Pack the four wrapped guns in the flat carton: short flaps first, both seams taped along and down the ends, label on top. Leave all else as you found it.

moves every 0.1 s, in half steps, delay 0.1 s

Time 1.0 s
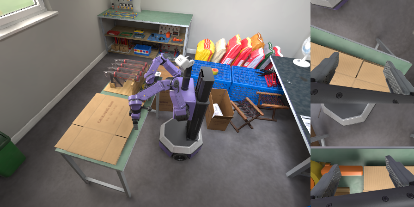C545 R483746516500600500491500400094e509697595 L464726425500600500491500400094e525682482

hold
R500498500 L500496500
R500490500e500490500 L500490500e500490500
R500480500e500480500 L500480500e500480500
R500468500e500468500 L500468500e500468500
R500458500e500458500 L500458500e500456500
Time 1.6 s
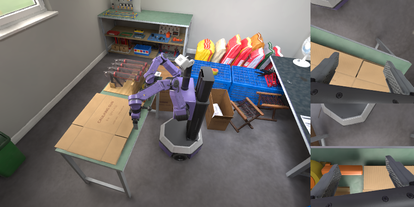C545 R483745516500600500491500400094e509696595 L464725425500600500491500400094e525681482

R500446500e500448500 L500446500e500448500
R500436500e501440499 L500436500e501442499
R500430500e504438498 L501430501e503440497
R501434501e503440500 L501434501e503440497
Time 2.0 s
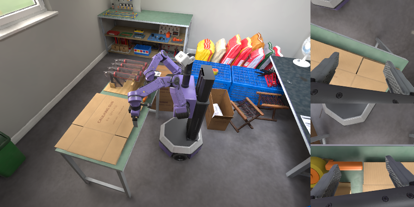C545 R483736516500600500491500400094e509686595 L464716425500600500491500400094e525671481

R501440501e500442500 L500440500e501442499
R500442500e500442500 L500442500e500442500
R500442500e500442500 L500442500e500442500
R500440500e501442499 L500440500e500442500
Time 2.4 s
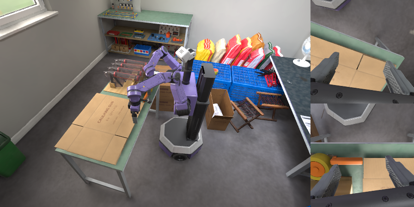C545 R483726516500600500491500400094e509677595 L464706425500600500491500400094e525662481

R500442500e500442500 L500442500e500442500
R500440500e500442500 L500440500e500442500
R500442500e500442500 L500442500e500442500
R500444500e500442500 L500444500e500442500
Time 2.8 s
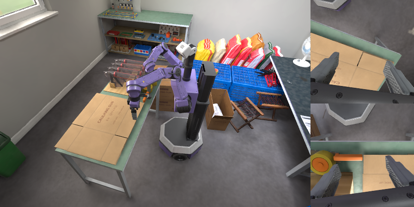C545 R483718516500600500491500400094e510671595 L464698425500600500491500400094e525656481

R500442500e500442500 L500442500e500442500
R500444500e500442500 L500444500e500442500
R500442500e500442500 L500442500e500442500
R500444500e500442500 L500444500e499442501
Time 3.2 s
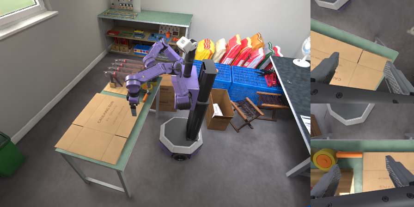C545 R483708516500600500491500400094e510659595 L464688425500600500491500400094e525644481

R500442500e500442500 L500442500e499442501
R501442501e500442500 L500442500e499442501
R501442501e499442501 L500442500e500442500
R501442501e500442500 L500440500e500442500
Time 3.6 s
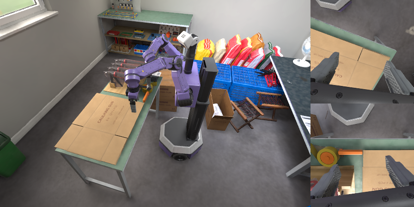C545 R483699516500600500491500400094e510650595 L464679425500600500491500400094e525635481

R500442500e500442500 L501440501e501442499
R500442500e500442500 L501442501e500442500
R500442500e500442500 L500444500e500442500
R500442500e500442500 L500442500e500442500
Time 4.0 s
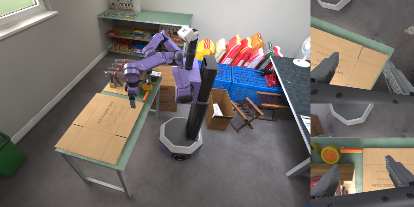C545 R483691516500600500491500400094e510644595 L464671425500600500491500400094e525629481

R500444500e500444500 L500444500e500442500
R500450500e497446500 L500450500e500444503
R500460500e496452502 L500460500e497450506
R500472500e496466502 L500472500e497464506
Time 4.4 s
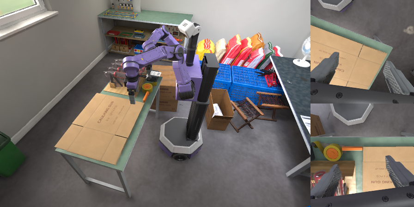C545 R483683516500600500491500400094e509635595 L464663425500600500491500400094e525620481

hold
R500494500
hold
hold
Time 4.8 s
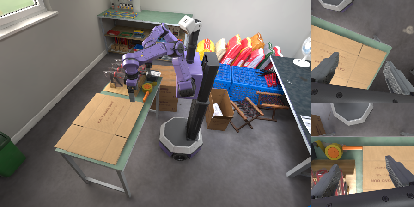C545 R483679516500600500491500400094e509631595 L464659425500600500491500400094e525615482

hold
B500500504
B500500512
B500500521
L503500497 B500500529
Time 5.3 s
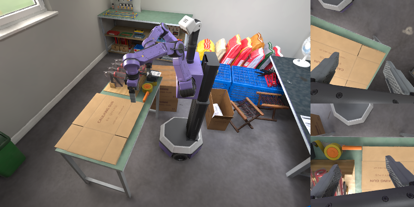C545 R483679513500600500494500400094e507631593 L467659422500600500494500400094e526615481

B500500536
B500500544
R501498499 B500500551
L501498499 B500500557
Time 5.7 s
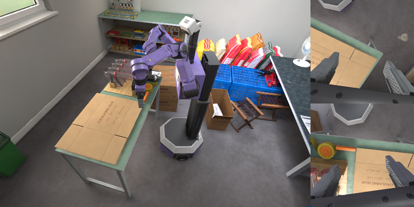C545 R485679504500600500504500400094e501631588 L478659412500600500504500400094e529615477

B500500563
R501500499 L503500497 B500500569
R501500499 B500500574
L503500500 B500500578
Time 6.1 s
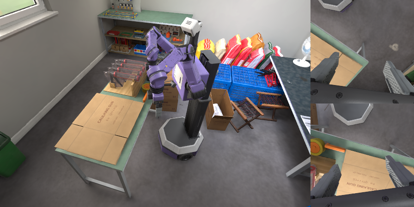C545 R490679489500600500522500402094e491630574 L500659396500600500522500403094e538615470

B500500581
B500500585
B500500587
B500500589
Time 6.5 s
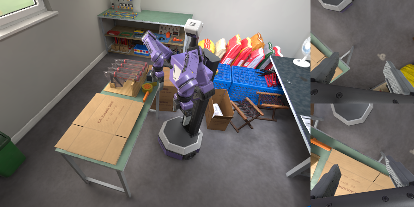C545 R502679468500600500547500412094e480630549 L536659381500600500547500412094e555615463

B500500589
B500500589
B500500588
B500500587
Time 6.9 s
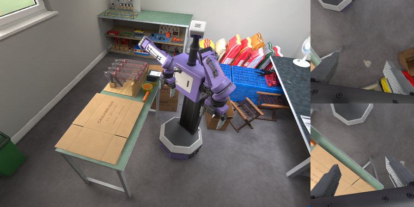C545 R519679452500600500568500426094e477630525 L573659377500600500568500426094e571615460

B500500584
B500500581
B500500577
B500500573
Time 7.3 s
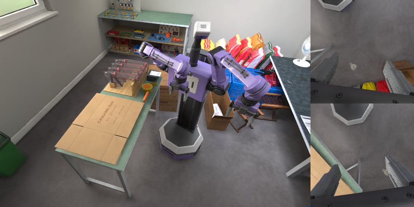C545 R537679442500600500583500444094e479630503 L607659381500600500583500444094e586615462

B500500568
B500500562
B500500555
B500500548
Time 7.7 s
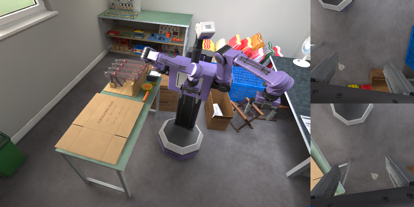C545 R552679437500600500592500460094e485630486 L632659390500600500592500460094e597615465

B500500541
R497500500 L497498500 B500500534
B500500526
B500500518
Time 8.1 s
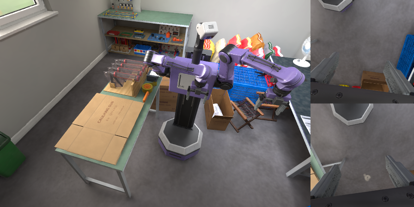C545 R560679435500600500595500469094e488630479 L645659396500600500595500469094e602615468

R497500500 L496500499 B500500510
B502500503
B508500500
B518500499
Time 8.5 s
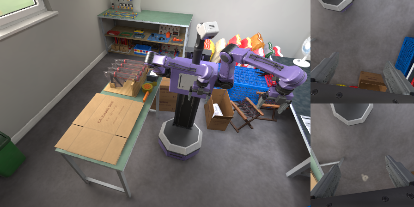C545 R562679435500600500596500471094e490631476 L648659398500600500596500471094e604615468

B529500499
B538500499
B546500500
B554500500
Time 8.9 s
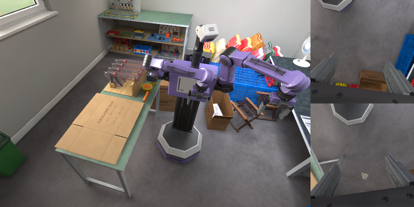C545 R558679420500600500596500471094e485631461 L643659383500600500596500471094e599615454

B560500500
B565500499
B569500500
B573500500
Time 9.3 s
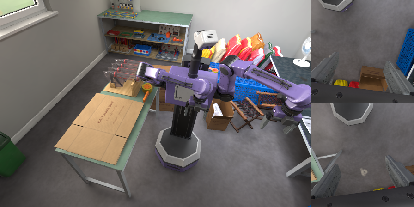C545 R551679399500600500596500471094e480630443 L636659362500600500596500471094e594615436

B574500500
B574500499
B572500499
B569500500
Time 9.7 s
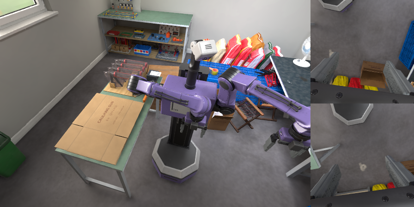C545 R541679366500600500596500471094e469631408 L626659329500600500596500471094e583615400

B565500500
B559500500
B552500500
B544500500
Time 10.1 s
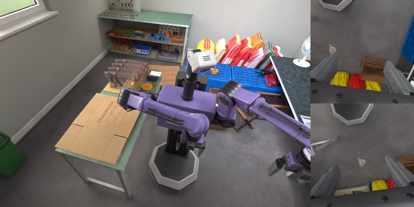C545 R534680342500600500596500471094e461631384 L619659305500600500596500471094e576615376

B536500500
B527500500
B517500500
B508500499
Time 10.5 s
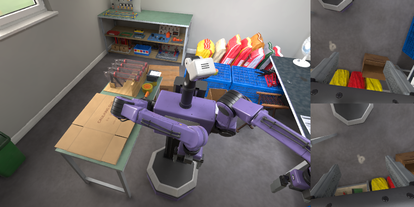C545 R530679331500600500596500471094e458631374 L616659294500600500596500471094e573615366

B502500495
B499500487
B499500477
R497500500 L496500499 B500500467
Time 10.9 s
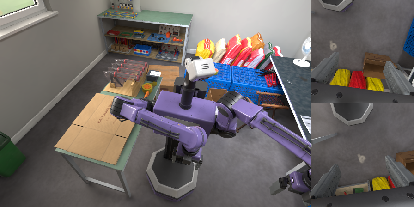C545 R529679331500600500595500469094e457631373 L613659292500600500595500469094e571615364

R496500499 B501500459
B500500450
L497498500 B500500442
L499498501 B500500435
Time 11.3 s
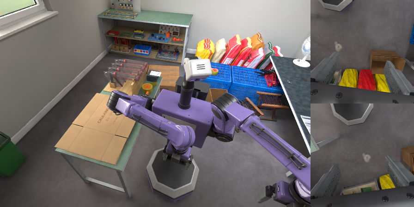C545 R517679333500600500590500457094e452630383 L596659284500600500590500457094e565615361

B500500430
R497500500 B500500424
L499500499 B500500420
B500500416
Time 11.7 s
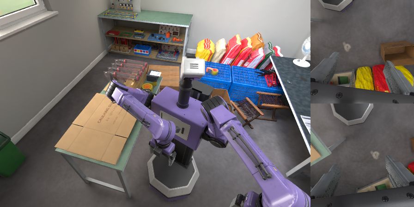C545 R500679340500600500580500440094e447630401 L567659275500600500580500440094e553615357

L499498501 B500500414
B500500413
L499500501 B500500413
B500500414
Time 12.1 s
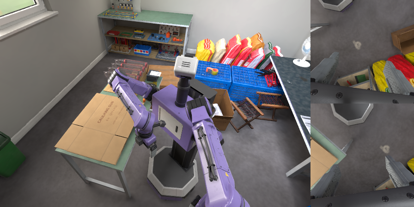C545 R480679354500600500560500420094e446630430 L527659274500600500561500420094e534615356

B500500416
B500500420
B500500425
B500500430
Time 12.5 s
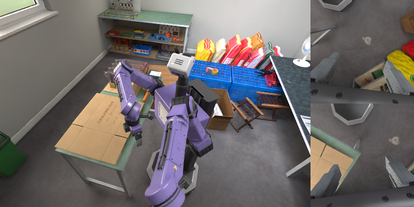C545 R466679370500600500541500409094e451630452 L493659281500600500541500409094e519615360

B500500436
L503500500 B500500443
B500500451
B500500459
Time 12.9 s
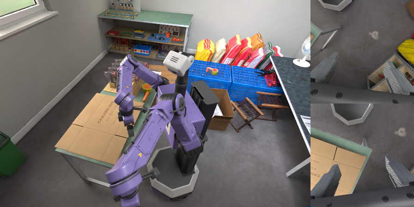C545 R460679382500600500526500404094e456630464 L473659290500600500526500404094e511615363

R501500499 L503498497 B500500468
B500500478
L503500497 B500500488
hold
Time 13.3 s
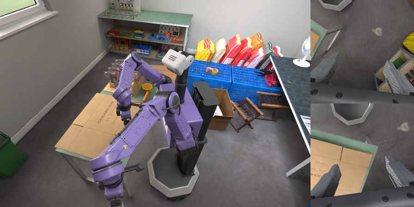C545 R457679389500600500518500402094e461630472 L462659296500600500518500402094e506615367

R501500499
R501500499 L501500499
hold
hold
R468532508502508524492 L503540506513524495497
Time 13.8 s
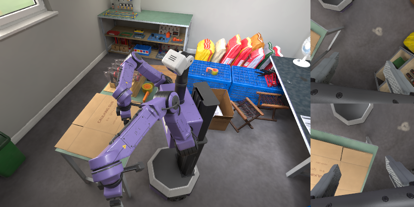C545 R457679388500600500518500402094e461630472 L462659296500600500518500402094e506615367

R438566517505516551483 L507578510524548489494
R409594525507520572500 L509614514536568484500e481504450
R398604528506520582490 L508628515539578484496e474508443
R390606534503516585500 L506636520539580487500e468512446
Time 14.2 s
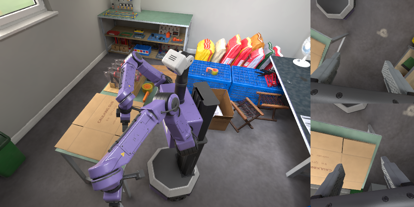C545 R450687390481598503511505401077e461630472 L463668297505599509500509400088e505615363

R386610541501510588489 L504640528538582494496e467516450
R382610552498498588500 L502646537537584501500e467518459
R379612557498486585487 L498650547534584510495e467520465
R381612564499468575500 L490656558529582519500e469518474
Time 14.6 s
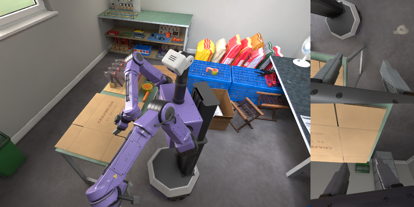C545 R432704396440579508500510400056e463629470 L464689300518595525459530414080e500617354

R384610570503454565488 L480660572524580527496e472518483
R393608575512438549500 L472660586518574536500e476516494
R404606580524430533489 L464658598512568541495e476516500
R420602584536426517500 L459650609505560545500e478514507
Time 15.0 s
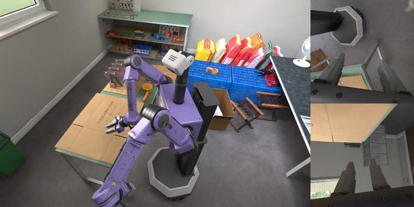C545 R411723408414549490520515403021e459633469 L461717312518593531421532449066e494621351

R433596588547428502490 L455644616499552548496e481512509
R444592593552432488500 L451634624491544549500e482512516
R453586595556436475496 L449624632484536547495e482514519
R462580601555442464500 L451612639476530546500e483514522
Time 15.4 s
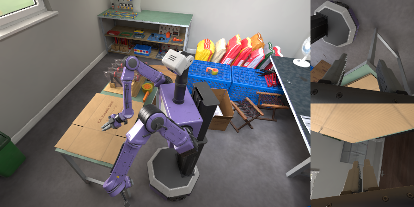C545 R401736419419551471549534420010e456636477 L455738328505596529405514471062e491623352

R470574606553448454495 L454604648471526544495e479516514
R480568610550456443500 L461592654466522542500e474522490
R491560614547462434500 L471580658465520541494e463536452
R498552615545470430500 L480564666468520544500e449554437
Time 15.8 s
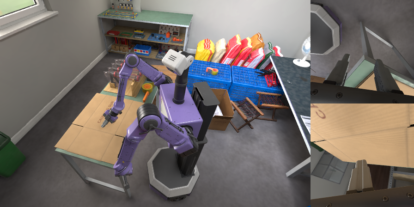C545 R395750437445578469580537453000e457635483 L446757353483598514402485488046e486627353

R505546616545478427500 L486546675475522548500
R512548617548486427500 L491532684491526557500
R514546611550490431500 L499520693510534560500
R513534583539494449500 L508510692529542562500e428612496
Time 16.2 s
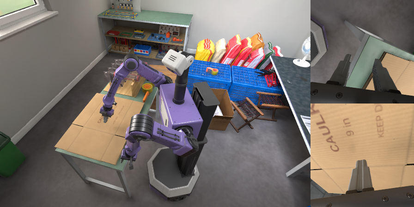C545 R396758455482597486595513470000e454638471 L445766379461592504408461505046e476639349

L517502685545550560500e435614497
L523492670552554556500e446614491
R504502504506500497500 L525484653556558551500
L521478639556562546500
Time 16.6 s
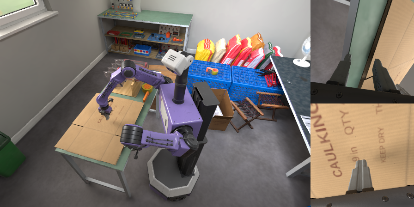C545 R397761463499600499596500473000e452642467 L447767403442576529425436515046e469651349

L515478631554562542500
L509484590539548528500
L508490548
hold
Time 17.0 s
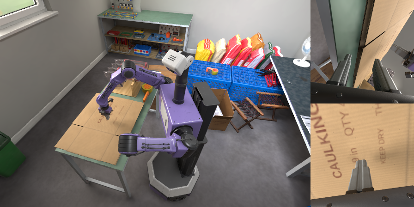C545 R397761463500600500596500473000e452642466 L449763423442550564446417516046e464665347

hold
hold
L500500500501500501500
hold
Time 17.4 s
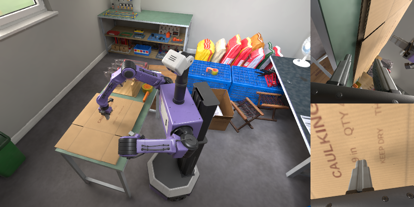C545 R397761463499600500596501473000e452642466 L450763426444545570450415515046e464667346

hold
hold
R499526499 L490504502
R499550499 L482508505e498508496
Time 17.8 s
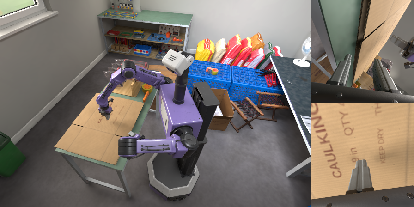C545 R397761463499600500596501473000e452642466 L450763425444544570450415514046e464667346

R499556499 L473512505
R499544499 L469512507
R499530499500500500500 L472508507
R503522500 L475504507
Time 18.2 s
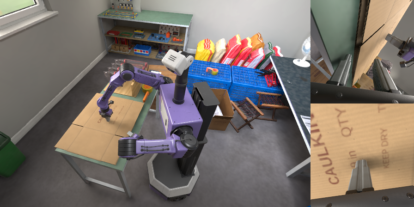C545 R397769463500600500596500473000e449648465 L446764426444544570450415514046e464669345

L475502507
L476502508
L479498514
L483490522
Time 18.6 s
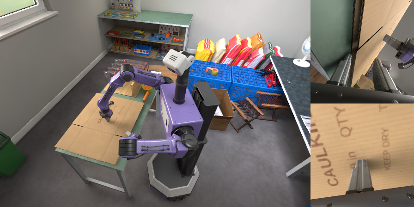C545 R397769463499600500596501473000e449648465 L443764427444544570450415514046e463669346

L490476532503500508500
L497460535505500518500
L490444534508500527497
L480436531508500532500e500494508
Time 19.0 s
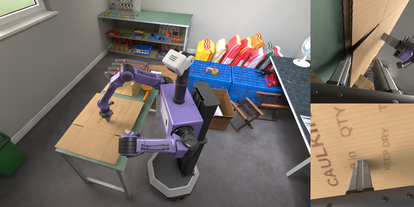C545 R397769463499600500596501473000e449648465 L442762431443542570453413513047e463668348

L464442521508500527500e501492499
L453456516506500520500
L443482515
R503516500 L441506514502500504489
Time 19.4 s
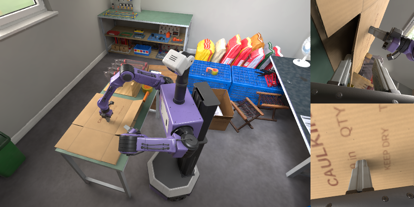C545 R397769463499600500596501473000e449648465 L439754434438532572465407510045e464666349

L456524509498500493500
L473532503495500482489
L489534498493498472500
L494532495492498471475
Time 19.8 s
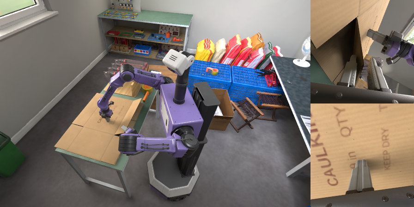C545 R397769463499600500596501473000e449648465 L433756435439534572462408511025e463667350

L497522494493498478500
hold
hold
L491506498
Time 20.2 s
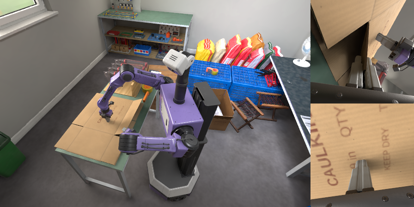C545 R397769463498600500596502473000e449648465 L434759435444544570451414514008e464666350

hold
hold
R504468501498500496500
R504424498494500495510
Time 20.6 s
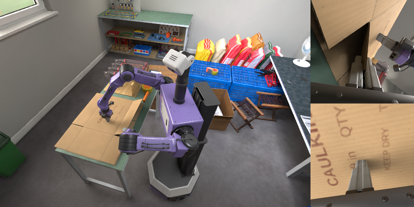C545 R397769463499600500596501473000e449648465 L434760435444544570451414514008e464666350

R504386484480504490507
R507374469462508482506
R511388453445512471500
R512406443432514465504
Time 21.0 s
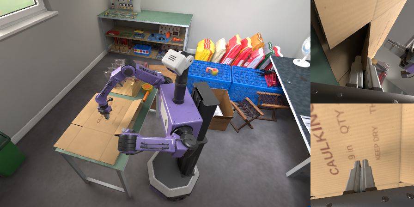C545 R398754460505599489595492471008e454639475 L433760435444543570451414514008e464666350

R512414440422514461500
R513414441419514461504
R515410446418512460500
R515404451418510460504e495560596
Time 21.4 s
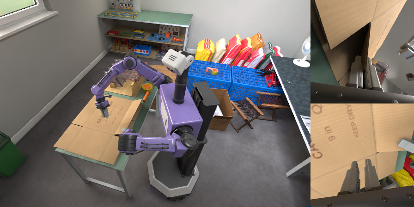C545 R400740451521585451589462473016e453643494 L433760435444543570451414514008e464666350

R520396458418508460500e496562586
R521390465418504457505
R526380475419500455500
R531372485420494454506 L500494500500500494500
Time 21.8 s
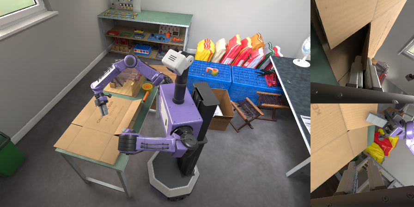C545 R403725444533551421576436491025e453652506 L433760435444543570451414514008e464666350

R538360497423488454500 L494456500497500486500
R546346509426478454507 L492410500493500478500e533398482
R559332527436466457500 L489370500490500469500e556362475
R573322542448454465507 L490350499491498465500
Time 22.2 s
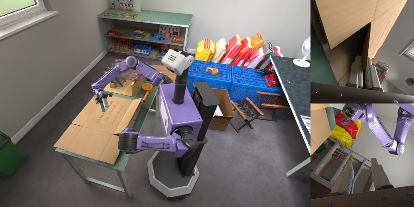C545 R407706442544512411561423520038e453659513 L432755435446547570447416515008e465660349

R584322556470446483500 L491344495490498464500
R590330564492442503507 L493342490490498464500
R592350566513448531500 L494342486490498461500
R587374562526458551504 L495342482490496461500
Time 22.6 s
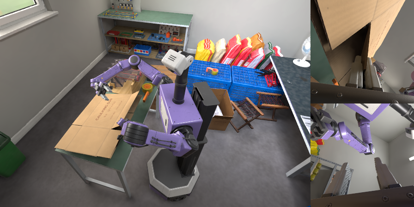C545 R420676451568488428540423550052e459660522 L430729434456561566431430519008e481633344

R576400554535470568500 L493342478491494459500
R561420546536480576500 L492342473491488459500
R547436538534488581500 L490344469491482456500
R534446531532492584503 L486344465492476455500e577448525
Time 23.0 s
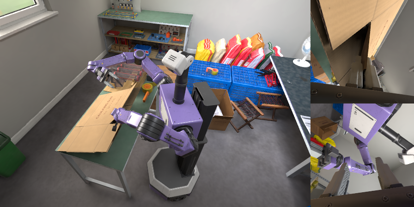C545 R432660459576526441558432545056e468650526 L429705430469572561418447520008e496621343

R525452523530496585500 L484346461494470451500e562460530
R516454518526500587500 L481348458495464449500e542472531
R507454510521508587500 L478354456496462445500e515488528
R500452500515514587500 L474362454499462442500
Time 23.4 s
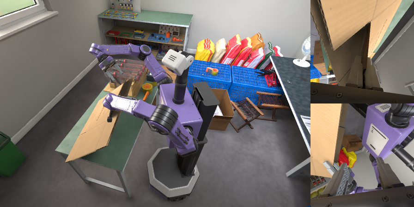C545 R436653463556565449583458537059e476644528 L427682425479582554405471508008e504616348

R490454488508520586500 L470376459503466438500
R482458475501526585500e527524533 L466394463506472437500
R474466457492532582500e518540536 L472428474505482453500
R470474447483534577500e514548538
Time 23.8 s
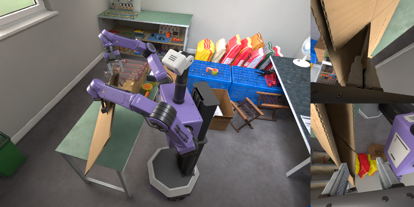C545 R435647462522584449596493528059e481644532 L423664419494585552400498491008e500617350

R474482457484526556500
R486488474489516533500
hold
hold
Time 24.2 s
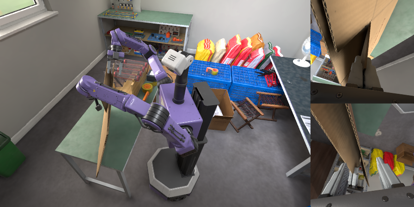C545 R431643455484581443595528513059e483650536 L421659417502585552401509488008e495620351

hold
hold
R497522489499500501495
R491544478499500504491
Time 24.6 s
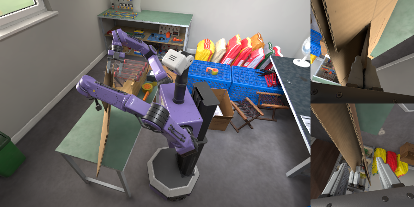C545 R431643454483580443595529512059e484651537 L421659417502585553401510488008e495620352

R486562468
R484566467500500506495
R486562465
R487556467500500503495
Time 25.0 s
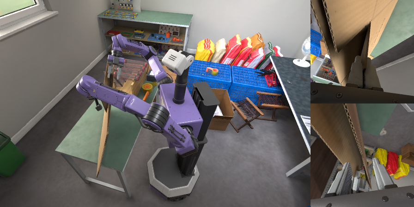C545 R429651451481579442594531512045e483653537 L421659417502585553401510488008e495620351

R489552465
R489546468
R492534476
hold
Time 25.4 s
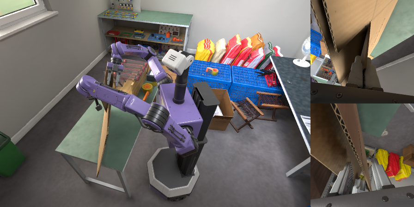C545 R428659445481579442594532512040e482654537 L421659417502585553401510488008e495620351

R498508493
R500502497499500501461
L500500500
hold
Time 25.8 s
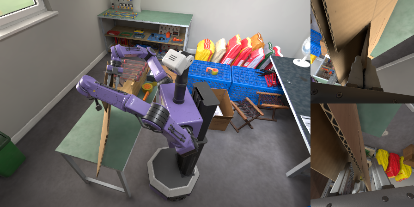C545 R427662444480579442594532512010e481655537 L421659417502585553401509488008e495620351

hold
hold
hold
R504492504501500499500 L466480493
R510482512501498496500 L431458486501498501500
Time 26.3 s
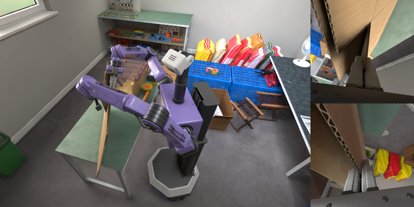C545 R427661444480579442594532512008e481655537 L420659417502585553401510488008e494621352

R524468530502496486500 L404436474500498506500
R538460554505496477500 L399430462499496513500
R550456581507494469500 L414444440499494518500
R557460601508492461500 L432468418499492521500
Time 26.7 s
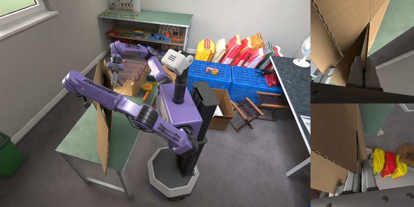C545 R430657448487581442596525514008e482654537 L407651414499585552401507486008e485628357

R543468610507494463500 L448496395498492517500
R523480608504496466500 L457516379
R500488600503498476500 L465522370499498504500
R487496591 L475520365500500500500
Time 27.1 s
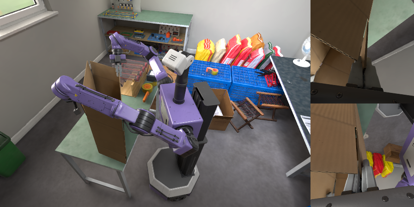C545 R437653466507584446598504520008e485655539 L398650397489585551402500480008e481632352

R483496580 L499510366
R487496570497502500500 L526502366
R492496556 L553498372
R496496543 L573496380
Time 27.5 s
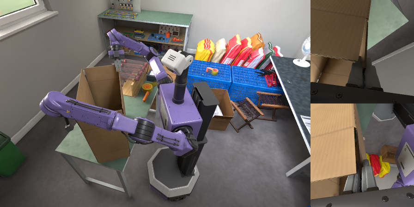C545 R434653476509584447598502520008e486657541 L398652379490585552402501480008e482632344

R498498528 L586498389499502501500
R498498517 L589500400
R499498510497502500500 L571500426
L541500459
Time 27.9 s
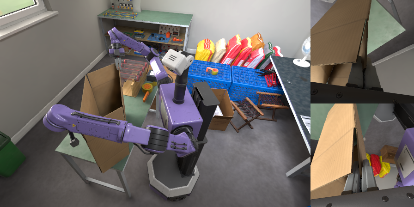C545 R434653481508584446598503520008e487658542 L411652362490585551402501480008e498625327

L499498501
L463498534
L443500559
L436500572
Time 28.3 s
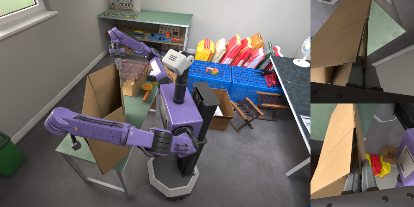C545 R434653481508584446598503520008e488659542 L409652364490585552402501480008e495626330

R501500499 L442502577
R503502497 L447504581
R501506499 L454508585
R500510500 L458512589
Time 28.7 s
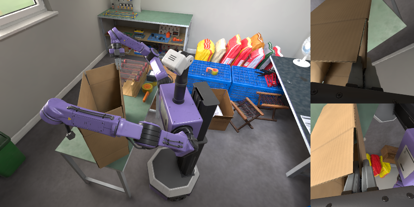C545 R434653481508584446598503520008e488659542 L401652374490585552402501480008e487629337

R500512500 L464514592
R500512500 L471514590
L482510567
R503506497
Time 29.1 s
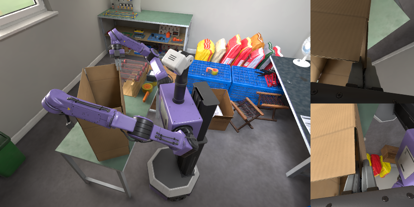C545 R434655482508584446598503519008e488660542 L395654390490585551402501480008e479635349

hold
hold
hold
hold
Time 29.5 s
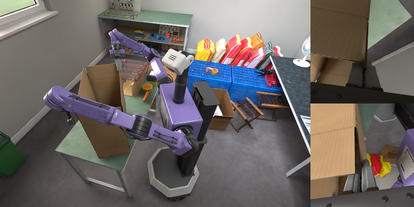C545 R434655482508584446598503519008e488660542 L394655391490585551402500480008e478636351

hold
R500504494500500500540 L500504500501500501540
R501502493500500500540 L500502500501500501540
R501502493500500500539 L500500497501500501530
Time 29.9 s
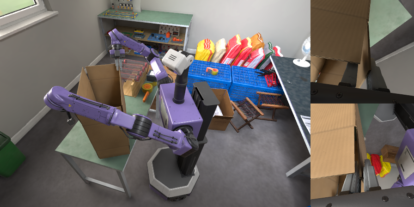C545 R434656481508584446598503519043e488661543 L394655392490585551402500480047e478635350

hold
hold
hold
R499484504489500498500 L500484497511502502500
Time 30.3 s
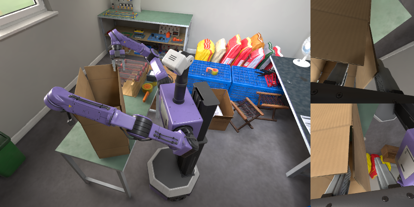C545 R434655481508584446598503519052e488661543 L394655391490585551402500480052e478635350

R499458510469500496500 L501456490531500507500
R497430519449500491506 L505430483551500509505
R495414523437500488500 L509414476567500510500
R486418542430504484516 L516418471575504504508
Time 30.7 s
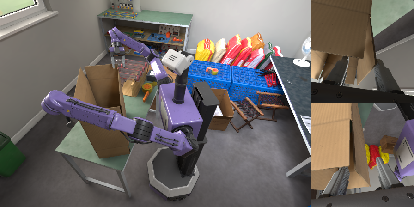C545 R434647483511570429598503519058e489662543 L395647390487572568402501481057e481634342

R472436575427512479500 L523432467582508497500
R459470606429524470519 L535450459584512488506
R453506628440536459500 L548464454587516482500
R463534596454540450500 L570472445587522477507
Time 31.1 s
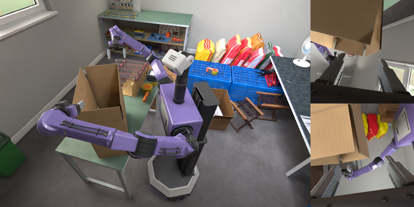C545 R428640497510538408599495509092e491669545 L399638384493537593401511488068e484638326

R483550528468536443500 L595478432585526475500
R499546475480524451500 L623486420577528476509e570562374
R504532460489514468500 L649498412564528478500e595558376
L668510418542522478508
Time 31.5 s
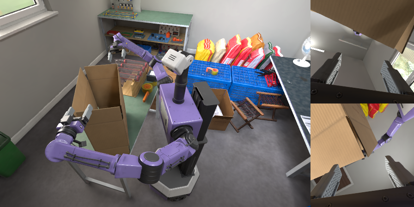C545 R426647499503522403595469496092e495680548 L415635373508495600404525508084e494647306

L678524433515512481500
L671538467485494484500
L650550508460476485500
L614556559446460488500e642542452
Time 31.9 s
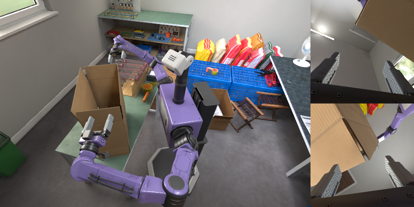C545 R426648498502521402594467495092e496681548 L441639365506493600407534508092e518653291

L568554609442450492500e590530474
L533542618452456496500e539514490
L509524587469470501500
hold
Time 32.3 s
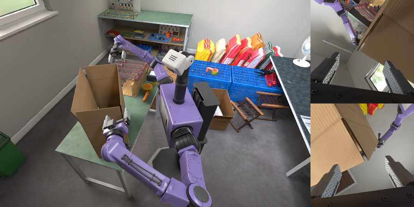C545 R427648498502521402594467495092e496681548 L450646381484520597410536478092e529656288

hold
hold
R501498499
hold
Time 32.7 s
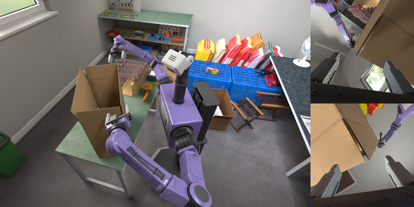C545 R427648498502521402594467495092e496681548 L450647383481522596410535474092e529656288

hold
hold
R500500500 L500502500
R501500501
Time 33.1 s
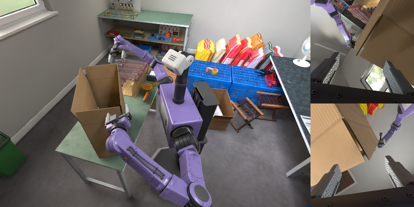C545 R427648498502521402594467495092e496681548 L450647383481522596410535474092e529656288

hold
L499500501
hold
hold
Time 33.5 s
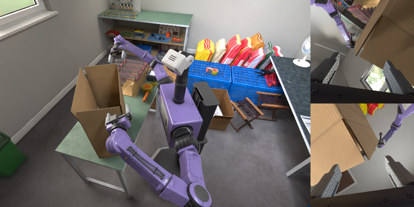C545 R427648499502521402594467495092e496681548 L449647383481522596410535474092e529656288

hold
R504504463500500497500 L493504534501498496500
R508508429501500496500 L486510571503496494500
R513516398501500493500 L480518601501496493500
R512524389501500490500 L476526611502496491500
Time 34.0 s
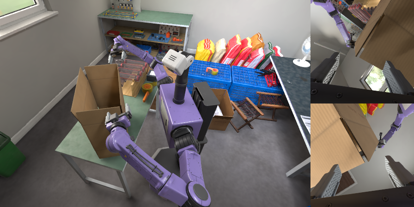C545 R427648492502522402594466495092e496682548 L448648389481522596411537474092e525652290

R513542395498500487500 L476544603502496489500
R512562405496502483500 L477564590508496486500
R507582430488502478500e527538503 L480586566516496482500
R500592456482502472500 L483596539523496481500
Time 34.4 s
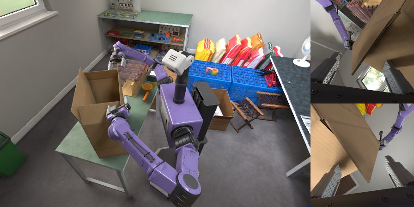C545 R430654477503520402592460494092e498686548 L445654404480521596413542473091e515647294

R492580479483504471500 L485582516522496479503
R488558492492504471500 L487556502516496477500
R484530499499504469500 L486528498510496471500
R483510501501504466500 L484510496507496466500
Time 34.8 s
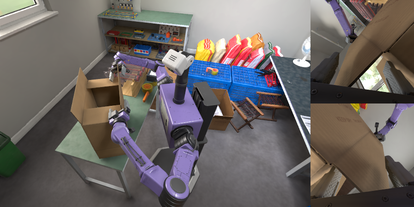C545 R429664472504512401586449497092e501690549 L443664408480512597418551476094e511654293

R477504501503504462500 L477506495506494462500
R470504500502506456489 L473504494508494459487
R465510500504506455500 L467510491510494457500
R462512500504506455483 L464512492510494457490
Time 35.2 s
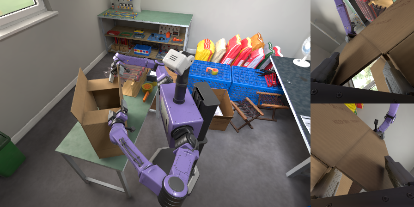C545 R426665472504512401574433495081e499687548 L440665407480512597430567477080e509653294

R465516500502506456500 L467516491508494459490
R466520504503506459490 L473518494508494461481
R469522504501506463490 L476522494507494466500
R473524505502506469490 L476526494504496469490
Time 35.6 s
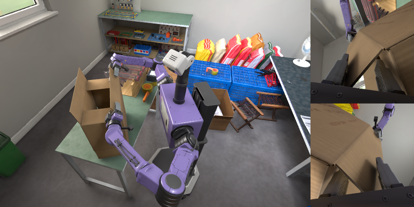C545 R422666472505512401558419493056e496683548 L436666406480511597445581479053e507652295

R476526505500504476490 L477526492503496476490
R479526505501504482490 L481526494502498480490
R485522505502502489490 L484522494501498487490
R487516505502502491490 L490518496500498492490
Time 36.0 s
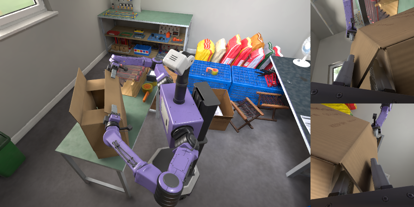C545 R420668472504511401549413492036e495683548 L434668406480511597454587481034e506652296

R490514505 L493514496498498496490
hold
L494510497499500499503
hold
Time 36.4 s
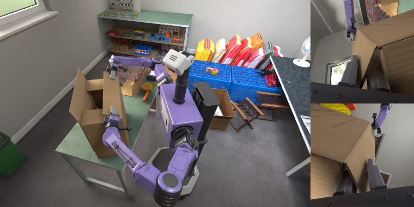C545 R419669472504511401546412492025e495682548 L433669406479511597456588481023e505652296

hold
hold
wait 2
L473490491501498484500
L455476481503496473523
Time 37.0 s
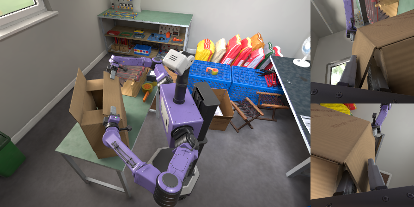C545 R419669472504511401546412492026e495682548 L433669405480511597457589481026e505652296

L459474441504494469500
L480484403505496474500
L502492371505496477500
L513494362506494476500
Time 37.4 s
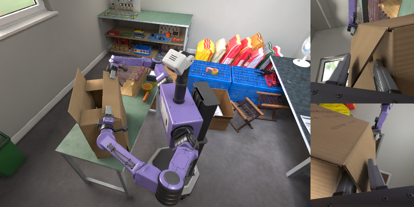C545 R419669472504511401546412492026e495683548 L429665394479512597472594482049e510651295

L507488389508490461500
L497482421511484447506
L484474450514478431500
L476470464515474422506
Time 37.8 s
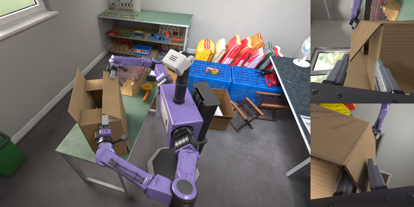C545 R419669472504511401546412492026e495683548 L430663379475512596496599486055e519652291

L473468473516472417500
L474470476518470416506
L472470477518470416500
L472470477518470416505
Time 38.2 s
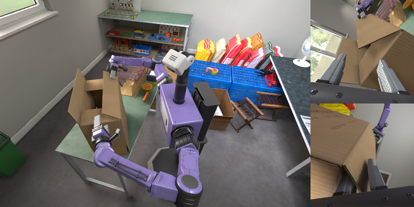C545 R419669472504511401546412492026e495683548 L427659375468516593536593496067e521648293

L471470476518470416500e510454528
L472470477516470414506e504468520
L472470477516470414500e498478517
L471470479516470414506e494470524
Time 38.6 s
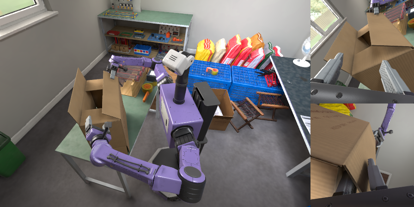C545 R419669472504511401546412492026e495683548 L423654372463524590572568512078e523640297

L467472480515468416500
L461472486515464416505
L446472494511460417500
L428474504504456422505
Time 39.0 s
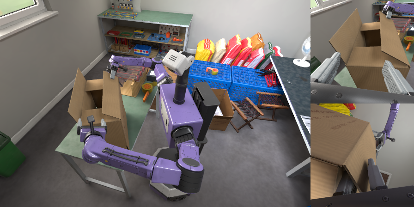C545 R419669472504511401546412492026e495683548 L417649368460536584591523533089e521632305

L395478526490452437500
L369486553478450453500
L369492592473458470500
L388498622475468480500
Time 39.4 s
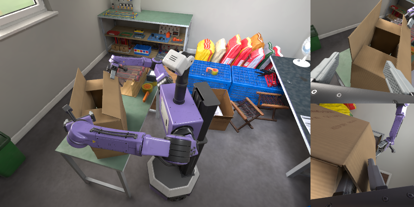C545 R419669472504511401546412492026e495683548 L401645374455555570584500555094e508621325

L420504643483482489500
L444508655490490493500
L461512663493496496500
L471512661
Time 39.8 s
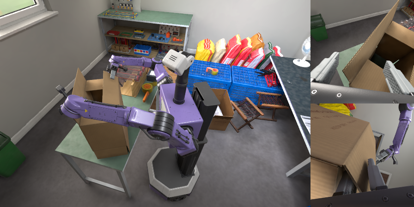C545 R419669472504511401546412492026e495683548 L390646396453563562579500561094e498620345

L485512646
L500508627499500499500
L516504610
L528504594
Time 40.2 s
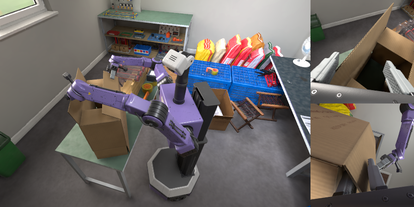C545 R419669472504511401546412492026e495683548 L390646417453564560579500562094e494621358

L547510579500504500500
L563516561501510499500
L577526544501524499500
L578536531501536499500
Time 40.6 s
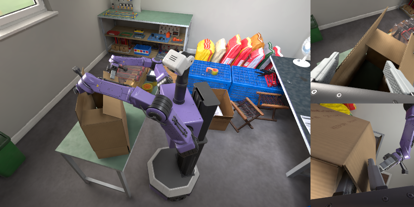C545 R419669472504511401546412492026e495683548 L397647427453564561580501560094e498619362

L570546521500546497500
L560556517500552497500
L546566515500554497500
L534570513501552496500
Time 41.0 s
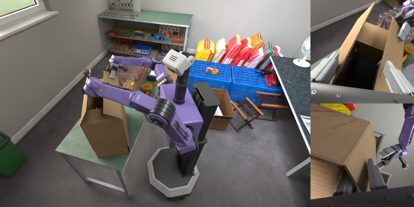C545 R419669472504511401546412492026e495683548 L407653429468564570591502541094e500617355

L519558509501540496500
hold
L502524504
hold
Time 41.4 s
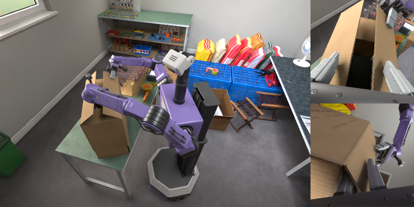C545 R419669472504511401546412492025e495683548 L411659430482563575598502522094e494621349

hold
hold
L496514502497500497500
R490506502 L494514500
R479498499501500493500
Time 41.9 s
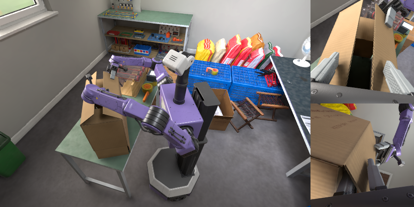C545 R419669472504512401546412492025e495683548 L411659430482563575598501522094e494621349

R466490496501500487513
R454482493502500480500 L494512500498500496500
R449484496502502477513
R453486525501502482500
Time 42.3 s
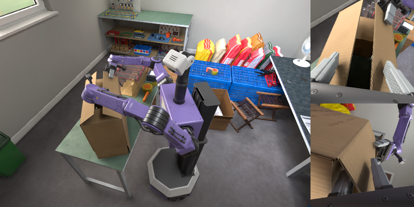C545 R416667472505512401541409491037e492679547 L411659430482564575598501522094e494621349

R460494558501502484500 L494516500
R465498585500502489500 L497530500
R469500599501502490500 L499550501
R470500600501502490500 L500568500
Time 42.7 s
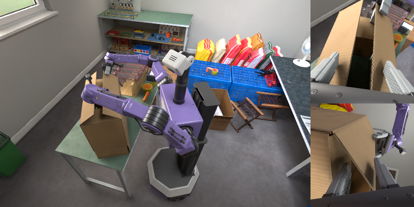C545 R410665480505512401532406490049e488675545 L411660430483564575598500522094e494621349

R471504596500502494500 L501574501
R476524576486508515500 L503574500
R487546553473516541503 L509566502
R499568534466524561500 L509550502
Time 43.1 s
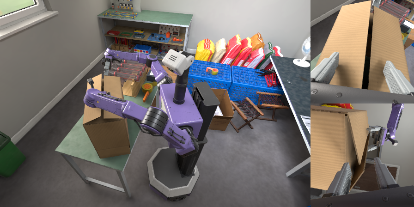C545 R406667493503509400532406492049e488675545 L412668431482563575597501522094e493622348

R504582528466534569500
R511594526476542570500
R517606529489550568505 L499520499
R530620530511554562500e623596502
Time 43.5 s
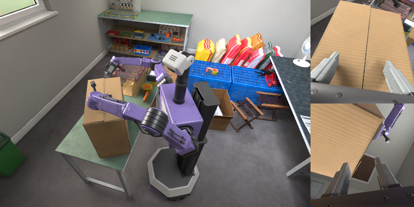C545 R407677497488492401560420500052e497685548 L413671431482563575598501522094e493622347

R542628534533554552500
R557634533557548539500
R566638531572540525504
R578638528583526511500
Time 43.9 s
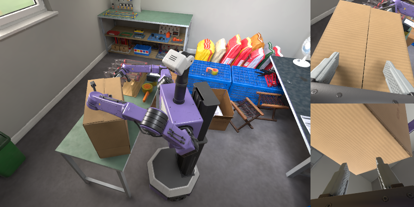C545 R414699503460499408577445468061e522701547 L413671431483563575598500522094e493622347

R586638528586514501500
R595632527590500491500
R599626528590490485503
R603616533587478479500
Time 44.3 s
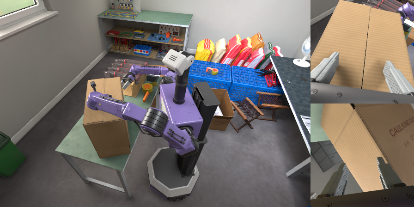C545 R428719507453538420574468441064e538698543 L413671431483563575598500522094e493622347

R605608537584470477500
R608598542581462474500
R608590548578458471500e525452496
R611584559575454471500
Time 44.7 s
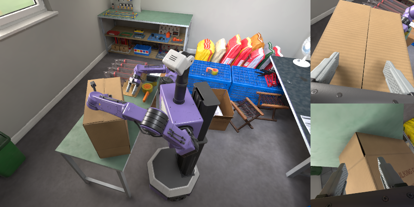C545 R442734511467570437579484441064e544692542 L413671431483563575598500522094e493622347

R613578572572450472500
R618572593571450473500
R618568614571452476500
R602564640567466483500e551492468
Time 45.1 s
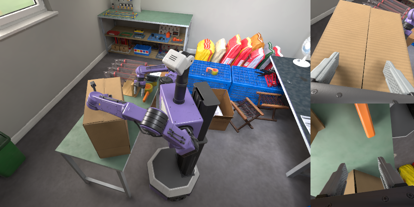C545 R462748524493595469592494460064e550684540 L413671431483563575598500522094e493622347

R583556652559480492500
R553540620541490497500
R530524574
R510512531510498498500
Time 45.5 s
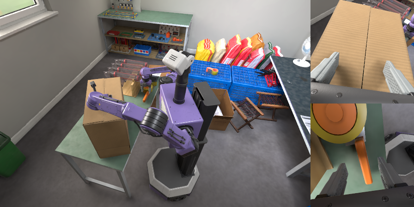C545 R475756544499600497596500471064e557685535 L413671431483563575598500522094e493622347

hold
hold
hold
hold
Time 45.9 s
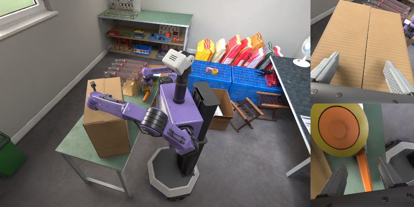C545 R476756547500600500596500471064e557685535 L413671431483563576598500522094e493622347

hold
R497500497
R494502497
hold
R496502499
hold
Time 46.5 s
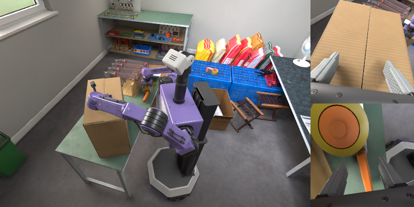C545 R475757546500600500596500471064e557685535 L413671431483563576598500522094e493622347

hold
R500520500500500500483e497492503
R502540504500498500475e490486507
R502558504e486478512
R500558503e478478515
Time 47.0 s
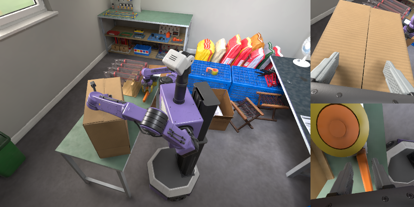C545 R476760547500600500596500471039e556684536 L413671431483563576598500522094e493622347

R499544501e484482512
hold
hold
R500504500500500500461
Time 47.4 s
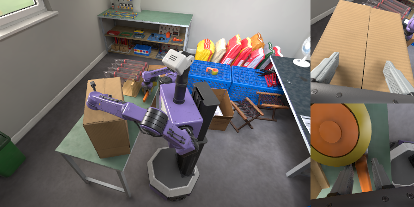C545 R476766547500600500596500472039e553682537 L413671431483563575598500522094e493622347

hold
hold
hold
hold
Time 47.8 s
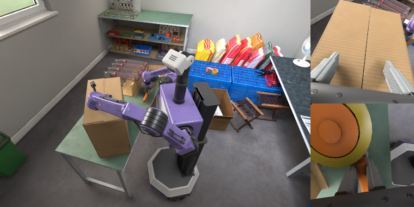C545 R476767547500600500596500472022e553682537 L413671431483563576598500522094e493622347

hold
R499478499
R497456492499504499500
R489436462491512495500
R480432424483522489500
R466434390473536486500
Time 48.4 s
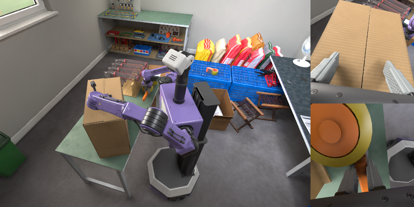C545 R476761544501600497595498469022e554679537 L413671431483563575598500522094e493622347

R452440372463548485500e446476529
R438442378458558486500e446490529
R426442394457564490500e449498526
R417436416460568496500
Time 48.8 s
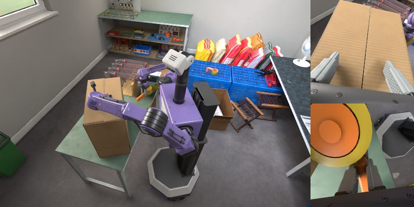C545 R467750524504596474581481444022e545675542 L413671431483563575598500522094e493622347

R409430430460570499500
R401420442462572503500 L497518497
R395410449461570507500
R383394452462568514500
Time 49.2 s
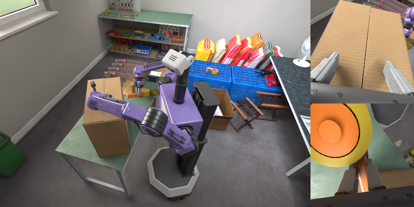C545 R453739514490589455556468424022e541675544 L413671431483563575598500522094e493622347

R375380456464562521500
R368366463473554532500
R366358474480544542500
R368350487492534553500
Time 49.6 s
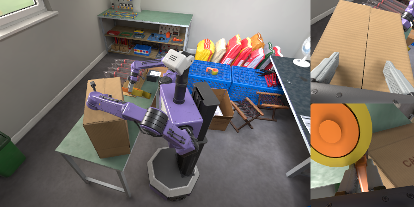C545 R437723509467579448538461416022e539677545 L413671431483563576598500522094e493622347

R374346498502528559500
R379340508510524566500
R383334512514524570500
R390328513514524573500
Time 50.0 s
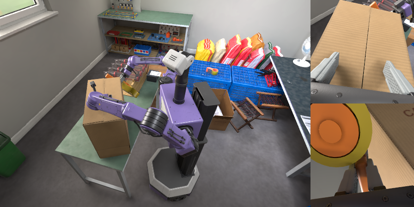C545 R415697509433561458535476410022e533680547 L413671431483563576597500522094e493622347

R397324511511524573500
R405318505503524573500
R414314499495524574500
R424310488485522573500
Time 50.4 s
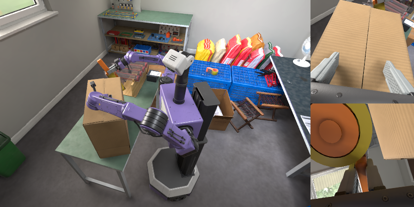C545 R402674510412537469530491405022e527680548 L413671431483563576597500522094e493622347

R437316477479520567500
R459362476482512549500
R478416483487506529500
hold
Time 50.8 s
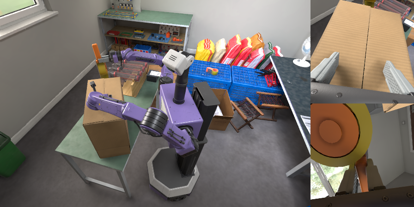C545 R392649508403504476524491403022e518680550 L413671431483563576597500522094e493622347

hold
hold
hold
R516498482501502501500
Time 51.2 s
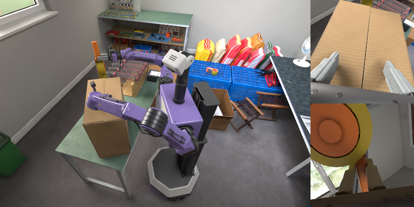C545 R392646507403500476524490403022e516680550 L413671431483563576598500522094e493622347

R533498468501504501500
R537498460
R525498464
R511500467
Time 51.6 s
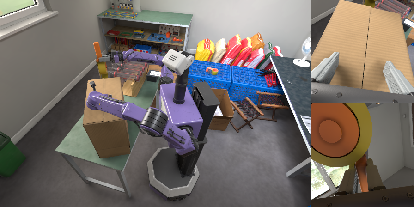C545 R397646502402500478522490403022e518681550 L413671431483563576598500522094e493622347

R503500473
R501500479
R501496482
R501476479499498501500
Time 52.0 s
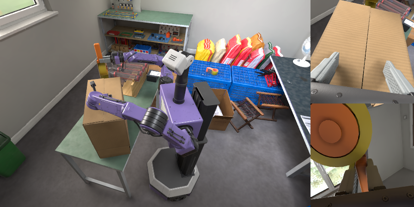C545 R398646500402500479521493402022e517681550 L413671431483563575598500522094e493622347

R503452473504498501500
R504430469507498501500
R506422462510498504500
R508426447519498506500
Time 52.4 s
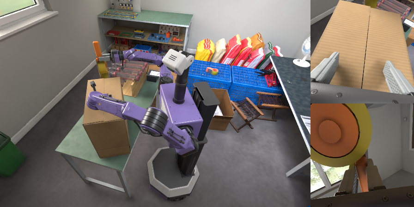C545 R399638497402501480520500402022e511680550 L413671431483563575598500522094e493622347

R511434432529496507500
R514442420537496510500
R516450412540496510500
R520470396541496511500
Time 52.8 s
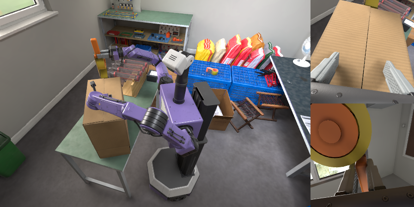C545 R400630489402501480520518404022e503678549 L413671431483563575597500522094e493622347

R525488379541496511500 L498514493
R526510369544498511500 L502496477503502500500
R525520360541496508500 L502476456510504504471
R524522362531498504500 L488466421527514512500
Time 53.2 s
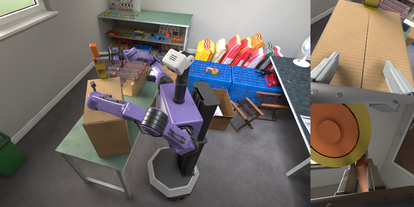C545 R405627469402499479518546413022e486674545 L414671429483562576598500521092e494622345

R524518367 L473464391545526519460
R526512374507498501500 L458478369555536526471
R525510376503498500500 L449488358561542529460
R523510377e406460416 L444494354564544531473
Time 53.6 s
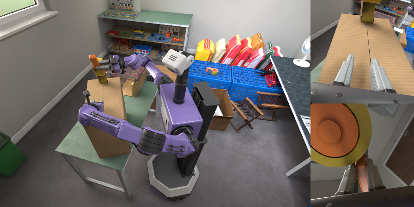C545 R408629452402499479518554418022e475669538 L410666415489543589599506509021e491629330

R525508379501498499500e410458406 L449500355561542531488
R526508380e416456396 L461514377549532526500
R525508379500500500500e428452393 L473530405535522518500
R526508377500500500500e437452388 L486534444520514510500
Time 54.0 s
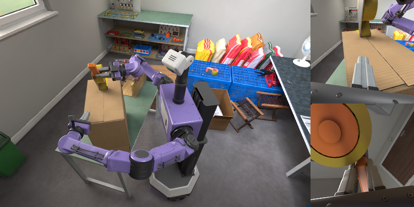C545 R412629434402500478518556419022e461662525 L402666393505514599597521492000e481650317

R528508379500500500500e449450385 L495530473
R528508379501498499500e457454381 L498520493
R526508380e467456382
R526508380501498499500e475460382
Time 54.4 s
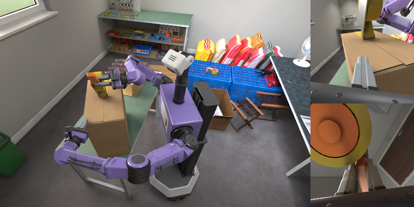C545 R416630415402500479517558420022e452654507 L401670388509508599596525489000e478658316

R528508379503500500500e484462379
R526512377507500501500e491468377 L501504501499500499500
R527518373514500502500e498472376
R527522373519500503500e506476375
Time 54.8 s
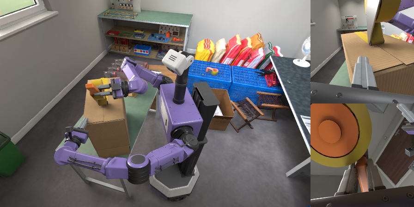C545 R420630397402500479517560422022e449648489 L401670388509507599596525490000e478659316

R529524371519498503500e513480376
R527524373520498505500e519484379
R527524373520498505500e526488380
R529526374521500503500e533494381
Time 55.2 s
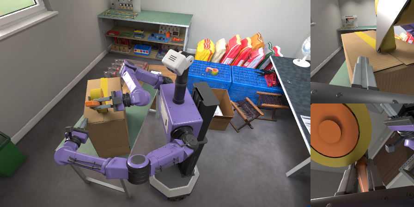C545 R425634375402499478515571431022e451644465 L401670388509507599596525490000e478659316

R528526379520500502500e538498385
R524524397514500502500e534504404
R518520421
R513516439
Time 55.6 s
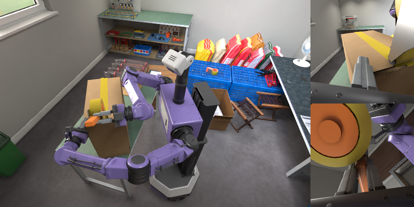C545 R429636360402500479513577438022e456643452 L401670388509507599596525490000e478659316

R511514450
R507512463
hold
hold
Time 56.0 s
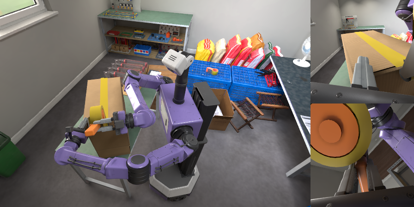C545 R430639352402500479514576437022e459644444 L401670388509507599596525490000e478658316

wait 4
R501498501
hold
hold
R501498501504500501500
hold
hold
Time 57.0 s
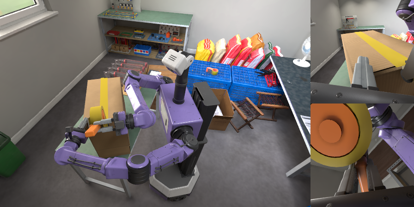C545 R431639352402500478514577438022e460644444 L401670388509507599596525490000e478658316

R500498500501500501500
R500500500
R500516500
R500532500e491516498
R500532500
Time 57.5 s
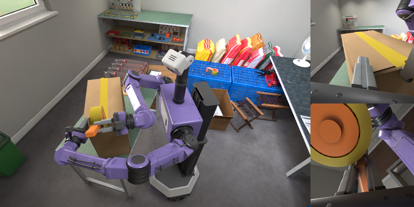C545 R431640352402500478514577438022e459645444 L401670388509507599596525490000e478658316

hold
R499508510
R497502519
R494502527
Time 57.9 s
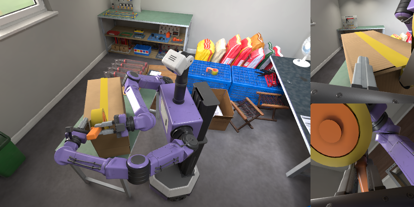C545 R430643352402500478514577438022e458646443 L401670388509507599596525490000e478659316

R494504530
R494516524
R495532517
R496546513e489516503
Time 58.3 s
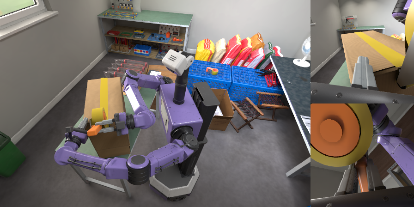C545 R430645355402500478515575436022e456646447 L401670388509507599596525490000e478659316

R498550509
R497538506
R497520506504500501500
R494494521493500499500
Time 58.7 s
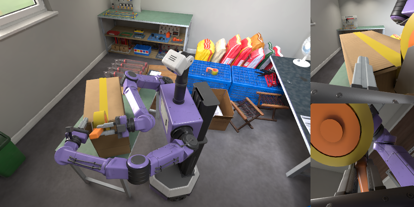C545 R430651356402500478514576436022e455648447 L401670388509507599596525490000e478659316

R490476537480500495500
R488464551467500494500e481498545
R487464556463500493500e478502548
R490472543474500495500
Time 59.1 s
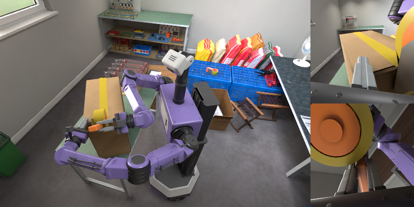C545 R429648361402500478517566427022e453648451 L401670388509507599596525490000e478659316

R492484523
R500486494499502501500
R504486472
R511482453
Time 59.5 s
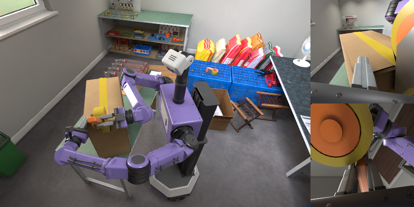C545 R428646364402500478518558420022e451649455 L401670388509507599596525490000e478658316

R513484447e525496452
R511488459
hold
hold
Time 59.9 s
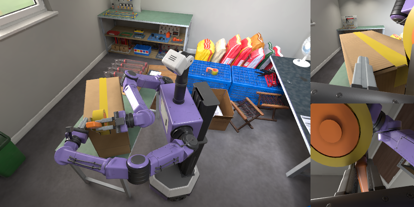C545 R430643356402500479517559421022e455648447 L401670388509507599596525490000e478659316

hold
hold
R489456533481488494500
R479416565464476486500e464490598 L499502499499500499510
R469378596447468481500e456494639 L495486482499498499506
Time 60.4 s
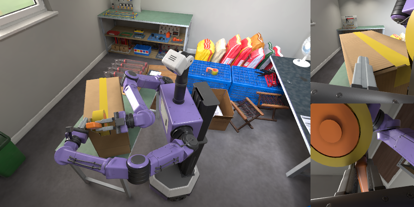C545 R430643356403500478518557420022e455647448 L401670388509507599596525490000e478659316

R465368615447466481500e459504650 L490474461497498500522
R461380630461470486500e470512657 L495474420499498501500
R462396642481474494500e480520661 L505488385500498508533
R461418654499480501500e493528664 L517514388504500528500
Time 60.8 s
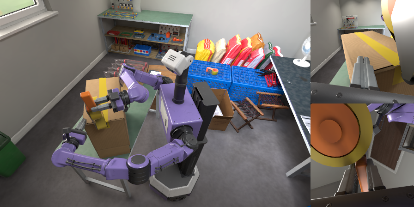C545 R424624372408502461538531413022e449647470 L400668383508508599596525490014e479658315

R457434665512484505500e507534661 L522532414508502551505
R455456673522488509500e519542659 L524542454510502572500
R455474679530492509500e529550655 L523548481512502582505
R456494680536494511500e553544661 L524548498512500587500
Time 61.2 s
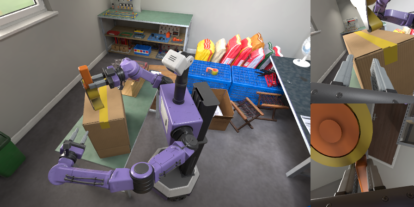C545 R417613400413503451547535419022e450654501 L403672368506506600587549492043e484663307

R459508680541496511500 L524548503511498589505
R459522680543498510500e591540652 L526550505509496590500
R462534680543498507500e599546637 L527550506508496589505
R463546678540500504500e604550620 L526550507507496590500
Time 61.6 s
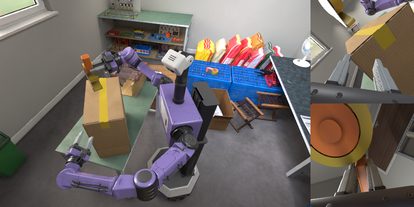C545 R411613425414508450547551428022e458659519 L406679368504502600559580496048e487666303

R468558677538502500500 L527548509507494590505
R470568674534502496500 L527550509504492590500
R476580671529504489500 L529550507502492592505
R484594662516504480500 L529550507501490591500
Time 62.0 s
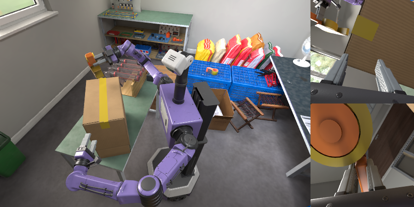C545 R404623455414519453547565441022e479670540 L411687370500499600510600501063e492672298

R492608656504506472500 L529550507499490589506
R500620647493508463500 L530550509498490591500
R509628638484510458500 L530548509495488591504
R521638625474512452500 L529548510494488589500e534536477
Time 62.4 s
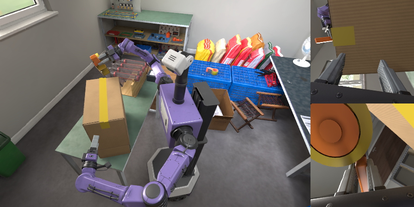C545 R403640480417533456555558440022e498677548 L415695371495498600462593500073e497677294

R534646613465516443500 L529546510494488589500
R548652601459520438500 L529548513491488590500
R560654588458520437500 L530546514488488590500
R576656570459520435500 L529546519487486588500
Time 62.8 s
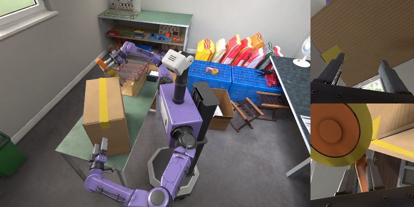C545 R408663498425548454563527427022e516682550 L419703373489498599424564493073e502682291

R588650552463516436500 L526542519485488584503
R572610531474512452500 L519530515488490563500
hold
hold
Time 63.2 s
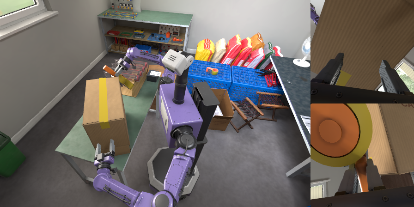C545 R419683506437559450560495420022e529684548 L423708375484499599406530485076e505685289

R504506498
hold
hold
hold
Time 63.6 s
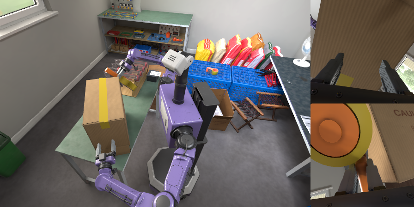C545 R421687506440561449558490419022e530685548 L423709376483499598404524483076e506685289

hold
L500500500
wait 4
L501500499
L503500497
hold
hold
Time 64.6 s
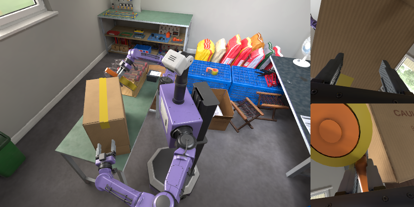C545 R421687506440561449558491419022e530685548 L423709376483499598404524483076e506685289

hold
hold
R534546510492502479500 L505512515494498527500
R570592518487502461500 L510522528489494547500
R604632528491498451500 L510522531488494549500
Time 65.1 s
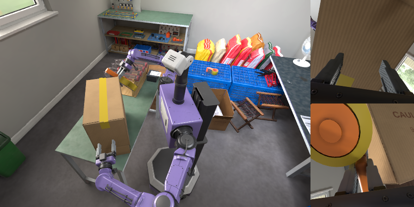C545 R424692507444564448557484419022e533685547 L424711377482499598403514482076e506686289

R622644530502490450500
R627648533512482454500
R629646534522474458500 L501502501
R626640543534460466500
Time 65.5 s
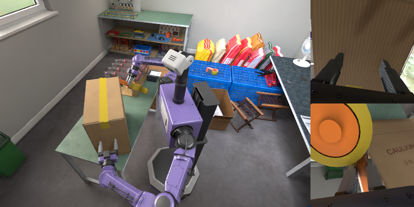C545 R442715512465577447556472422022e545684542 L424712380480500598402500480076e507687289

R624632554543448474500
R617624565552438482500 L501500499
R612618573555432488500
R600612589558430491500
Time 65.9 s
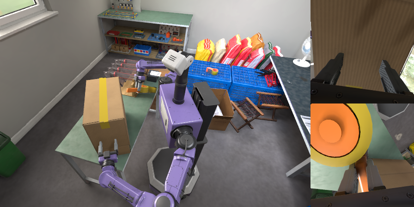C545 R458733519485589458572481433022e550682540 L424713380480500598402500480076e507687289

R589608610559432492500
R576604630559434495500
R562600636555440496500
R543594607541456497500e511516491
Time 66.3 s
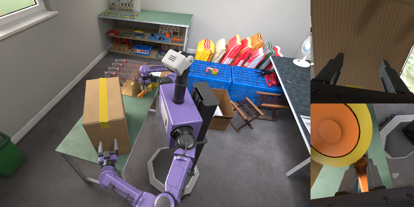C545 R472750536499599484591495460022e555684536 L425713380480500598402500480076e507687289

R525586567527474497500e497494503
R513568531e488478510
R506550514508496500530e488478510
R503528506504498501500
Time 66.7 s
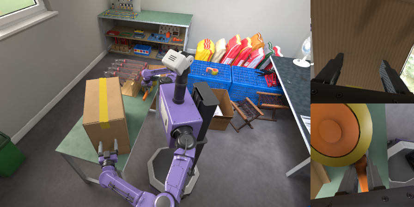C545 R476763547501600497596498473023e555686536 L424713380480500598402500480076e507687289

hold
hold
hold
hold
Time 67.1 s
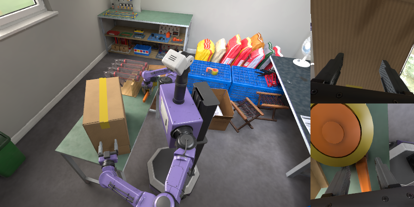C545 R476766547501600498597499474052e555684537 L425713380480500598402500480076e507687289

hold
R498462496499500499504
R498424485494500497507
R492404444480498490500
R484408396462498482500
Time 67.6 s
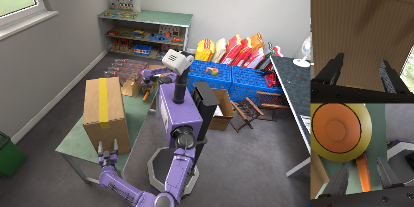C545 R476757545502600496596497474059e555680536 L425713380480500598402500480076e507687289

R470422355448500474500
R454432335439506471505e410474548
R435434334437516471500
R416432341437524471503
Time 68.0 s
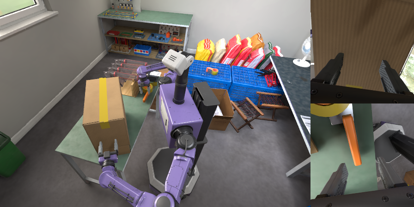C545 R471747526513595472595480475064e547675541 L425713380480500598402500480076e507687289

R394426361438528473500
R374422386438524476503
R355418421437514483500
R342418453433502493503
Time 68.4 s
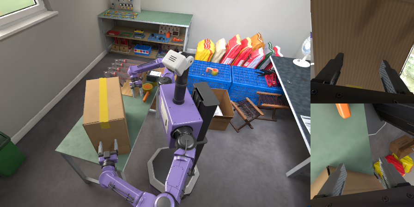C545 R453735504520576438586456474070e523677549 L425713380480500598402500480076e507687289

R338422478429490506500
R338426492427482517500
R345434494426478530500
R354442490425478537500
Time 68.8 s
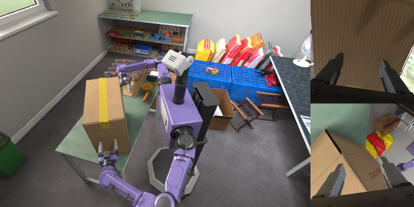C545 R431725501523553418588454494073e505681549 L425713380480500598402500480076e507687289

R362448482427482544500
R370454470427488547503
R378458455427496550500 L500500500
R390464445430502547500
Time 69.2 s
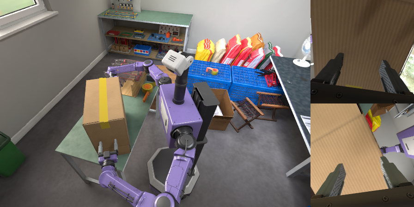C545 R408716498523519405596480519076e476687540 L424713380480500598402500480076e507687289

R422474455448504533500
R455486472468504520500
R481494488
hold
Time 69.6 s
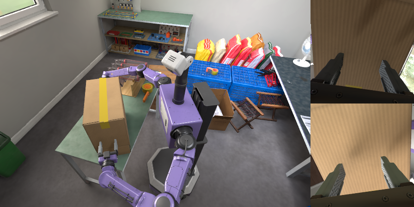C545 R398713492520500402598499520076e467691533 L424713380480500598402500480076e507687289

hold
hold
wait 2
R506500484 L501500523
R513498468 L502500542
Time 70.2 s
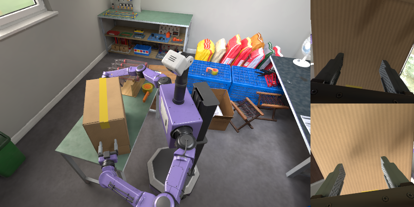C545 R398713492520500402598500520076e467691533 L424713380480500598402500480076e506687289

R515498460 L499500551
R513500463 L496498545
R508500477 L497498530
R504496487 L498496514
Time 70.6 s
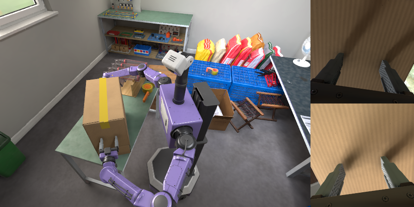C545 R400713487520500402598500520076e470690535 L424713386480500598402500480076e503688290

R501482490 L500482511501500501500
R500468489 L500468511
R500466489 L500466511
hold
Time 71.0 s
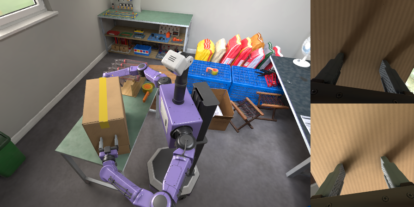C545 R400710487521500402598500521076e470689536 L424710387479500598402500479076e504687290

L502488510
R500494489
hold
R501496490
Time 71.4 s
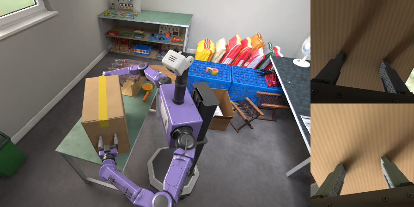C545 R400709487521500402598500521076e470689536 L424709387479500598402500479076e504686290

R501494490500500497500 L502494510501500499500
R501484490504500484500 L502484510504500484500
R501472490506500470500 L500472511507500471500
R501464490510500457500 L500464511511502459500
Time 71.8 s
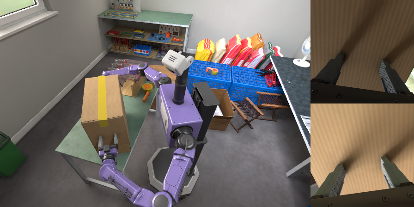C545 R400708487521500402598496521076e470688536 L424708387479500598402504479076e504686290

R502464489512502451500 L502466510512502451500
R502472489514500450500 L502470510514500450500
R502480489512500449500 L502480510514500450500
R501490490512500449500 L500488511514500450500
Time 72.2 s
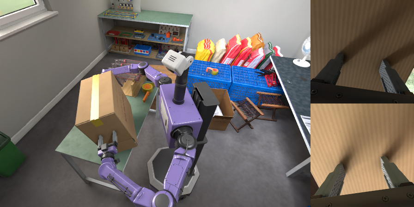C545 R400703487521501402593470519076e471686537 L424703387479499598407530480076e504683290

R501498490512502449500 L499496510514502450500
R502504491512502449500 L500504511512502449500
R504510490512502449500 L502508510514502450500
R504514490512502449500 L502512510512502449500
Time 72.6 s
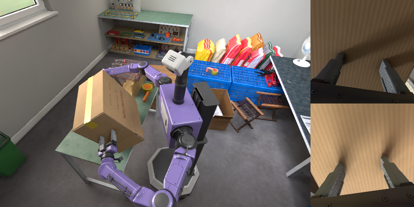C545 R400703487521502402580442516076e471685537 L424703387479498598420558484076e504681290

R504516490514500450500 L502516510514500450500
R504516490514500450500 L499516510514502450500
R504516490514502450500 L499516510514502450500
R504518490513502447500 L499516510512502449500
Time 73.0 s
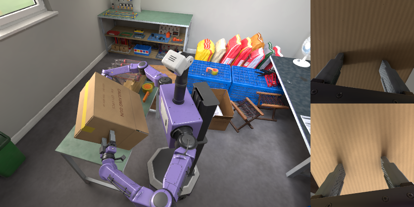C545 R400706487521503402561421511076e471685537 L424706386479497598439579489076e503681290

R504518490513502447500e503506500 L502514510512502449500
R504518490512500449500 L502514510512502449500
R505518488512500449500 L502514510512502449500
R507518490512502449500 L499516510512502449500
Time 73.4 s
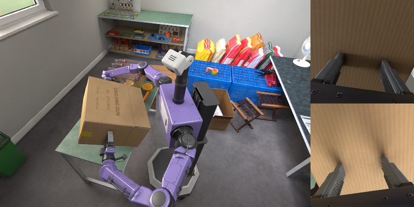C545 R401708487521503402537407505076e470686536 L424709386479497598463593495076e502680291

R507518490512502449500 L499516510512502449500e489508503
R507516490512502449500e503502503 L499516510514502450500e490506505
R505516491512500449500 L502516510512500449500
R504516490512500449500 L500514508512500449500
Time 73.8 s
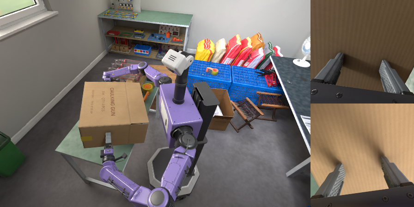C545 R402711487521503402513401500076e471686536 L424711386479497598487599500076e501681291

R504516490512500449500 L499514510512502449500
R507516490512500449500 L499514510512502449500
R507518490512500449500 L499516510512502449500
R507518490512500449500 L500514508512500449500
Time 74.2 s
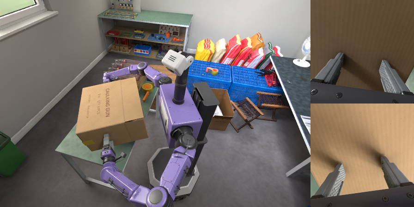C545 R402714487521503402485401494076e470687536 L424714386478497598515599506076e500680292

R507516490512500451500 L500514508512500451500
R504512490508500464500 L499510510508500464500
L499504510
hold
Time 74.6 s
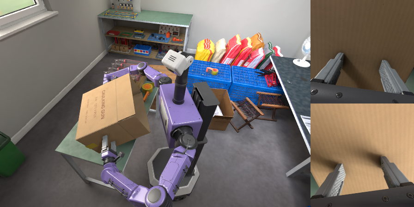C545 R403716487521503402462408489076e470687536 L424717386478497598538592511076e499680293

hold
hold
R504504490504500484500 L500502508505500486500
R504508490507500469500 L499506510509500470500
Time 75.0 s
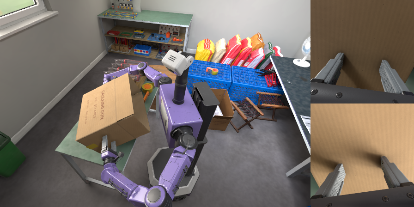C545 R403717487521503402460409489076e470687536 L424717386478497598540591511076e499680293

R505514488511500456500 L499512510511500456500
R504516490511500450500 L499512510511500450500
R507516490512500449500 L499512510512500449500
R505514491511500447500 L499510510512500449500
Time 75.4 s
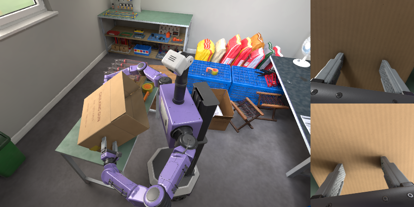C545 R403719487521503402441421485076e469687536 L424719386478498597559579515076e498679293

R504508490512500449500 L499506510512500449500
R504504490509498449500 L499502510512500449500
R502504489511498450500 L499502510512500449500
R504508490509498449500 L500504508512500449500
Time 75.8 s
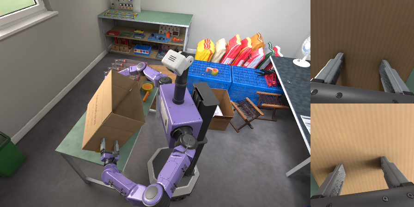C545 R403721487522502402419444481076e469687535 L423721386478498598581556519076e496678294

R502512489511498450500 L499510510512500449500
R502518489511498450500 L499516510512498449500
R502524489512498449500 L499522510512498449500
R502530489511498447500 L499528510511498447500
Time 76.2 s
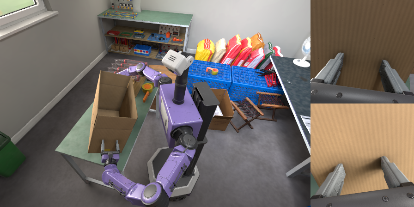C545 R403723487522501402408466479076e468687534 L424723386478499597592534521076e495677295

R502536489511498447500 L498534509511498447500
R504540490509498451500 L498538509509500451500
R504542490507498466500 L499540510508498464500
R502540489505498480500 L499538510
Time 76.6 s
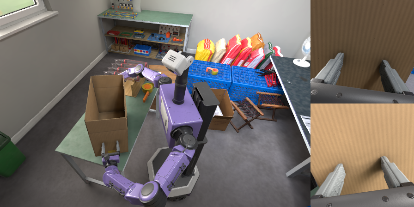C545 R403729487522500402403496478076e465690532 L423729386478500598597504522076e492679297

R502532489 L499532510502498491500
R502524489 L498524509
R502516489
R502508491 L499506507
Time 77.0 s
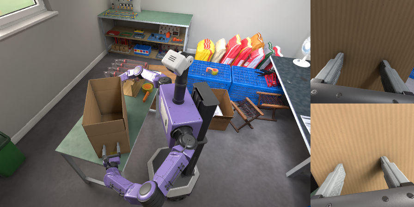C545 R403734487522500402402500478076e463692530 L423734386478500597597500522076e491681298

R501504499 L503504500
R499504507 L504504490
R496504516 L506504481
R494500524 L506500473
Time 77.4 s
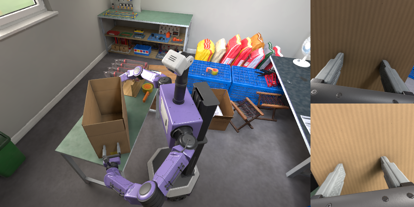C545 R403734488523500403403500477076e463692529 L424734386478500597597500522076e491681298

R497498521500500500500 L505498477
hold
hold
R499500501
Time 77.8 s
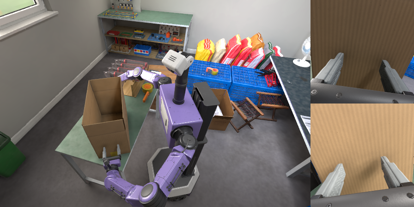C545 R403734491523500403403500477076e462694528 L425734383477500597597500523076e493681296

hold
hold
hold
R500494500e503500500 L501494499e501494499
R500482500e503488500 L500482500e501482499
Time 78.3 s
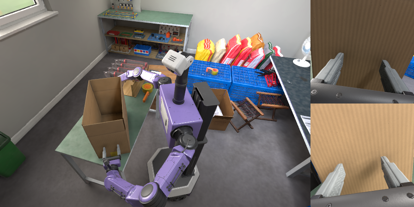C545 R403734491523500403403500477076e462694528 L424734383477500597597500523076e493681296

R500466500e503470500 L500466500e500466500
R501448501e501452501 L500450500e500450500
R501436501e504438504 L503436500e503438497
R500428500e505432507 L503428500e504432496
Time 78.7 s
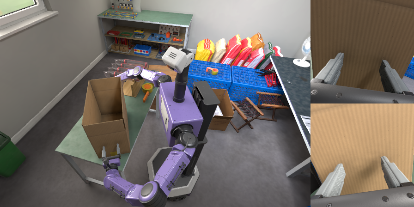C545 R403729491523500403403500477076e463688528 L424729383477500597597500523076e493674296

R500438500e502440504 L501438499e503442497
R500446500e503448503 L500444500e501448499
R500452500e501452501 L500452500e501452499
R500454500e501456501 L500454500e500456500
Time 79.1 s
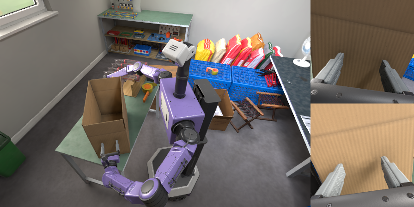C545 R403720491523500403403500477076e463681529 L425720383477500597597500523076e494667296

R501456499e500456500 L500458500e499456501
R501452499e500454500 L500454500e500454500
R501450499e500450500 L500450500e500450500
R500450500e499448499 L500448500e500448500
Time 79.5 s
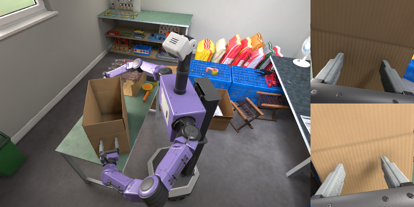C545 R403713491523500403403500477076e463674529 L425713383477500597597500523076e494660296

R500452500e499450499 L500450500e500450500
R500452500e499452499 L500452500e500452500
R500450500e500452500 L500452500e500452500
R500450500e500450500 L500450500e500450500
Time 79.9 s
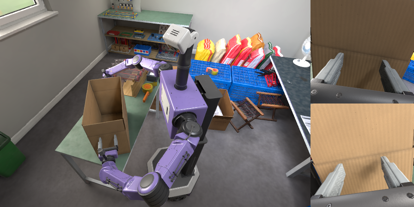C545 R403704491523500403403500477076e463664529 L425704383477500597597500523076e494651296

R501452501e500452500 L500452500e500452500
R501456501e498454496 L500456500e499452501
R500466500e495462493 L500466500e496460502
hold
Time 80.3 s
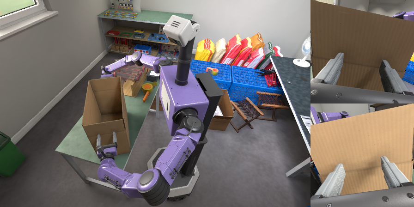C545 R403697491523500403403500477076e463657529 L425697383477500597597500523076e493643296

hold
hold
R500498500
hold
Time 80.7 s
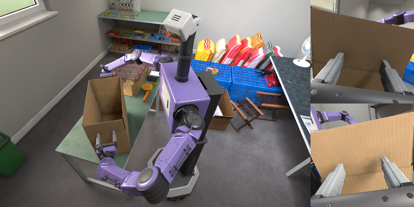C545 R403695491523500403403500477076e462656528 L424695383477500597597500523076e493642296

hold
R512506516520488510500
R523512534542476522500
R530518550559464530500
R532520557566458531500
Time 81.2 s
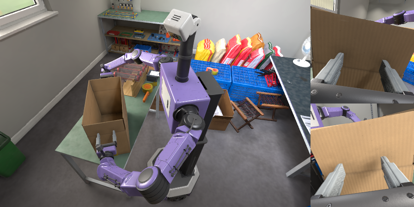C545 R404696492527508404404498473076e462654528 L424695383477500597597500523076e493642296

R531522561566454531500
R527522563568452530503
R521522566568450530500
R517520567568448527500
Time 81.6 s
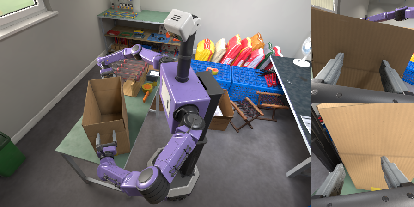C545 R409699501543545422413496450078e463645530 L424695383477500597597500523076e493642296

R513518569569448525500e506468508
R510516572568448524500
R506516573569448523500
R500514576567446521500
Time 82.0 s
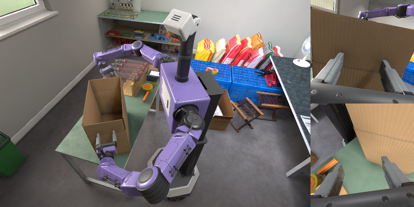C545 R411703513551577462432509427079e465639532 L424695383477500597597500523076e493642296

R496514578569446520500
R495512579569446517500
R492512582569446517500
R492514585570446516500e513506512
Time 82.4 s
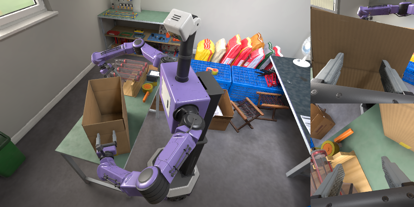C545 R411705523548588501450528418079e466637533 L424695383477500597597500523076e493642296

R491520595570446516500e518514516
R493528605570448513500e519522518
R498546623567452510500e526528522
R504560631563456509500
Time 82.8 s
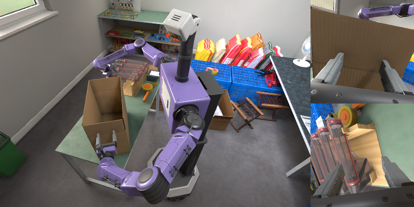C545 R410709540533580550472559424079e469639535 L424695382477500597597500523076e493642296

R506552603544468505500
R505532562
hold
L501500499
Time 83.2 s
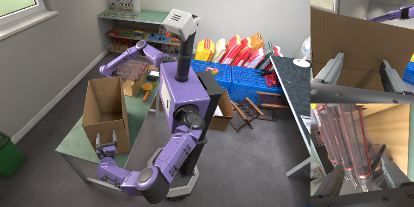C545 R410716554521567571482574435079e471642537 L424695383477500597597500523076e493642296

R501502501503500500500
hold
hold
R508520527
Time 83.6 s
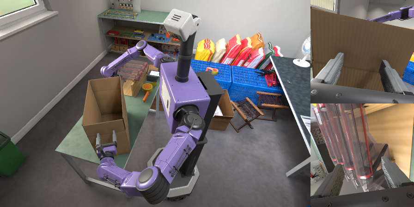C545 R411716555520566573482575437079e471642537 L425695382477500597597500523076e493642296

R513540550
R521556571
R523562578500500500497
R521558571
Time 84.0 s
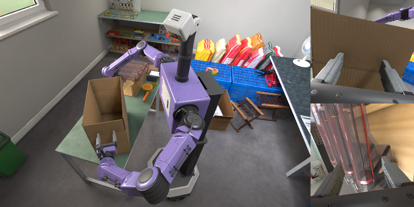C545 R413722562521566573482575437079e473644538 L425695382477500597597500523076e493642296

R518550560
R511532538
R505518521
R502506507
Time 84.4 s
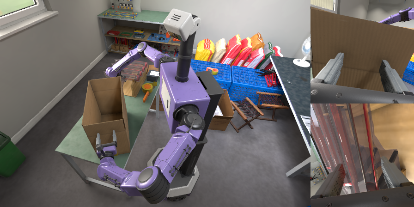C545 R415729571520566573482575437076e473646538 L425695383477500597597500523076e493642296

R500502503499500501460
R500500500500500500460
R500500500500500500460
R502500504503500500460
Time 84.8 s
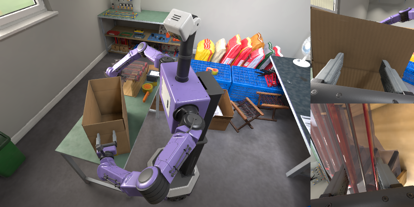C545 R415730571520567572482575436054e473646538 L425695382477500597597500523076e493642296

R500498503503500500490
R500488503503500500490
R501472501503500500490
R501446501
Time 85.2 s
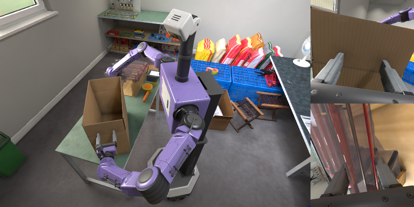C545 R415730571520567572482575436054e474646538 L424695383477500597597500523076e493642296

R500418500
R501396499
R501390499
R501416499
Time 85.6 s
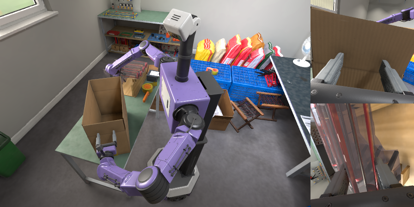C545 R415718572520566572483575436055e479643542 L424695383477500597597500523076e493642296

hold
hold
R499492499500500500500
hold
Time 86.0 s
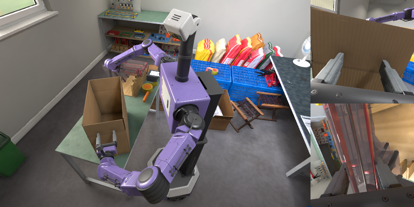C545 R416710572520566573482575437054e481642543 L425695383477500597597500523076e493642296

hold
R487484485481490515500
R472470469461478527500
R458458454445468539500
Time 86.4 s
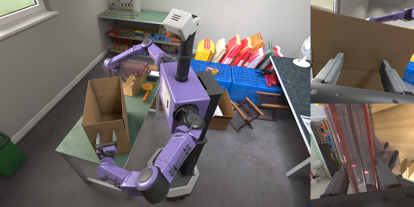C545 R415710571519567572482574435054e482642543 L424695383477500597597500523076e493642296

R455450448438464544500
R452446443440460548500
R449442440440460551500e584526518
R448440436444458555500e581524512
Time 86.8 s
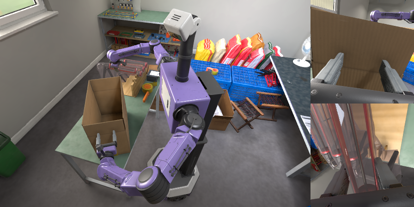C545 R408703563487589544484542411054e499646549 L425695383477500597597500523076e493642296

R448436436447458557500e572528507
R449430431450458560500
R447424427453458563500
R446420420456458565500
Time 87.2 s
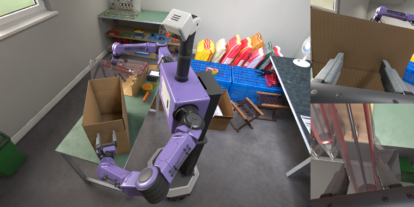C545 R399693553454588512498512401054e510650549 L424695383477500597597500523076e493642296

R443416415460456567500
R439408403465454568500
R438400394470452568500
R440390377477444563500
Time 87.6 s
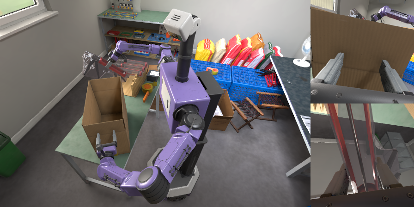C545 R391681540428566480521495402054e514655549 L424695383477500597597500523076e493642296

R443384361485438557500
R454382349499430545500
R468388346513426533500
R487398346528424520500
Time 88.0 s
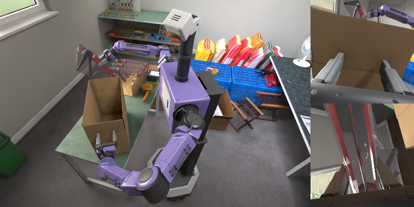C545 R383667522422544455549497413054e508655549 L425695383477500597597500523076e493642296

R504408351536424511500
R518418356543424504500
R530424361547426500500
R540430362551430495500
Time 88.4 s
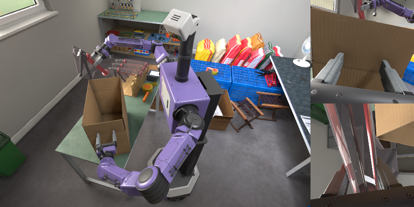C545 R381652499442548434579515441054e495643548 L424695383477500597597500523076e493642296

R547434361553432492500
R556440350556436489500
R566446340558440488500
R572460330558452488500
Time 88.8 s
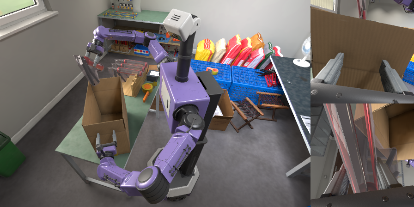C545 R389641474473572436596523485054e478621537 L424695383477500597597500523076e493642296

R578478327556464489500
R574520334553478492500
R568564353548488495500
R548616392535494494500
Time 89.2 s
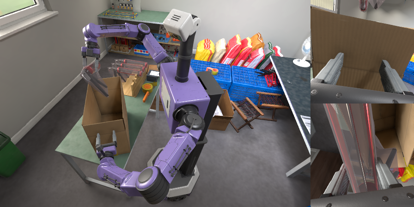C545 R400639448488590457598518511054e470604522 L424695382477500597597500523076e493642296

R528654434524496492500
R513678471514496488500
R501688493507496487500e450552486
R499692501504496487500e449564491
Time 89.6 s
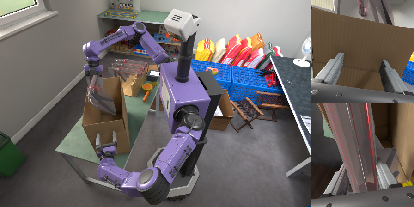C545 R405659436492595470598513515054e465603516 L425695382477500597597500523076e493642296

R499690504502496489500e449570488
R502684504501498490500e453572489
R503676508498498493500e460570490
R503668508495500493500e463572490
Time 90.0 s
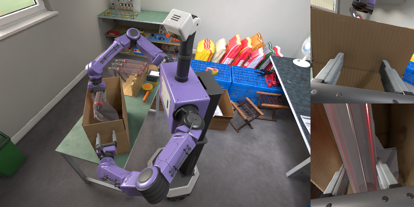C545 R404692436500596472598506518054e455615513 L424695383477500597597500523076e493642296

R505666513494500495500e467576491
R505666513493500496500
R505666513493500496500
R505666510493500496500
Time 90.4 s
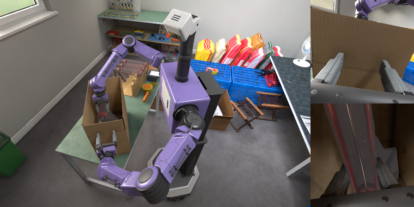C545 R405714437502595470598503518054e451624511 L424695383477500597597500523076e493642296

R505662510
R503640511497500497500e482586481
R503614514498500496500
R503586514
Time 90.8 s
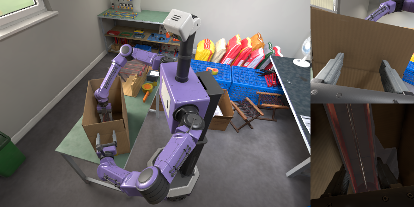C545 R405739438505595468598502519054e447637507 L424695383477500597597500523076e493642296

R503568514501500496500
R503544508
hold
hold
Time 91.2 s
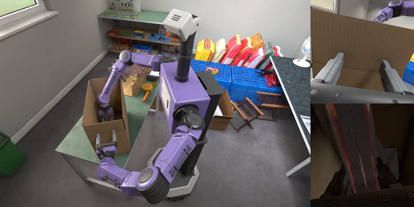C545 R406751439509594467598498519054e445646505 L425695382477500597597500523076e493642296

hold
hold
hold
R499512504502500504516
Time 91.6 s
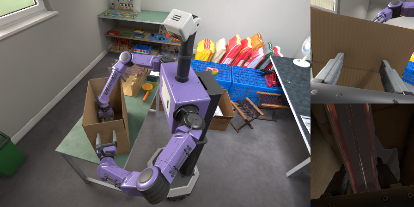C545 R406751439509594467598497519054e445647505 L425695383477500597597500523076e493642296

hold
R497506503
hold
R499492504
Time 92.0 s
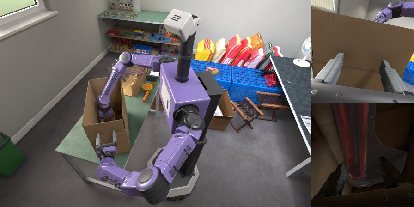C545 R406753439508594468598498520070e445647504 L425695382477500597597500523076e493642296

R498464514
R495424523500500503503
R494378527503500508500
R498342526506502514500e538398559
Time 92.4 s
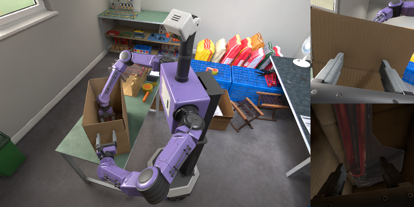C545 R405746442507595468598499519073e447640509 L424695382477500597597500523076e493642296

R502314518509502519500
R506298514511502524503
R507290510514502526500
R507286510515502528503e571390538
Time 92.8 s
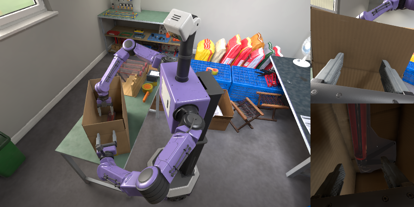C545 R405723444498596471598507518076e453627515 L425695383477500597597500523076e493642296

R507284510515504528500e574402532
R504286517517504526500e573414527
R498306547524506522500e569426520
R487336585533510514500e563438514
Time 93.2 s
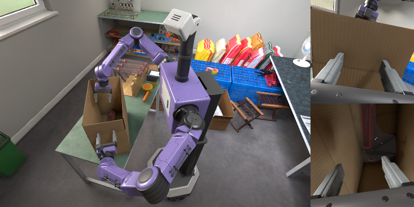C545 R406686446481596480596522518079e467608522 L425695383477500597597500523076e493642296

R474384631543514504500e550456511
R464426666547520497500e537468507
R460460688551528492500e526480505
R460482700551538492500e518484501
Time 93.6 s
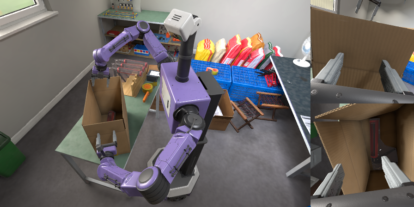C545 R402668466477597502596522515079e474602524 L425695382477500597597500523076e493642296

R466504702549550497500e511490500
R474524699547560502500e506494500
R487544692543570510500e501498501
R496558681539578517500e497502500
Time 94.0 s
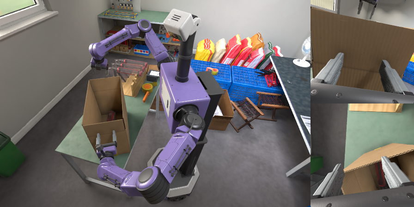C545 R397668496484594530598519495079e475601525 L425695383477500597597500523076e493642296

R507568667535582524500e493506499
R515574655531584528500e489508498
R523576643528584531500e486512498
R528576638525582534500e483514498
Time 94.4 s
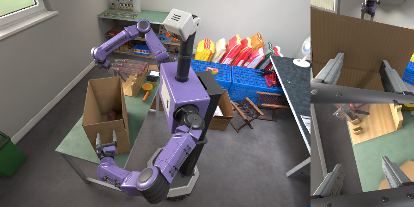C545 R398677519490586550588531463079e475602525 L425695383477500597597500523076e493642296

R534576632526582537500e481516497
R538578627524580539500e479520497
R543578624524580541500e477524498
R546582624524578541500e475532501
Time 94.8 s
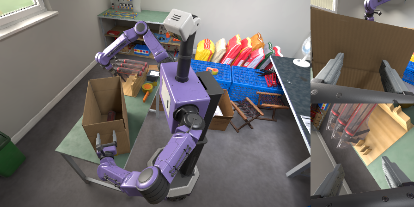C545 R402689539500578563557552436079e472605525 L425695383477500597597500523076e493642296

R550586625524576544500e472542504
R552594629524574544500e471552508
R555602635524570541500e471568514
R555602632521562536500
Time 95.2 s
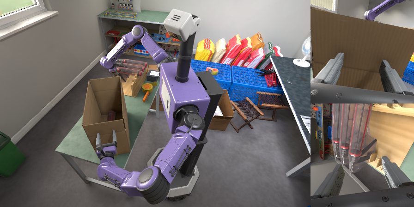C545 R410703559511570570514569429079e468610525 L425695382477500597597500523076e493642296

R542578599515542525500
R525544558
R509516522505508507500
hold
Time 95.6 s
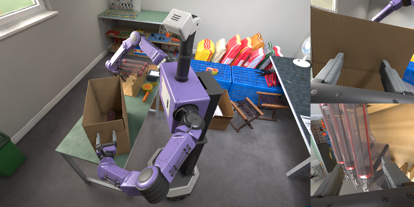C545 R416716576520566572484575436079e464620527 L424695383477500597597500523076e493642296

hold
hold
R507522522
R515542543
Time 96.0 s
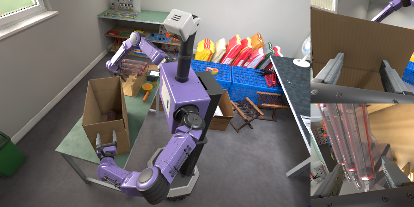C545 R417716576520566573482575437079e464621527 L425695382477500597597500523076e493642296

R520558561
R520562567499500501496
R520558561
R516548553e503544514
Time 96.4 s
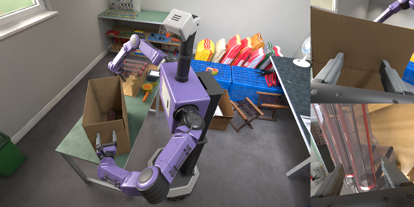C545 R419725585520566572482575437075e463628529 L425695383477500597597500523076e493642296

R511532535500500500500e503534511
hold
hold
R501500501500500500460
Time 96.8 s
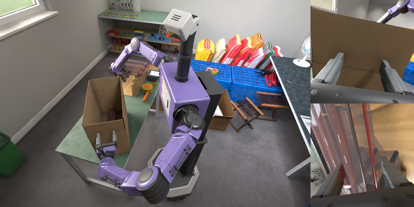C545 R421730591520566572482575436075e464632530 L425695383477500597597500523076e493642296

R500498500500500500460
R500498500500500500460
R500502503500500500490
R499500501500500500490
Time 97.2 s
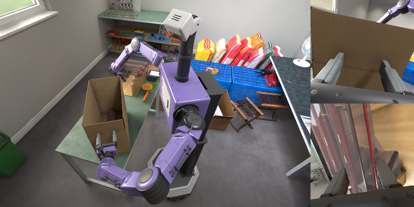C545 R421730590520566572482575436054e464632530 L425695382477500597597500523076e493642296

R500488500500500500490
R500474500
R500446500
R501420499
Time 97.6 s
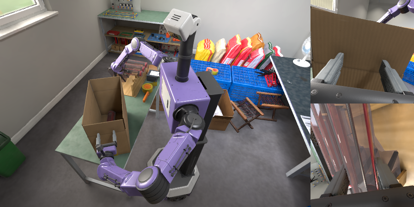C545 R421728591520567572482574436054e465630531 L424695383477500597597500523076e493642296

R501398499503500500500e536438511
R501392499e539438511
R501416499
hold
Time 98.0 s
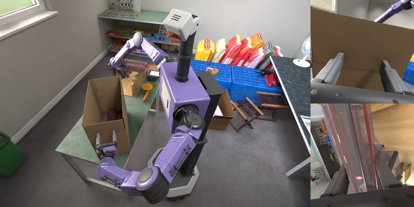C545 R421716591520567572482575436054e470623532 L425695383477500597597500523076e493642296

hold
hold
hold
hold
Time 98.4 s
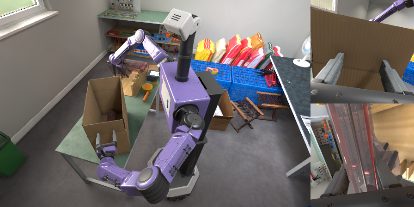C545 R421710591520566572482575436054e472619533 L424695383477500597597500523076e493642296

hold
hold
R500496497
R500494497
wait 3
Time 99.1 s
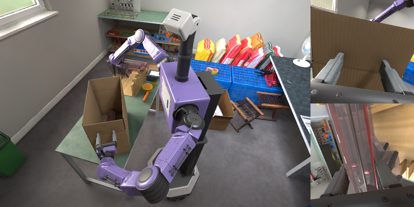C545 R421710591520566572482575436054e472619533 L424695383477500597597500523076e493642296

hold
R469464460494492497500
R437428420486482495500e501460482
R408394385480472495500e502446474
R403380370479468494500e504442472
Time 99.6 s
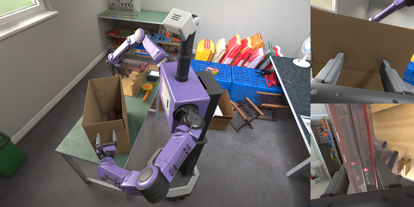C545 R416705585518569570487572432054e472615531 L424695383477500597597500523076e493642296

R401374365477464495500e504444472
R405374364477462498500e503448470
R409374362476460500500e507450471
R415372359477456501500e507454471
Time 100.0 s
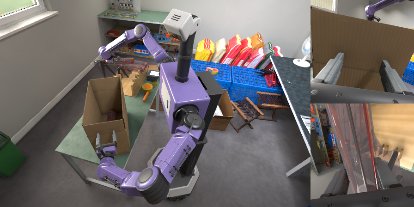C545 R403688567509576565500565424054e472608527 L424695382477500597597500523076e493642296

R420368353478454504500e510456471
R427368349478450504500e510460474
R437368344476448505500e512462475
R445370341476444505500e512466478
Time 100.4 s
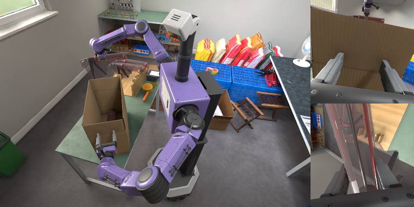C545 R388667542492584554521554419054e474600522 L424695383477500597597500523076e493642296

R455372336473442505500e513470480
R466376330473438505500
R480384321471432505500
R495394313470428503500e509482487
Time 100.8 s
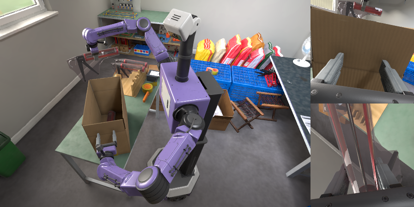C545 R382650521478589539542545421054e475596520 L424695383477500597597500523076e493642296

R513412306470424500500e507488493
R532430303472420498500e501494496
R547452304473418494500e500498497
R560470308474416493500e494502497
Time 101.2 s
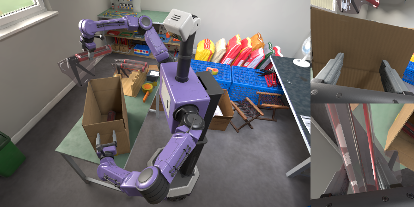C545 R383635488467594511574533441054e476594518 L424695383477500597597500523076e493642296

R572488313476416491500e489508498
R579506317477416490500e481512497
R585532325478416488500
R585560337480418487500
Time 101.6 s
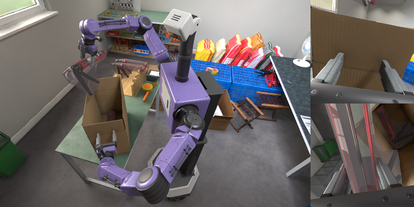C545 R393634459473595485594523476054e474595517 L425695383477500597597500523076e493642296

R574602364484430485500
R557638397489446485500
R536666438495466485500e448554498
R517680470498480485500
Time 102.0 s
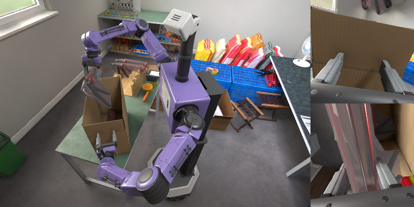C545 R403646440486595472598517508054e469599516 L425695382477500597597500523076e493642296

R505686488501490484500
R501688499502494486500
R501684501505496488500
R504680501507496490500e451564479
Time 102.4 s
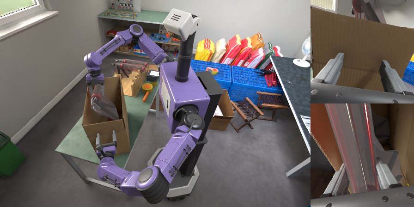C545 R404674436496596471598509516054e461607515 L424695383477500597597500523076e493642296

R504672501
R506668503505498494500
R504664504504498496500
R506664505504498496500
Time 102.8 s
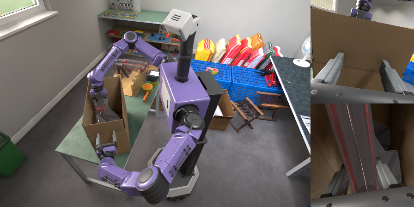C545 R404705436501597475598504518054e452619509 L424695383477500597597500523076e493642296

R506664505504500496500e460578463
R506660505506500497500e463584460
R506638505504500496500e470578464
R506610505504498496500
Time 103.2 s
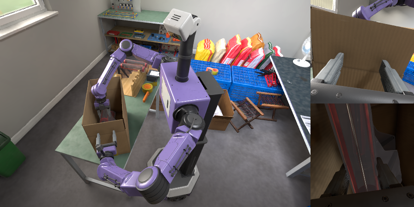C545 R405730437503597478598501519054e446631503 L424695383477500597597500523076e493642296

R505582507504498496500
R505564507504500496500
R503540506
hold
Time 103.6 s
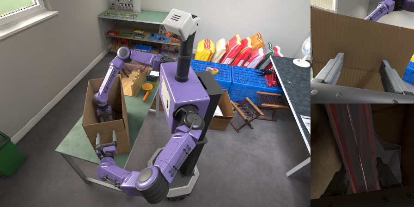C545 R405743438506598480598499520054e444636500 L424695383477500597597500523076e493642296

R500510503
hold
hold
R500510503499500504516
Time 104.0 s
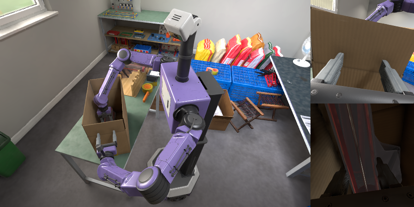C545 R406745438508598480598495520054e443638499 L425695382477500597597500523076e493642296

hold
hold
hold
R497478503
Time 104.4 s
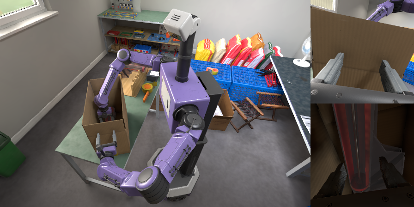C545 R406746439507598480598497520070e443639499 L424695383477500597597500523076e493642296

R496444510
R495398514502500504500
R498360517502500510503e535414554
R502328518501500517504
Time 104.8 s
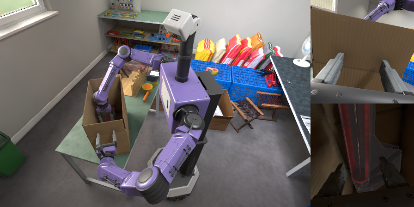C545 R405734440505598480598499520073e446631503 L424695383477500597597500523076e493642296

R506308517502500524500
R509294514503502527503
R510290512503502530500e583396557
R509288517505504529500e587410553
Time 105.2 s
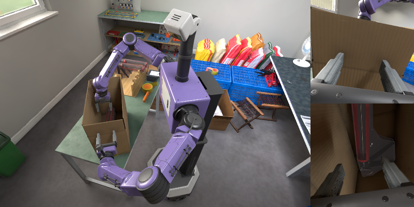C545 R406704442491598481597513519077e456613513 L425695383477500597597500523076e493642296

R508288524507504528500e590422547
R504310555518512519503e581430533
R494352601531524504500
R486400645542538490500
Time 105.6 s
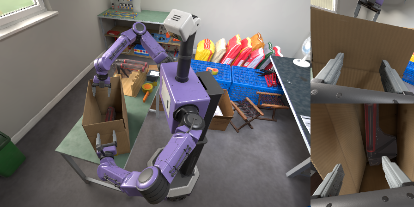C545 R407677447479597486596523516080e467604519 L425695383477500597597500523076e493642296

R482438676552548479500
R482464693553556475500e520464481
R486482702551562477500e510474480
R493500703549568482500e506484484
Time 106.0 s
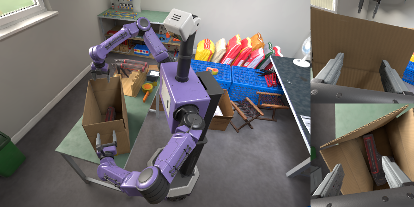C545 R404667473488598515599512497080e473597518 L425695382477500597597500523076e493642296

R500516701548574490500e501488487
R507534696545578498500e497494492
R511546689543580507500e494502497
R516558683540582515500e493508502
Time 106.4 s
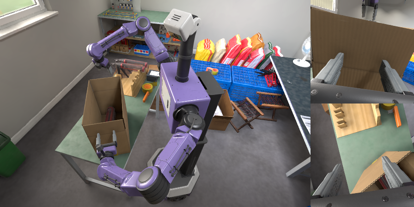C545 R404669503504592539592512462080e474595517 L425695383477500597597500523076e493642296

R521568677539580522500e490514507
R526574676539580528500e489520512
R531578676538576532500e488524516
R534582673537574537500e488530519
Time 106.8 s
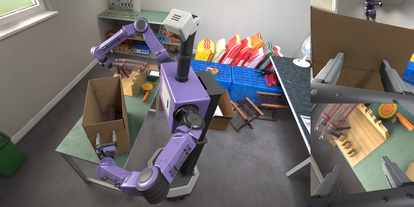C545 R407681534515583554562535429080e472598518 L425695383477500597597500523076e493642296

R537584673536570541500e487534520
R540586670537564542500e485542525
R541588668536560544500e484548526
R541590665536554544500e481558529
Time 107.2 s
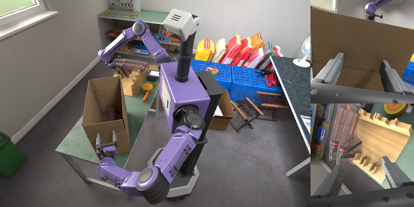C545 R412693557519577561529555422080e471602521 L425695383477500597597500523076e493642296

R542594664533548541500e480566531
R542596661530542538500e480576531
R543600660528534534500e482590535
R538586633524526527500e486582527
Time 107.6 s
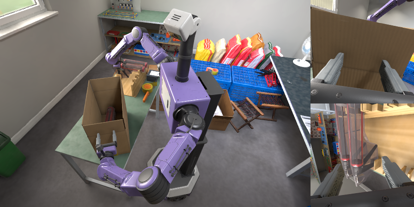C545 R418707581521570568495571429080e468611526 L425695383477500597597500523076e493642296

R528558588e492558520
Re496526507
R505508515
hold
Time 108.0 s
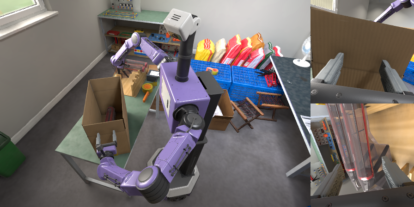C545 R422717595521566572483575436080e466622529 L425695383477500597597500523076e493642296

hold
hold
R507520522
R515540543
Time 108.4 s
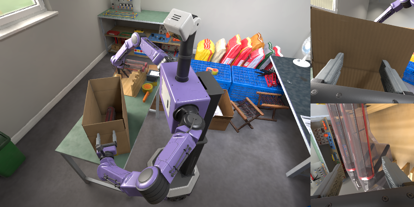C545 R422717596520566572482575437080e466622529 L425695383477500597597500523076e493642296

R520558561
R523564567499500501495
R520558564
R518548554
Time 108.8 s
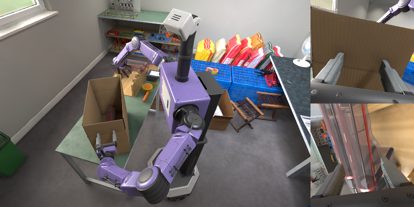C545 R425726605521566572482575436075e465632531 L425695383477500597597500523076e493642296

R511530535
hold
hold
R499500501500498500460
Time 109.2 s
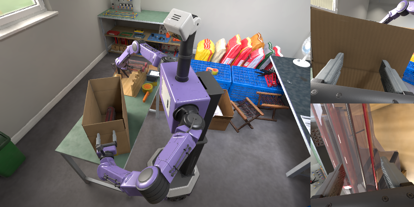C545 R427730610520566572482575436075e465637532 L425695383477500597597500523076e493642296

R500500500500500500460
R500500500500500500460
R500502500500500500490
R500500500500500500490
R500488500500500500490
R499474499e514478508
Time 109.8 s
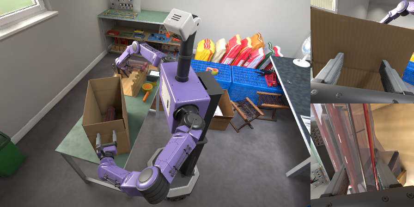C545 R427730610520566572482575436054e465637532 L425695383477500597597500523076e493642296

R499446499
R501420499
R503396497
R503392497
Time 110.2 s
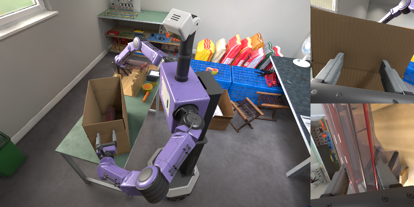C545 R427722610520567572483575436054e468632533 L424695383477500597597500523076e493642296

R501416499e526446505
hold
R500478500
hold
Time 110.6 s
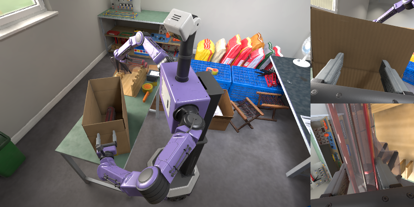C545 R427710610520567572482575436054e472622534 L425695383477500597597500523076e493642296

hold
hold
R471466454490498496500
R444436410477494492500
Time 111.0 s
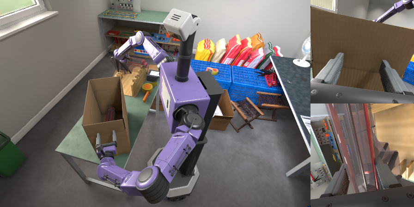C545 R427710610520566572482575436054e472622534 L424695383477500597597500523076e493642296

R418408373467490491500e503444479
R412396354463488490500e500446476
R412390348460484493500e503450476
R414388348460480496500e500450473
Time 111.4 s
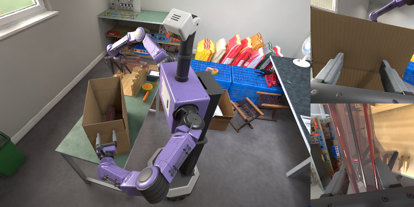C545 R415697592521576561489564424054e472615532 L424695383477500597597500523076e493642296

R417388348459476500500e505452474
R420386345459472503500e505454474
R424384343461468504500e505456474
R427382340461464507500e505460474
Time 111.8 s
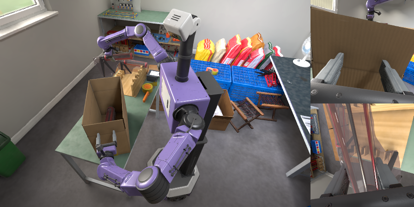C545 R401679566514589543502544410054e473606527 L424695383477500597597500523076e493642296

R430380340462462511500
R435380340464458516500
R440378338467456518500
R444378337468452520500
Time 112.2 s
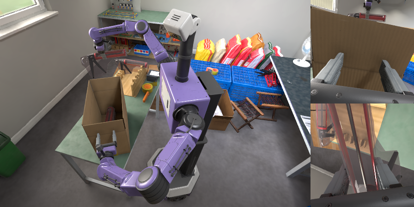C545 R390661542500596527520527406054e474600523 L424695383477500597597500523076e493642296

R448376332473448521500e506470476
R452378331477444522500
R460382330485436522500
R470390329491428522500
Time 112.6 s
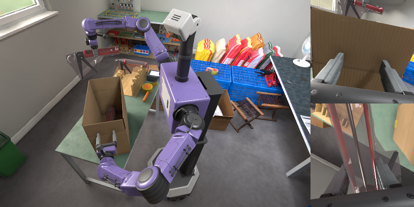C545 R382643517484598512544518412054e475596518 L424695383477500597597500523076e493642296

R490406325497422519500e505476477
R508426320495418514500
R529452318493416510500
R546472317490416505500
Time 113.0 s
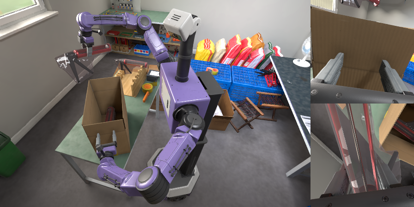C545 R382630489473596501575522438054e475592515 L424695382477500597597500523076e493642296

R563494316487414502500
R576510314486416498500e493508502
R586532318486416498500
R590554325484420496500
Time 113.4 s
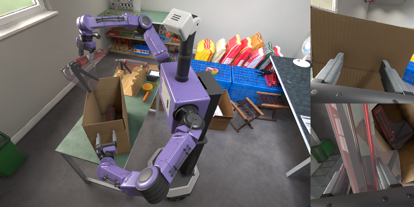C545 R392631461476596483595519476054e475592514 L425695383477500597597500523076e493642296

R584586347486428495500
R574618372487438491500
R552648412491456489500e452546502
R532668448495472487500e448554501
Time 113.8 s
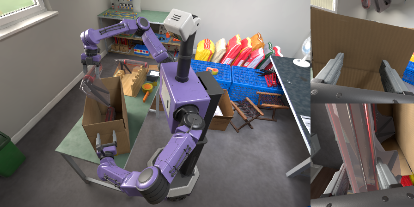C545 R403647439488595471598516510054e470596514 L425695382477500597597500523076e493642296

R513680477501484487500
R505684491502492486500
R501684499507496487500
R501684501508498488500e444558475
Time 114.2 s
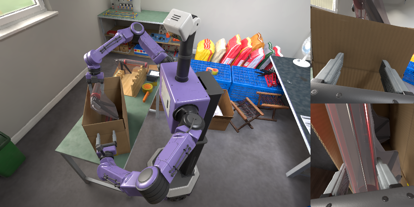C545 R404675436496596471598509517054e462605513 L424695383477500597597500523076e493642296

R503678503510498493500
R506672505511498494500
R509666505513500495500
R509664505514500497500
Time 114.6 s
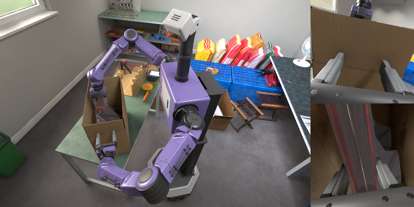C545 R404699436500597476598505518054e455611509 L424695383477500597597500523076e493642296

R509662505514500499500e452560445
R509658505514500499500e455566445
R507634507513500498500
R506606508
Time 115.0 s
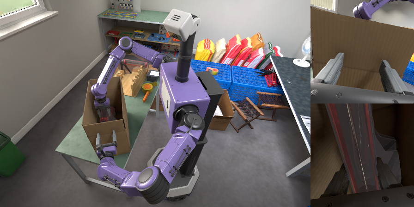C545 R405724437500599484598503519054e448619501 L424695382477500597597500523076e493642296

R505580510507500495500
R505562510504500496500
R505542507
hold
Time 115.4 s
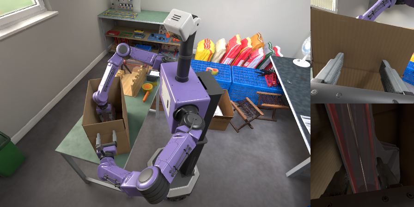C545 R407736438505599489598497519055e444627495 L425695383477500597597500523076e493642296

hold
hold
hold
hold
R496516502495498509516
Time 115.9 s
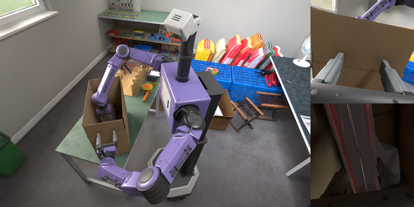C545 R407737438507599490598495518054e443629494 L425695382477500597597500523076e493642296

hold
hold
hold
R500478503
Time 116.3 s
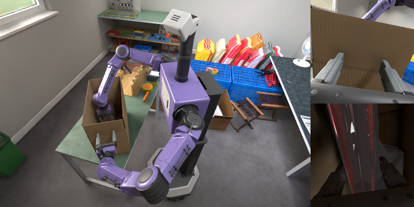C545 R406739438504599488598498519071e443629495 L424695383477500597597500523076e493642296

R499444507
R498402511499500504503e526440537
R498362514499500510500e540418551
R502332515498500517500e558402561
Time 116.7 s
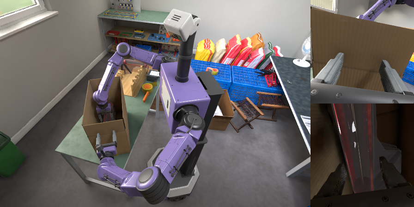C545 R406733439503599488598500519073e445625497 L424695382477500597597500523076e493642296

R505310515497500524500e575394566
R508298515497500527504e588396567
R509292514496500528500e596408567
R505296527500502527500e597422563
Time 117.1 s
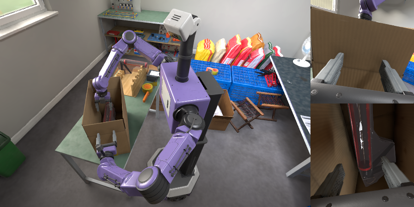C545 R406702442490598486597513519078e459606509 L425695383477500597597500523076e493642296

R502308548507508522500e594434554
R495342588519516509500
R487392632534526493500
R481438668545536481503
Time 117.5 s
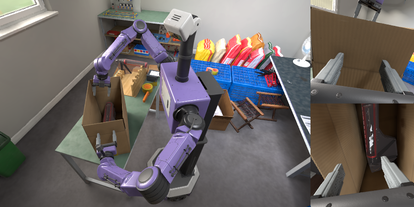C545 R406673450478597490596523515078e472596517 L425695383477500597597500523076e493642296

R481470689548544474500e519474485
R484486697548550474500e509480484
R493494700546556474500e502488486
R500502698542562478500e498492487
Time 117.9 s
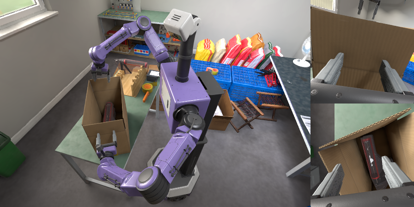C545 R404668474489598514599511500081e475594516 L425695382477500597597500523076e493642296

R508514698539568484500e495498490
R512526693538574491500e494502497
R518536690535578500500e493508505
R525546686534580507500e493512510
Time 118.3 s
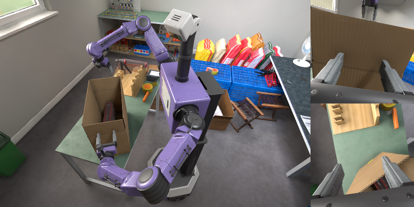C545 R404670508509593536593505463081e474593515 L425695383477500597597500523076e493642296

R530554683533582514500e495516514
R533560680532580521500e495520520
R536564677534578528500e495524523
R537568675535574533500e497528527
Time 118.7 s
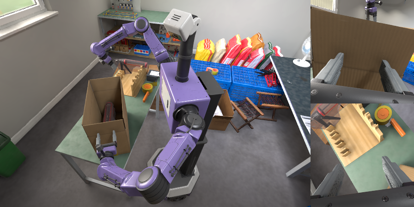C545 R408678532520588544572517433081e474595517 L425695383477500597597500523076e493642296

R540570675535570535500e496532528
R541572674536564538500e494536530
R541572674537558540500e493540529
R542574672537552540500e490546529
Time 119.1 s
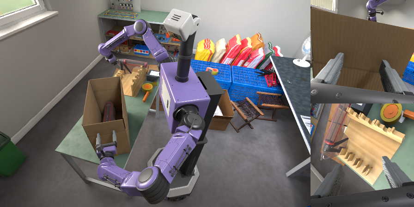C545 R414690562523583552533543416081e473601523 L425695383477500597597500523076e493642296

R541576671537546540500e486554530
R542578670537540537500e481564532
R542582667537534534500e479576532
R542586667535528530500e476594532
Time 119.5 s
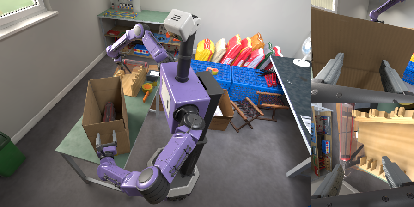C545 R421702588521576561502562422081e470611528 L425695383477500597597500523076e493642296

R541590663534524526500e474612531
R535576636529518519500e480606525
R523550590
hold
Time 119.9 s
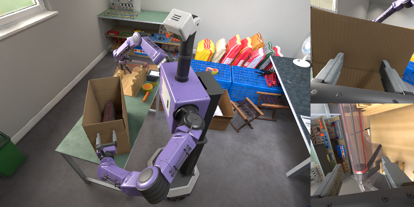C545 R427715611521568570484573434081e467627532 L425695383477500597597500523076e493642296

hold
R502498504
hold
hold
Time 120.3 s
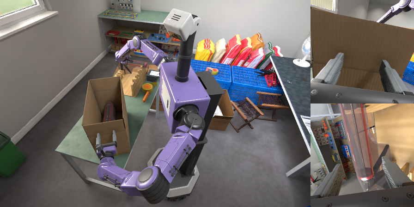C545 R428717614520566572482575436081e467628532 L425695382477500597597500523076e493642296

hold
hold
R501500501
hold
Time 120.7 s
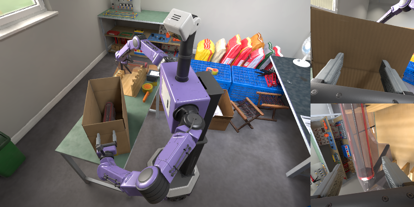C545 R428717615520566572482575436081e467628532 L425695383477500597597500523076e493642296

hold
R499502501
hold
hold
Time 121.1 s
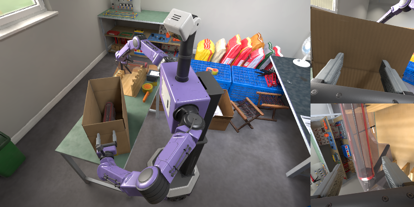C545 R428717615520566572482575436081e467629532 L425695383477500597597500523076e493642296

hold
R508520521
R513540542
R520558561
R521562568500500500495
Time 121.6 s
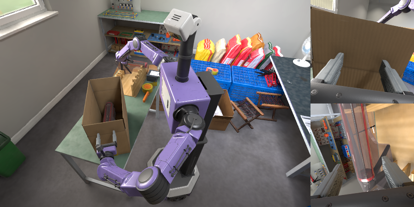C545 R429720618520566572482575436081e467635533 L425695382477500597597500523076e493642296

R520556564
R518546554
R513528536
hold
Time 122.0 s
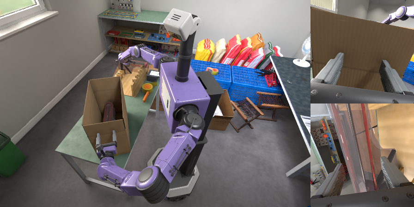C545 R431728627521566572482575436076e467647534 L425695383477500597597500523076e493642296

hold
R501502501500500500460
R500500500500500500460
R500500500500500500460
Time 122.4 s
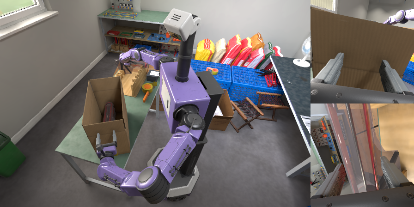C545 R432730629520566572482575436076e468652533 L425695383477500597597500523076e493642296

R500502500500500500490
R500500503501500501490
R500490500501500501490
R500474500
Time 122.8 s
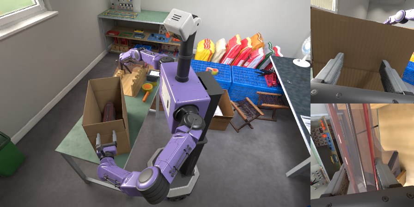C545 R432730629520567572482575436054e468652533 L425695382477500597597500523076e493642296

R500446500
R500418500
R501396499
R501392499e532414519
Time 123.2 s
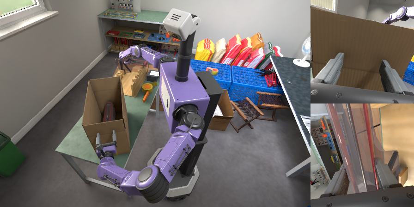C545 R432724629520567572482574436054e469644535 L424695383477500597597500523076e493642296

R503418497
R503450500
hold
hold
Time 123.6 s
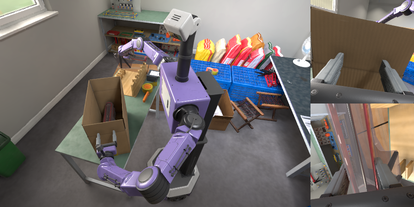C545 R432710629520566572482575436054e473633538 L425695383477500597597500523076e493642296

hold
hold
hold
hold
R500496497
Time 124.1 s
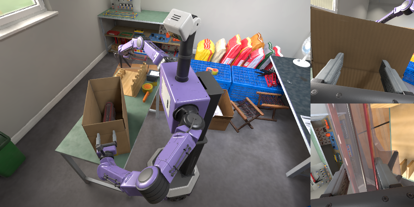C545 R432710629520566572482575436054e473633538 L424695383477500597597500523076e493642296

R500496494
hold
hold
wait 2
R466472455487498496500
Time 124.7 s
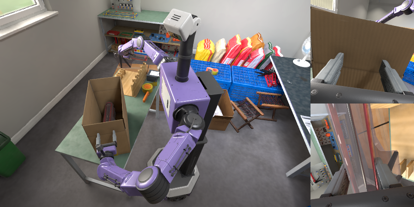C545 R432710629520566572482575436054e473632537 L424695383477500597597500523076e493642296

R431446409476494494500
R400420367463488493500
R392408346460484493500e492436479
R392404340459480497500
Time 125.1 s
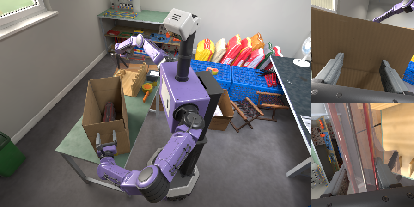C545 R425705619520573566485569429054e472627536 L424695383477500597597500523076e493642296

R396402339459478500500
R400402340458474505500
R404398336458470507500
R408396331459466512500e509448481
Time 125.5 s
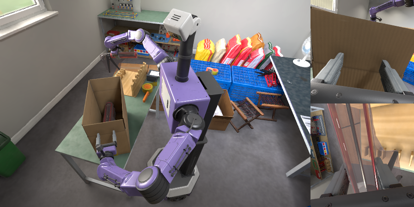C545 R406689592514587548496549413054e472615531 L424695383477500597597500523076e493642296

R415394327461464513500e511454483
R421392324462462514500e512458484
R426392323464460516500
R435392320464458518500
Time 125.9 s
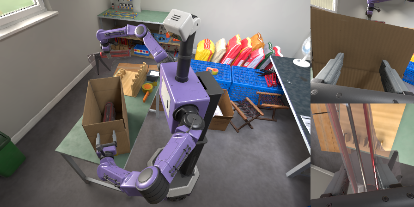C545 R394675569502595532509532406054e473610529 L424695383477500597597500523076e493642296

R443394317467454518500
R454396311467450518500e512466484
R464396309471446517500e509472484
R476402304472442515500
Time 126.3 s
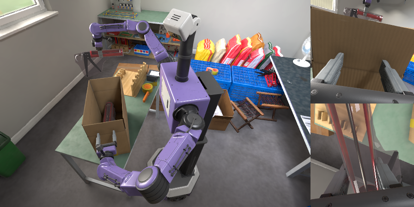C545 R384658538486598511532515407054e475602526 L424695383477500597597500523076e493642296

R488408301477436514500
R504418297479430511500
R518428294483424509500e502478483
R535440293486420509500
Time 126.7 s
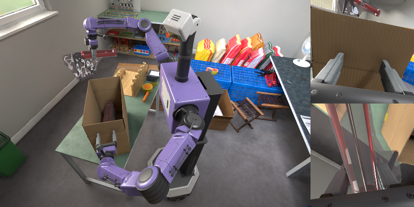C545 R381644508479598494561508421054e476598522 L424695383477500597597500523076e493642296

R550452293489418509500
R561464295492416509500
R568474296493414510500
R575490300495414512500e486492477
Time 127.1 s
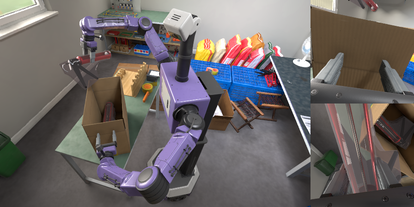C545 R387638481480596481586508449054e476596520 L424695383477500597597500523076e493642296

R580510304496416513500e479498478
R580548321496422510500
R573586344499430507500
R553630389500448500500
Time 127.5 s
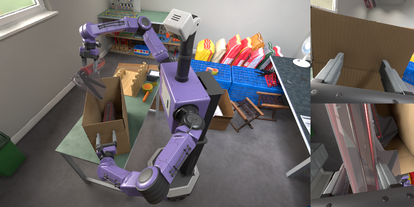C545 R398639451484595472599514491054e474595517 L425695382477500597597500523076e493642296

R531660431501466493500
R514680467502480489500e444550487
R507688487504488487500e441558487
R506690497507494490500
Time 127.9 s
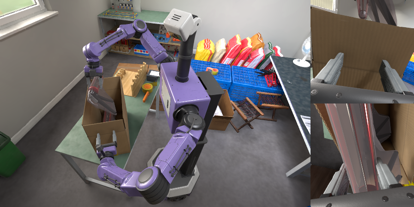C545 R404664436493595471598511515054e464601513 L425695382477500597597500523076e493642296

R507688501510496493500
R511682502514498497500
R514674505519500503500e451540455
R519668506520500508500
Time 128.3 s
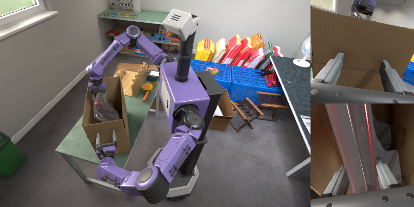C545 R405693436498597476598507518054e456608507 L424695383477500597597500523076e493642296

R521662506522500509500
R520640508519500506500
R516612506514500502500
R510586507508500500500
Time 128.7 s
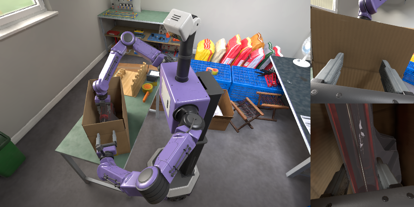C545 R407718437493599487598509518054e449613498 L424695383477500597597500523076e493642296

R507566507506500497500
R505544507
hold
hold
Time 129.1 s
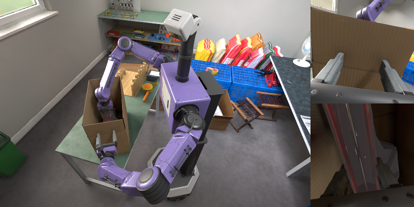C545 R409726438497600493598504519054e447617494 L425695382477500597597500523076e493642296

hold
hold
R493524502495500506516 L503494494494500524500
R494518503 L512486487486502550504
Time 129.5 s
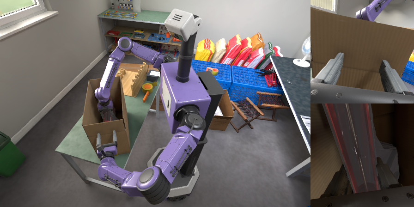C545 R409727438497600493598504519068e446617494 L425695382477500597597502523076e493642296

R494484503e509490519 L520480481482502570500
R500438506496502504503e521468530 L527476479481502580503
R497404506e530456536 L533474482481502583500
R489386506499500501507e534452537 L532474486479504584500
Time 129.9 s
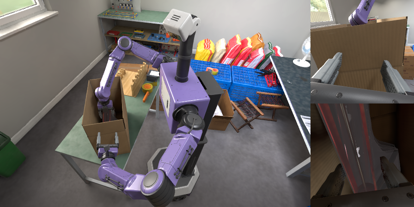C545 R408724439495599490598507519074e447616496 L428692380478500597591536521082e498641293

R475378507e534456534 L531476490478506583500
R462374506497498500507 L528476496476506582504
R455370505 L527478497476506582500
R453368503496500499507 L528476502476508582500
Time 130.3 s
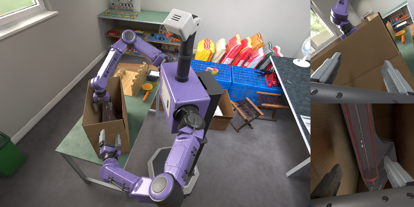C545 R403703440494599489598508519088e454608503 L433688378480503598562578511086e505640289

R452364502496500499500 L530476503476508582500
R461372504494500500500 L528476504476510582505
R506402517e534474531 L527478506476510582500
R558440532e552474559 L526478507476510582500
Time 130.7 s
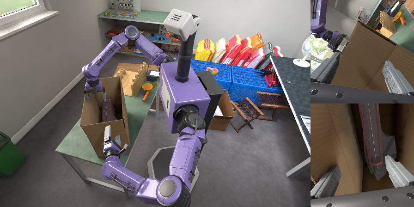C545 R398683441495599487598508519094e458603504 L438684379482507598523597497091e511640287

R605470542e568478579 L527478509476510582500
R629486548e579482586 L527478509476512582503
R639490549e584492589 L529478510476512582500
R629486548e584502586 L527476509476512582500
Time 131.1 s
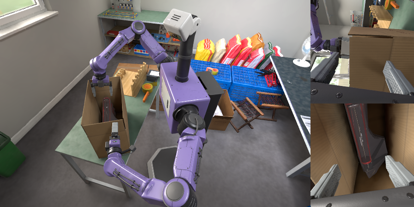C545 R412679447494599486598509519094e466600514 L441681380483511598484598486094e514640286

R581458550497498494500 L523478508476512582500
R525428550490498491500 L523478508476512582500
R476418543471496481500 L522478509476512582500
R451426536451494474500 L523480510476512582500
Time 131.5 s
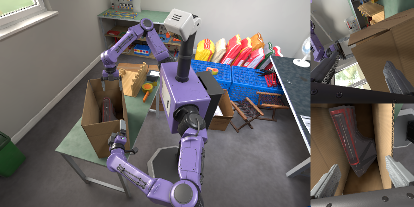C545 R424672454496598483598508519094e478601526 L445678381484516597443579477094e519640285

R443438535435494470500 L522480509476512582500
R444444538425496472500 L519480509478512577500
R448440547420500475500 L516484506484510556500
R456436557418504479500 L510490504
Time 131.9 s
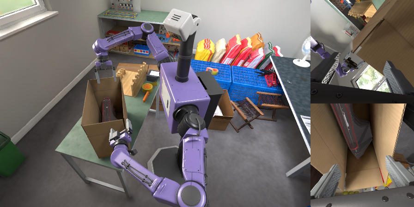C545 R415660461512584448598499521094e479613535 L449675383481521596413541474094e525640284

R463428569417508484500
R469424583419512485500
R479416603419516485500
R488408619423520483500
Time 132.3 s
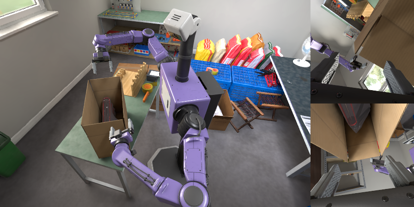C545 R410650470515557419598498517094e481622539 L449674383481522596410536475094e526640284

R500402633434526477500
R513402634448528468500
R527406601470530456500
R538418559488528445500
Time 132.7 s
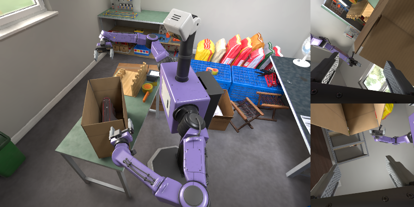C545 R409636491507525403599490505094e488633545 L449674383481522596410536475094e526640284

R532442524500520453500
R520466505503512470500
R508488500
hold
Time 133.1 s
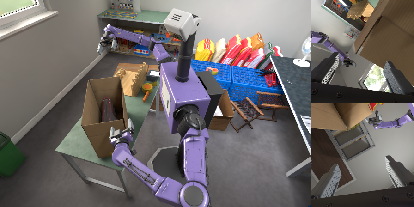C545 R414627496502521402595468495094e493640547 L449674383481521596410536475094e526640284

hold
hold
hold
R501502499
R501506499e500506500 Le503508500
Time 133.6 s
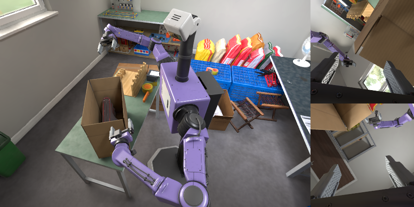C545 R414627496502521402594467494094e493640547 L449674383481522596410536475094e526640284

R500512500e500512500 Le503514500
R500518500e500518500 Le506518500
R500524500e500524500 L500498500e506522500
R500528500e500530500 Le507526498
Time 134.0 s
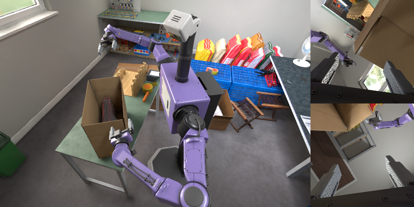C545 R414629496502522402594467494094e493643547 L449674383481522596410536475094e527642284

R500534500e500536500 Le508530500
R500540500e500540500 L500498500e508534500
R500544500e500544500 Le508538500
R500548500e500548500 Le508540500
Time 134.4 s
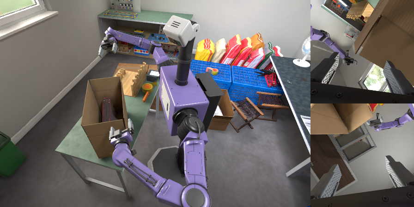C545 R414633496502522402594467494094e493647547 L449674383481522596410536475094e528646284

R500552500e500552500 Le507542501
R500556500e500554500 Le506544500
R500558500e500556500 Le506544500
R500562500e501558501 Le504546501
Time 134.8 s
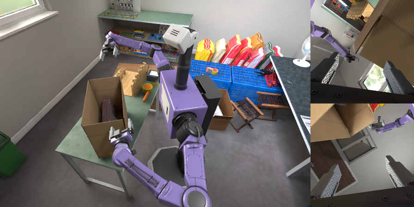C545 R414642496502522402594467494094e493657547 L449674383481522596410536475094e529654284

R500562500e501558501 Le503546500
R500560500e501556501 Le501544501
R500554500e500552500 Le501542501
R501552499e500552500 Le500542500
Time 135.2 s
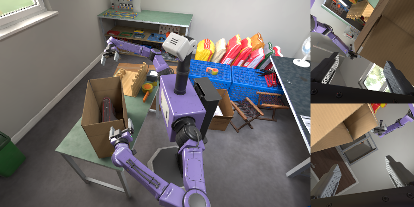C545 R414652496502521402594467494094e493665547 L449674383481522596410536474094e529661284

R501550499e500550500 Le499540501
R500548500e500548500 Le499538501
R500548500e500548500 Le499538501
R500548500e500548500 Le499538501
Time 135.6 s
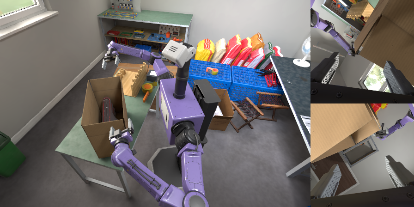C545 R414659496502522402594467494094e493671547 L449674383481522596410536474094e529666284

R500548500e500550500 Le496538502
R500548500e500550500 L500500500e496538502
R500544500e499548499 Le496538502
R500540500e499546499 Le494538503
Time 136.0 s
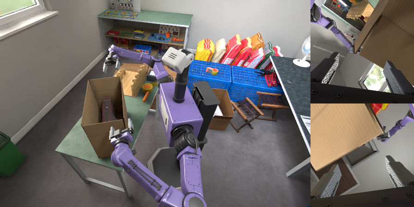C545 R414666496502522402594467494094e493679547 L449674383481522596410536474094e529671284

R500536500e499542499 Le494534503
R500530500e499536499 L500500500e496528502
R500524500e500528500 Le496520502
R500518500e500520500
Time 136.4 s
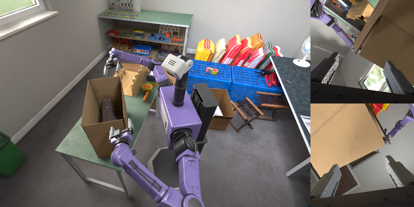C545 R414672496502522402594467494094e493686547 L449674383481522596410536474094e528677284

R500512500
hold
hold
hold
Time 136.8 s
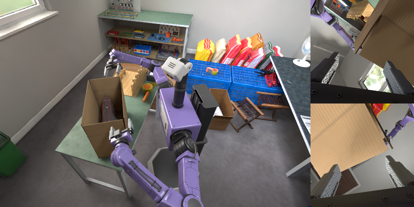C545 R414674496502522402594467494094e493688547 L449674383481522596410536475094e528679284

hold
L497502500 B499500500
L491502498 B496500500
L486502498 B493500500
R503500500 L480500495 B490500500
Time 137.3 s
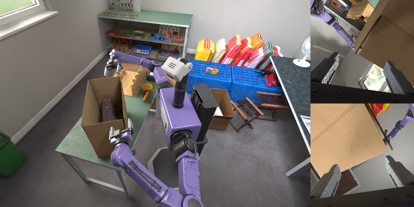C545 R415675496502522402594467494094e494688547 L449674383482522596410536475094e529678285

L474500495 B487500500
L467500494 B486500500
L464500494 B485500500
L463500493 B485500500
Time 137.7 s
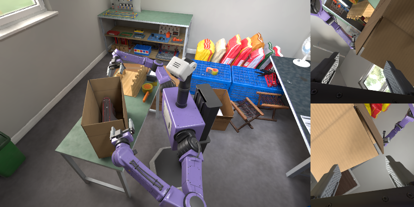C545 R421675497502522402594467494094e500688548 L450674383482522596410536475094e531677286

L463500493 B486500500
L469500493 B488500500
L473500494 B490500500
L477500495 B493500500
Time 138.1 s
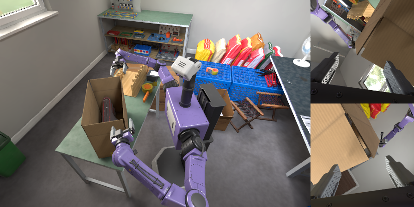C545 R426675498502522402594467494094e505688549 L450674383482522596410536475094e532675288

L486500498 B496500500
hold
hold
hold
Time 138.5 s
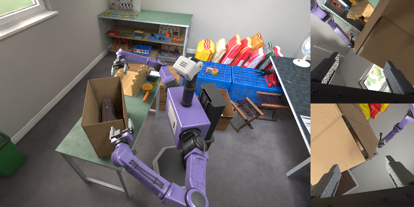C545 R427675498502522402594467494094e506688550 L449674383482522596410536475094e532675289

hold
R503500494 L500500506
R507504466500500497500 L494504536500500497500
R514508431500500494500 L486510571
R517518404500502492500 L481518600501498493500
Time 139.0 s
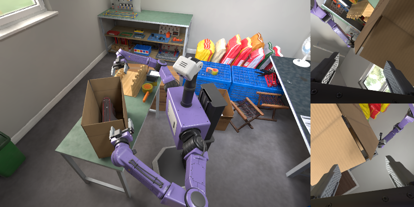C545 R427675497502522402594467494094e506689550 L449674384481522596410536475094e531674289

R518526395501502490500 L478526613501498493500
R517544399498504487500 L478544607504496490500
R516562409496502483500e510516504 L478564594507496487500
R507584433488502478500e516520504 L483586566516496482500
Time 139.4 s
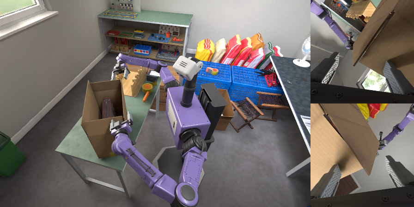C545 R430678482502521402593463493094e507692550 L446677399481522596412539474094e521670294

R500592459482502472500 L485596540525496479500
R492580482483504471500 L487582518522496476500
R488556495492504471500 L487558505515496475500
R484528499497504470500 L487528499509496473500
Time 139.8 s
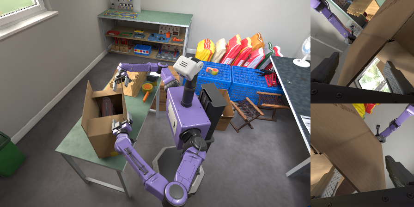C545 R431689473503513401588452496093e509695550 L444689408481513597416548477094e513677295

R482512502502504469500 L484512496507496469500
R475506501503506462500 L477506495507496463500
R469506501503506459486 L471506493507496457485
R463508502502506456500 L466508493507494457500
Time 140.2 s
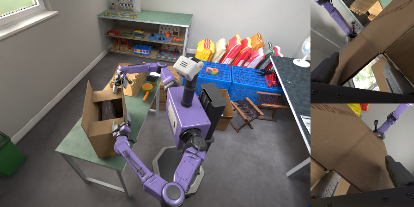C545 R429692473503511401579439495093e508693550 L442692408481511598424561478093e512678296

R460514502502506456478 L464512492507494457486
R460516502501506457500 L464516492507494460500
R460520502501506460490 L464518492507494463490
R461524504500506465490 L464526492506496467488
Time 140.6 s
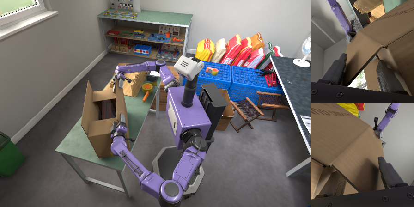C545 R425692473503512401563423493057e503686549 L438692407481512598441578479055e509676298

R463526504502506469490 L467526491504496472490
R466528504500506476490 L467528491503496479490
R472528504502504483490 L471528493502496483490
R475526504501504490490 L474526493500496489490
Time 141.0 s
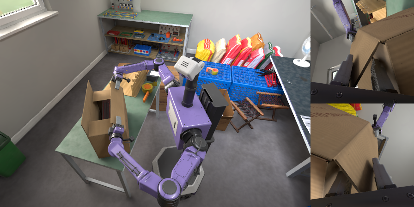C545 R422694473503511401550414492035e500684547 L435694406482511598452586481032e507677299

R480520504501502493490 L480520495500496494492
L483518495498496496500
L487512496499498499504
R489512503501502499500 L487512496499498499500
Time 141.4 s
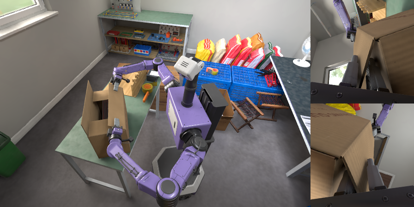C545 R420696473503511401548413491024e499683547 L434696406482511598455587482021e507677299

hold
hold
hold
L475494488502496483500
L469480477504494472526
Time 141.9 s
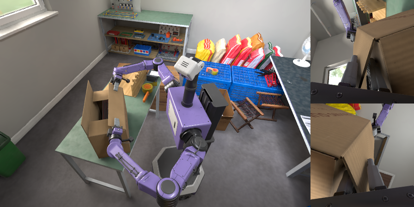C545 R420696473503511401548413491024e499683547 L434696406482511598455587482023e507677300

L475476439506494467500
L490490401503494473500
L503498370505496477500
R489510503 L512496366505494477500
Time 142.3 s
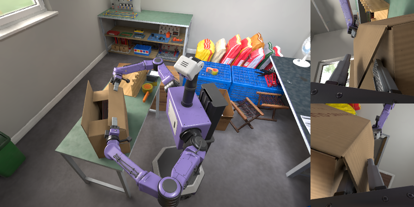C545 R420696473503511401548413492024e499683547 L432693397481512597470594483049e512674296

L505488391506490464500
L492482420509484449506
L482476446513480433500
L476474464515476424507
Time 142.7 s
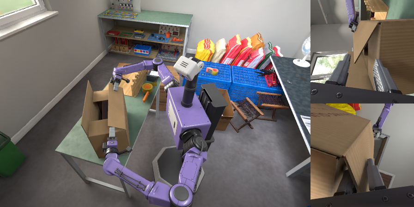C545 R420696473503511401548413491024e499683547 L433691382478512597485598484053e520674293

L473472473517472420500
L471470476515472419506
L471470476515470419500e512462508
L471472476515472416505e509460511
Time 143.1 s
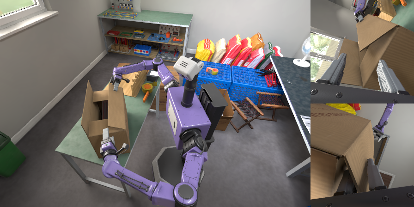C545 R420696473503511401548413491024e499683547 L430686376471515594527596493066e523669293

L472472477515470416500
L472472480516472417506
L471472479516470417500
L471474479516470417506
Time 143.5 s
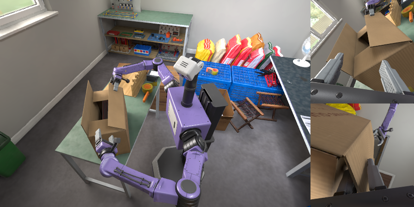C545 R420696473503511401548413491024e499683547 L426682373465522591566575508077e524663295

L468474481514468417500
L464474483512468419505
L456472489509464419500
L443474499507460422505
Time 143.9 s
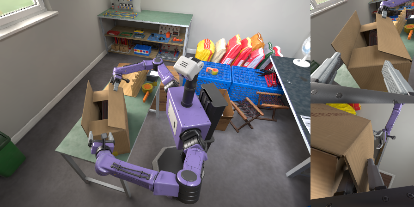C545 R420696473503511401548413491024e499683547 L422677369462531587589539525088e523653300

L417476522494454432500
L392480547484450444500
L384486581474454460500
L394494612473462473500
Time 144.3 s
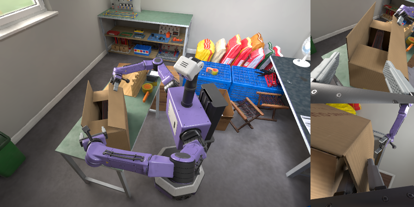C545 R420696473503511401548413491024e499683547 L410673372457550576588502548093e513638320

L418502636480474484500
L441508650486486492500
L458512657491494495500
L468514658494498497500
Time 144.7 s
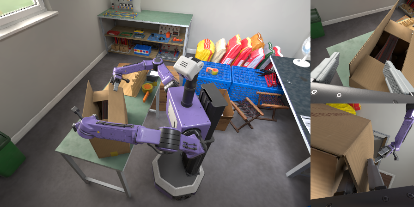C545 R420696473503511401548413491024e499683547 L398672389453561564581500559093e505634337

L481512648
L493510635497500497500
L508510616499500499500
L518508601
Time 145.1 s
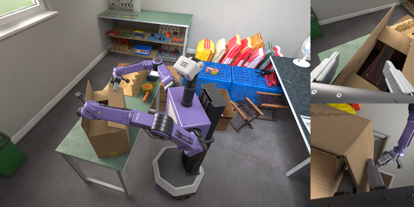C545 R420696473503511401548413491024e499683547 L395673415454564561580500560093e500635356

L536510582500504500500
L551518566500510500500
L563530550501524499500
L568542535500536497500
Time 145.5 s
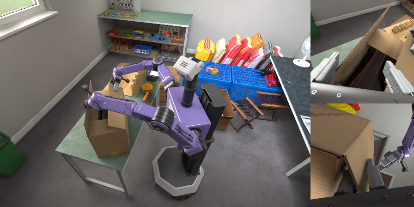C545 R420696473503511401548413491024e499683547 L400674426454564561580501559094e502633360

L566554526500546497500
L559564519501552496500
L546572515501554496500
L533574511501552496500
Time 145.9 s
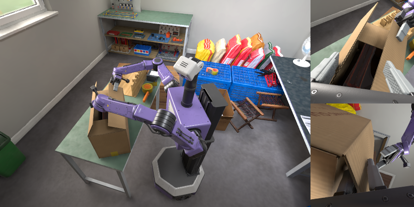C545 R420696473503512401548413491024e499683547 L410679430466564569590502543094e502633354

L520560508501540496500
Le468534481
hold
hold
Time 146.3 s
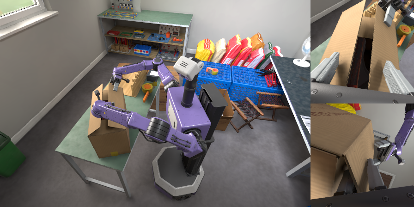C545 R420696473503512401548413491024e499683547 L414687431482564575598502522093e496639350

hold
hold
L499516504
R492506503501502496500 L500520506
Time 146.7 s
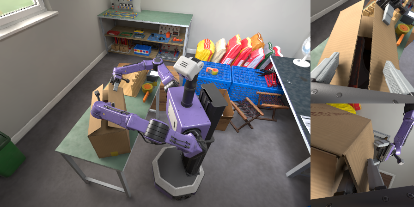C545 R420696473503512401548413491024e499683547 L414688431483564575598502520093e495640349

R480492498501502484500
R467478500500504470525
R461476524502504469500 L499516504
R464486557502504474500
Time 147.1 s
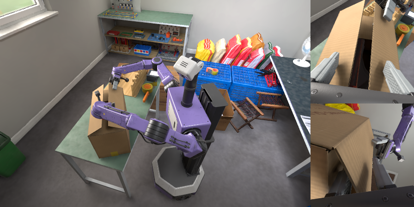C545 R417693473503512401538408490048e496680545 L414688431483563575598502520094e495640349

R468496585501502482500
R472498599501502487500 L499518501
R473500600500502489500 L499530501
R479502597500502494500 L499544501
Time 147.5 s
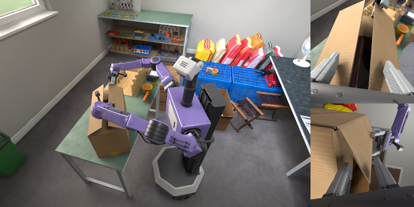C545 R413692486503512401530405489049e494678544 L414689431484563576598501520093e495640349

R502518581489502517503 L499556501
R532536560481504545505 L497562500
R563558541477506566500 L499560499
R582568532482508579503 L501560499
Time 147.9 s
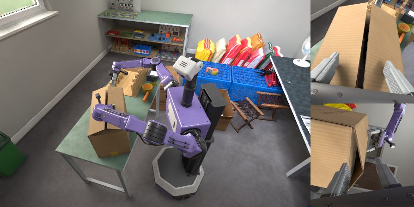C545 R416696497500505400545411496054e499684547 L414695432484563576598501520093e493642348

R590582526500510579500 L501548499
R592592525519512577500
R587600523541512568500 L497526497
R585602526556510560504
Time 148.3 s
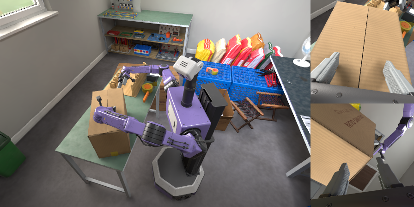C545 R428708501493505400574433491057e513699551 L414698432484563576598501520093e492643348

R579604532569506550500
R578604539577502541500
R577602549582496532500
R576596556585492526504
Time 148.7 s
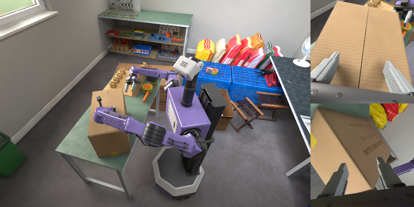C545 R441723505484535408588463470061e531713548 L414698432484563576598501520093e492644348

R578592566586488516500
R578586575587484509500
R577578585588482499500
R578572596587482494500
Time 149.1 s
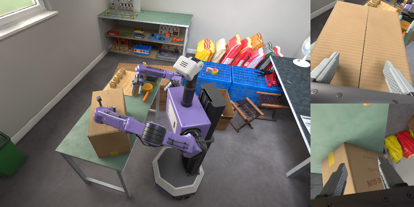C545 R454737515483571431592488464065e544715545 L414698432484563576598501520093e492644348

R578568607587484488500
R580566620588486484500e548486487
R585570630586488481500e549498480
R585572632581490480500e550510472
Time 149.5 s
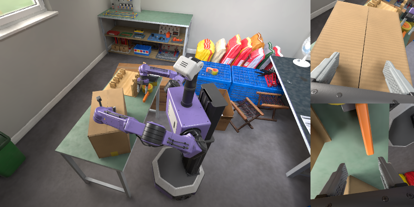C545 R468749534493596475595499469065e554713543 L414698432484563576598500520093e492644348

R564556599559494483500
R538534559
hold
hold
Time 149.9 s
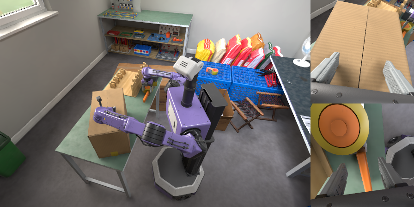C545 R476756546499600498596500472065e559714540 L414698432484563576598500520093e492644348

hold
hold
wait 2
R494502500
R494504500
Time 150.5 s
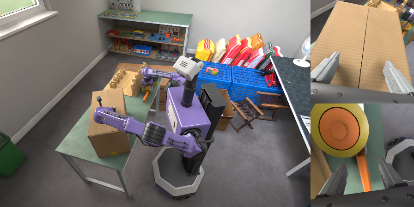C545 R476756547500600500596500472065e559714540 L414698432484563576598500520093e492644348

hold
hold
hold
R497520497500500500482
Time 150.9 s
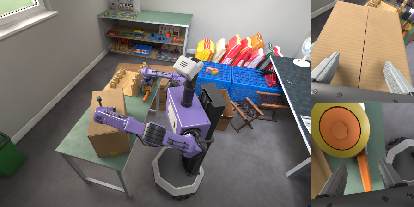C545 R476757547500600500596500472065e558714540 L414698432484563576598500520093e492644348

R497540497500502500475
R500556497e507516490
R499558499e505506494
R500544500e504498498
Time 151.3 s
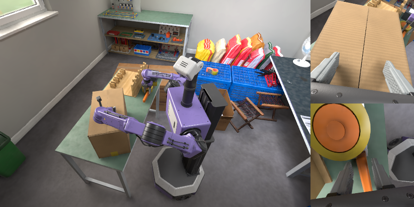C545 R476763546500600500596500471040e559716539 L414698432484563576598500520093e492644348

hold
hold
R497504500500500500460
hold
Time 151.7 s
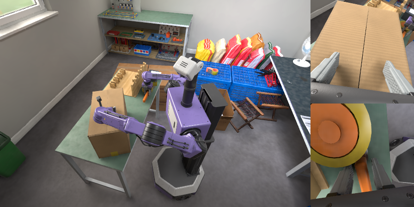C545 R476767547500600500596500471040e559716539 L414698432484563576598500520093e492644348

hold
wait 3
R497480500
R496456499500504500500
R487428491499512501500
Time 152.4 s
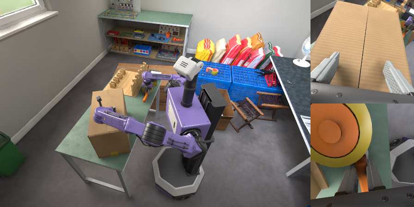C545 R476766546500600499596500471022e559715539 L414698432484563576598500520093e492644348

R478408480494524503500
R462392465489540506500e473448529
R450382454482554508500e466446531
R441380446479564511500e463450528
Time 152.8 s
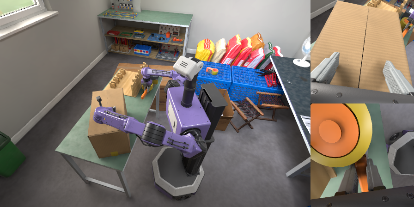C545 R473752543497600495591500458022e556707543 L414698432484563576598500520093e492644348

R437380445478568512500e463454526
R434382442478570515500
R430382443479570516500
R426386445480570519500
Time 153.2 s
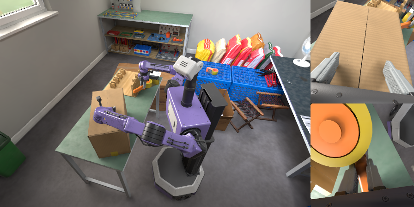C545 R465736536489598487573499431022e552702546 L414698432485563576598500520093e492644348

R421388447481570521500
R413392450481568526500
R403394454481566532500
R391398459485560540500
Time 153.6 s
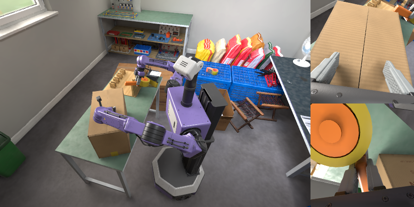C545 R451717527470594484538496408022e544696550 L414698432484563576598500520093e492643348

R380400462486556547500
R370404467487548556500
R367408470487542561500
R366410474490532567500
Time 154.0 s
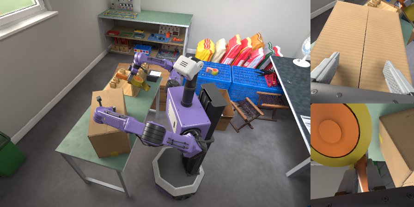C545 R433702521443581489510494401022e534694552 L414698432484563576598500520093e492643348

R370414476492524571500
R377416477495514574500
R387420475493506575500
R401424474496496575500
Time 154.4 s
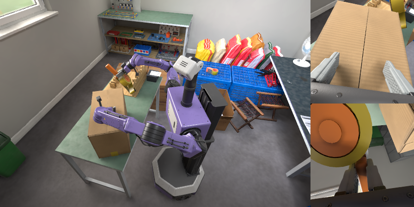C545 R413688517416554495500491400022e528694552 L414698432484563576598500520093e492643348

R414428470495488574500
R430432460496480572500
R447440454496474567500
R467458462496478548500
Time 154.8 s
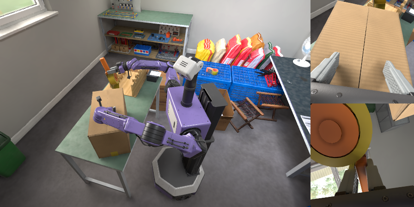C545 R400677513402516488510489401022e525695552 L414698432484563576598500520093e492643348

hold
R494492489500494511500
hold
hold
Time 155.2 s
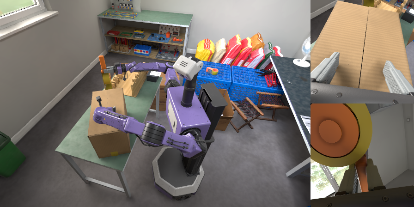C545 R397673509402501480519489403022e524696552 L414698432485563576598500520093e492643348

hold
R503500481
R508500464
R511500456
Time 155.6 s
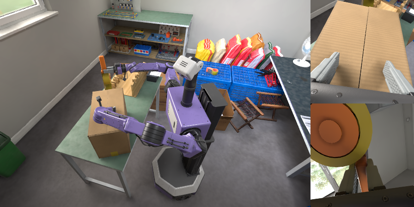C545 R398673507402500480520490402022e524696552 L414698432485563576598500520093e492643348

R507500460
R504500466
R503500473
R502500480
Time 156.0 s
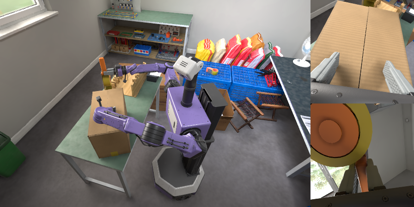C545 R399673502402500481519491402022e523696552 L414698432485563576598500520093e492643348

R502496483497498500500
R502476480500498500500
R503452473504498501500
R504432469509498502500
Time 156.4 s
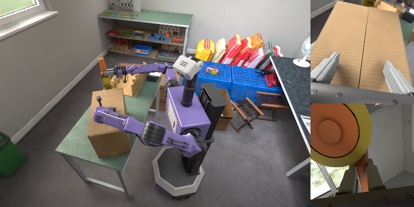C545 R399671500402500481519496402022e521696552 L414699432485563576598500520093e492643348

R504424463511500502500
R508426450520500505500
R511434434529498507500
R514442420536498508500
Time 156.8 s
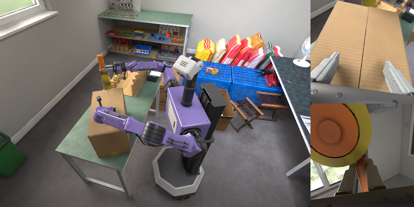C545 R400661495402500481519506402022e517693552 L414699432485563576598500520093e492643348

R515452413539498508500
R518470397541498508500
R522490379543498510500
R523510369546498509500
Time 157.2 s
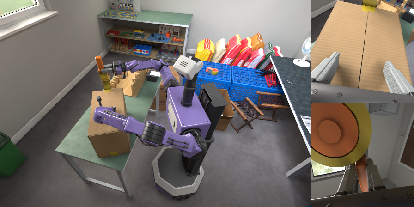C545 R403654480402500481518534408022e506686550 L414699432485563576598500520093e492643348

R524520362541498508500 L500512492
R523524366530498506500e413454455 L503488473503500500500
R520520372520500502500e409452449 L508462444509500502494
R520514377e408452440 L516452400516500504500
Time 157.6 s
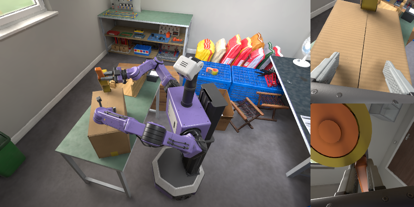C545 R407656460402499481516553417022e494679544 L415698429485562577598500520091e493643345

R525510376501498499500e409450430 L528454357523500505488
R526508374501498499500e412450422 L535472326526502505500
R523508374e414450413 L538484312528502504494
R520510377e420450404 L537488309527500506500
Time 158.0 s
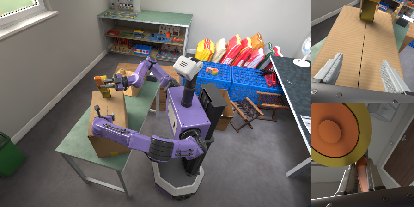C545 R411656441402499481516556418022e480671533 L419691406483552584598500520073e502644324

R523508380501500499500e425454398 L539492310527498506500
R525508382 L539498310524494506500
R525508379501500499500 L538504312521488506500
R523508377 L533510313519482506500
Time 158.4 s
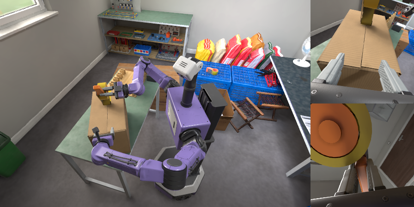C545 R414657425402499481515557419022e471665521 L424690380480541589598501522073e512651308

R523508377501498499500e454468379 L532514315517478505497
R523508380501498499500e462474376 L531518316514476505500
R523510380503498500500e469480377 L531518316514474505500
R525514379507500501500e478482371 L531520316514472505500
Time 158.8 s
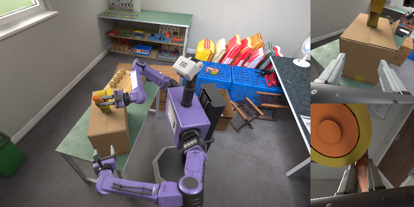C545 R418657404402499480515559421022e463658498 L430692348466531589594501535070e531662293

R525518376513500501500e488484369 L531520316514472505500
R527520373517500502500e495488367 L531520316514472505500
R526524372520500502500e503492370 L528520325513472504500
R525524373520500502500e510496371 L522516370510480504500
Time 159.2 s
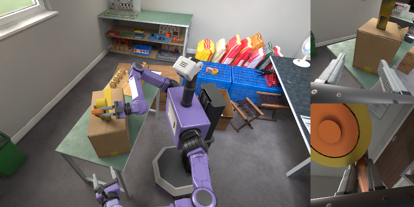C545 R421659387402499481514565425022e461656483 L434694323454523586588501547070e540671288

R525526376521500503500e519500373 L514510423
R525526376520498502500e525506376
R525526382519498503500e531512381 L501502490500498500500
R521522400513498501500
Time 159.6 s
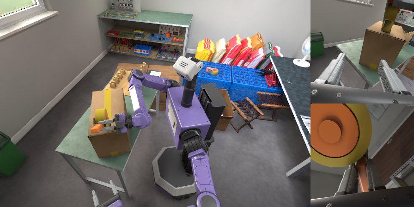C545 R425663366402499481512575435022e465656459 L436696311448520583585500553070e545677287

R518520421
R513516439
R511514450
R506512464
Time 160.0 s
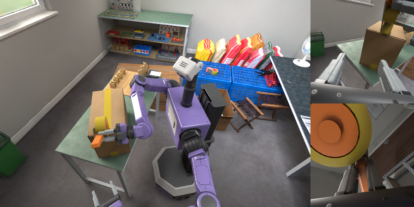C545 R428665355402499480512578439022e468657450 L436696310447520583584500554070e545677287

hold
hold
R503498500503500503500
hold
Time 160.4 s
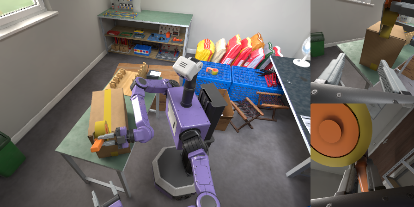C545 R428666352402500480513576437022e470658445 L436696310447520583584500554070e545677287

hold
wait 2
R503496503
R504494504
hold
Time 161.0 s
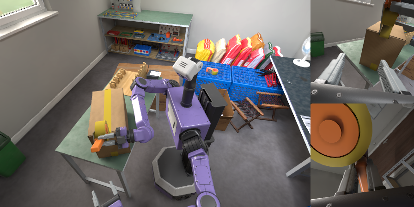C545 R428666352402500480513577437022e470658445 L436696310447520583584500554070e545677287

hold
hold
hold
R501516501e494512497
R501532501
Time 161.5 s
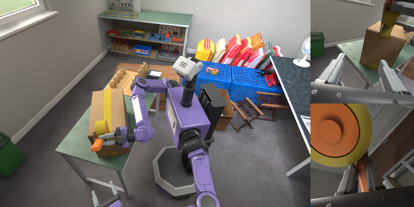C545 R429666352402500480513577437022e470658445 L436696310447520583584500554070e545677287

R501534501
hold
R499508510
R498502520
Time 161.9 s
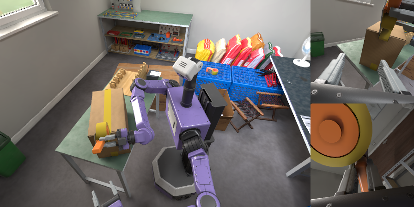C545 R429670352402500480513577437022e469660445 L436696310447520583584500554070e545677287

R496500528
R494502530
R495516523
R495532517
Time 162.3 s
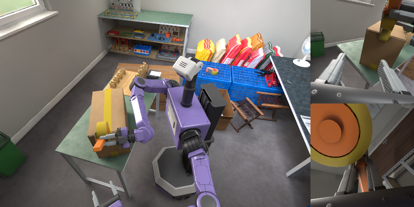C545 R429671355402500479513576436022e467659448 L436696310447520583584500554070e545677287

R495546514509504502500e491520498
R495548512
R496538510
R496520513507504501500
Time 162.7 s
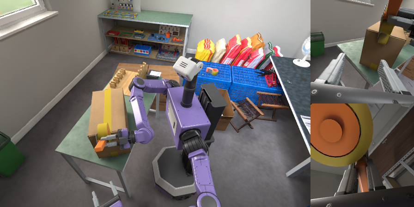C545 R428676356402500479514575435022e466662449 L436696310447520583584500554070e545677287

R493496526496504499500
R490476543480504495500
R487466556469504493500
R487462561466504493500e478498553
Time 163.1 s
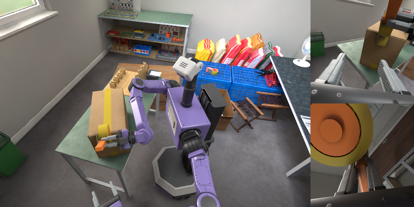C545 R428677358402500479515570430022e464662452 L436696310447520583584500554070e545677287

R491470549476504497500e483500542
R493482529489504498500
R500488500
R505488474
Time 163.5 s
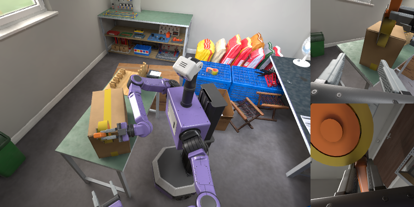C545 R427673364402500479517557420022e462662457 L436696310447520583584500554070e545677287

R510484457
R512482449
R511486459
hold
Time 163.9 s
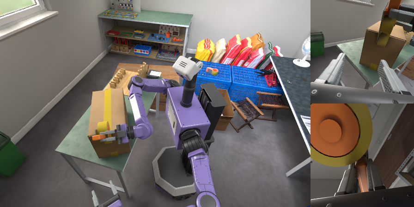C545 R427671360402500481516558420022e464662452 L436696310447520583584500554070e545677287

hold
hold
hold
hold
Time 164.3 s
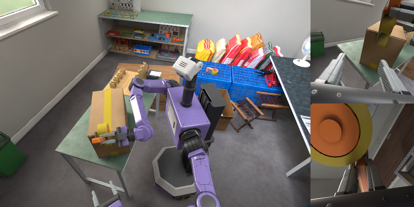C545 R428671357402500481516558420022e466661449 L436696310447520583584500554070e545677287

R504454531485490489500e484488550
R507412561471480476500e473476597
R509374590459472465500e469468640
R512364609459468462500e474474655
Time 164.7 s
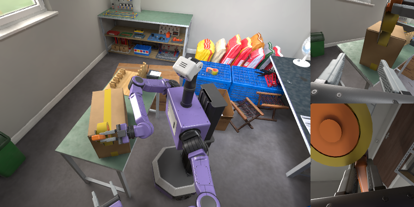C545 R428666359403504477522553418022e464660454 L436696310447520583584500554070e545677287

R514372627472468469500e484484665
R514390641489468476500e493496673
R515412655506470484500e506508677
R514430668518470489500e518518675
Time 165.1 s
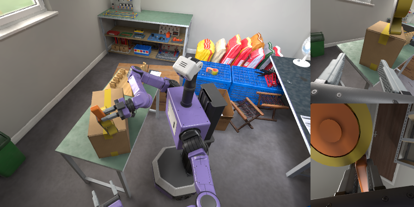C545 R430645380411518458546531417022e461657486 L436696310447520583584500554070e545677287

R514454676528472496500e530532671
R516476681535472500500e544542668
R517496682540474501500e555554662
R519512683543476501500e569558653
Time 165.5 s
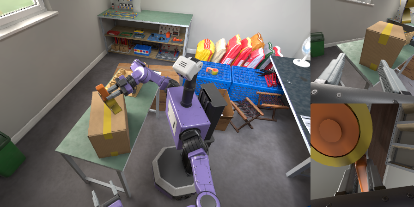C545 R432638407419527448559540430022e466663512 L436696310447520583584500554070e545677287

R520526685544478500500e591554649
R522538683545482498500e608552640
R523550682542484495500e626550629
R526560679539488490500
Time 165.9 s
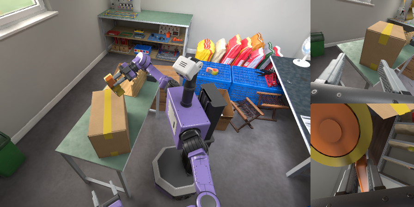C545 R435643435425540447566554447022e481671534 L436696310447520583584500554070e545677287

R528570676535490486500
R530582671532494480500
R534592667526496475500
R536602661521500468500
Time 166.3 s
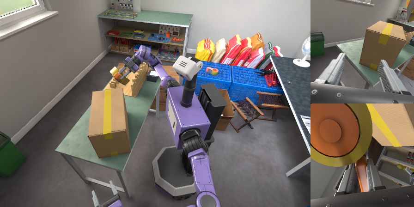C545 R439653462431554452572557461022e502681548 L436696310447520583584500554070e545677287

R542612653515504463500
R546622645511508456500
R548630637508512453500
R553636631505516450500
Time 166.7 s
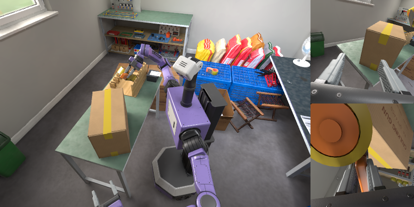C545 R445671486442570458581544462022e523690552 L436696310447520583584500554070e545677287

R559642622506516449500
R561644616505518447500
R564648611508514450500
R564650608511512453500
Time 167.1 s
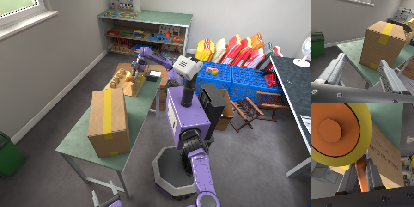C545 R452690503457582463586526456022e536695551 L436696310447520583584500554070e545677287

R564652605517508455500
R564652605521504460500
R561654605527498465500
R558654605531490469500e547502481
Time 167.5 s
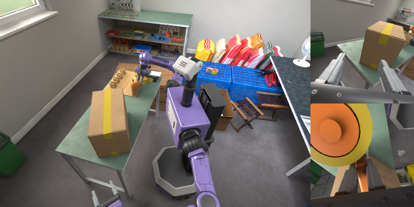C545 R461713519476592470588508453022e550698548 L436696310447520583584500554070e545677287

R558654605536482473500e539508481
R557654604537476477500e533516482
R555652597536470482500e526530481
R549648586533470484500e520540481
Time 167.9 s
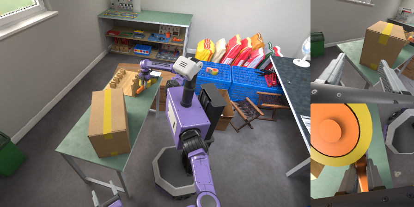C545 R470737535492598484592501460022e557699545 L436696310447520583584500554070e545677287

R536630561525476488500e515540484
R521608536517486494500e508540486
R511578515
R504554504504498498530
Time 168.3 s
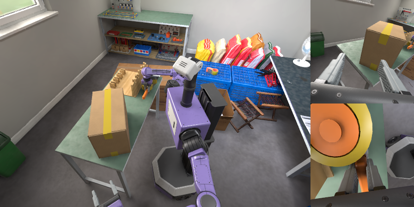C545 R476759546500600497596499473022e560706542 L436696311447520583584500554070e545677287

hold
R500512500
R500506500
hold
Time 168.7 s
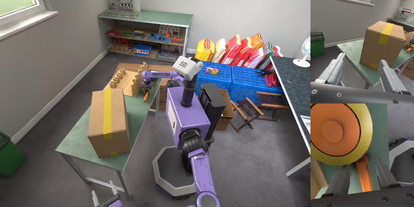C545 R476765547501600499597499474052e559708541 L436696310447520583584500554070e545677287

hold
hold
R503458500499500499504
R508420500491500495503
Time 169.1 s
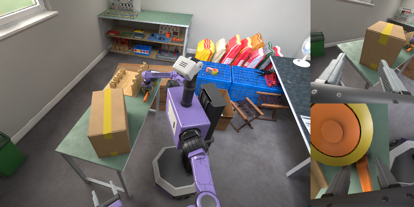C545 R476766547501600499597499474052e560708541 L436696310447520583584500554070e545677287

R525402496474504484500
R544410494454506471500
R559428492438510462500
R562442492427512458496
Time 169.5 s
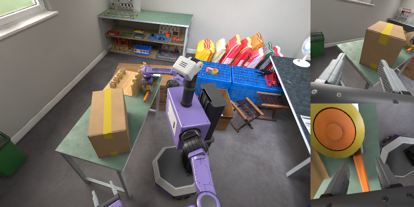C545 R481752547509598485595487473055e558697544 L436696310447520583584500554070e545677287

R563452493425518458500e467428518 Le500500500
R561458493423522459500
R559462495425530461500
R555466499426536462497
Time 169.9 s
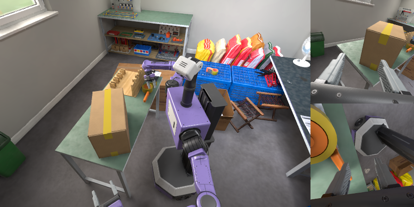C545 R489746545525584452588459475051e555689546 L436696310447520583584500554070e545677287

R550470502431544463500
R543472507435550464500
R537476510442558466500
R530480514446562467496
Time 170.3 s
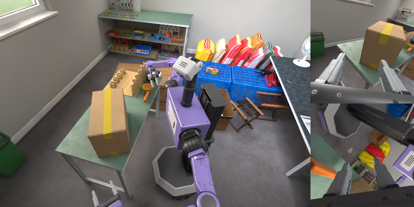C545 R498741545525553419572434479048e549680548 L436696310447520583584500554070e545677287

R526484522453566465500
R522486526458570466500
R520490535462572465500
R517490540465574465497
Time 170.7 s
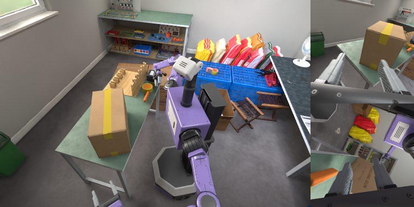C545 R502738548502526404551416478044e544675548 L436696310447520583584500554070e545677287

R518492549466574463500
R518494554467574465500
R520498564469576466500
R521500571470578470500
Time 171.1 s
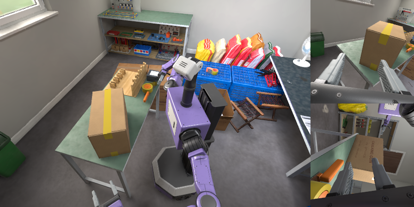C545 R505737556462510408521404481041e547675547 L436696310447520583584500554070e545677287

R523502581473580473500
R528504588475584477497
R531508596478586483500
R532510598484582488500
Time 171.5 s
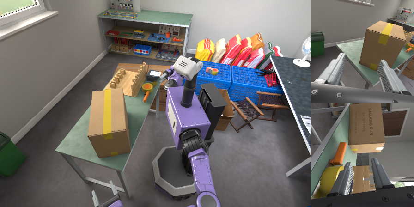C545 R508737567432506427502401490038e552676546 L436696310447520583584500554070e545677287

R526510575490562493500
R515506546496536496500
hold
hold
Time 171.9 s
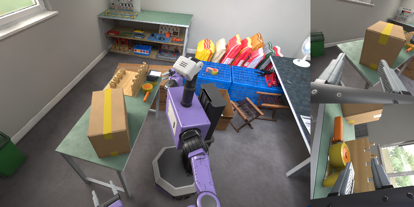C545 R513738579411506456495400498038e557677543 L436696310447520583584500554070e545677287

hold
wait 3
R499500499
R497500497
hold
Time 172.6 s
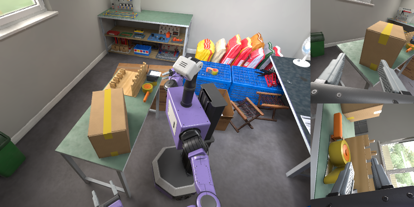C545 R513739580410506457494400498038e558677543 L436696310447520583584500554070e545677287

hold
hold
R511506535499526499500
R526512570497554500500e515500492
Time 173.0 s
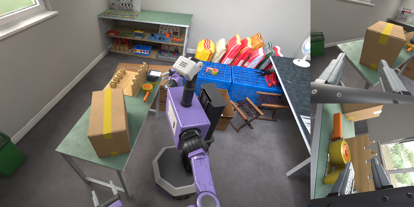C545 R512739580410506458494400498038e557676543 L436696310447520583584500554070e545677287

R538518600499576501500e519502491
R543520613500586506500
R540526619503590508500
R536532612503586511500
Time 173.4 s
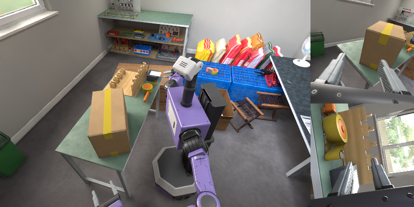C545 R517741594400504493496400501038e560677542 L436696310447520583584500554070e545677287

R527528582503564508500
R518518549
hold
hold
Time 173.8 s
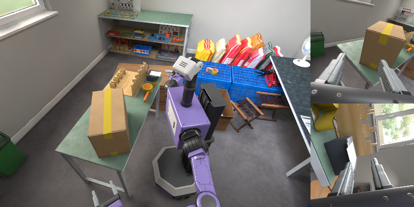C545 R521745606403500525500400500038e563679541 L436696310447520583584500554070e545677287

hold
R501500501500502500500
R499502501500502500497
R483516506500502500497
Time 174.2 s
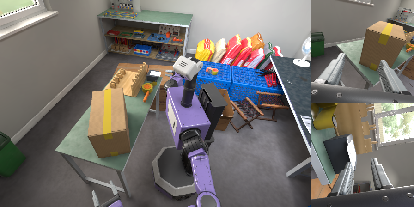C545 R522745607404500527500400500038e563679541 L436696310447520583584500554070e545677287

R467532513
R450544519
R444544522500500500497
R446536521
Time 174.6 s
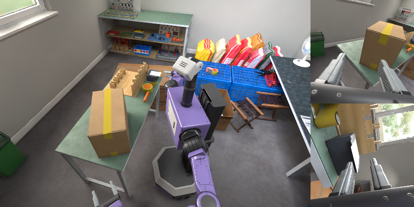C545 R517750609404500527500400500032e562683542 L436696310447520583584500554070e545677287

R450522516e467518518
R454510515
R457504512
R469502510
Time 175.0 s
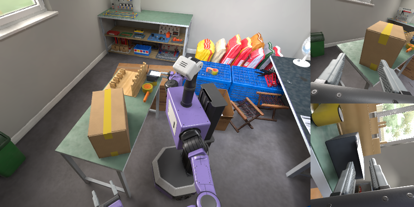C545 R508753612404500527500400500032e556687546 L436696310447520583584500554070e545677287

hold
hold
R497500500500500500468
hold
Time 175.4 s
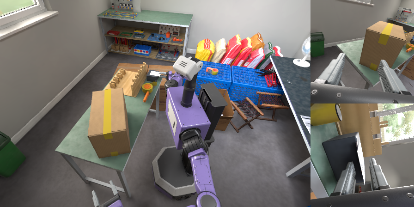C545 R506753612404500528500400500032e555687546 L436696310447520583584500554070e545677287

R500500500
hold
R501496499
R508488497
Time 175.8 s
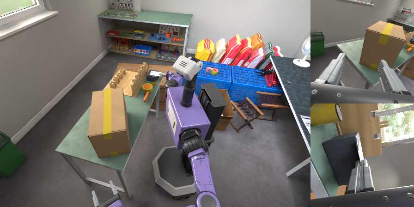C545 R506753612404500527500400500000e555687546 L436696310447520583584500554070e545677287

R518476495
R536458490
R553442484
R566428482
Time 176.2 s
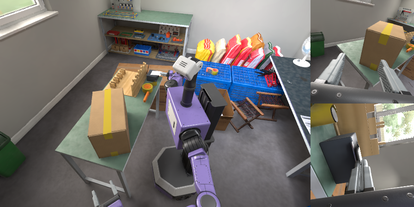C545 R509750611404500528500400500000e556684545 L436696310447520583584500554070e545677287

R570426480
R553442484
hold
hold
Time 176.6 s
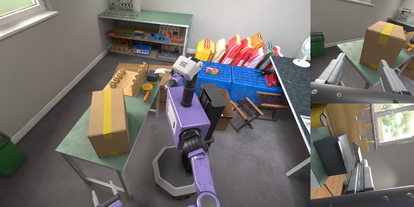C545 R519739608404500528500400500000e562674540 L436696310447520583584500554070e545677287

R503496500
hold
hold
hold
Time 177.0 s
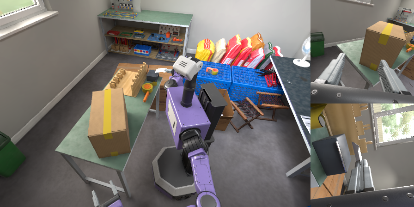C545 R519738608404500527500400500000e562674540 L436696310447520583584500554070e545677287

hold
hold
R501502501
hold
hold
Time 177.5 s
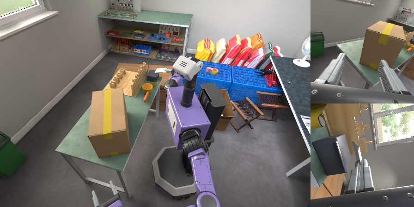C545 R519738608404500527500400500000e562674540 L436696310447520583584500554070e545677287

hold
R463486463496480507500e492494503
R425474425494462516500e485488505
R392462393491444522500
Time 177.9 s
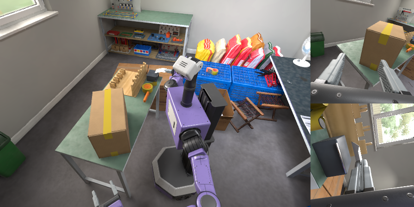C545 R517738607403499524502400501000e562674540 L436696310447520583584500554070e545677287

R383456379491438524500
R383452373491436527500
R384448369491436527500e479496511
R388444367493436529500e476496511
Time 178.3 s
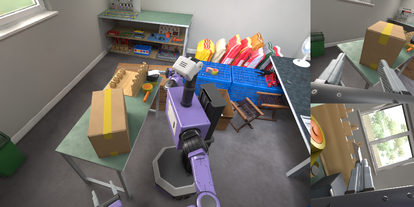C545 R497730586402484489515401509000e559672541 L436696310447520583584500554070e545677287

R393440366493438529500e472496512
R397436364493440529500e475500512
R401432365493442529500e472500512
R404428365493446529500e469496513
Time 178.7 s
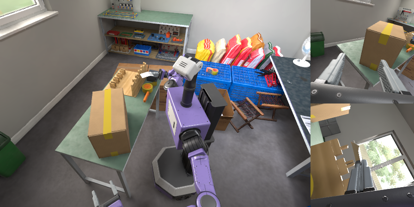C545 R483722568412471463524404518000e556671543 L436696310447520583584500554070e545678287

R410426365494446527500
R412424365498448526500
R415424365500448524500
R418422365502450521500e457498515
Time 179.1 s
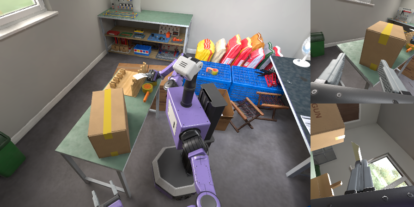C545 R467709545433458439531409529000e550671545 L436696310447520583584500554070e545677287

R421422365505450518500e454498515
R422422363509450514500e448498515
R424424364515450511500e445502515
R425426363520448508500e437506515
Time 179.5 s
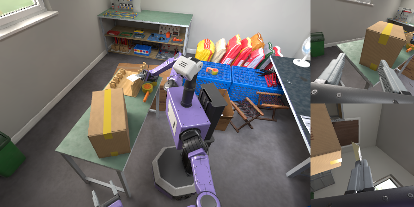C545 R454697524455455423530411534000e543671548 L436696310447520583584500554070e545677287

R425430363524446506500e427514517
R425436363530444503500
R424442364533444500500
R427450370538446497500
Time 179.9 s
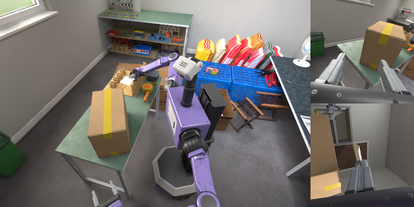C545 R443688503482467407522407529000e530674550 L436696310447520583584500554070e545677287

R428460377544450494500
R432472388551456489500
R435482399556464486500
R435500411560472485500
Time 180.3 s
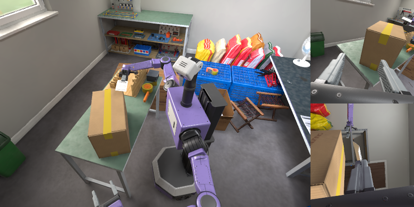C545 R433683485508491401513401510000e511686551 L436696310447520583584500554070e545677287

R439516425563480485500e375554461 Le501500501
R447538446555486488500e401532463
R459552468542492490500e432514470
R474558490527496495500e464508483
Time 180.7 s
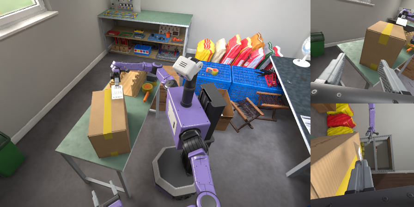C545 R425686475518517403506402484000e497693547 L436696310447520583584500554070e545677287

R486558503
R493556513
R495552514
R498538511
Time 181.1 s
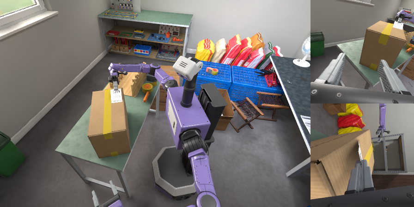C545 R422696476519525405505403476000e493694545 L436696310447520583584500554070e545677287

hold
hold
hold
hold
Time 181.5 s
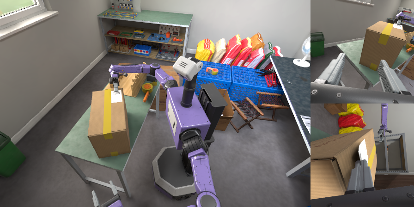C545 R422699477519525405505403476000e493694545 L436696310447520583584500554070e545677287

R500492500
R500486500500500500515
hold
R500494503
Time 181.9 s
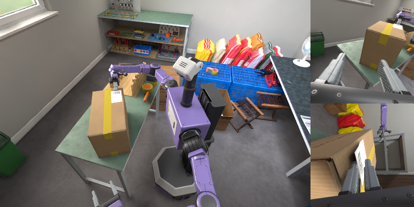C545 R422697476519525405505403476015e493694545 L436696310447520583584500554070e545677287

hold
R500498506
R495498526
R489494547503500500500
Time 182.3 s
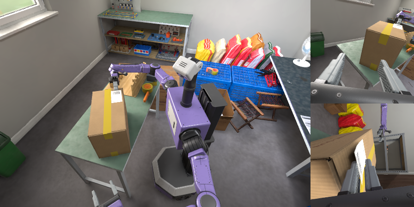C545 R422697477519525405505403476015e493694545 L436696310447520583584500554070e545677287

R487478559511500502500
R489464553520500505500
R494464536519500503500
hold
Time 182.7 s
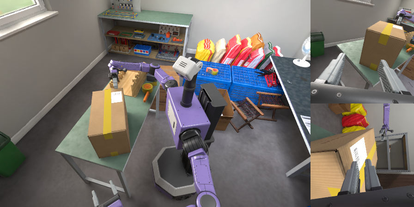C545 R420693485519531407506405470015e492693544 L436696311447520583584500554070e545677287

hold
hold
hold
hold
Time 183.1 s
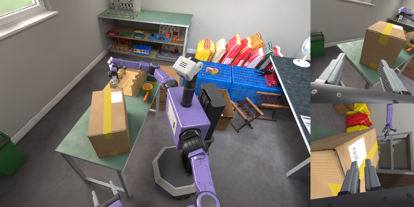C545 R420692487519534408506406467015e491692544 L436696310447520583584500554070e545677287

R506496462514498505491
R514492423529498507485
R519498387539498508500e477496487 Le500498500
R526508372541498508500e470498483
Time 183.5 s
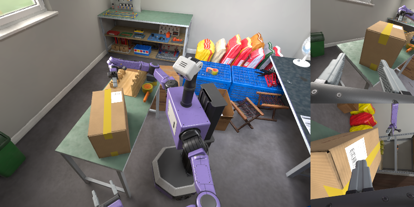C545 R422691478519544412509410457000e490691543 L436696311447520583584500554070e545677287

R527518367539500508500e464500477
R529526371536500508500e461498475
R523534396526500507500e468502479
R517542429517500505500e482508487
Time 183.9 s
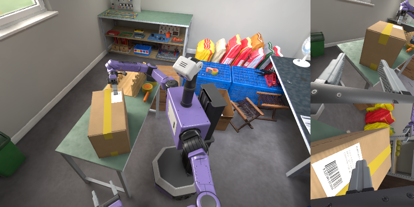C545 R426694458517562423513421440000e484691539 L436696310447520583584500554070e545677287

R508540464
R504534490
R497520519
R492512539
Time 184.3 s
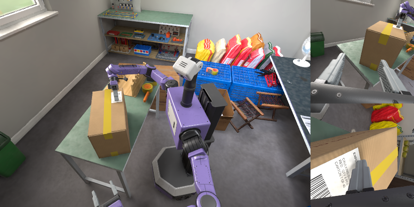C545 R427699454516564425514423437000e483692539 L436696310447520583584500554070e545677287

R487508556
R483508569
R483508574
R482508576
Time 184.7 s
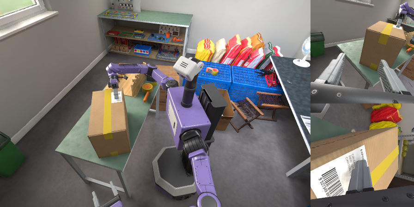C545 R425699460516563424513423438000e485692540 L436696310447520583584500554070e545677287

R483508574
R483508574
R483508574
R483508571
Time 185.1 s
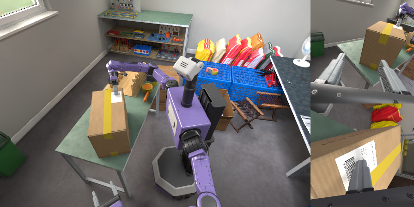C545 R423699470516564425513423438000e488691542 L436696310447520583584500554070e545677287

R487508556
R490508537
hold
hold
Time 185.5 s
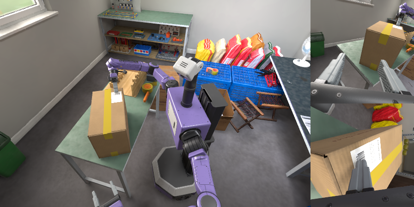C545 R422699476516563424513423438000e489691542 L436696310447520583584500554070e545677287

hold
R498482520501500501510
R500452530500500500540e493494499
R513422550496502499540e506490503
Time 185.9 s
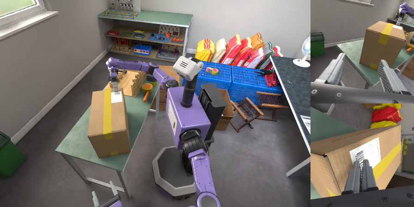C545 R422696476516563424513422439035e489690542 L436696309447520583584500554070e545677287

R530406571489502498540
R546384575479502497540
R555380567477500495519
R543410545483500498500
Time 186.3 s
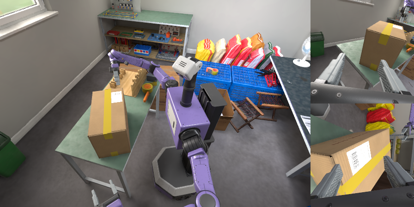C545 R428680488516556419511417445094e493688544 L436696311448520583584500553070e545677287

R524448525
hold
R502494504 L499500501
R501498501499500499500 L500500500
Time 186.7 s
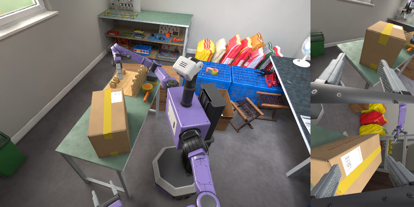C545 R430674491516553417511415448094e494687545 L436696311447520583584500554070e545677287

hold
hold
hold
hold
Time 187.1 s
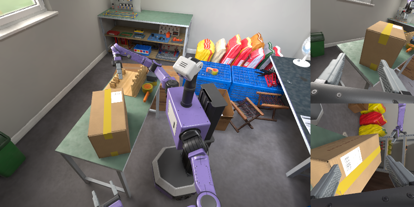C545 R430674491516552416510415449094e494687545 L436696310447520583584500554070e545677287

hold
hold
hold
hold
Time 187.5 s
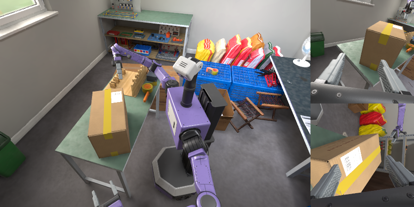C545 R430674491516552416510415449094e494687545 L436696310447520583584500554070e545677287

hold
hold
hold
hold
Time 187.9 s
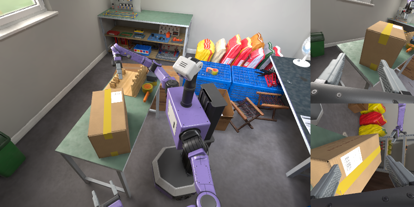C545 R430674491516552416510415449094e494687545 L436696310447520583584500554070e545677287

done
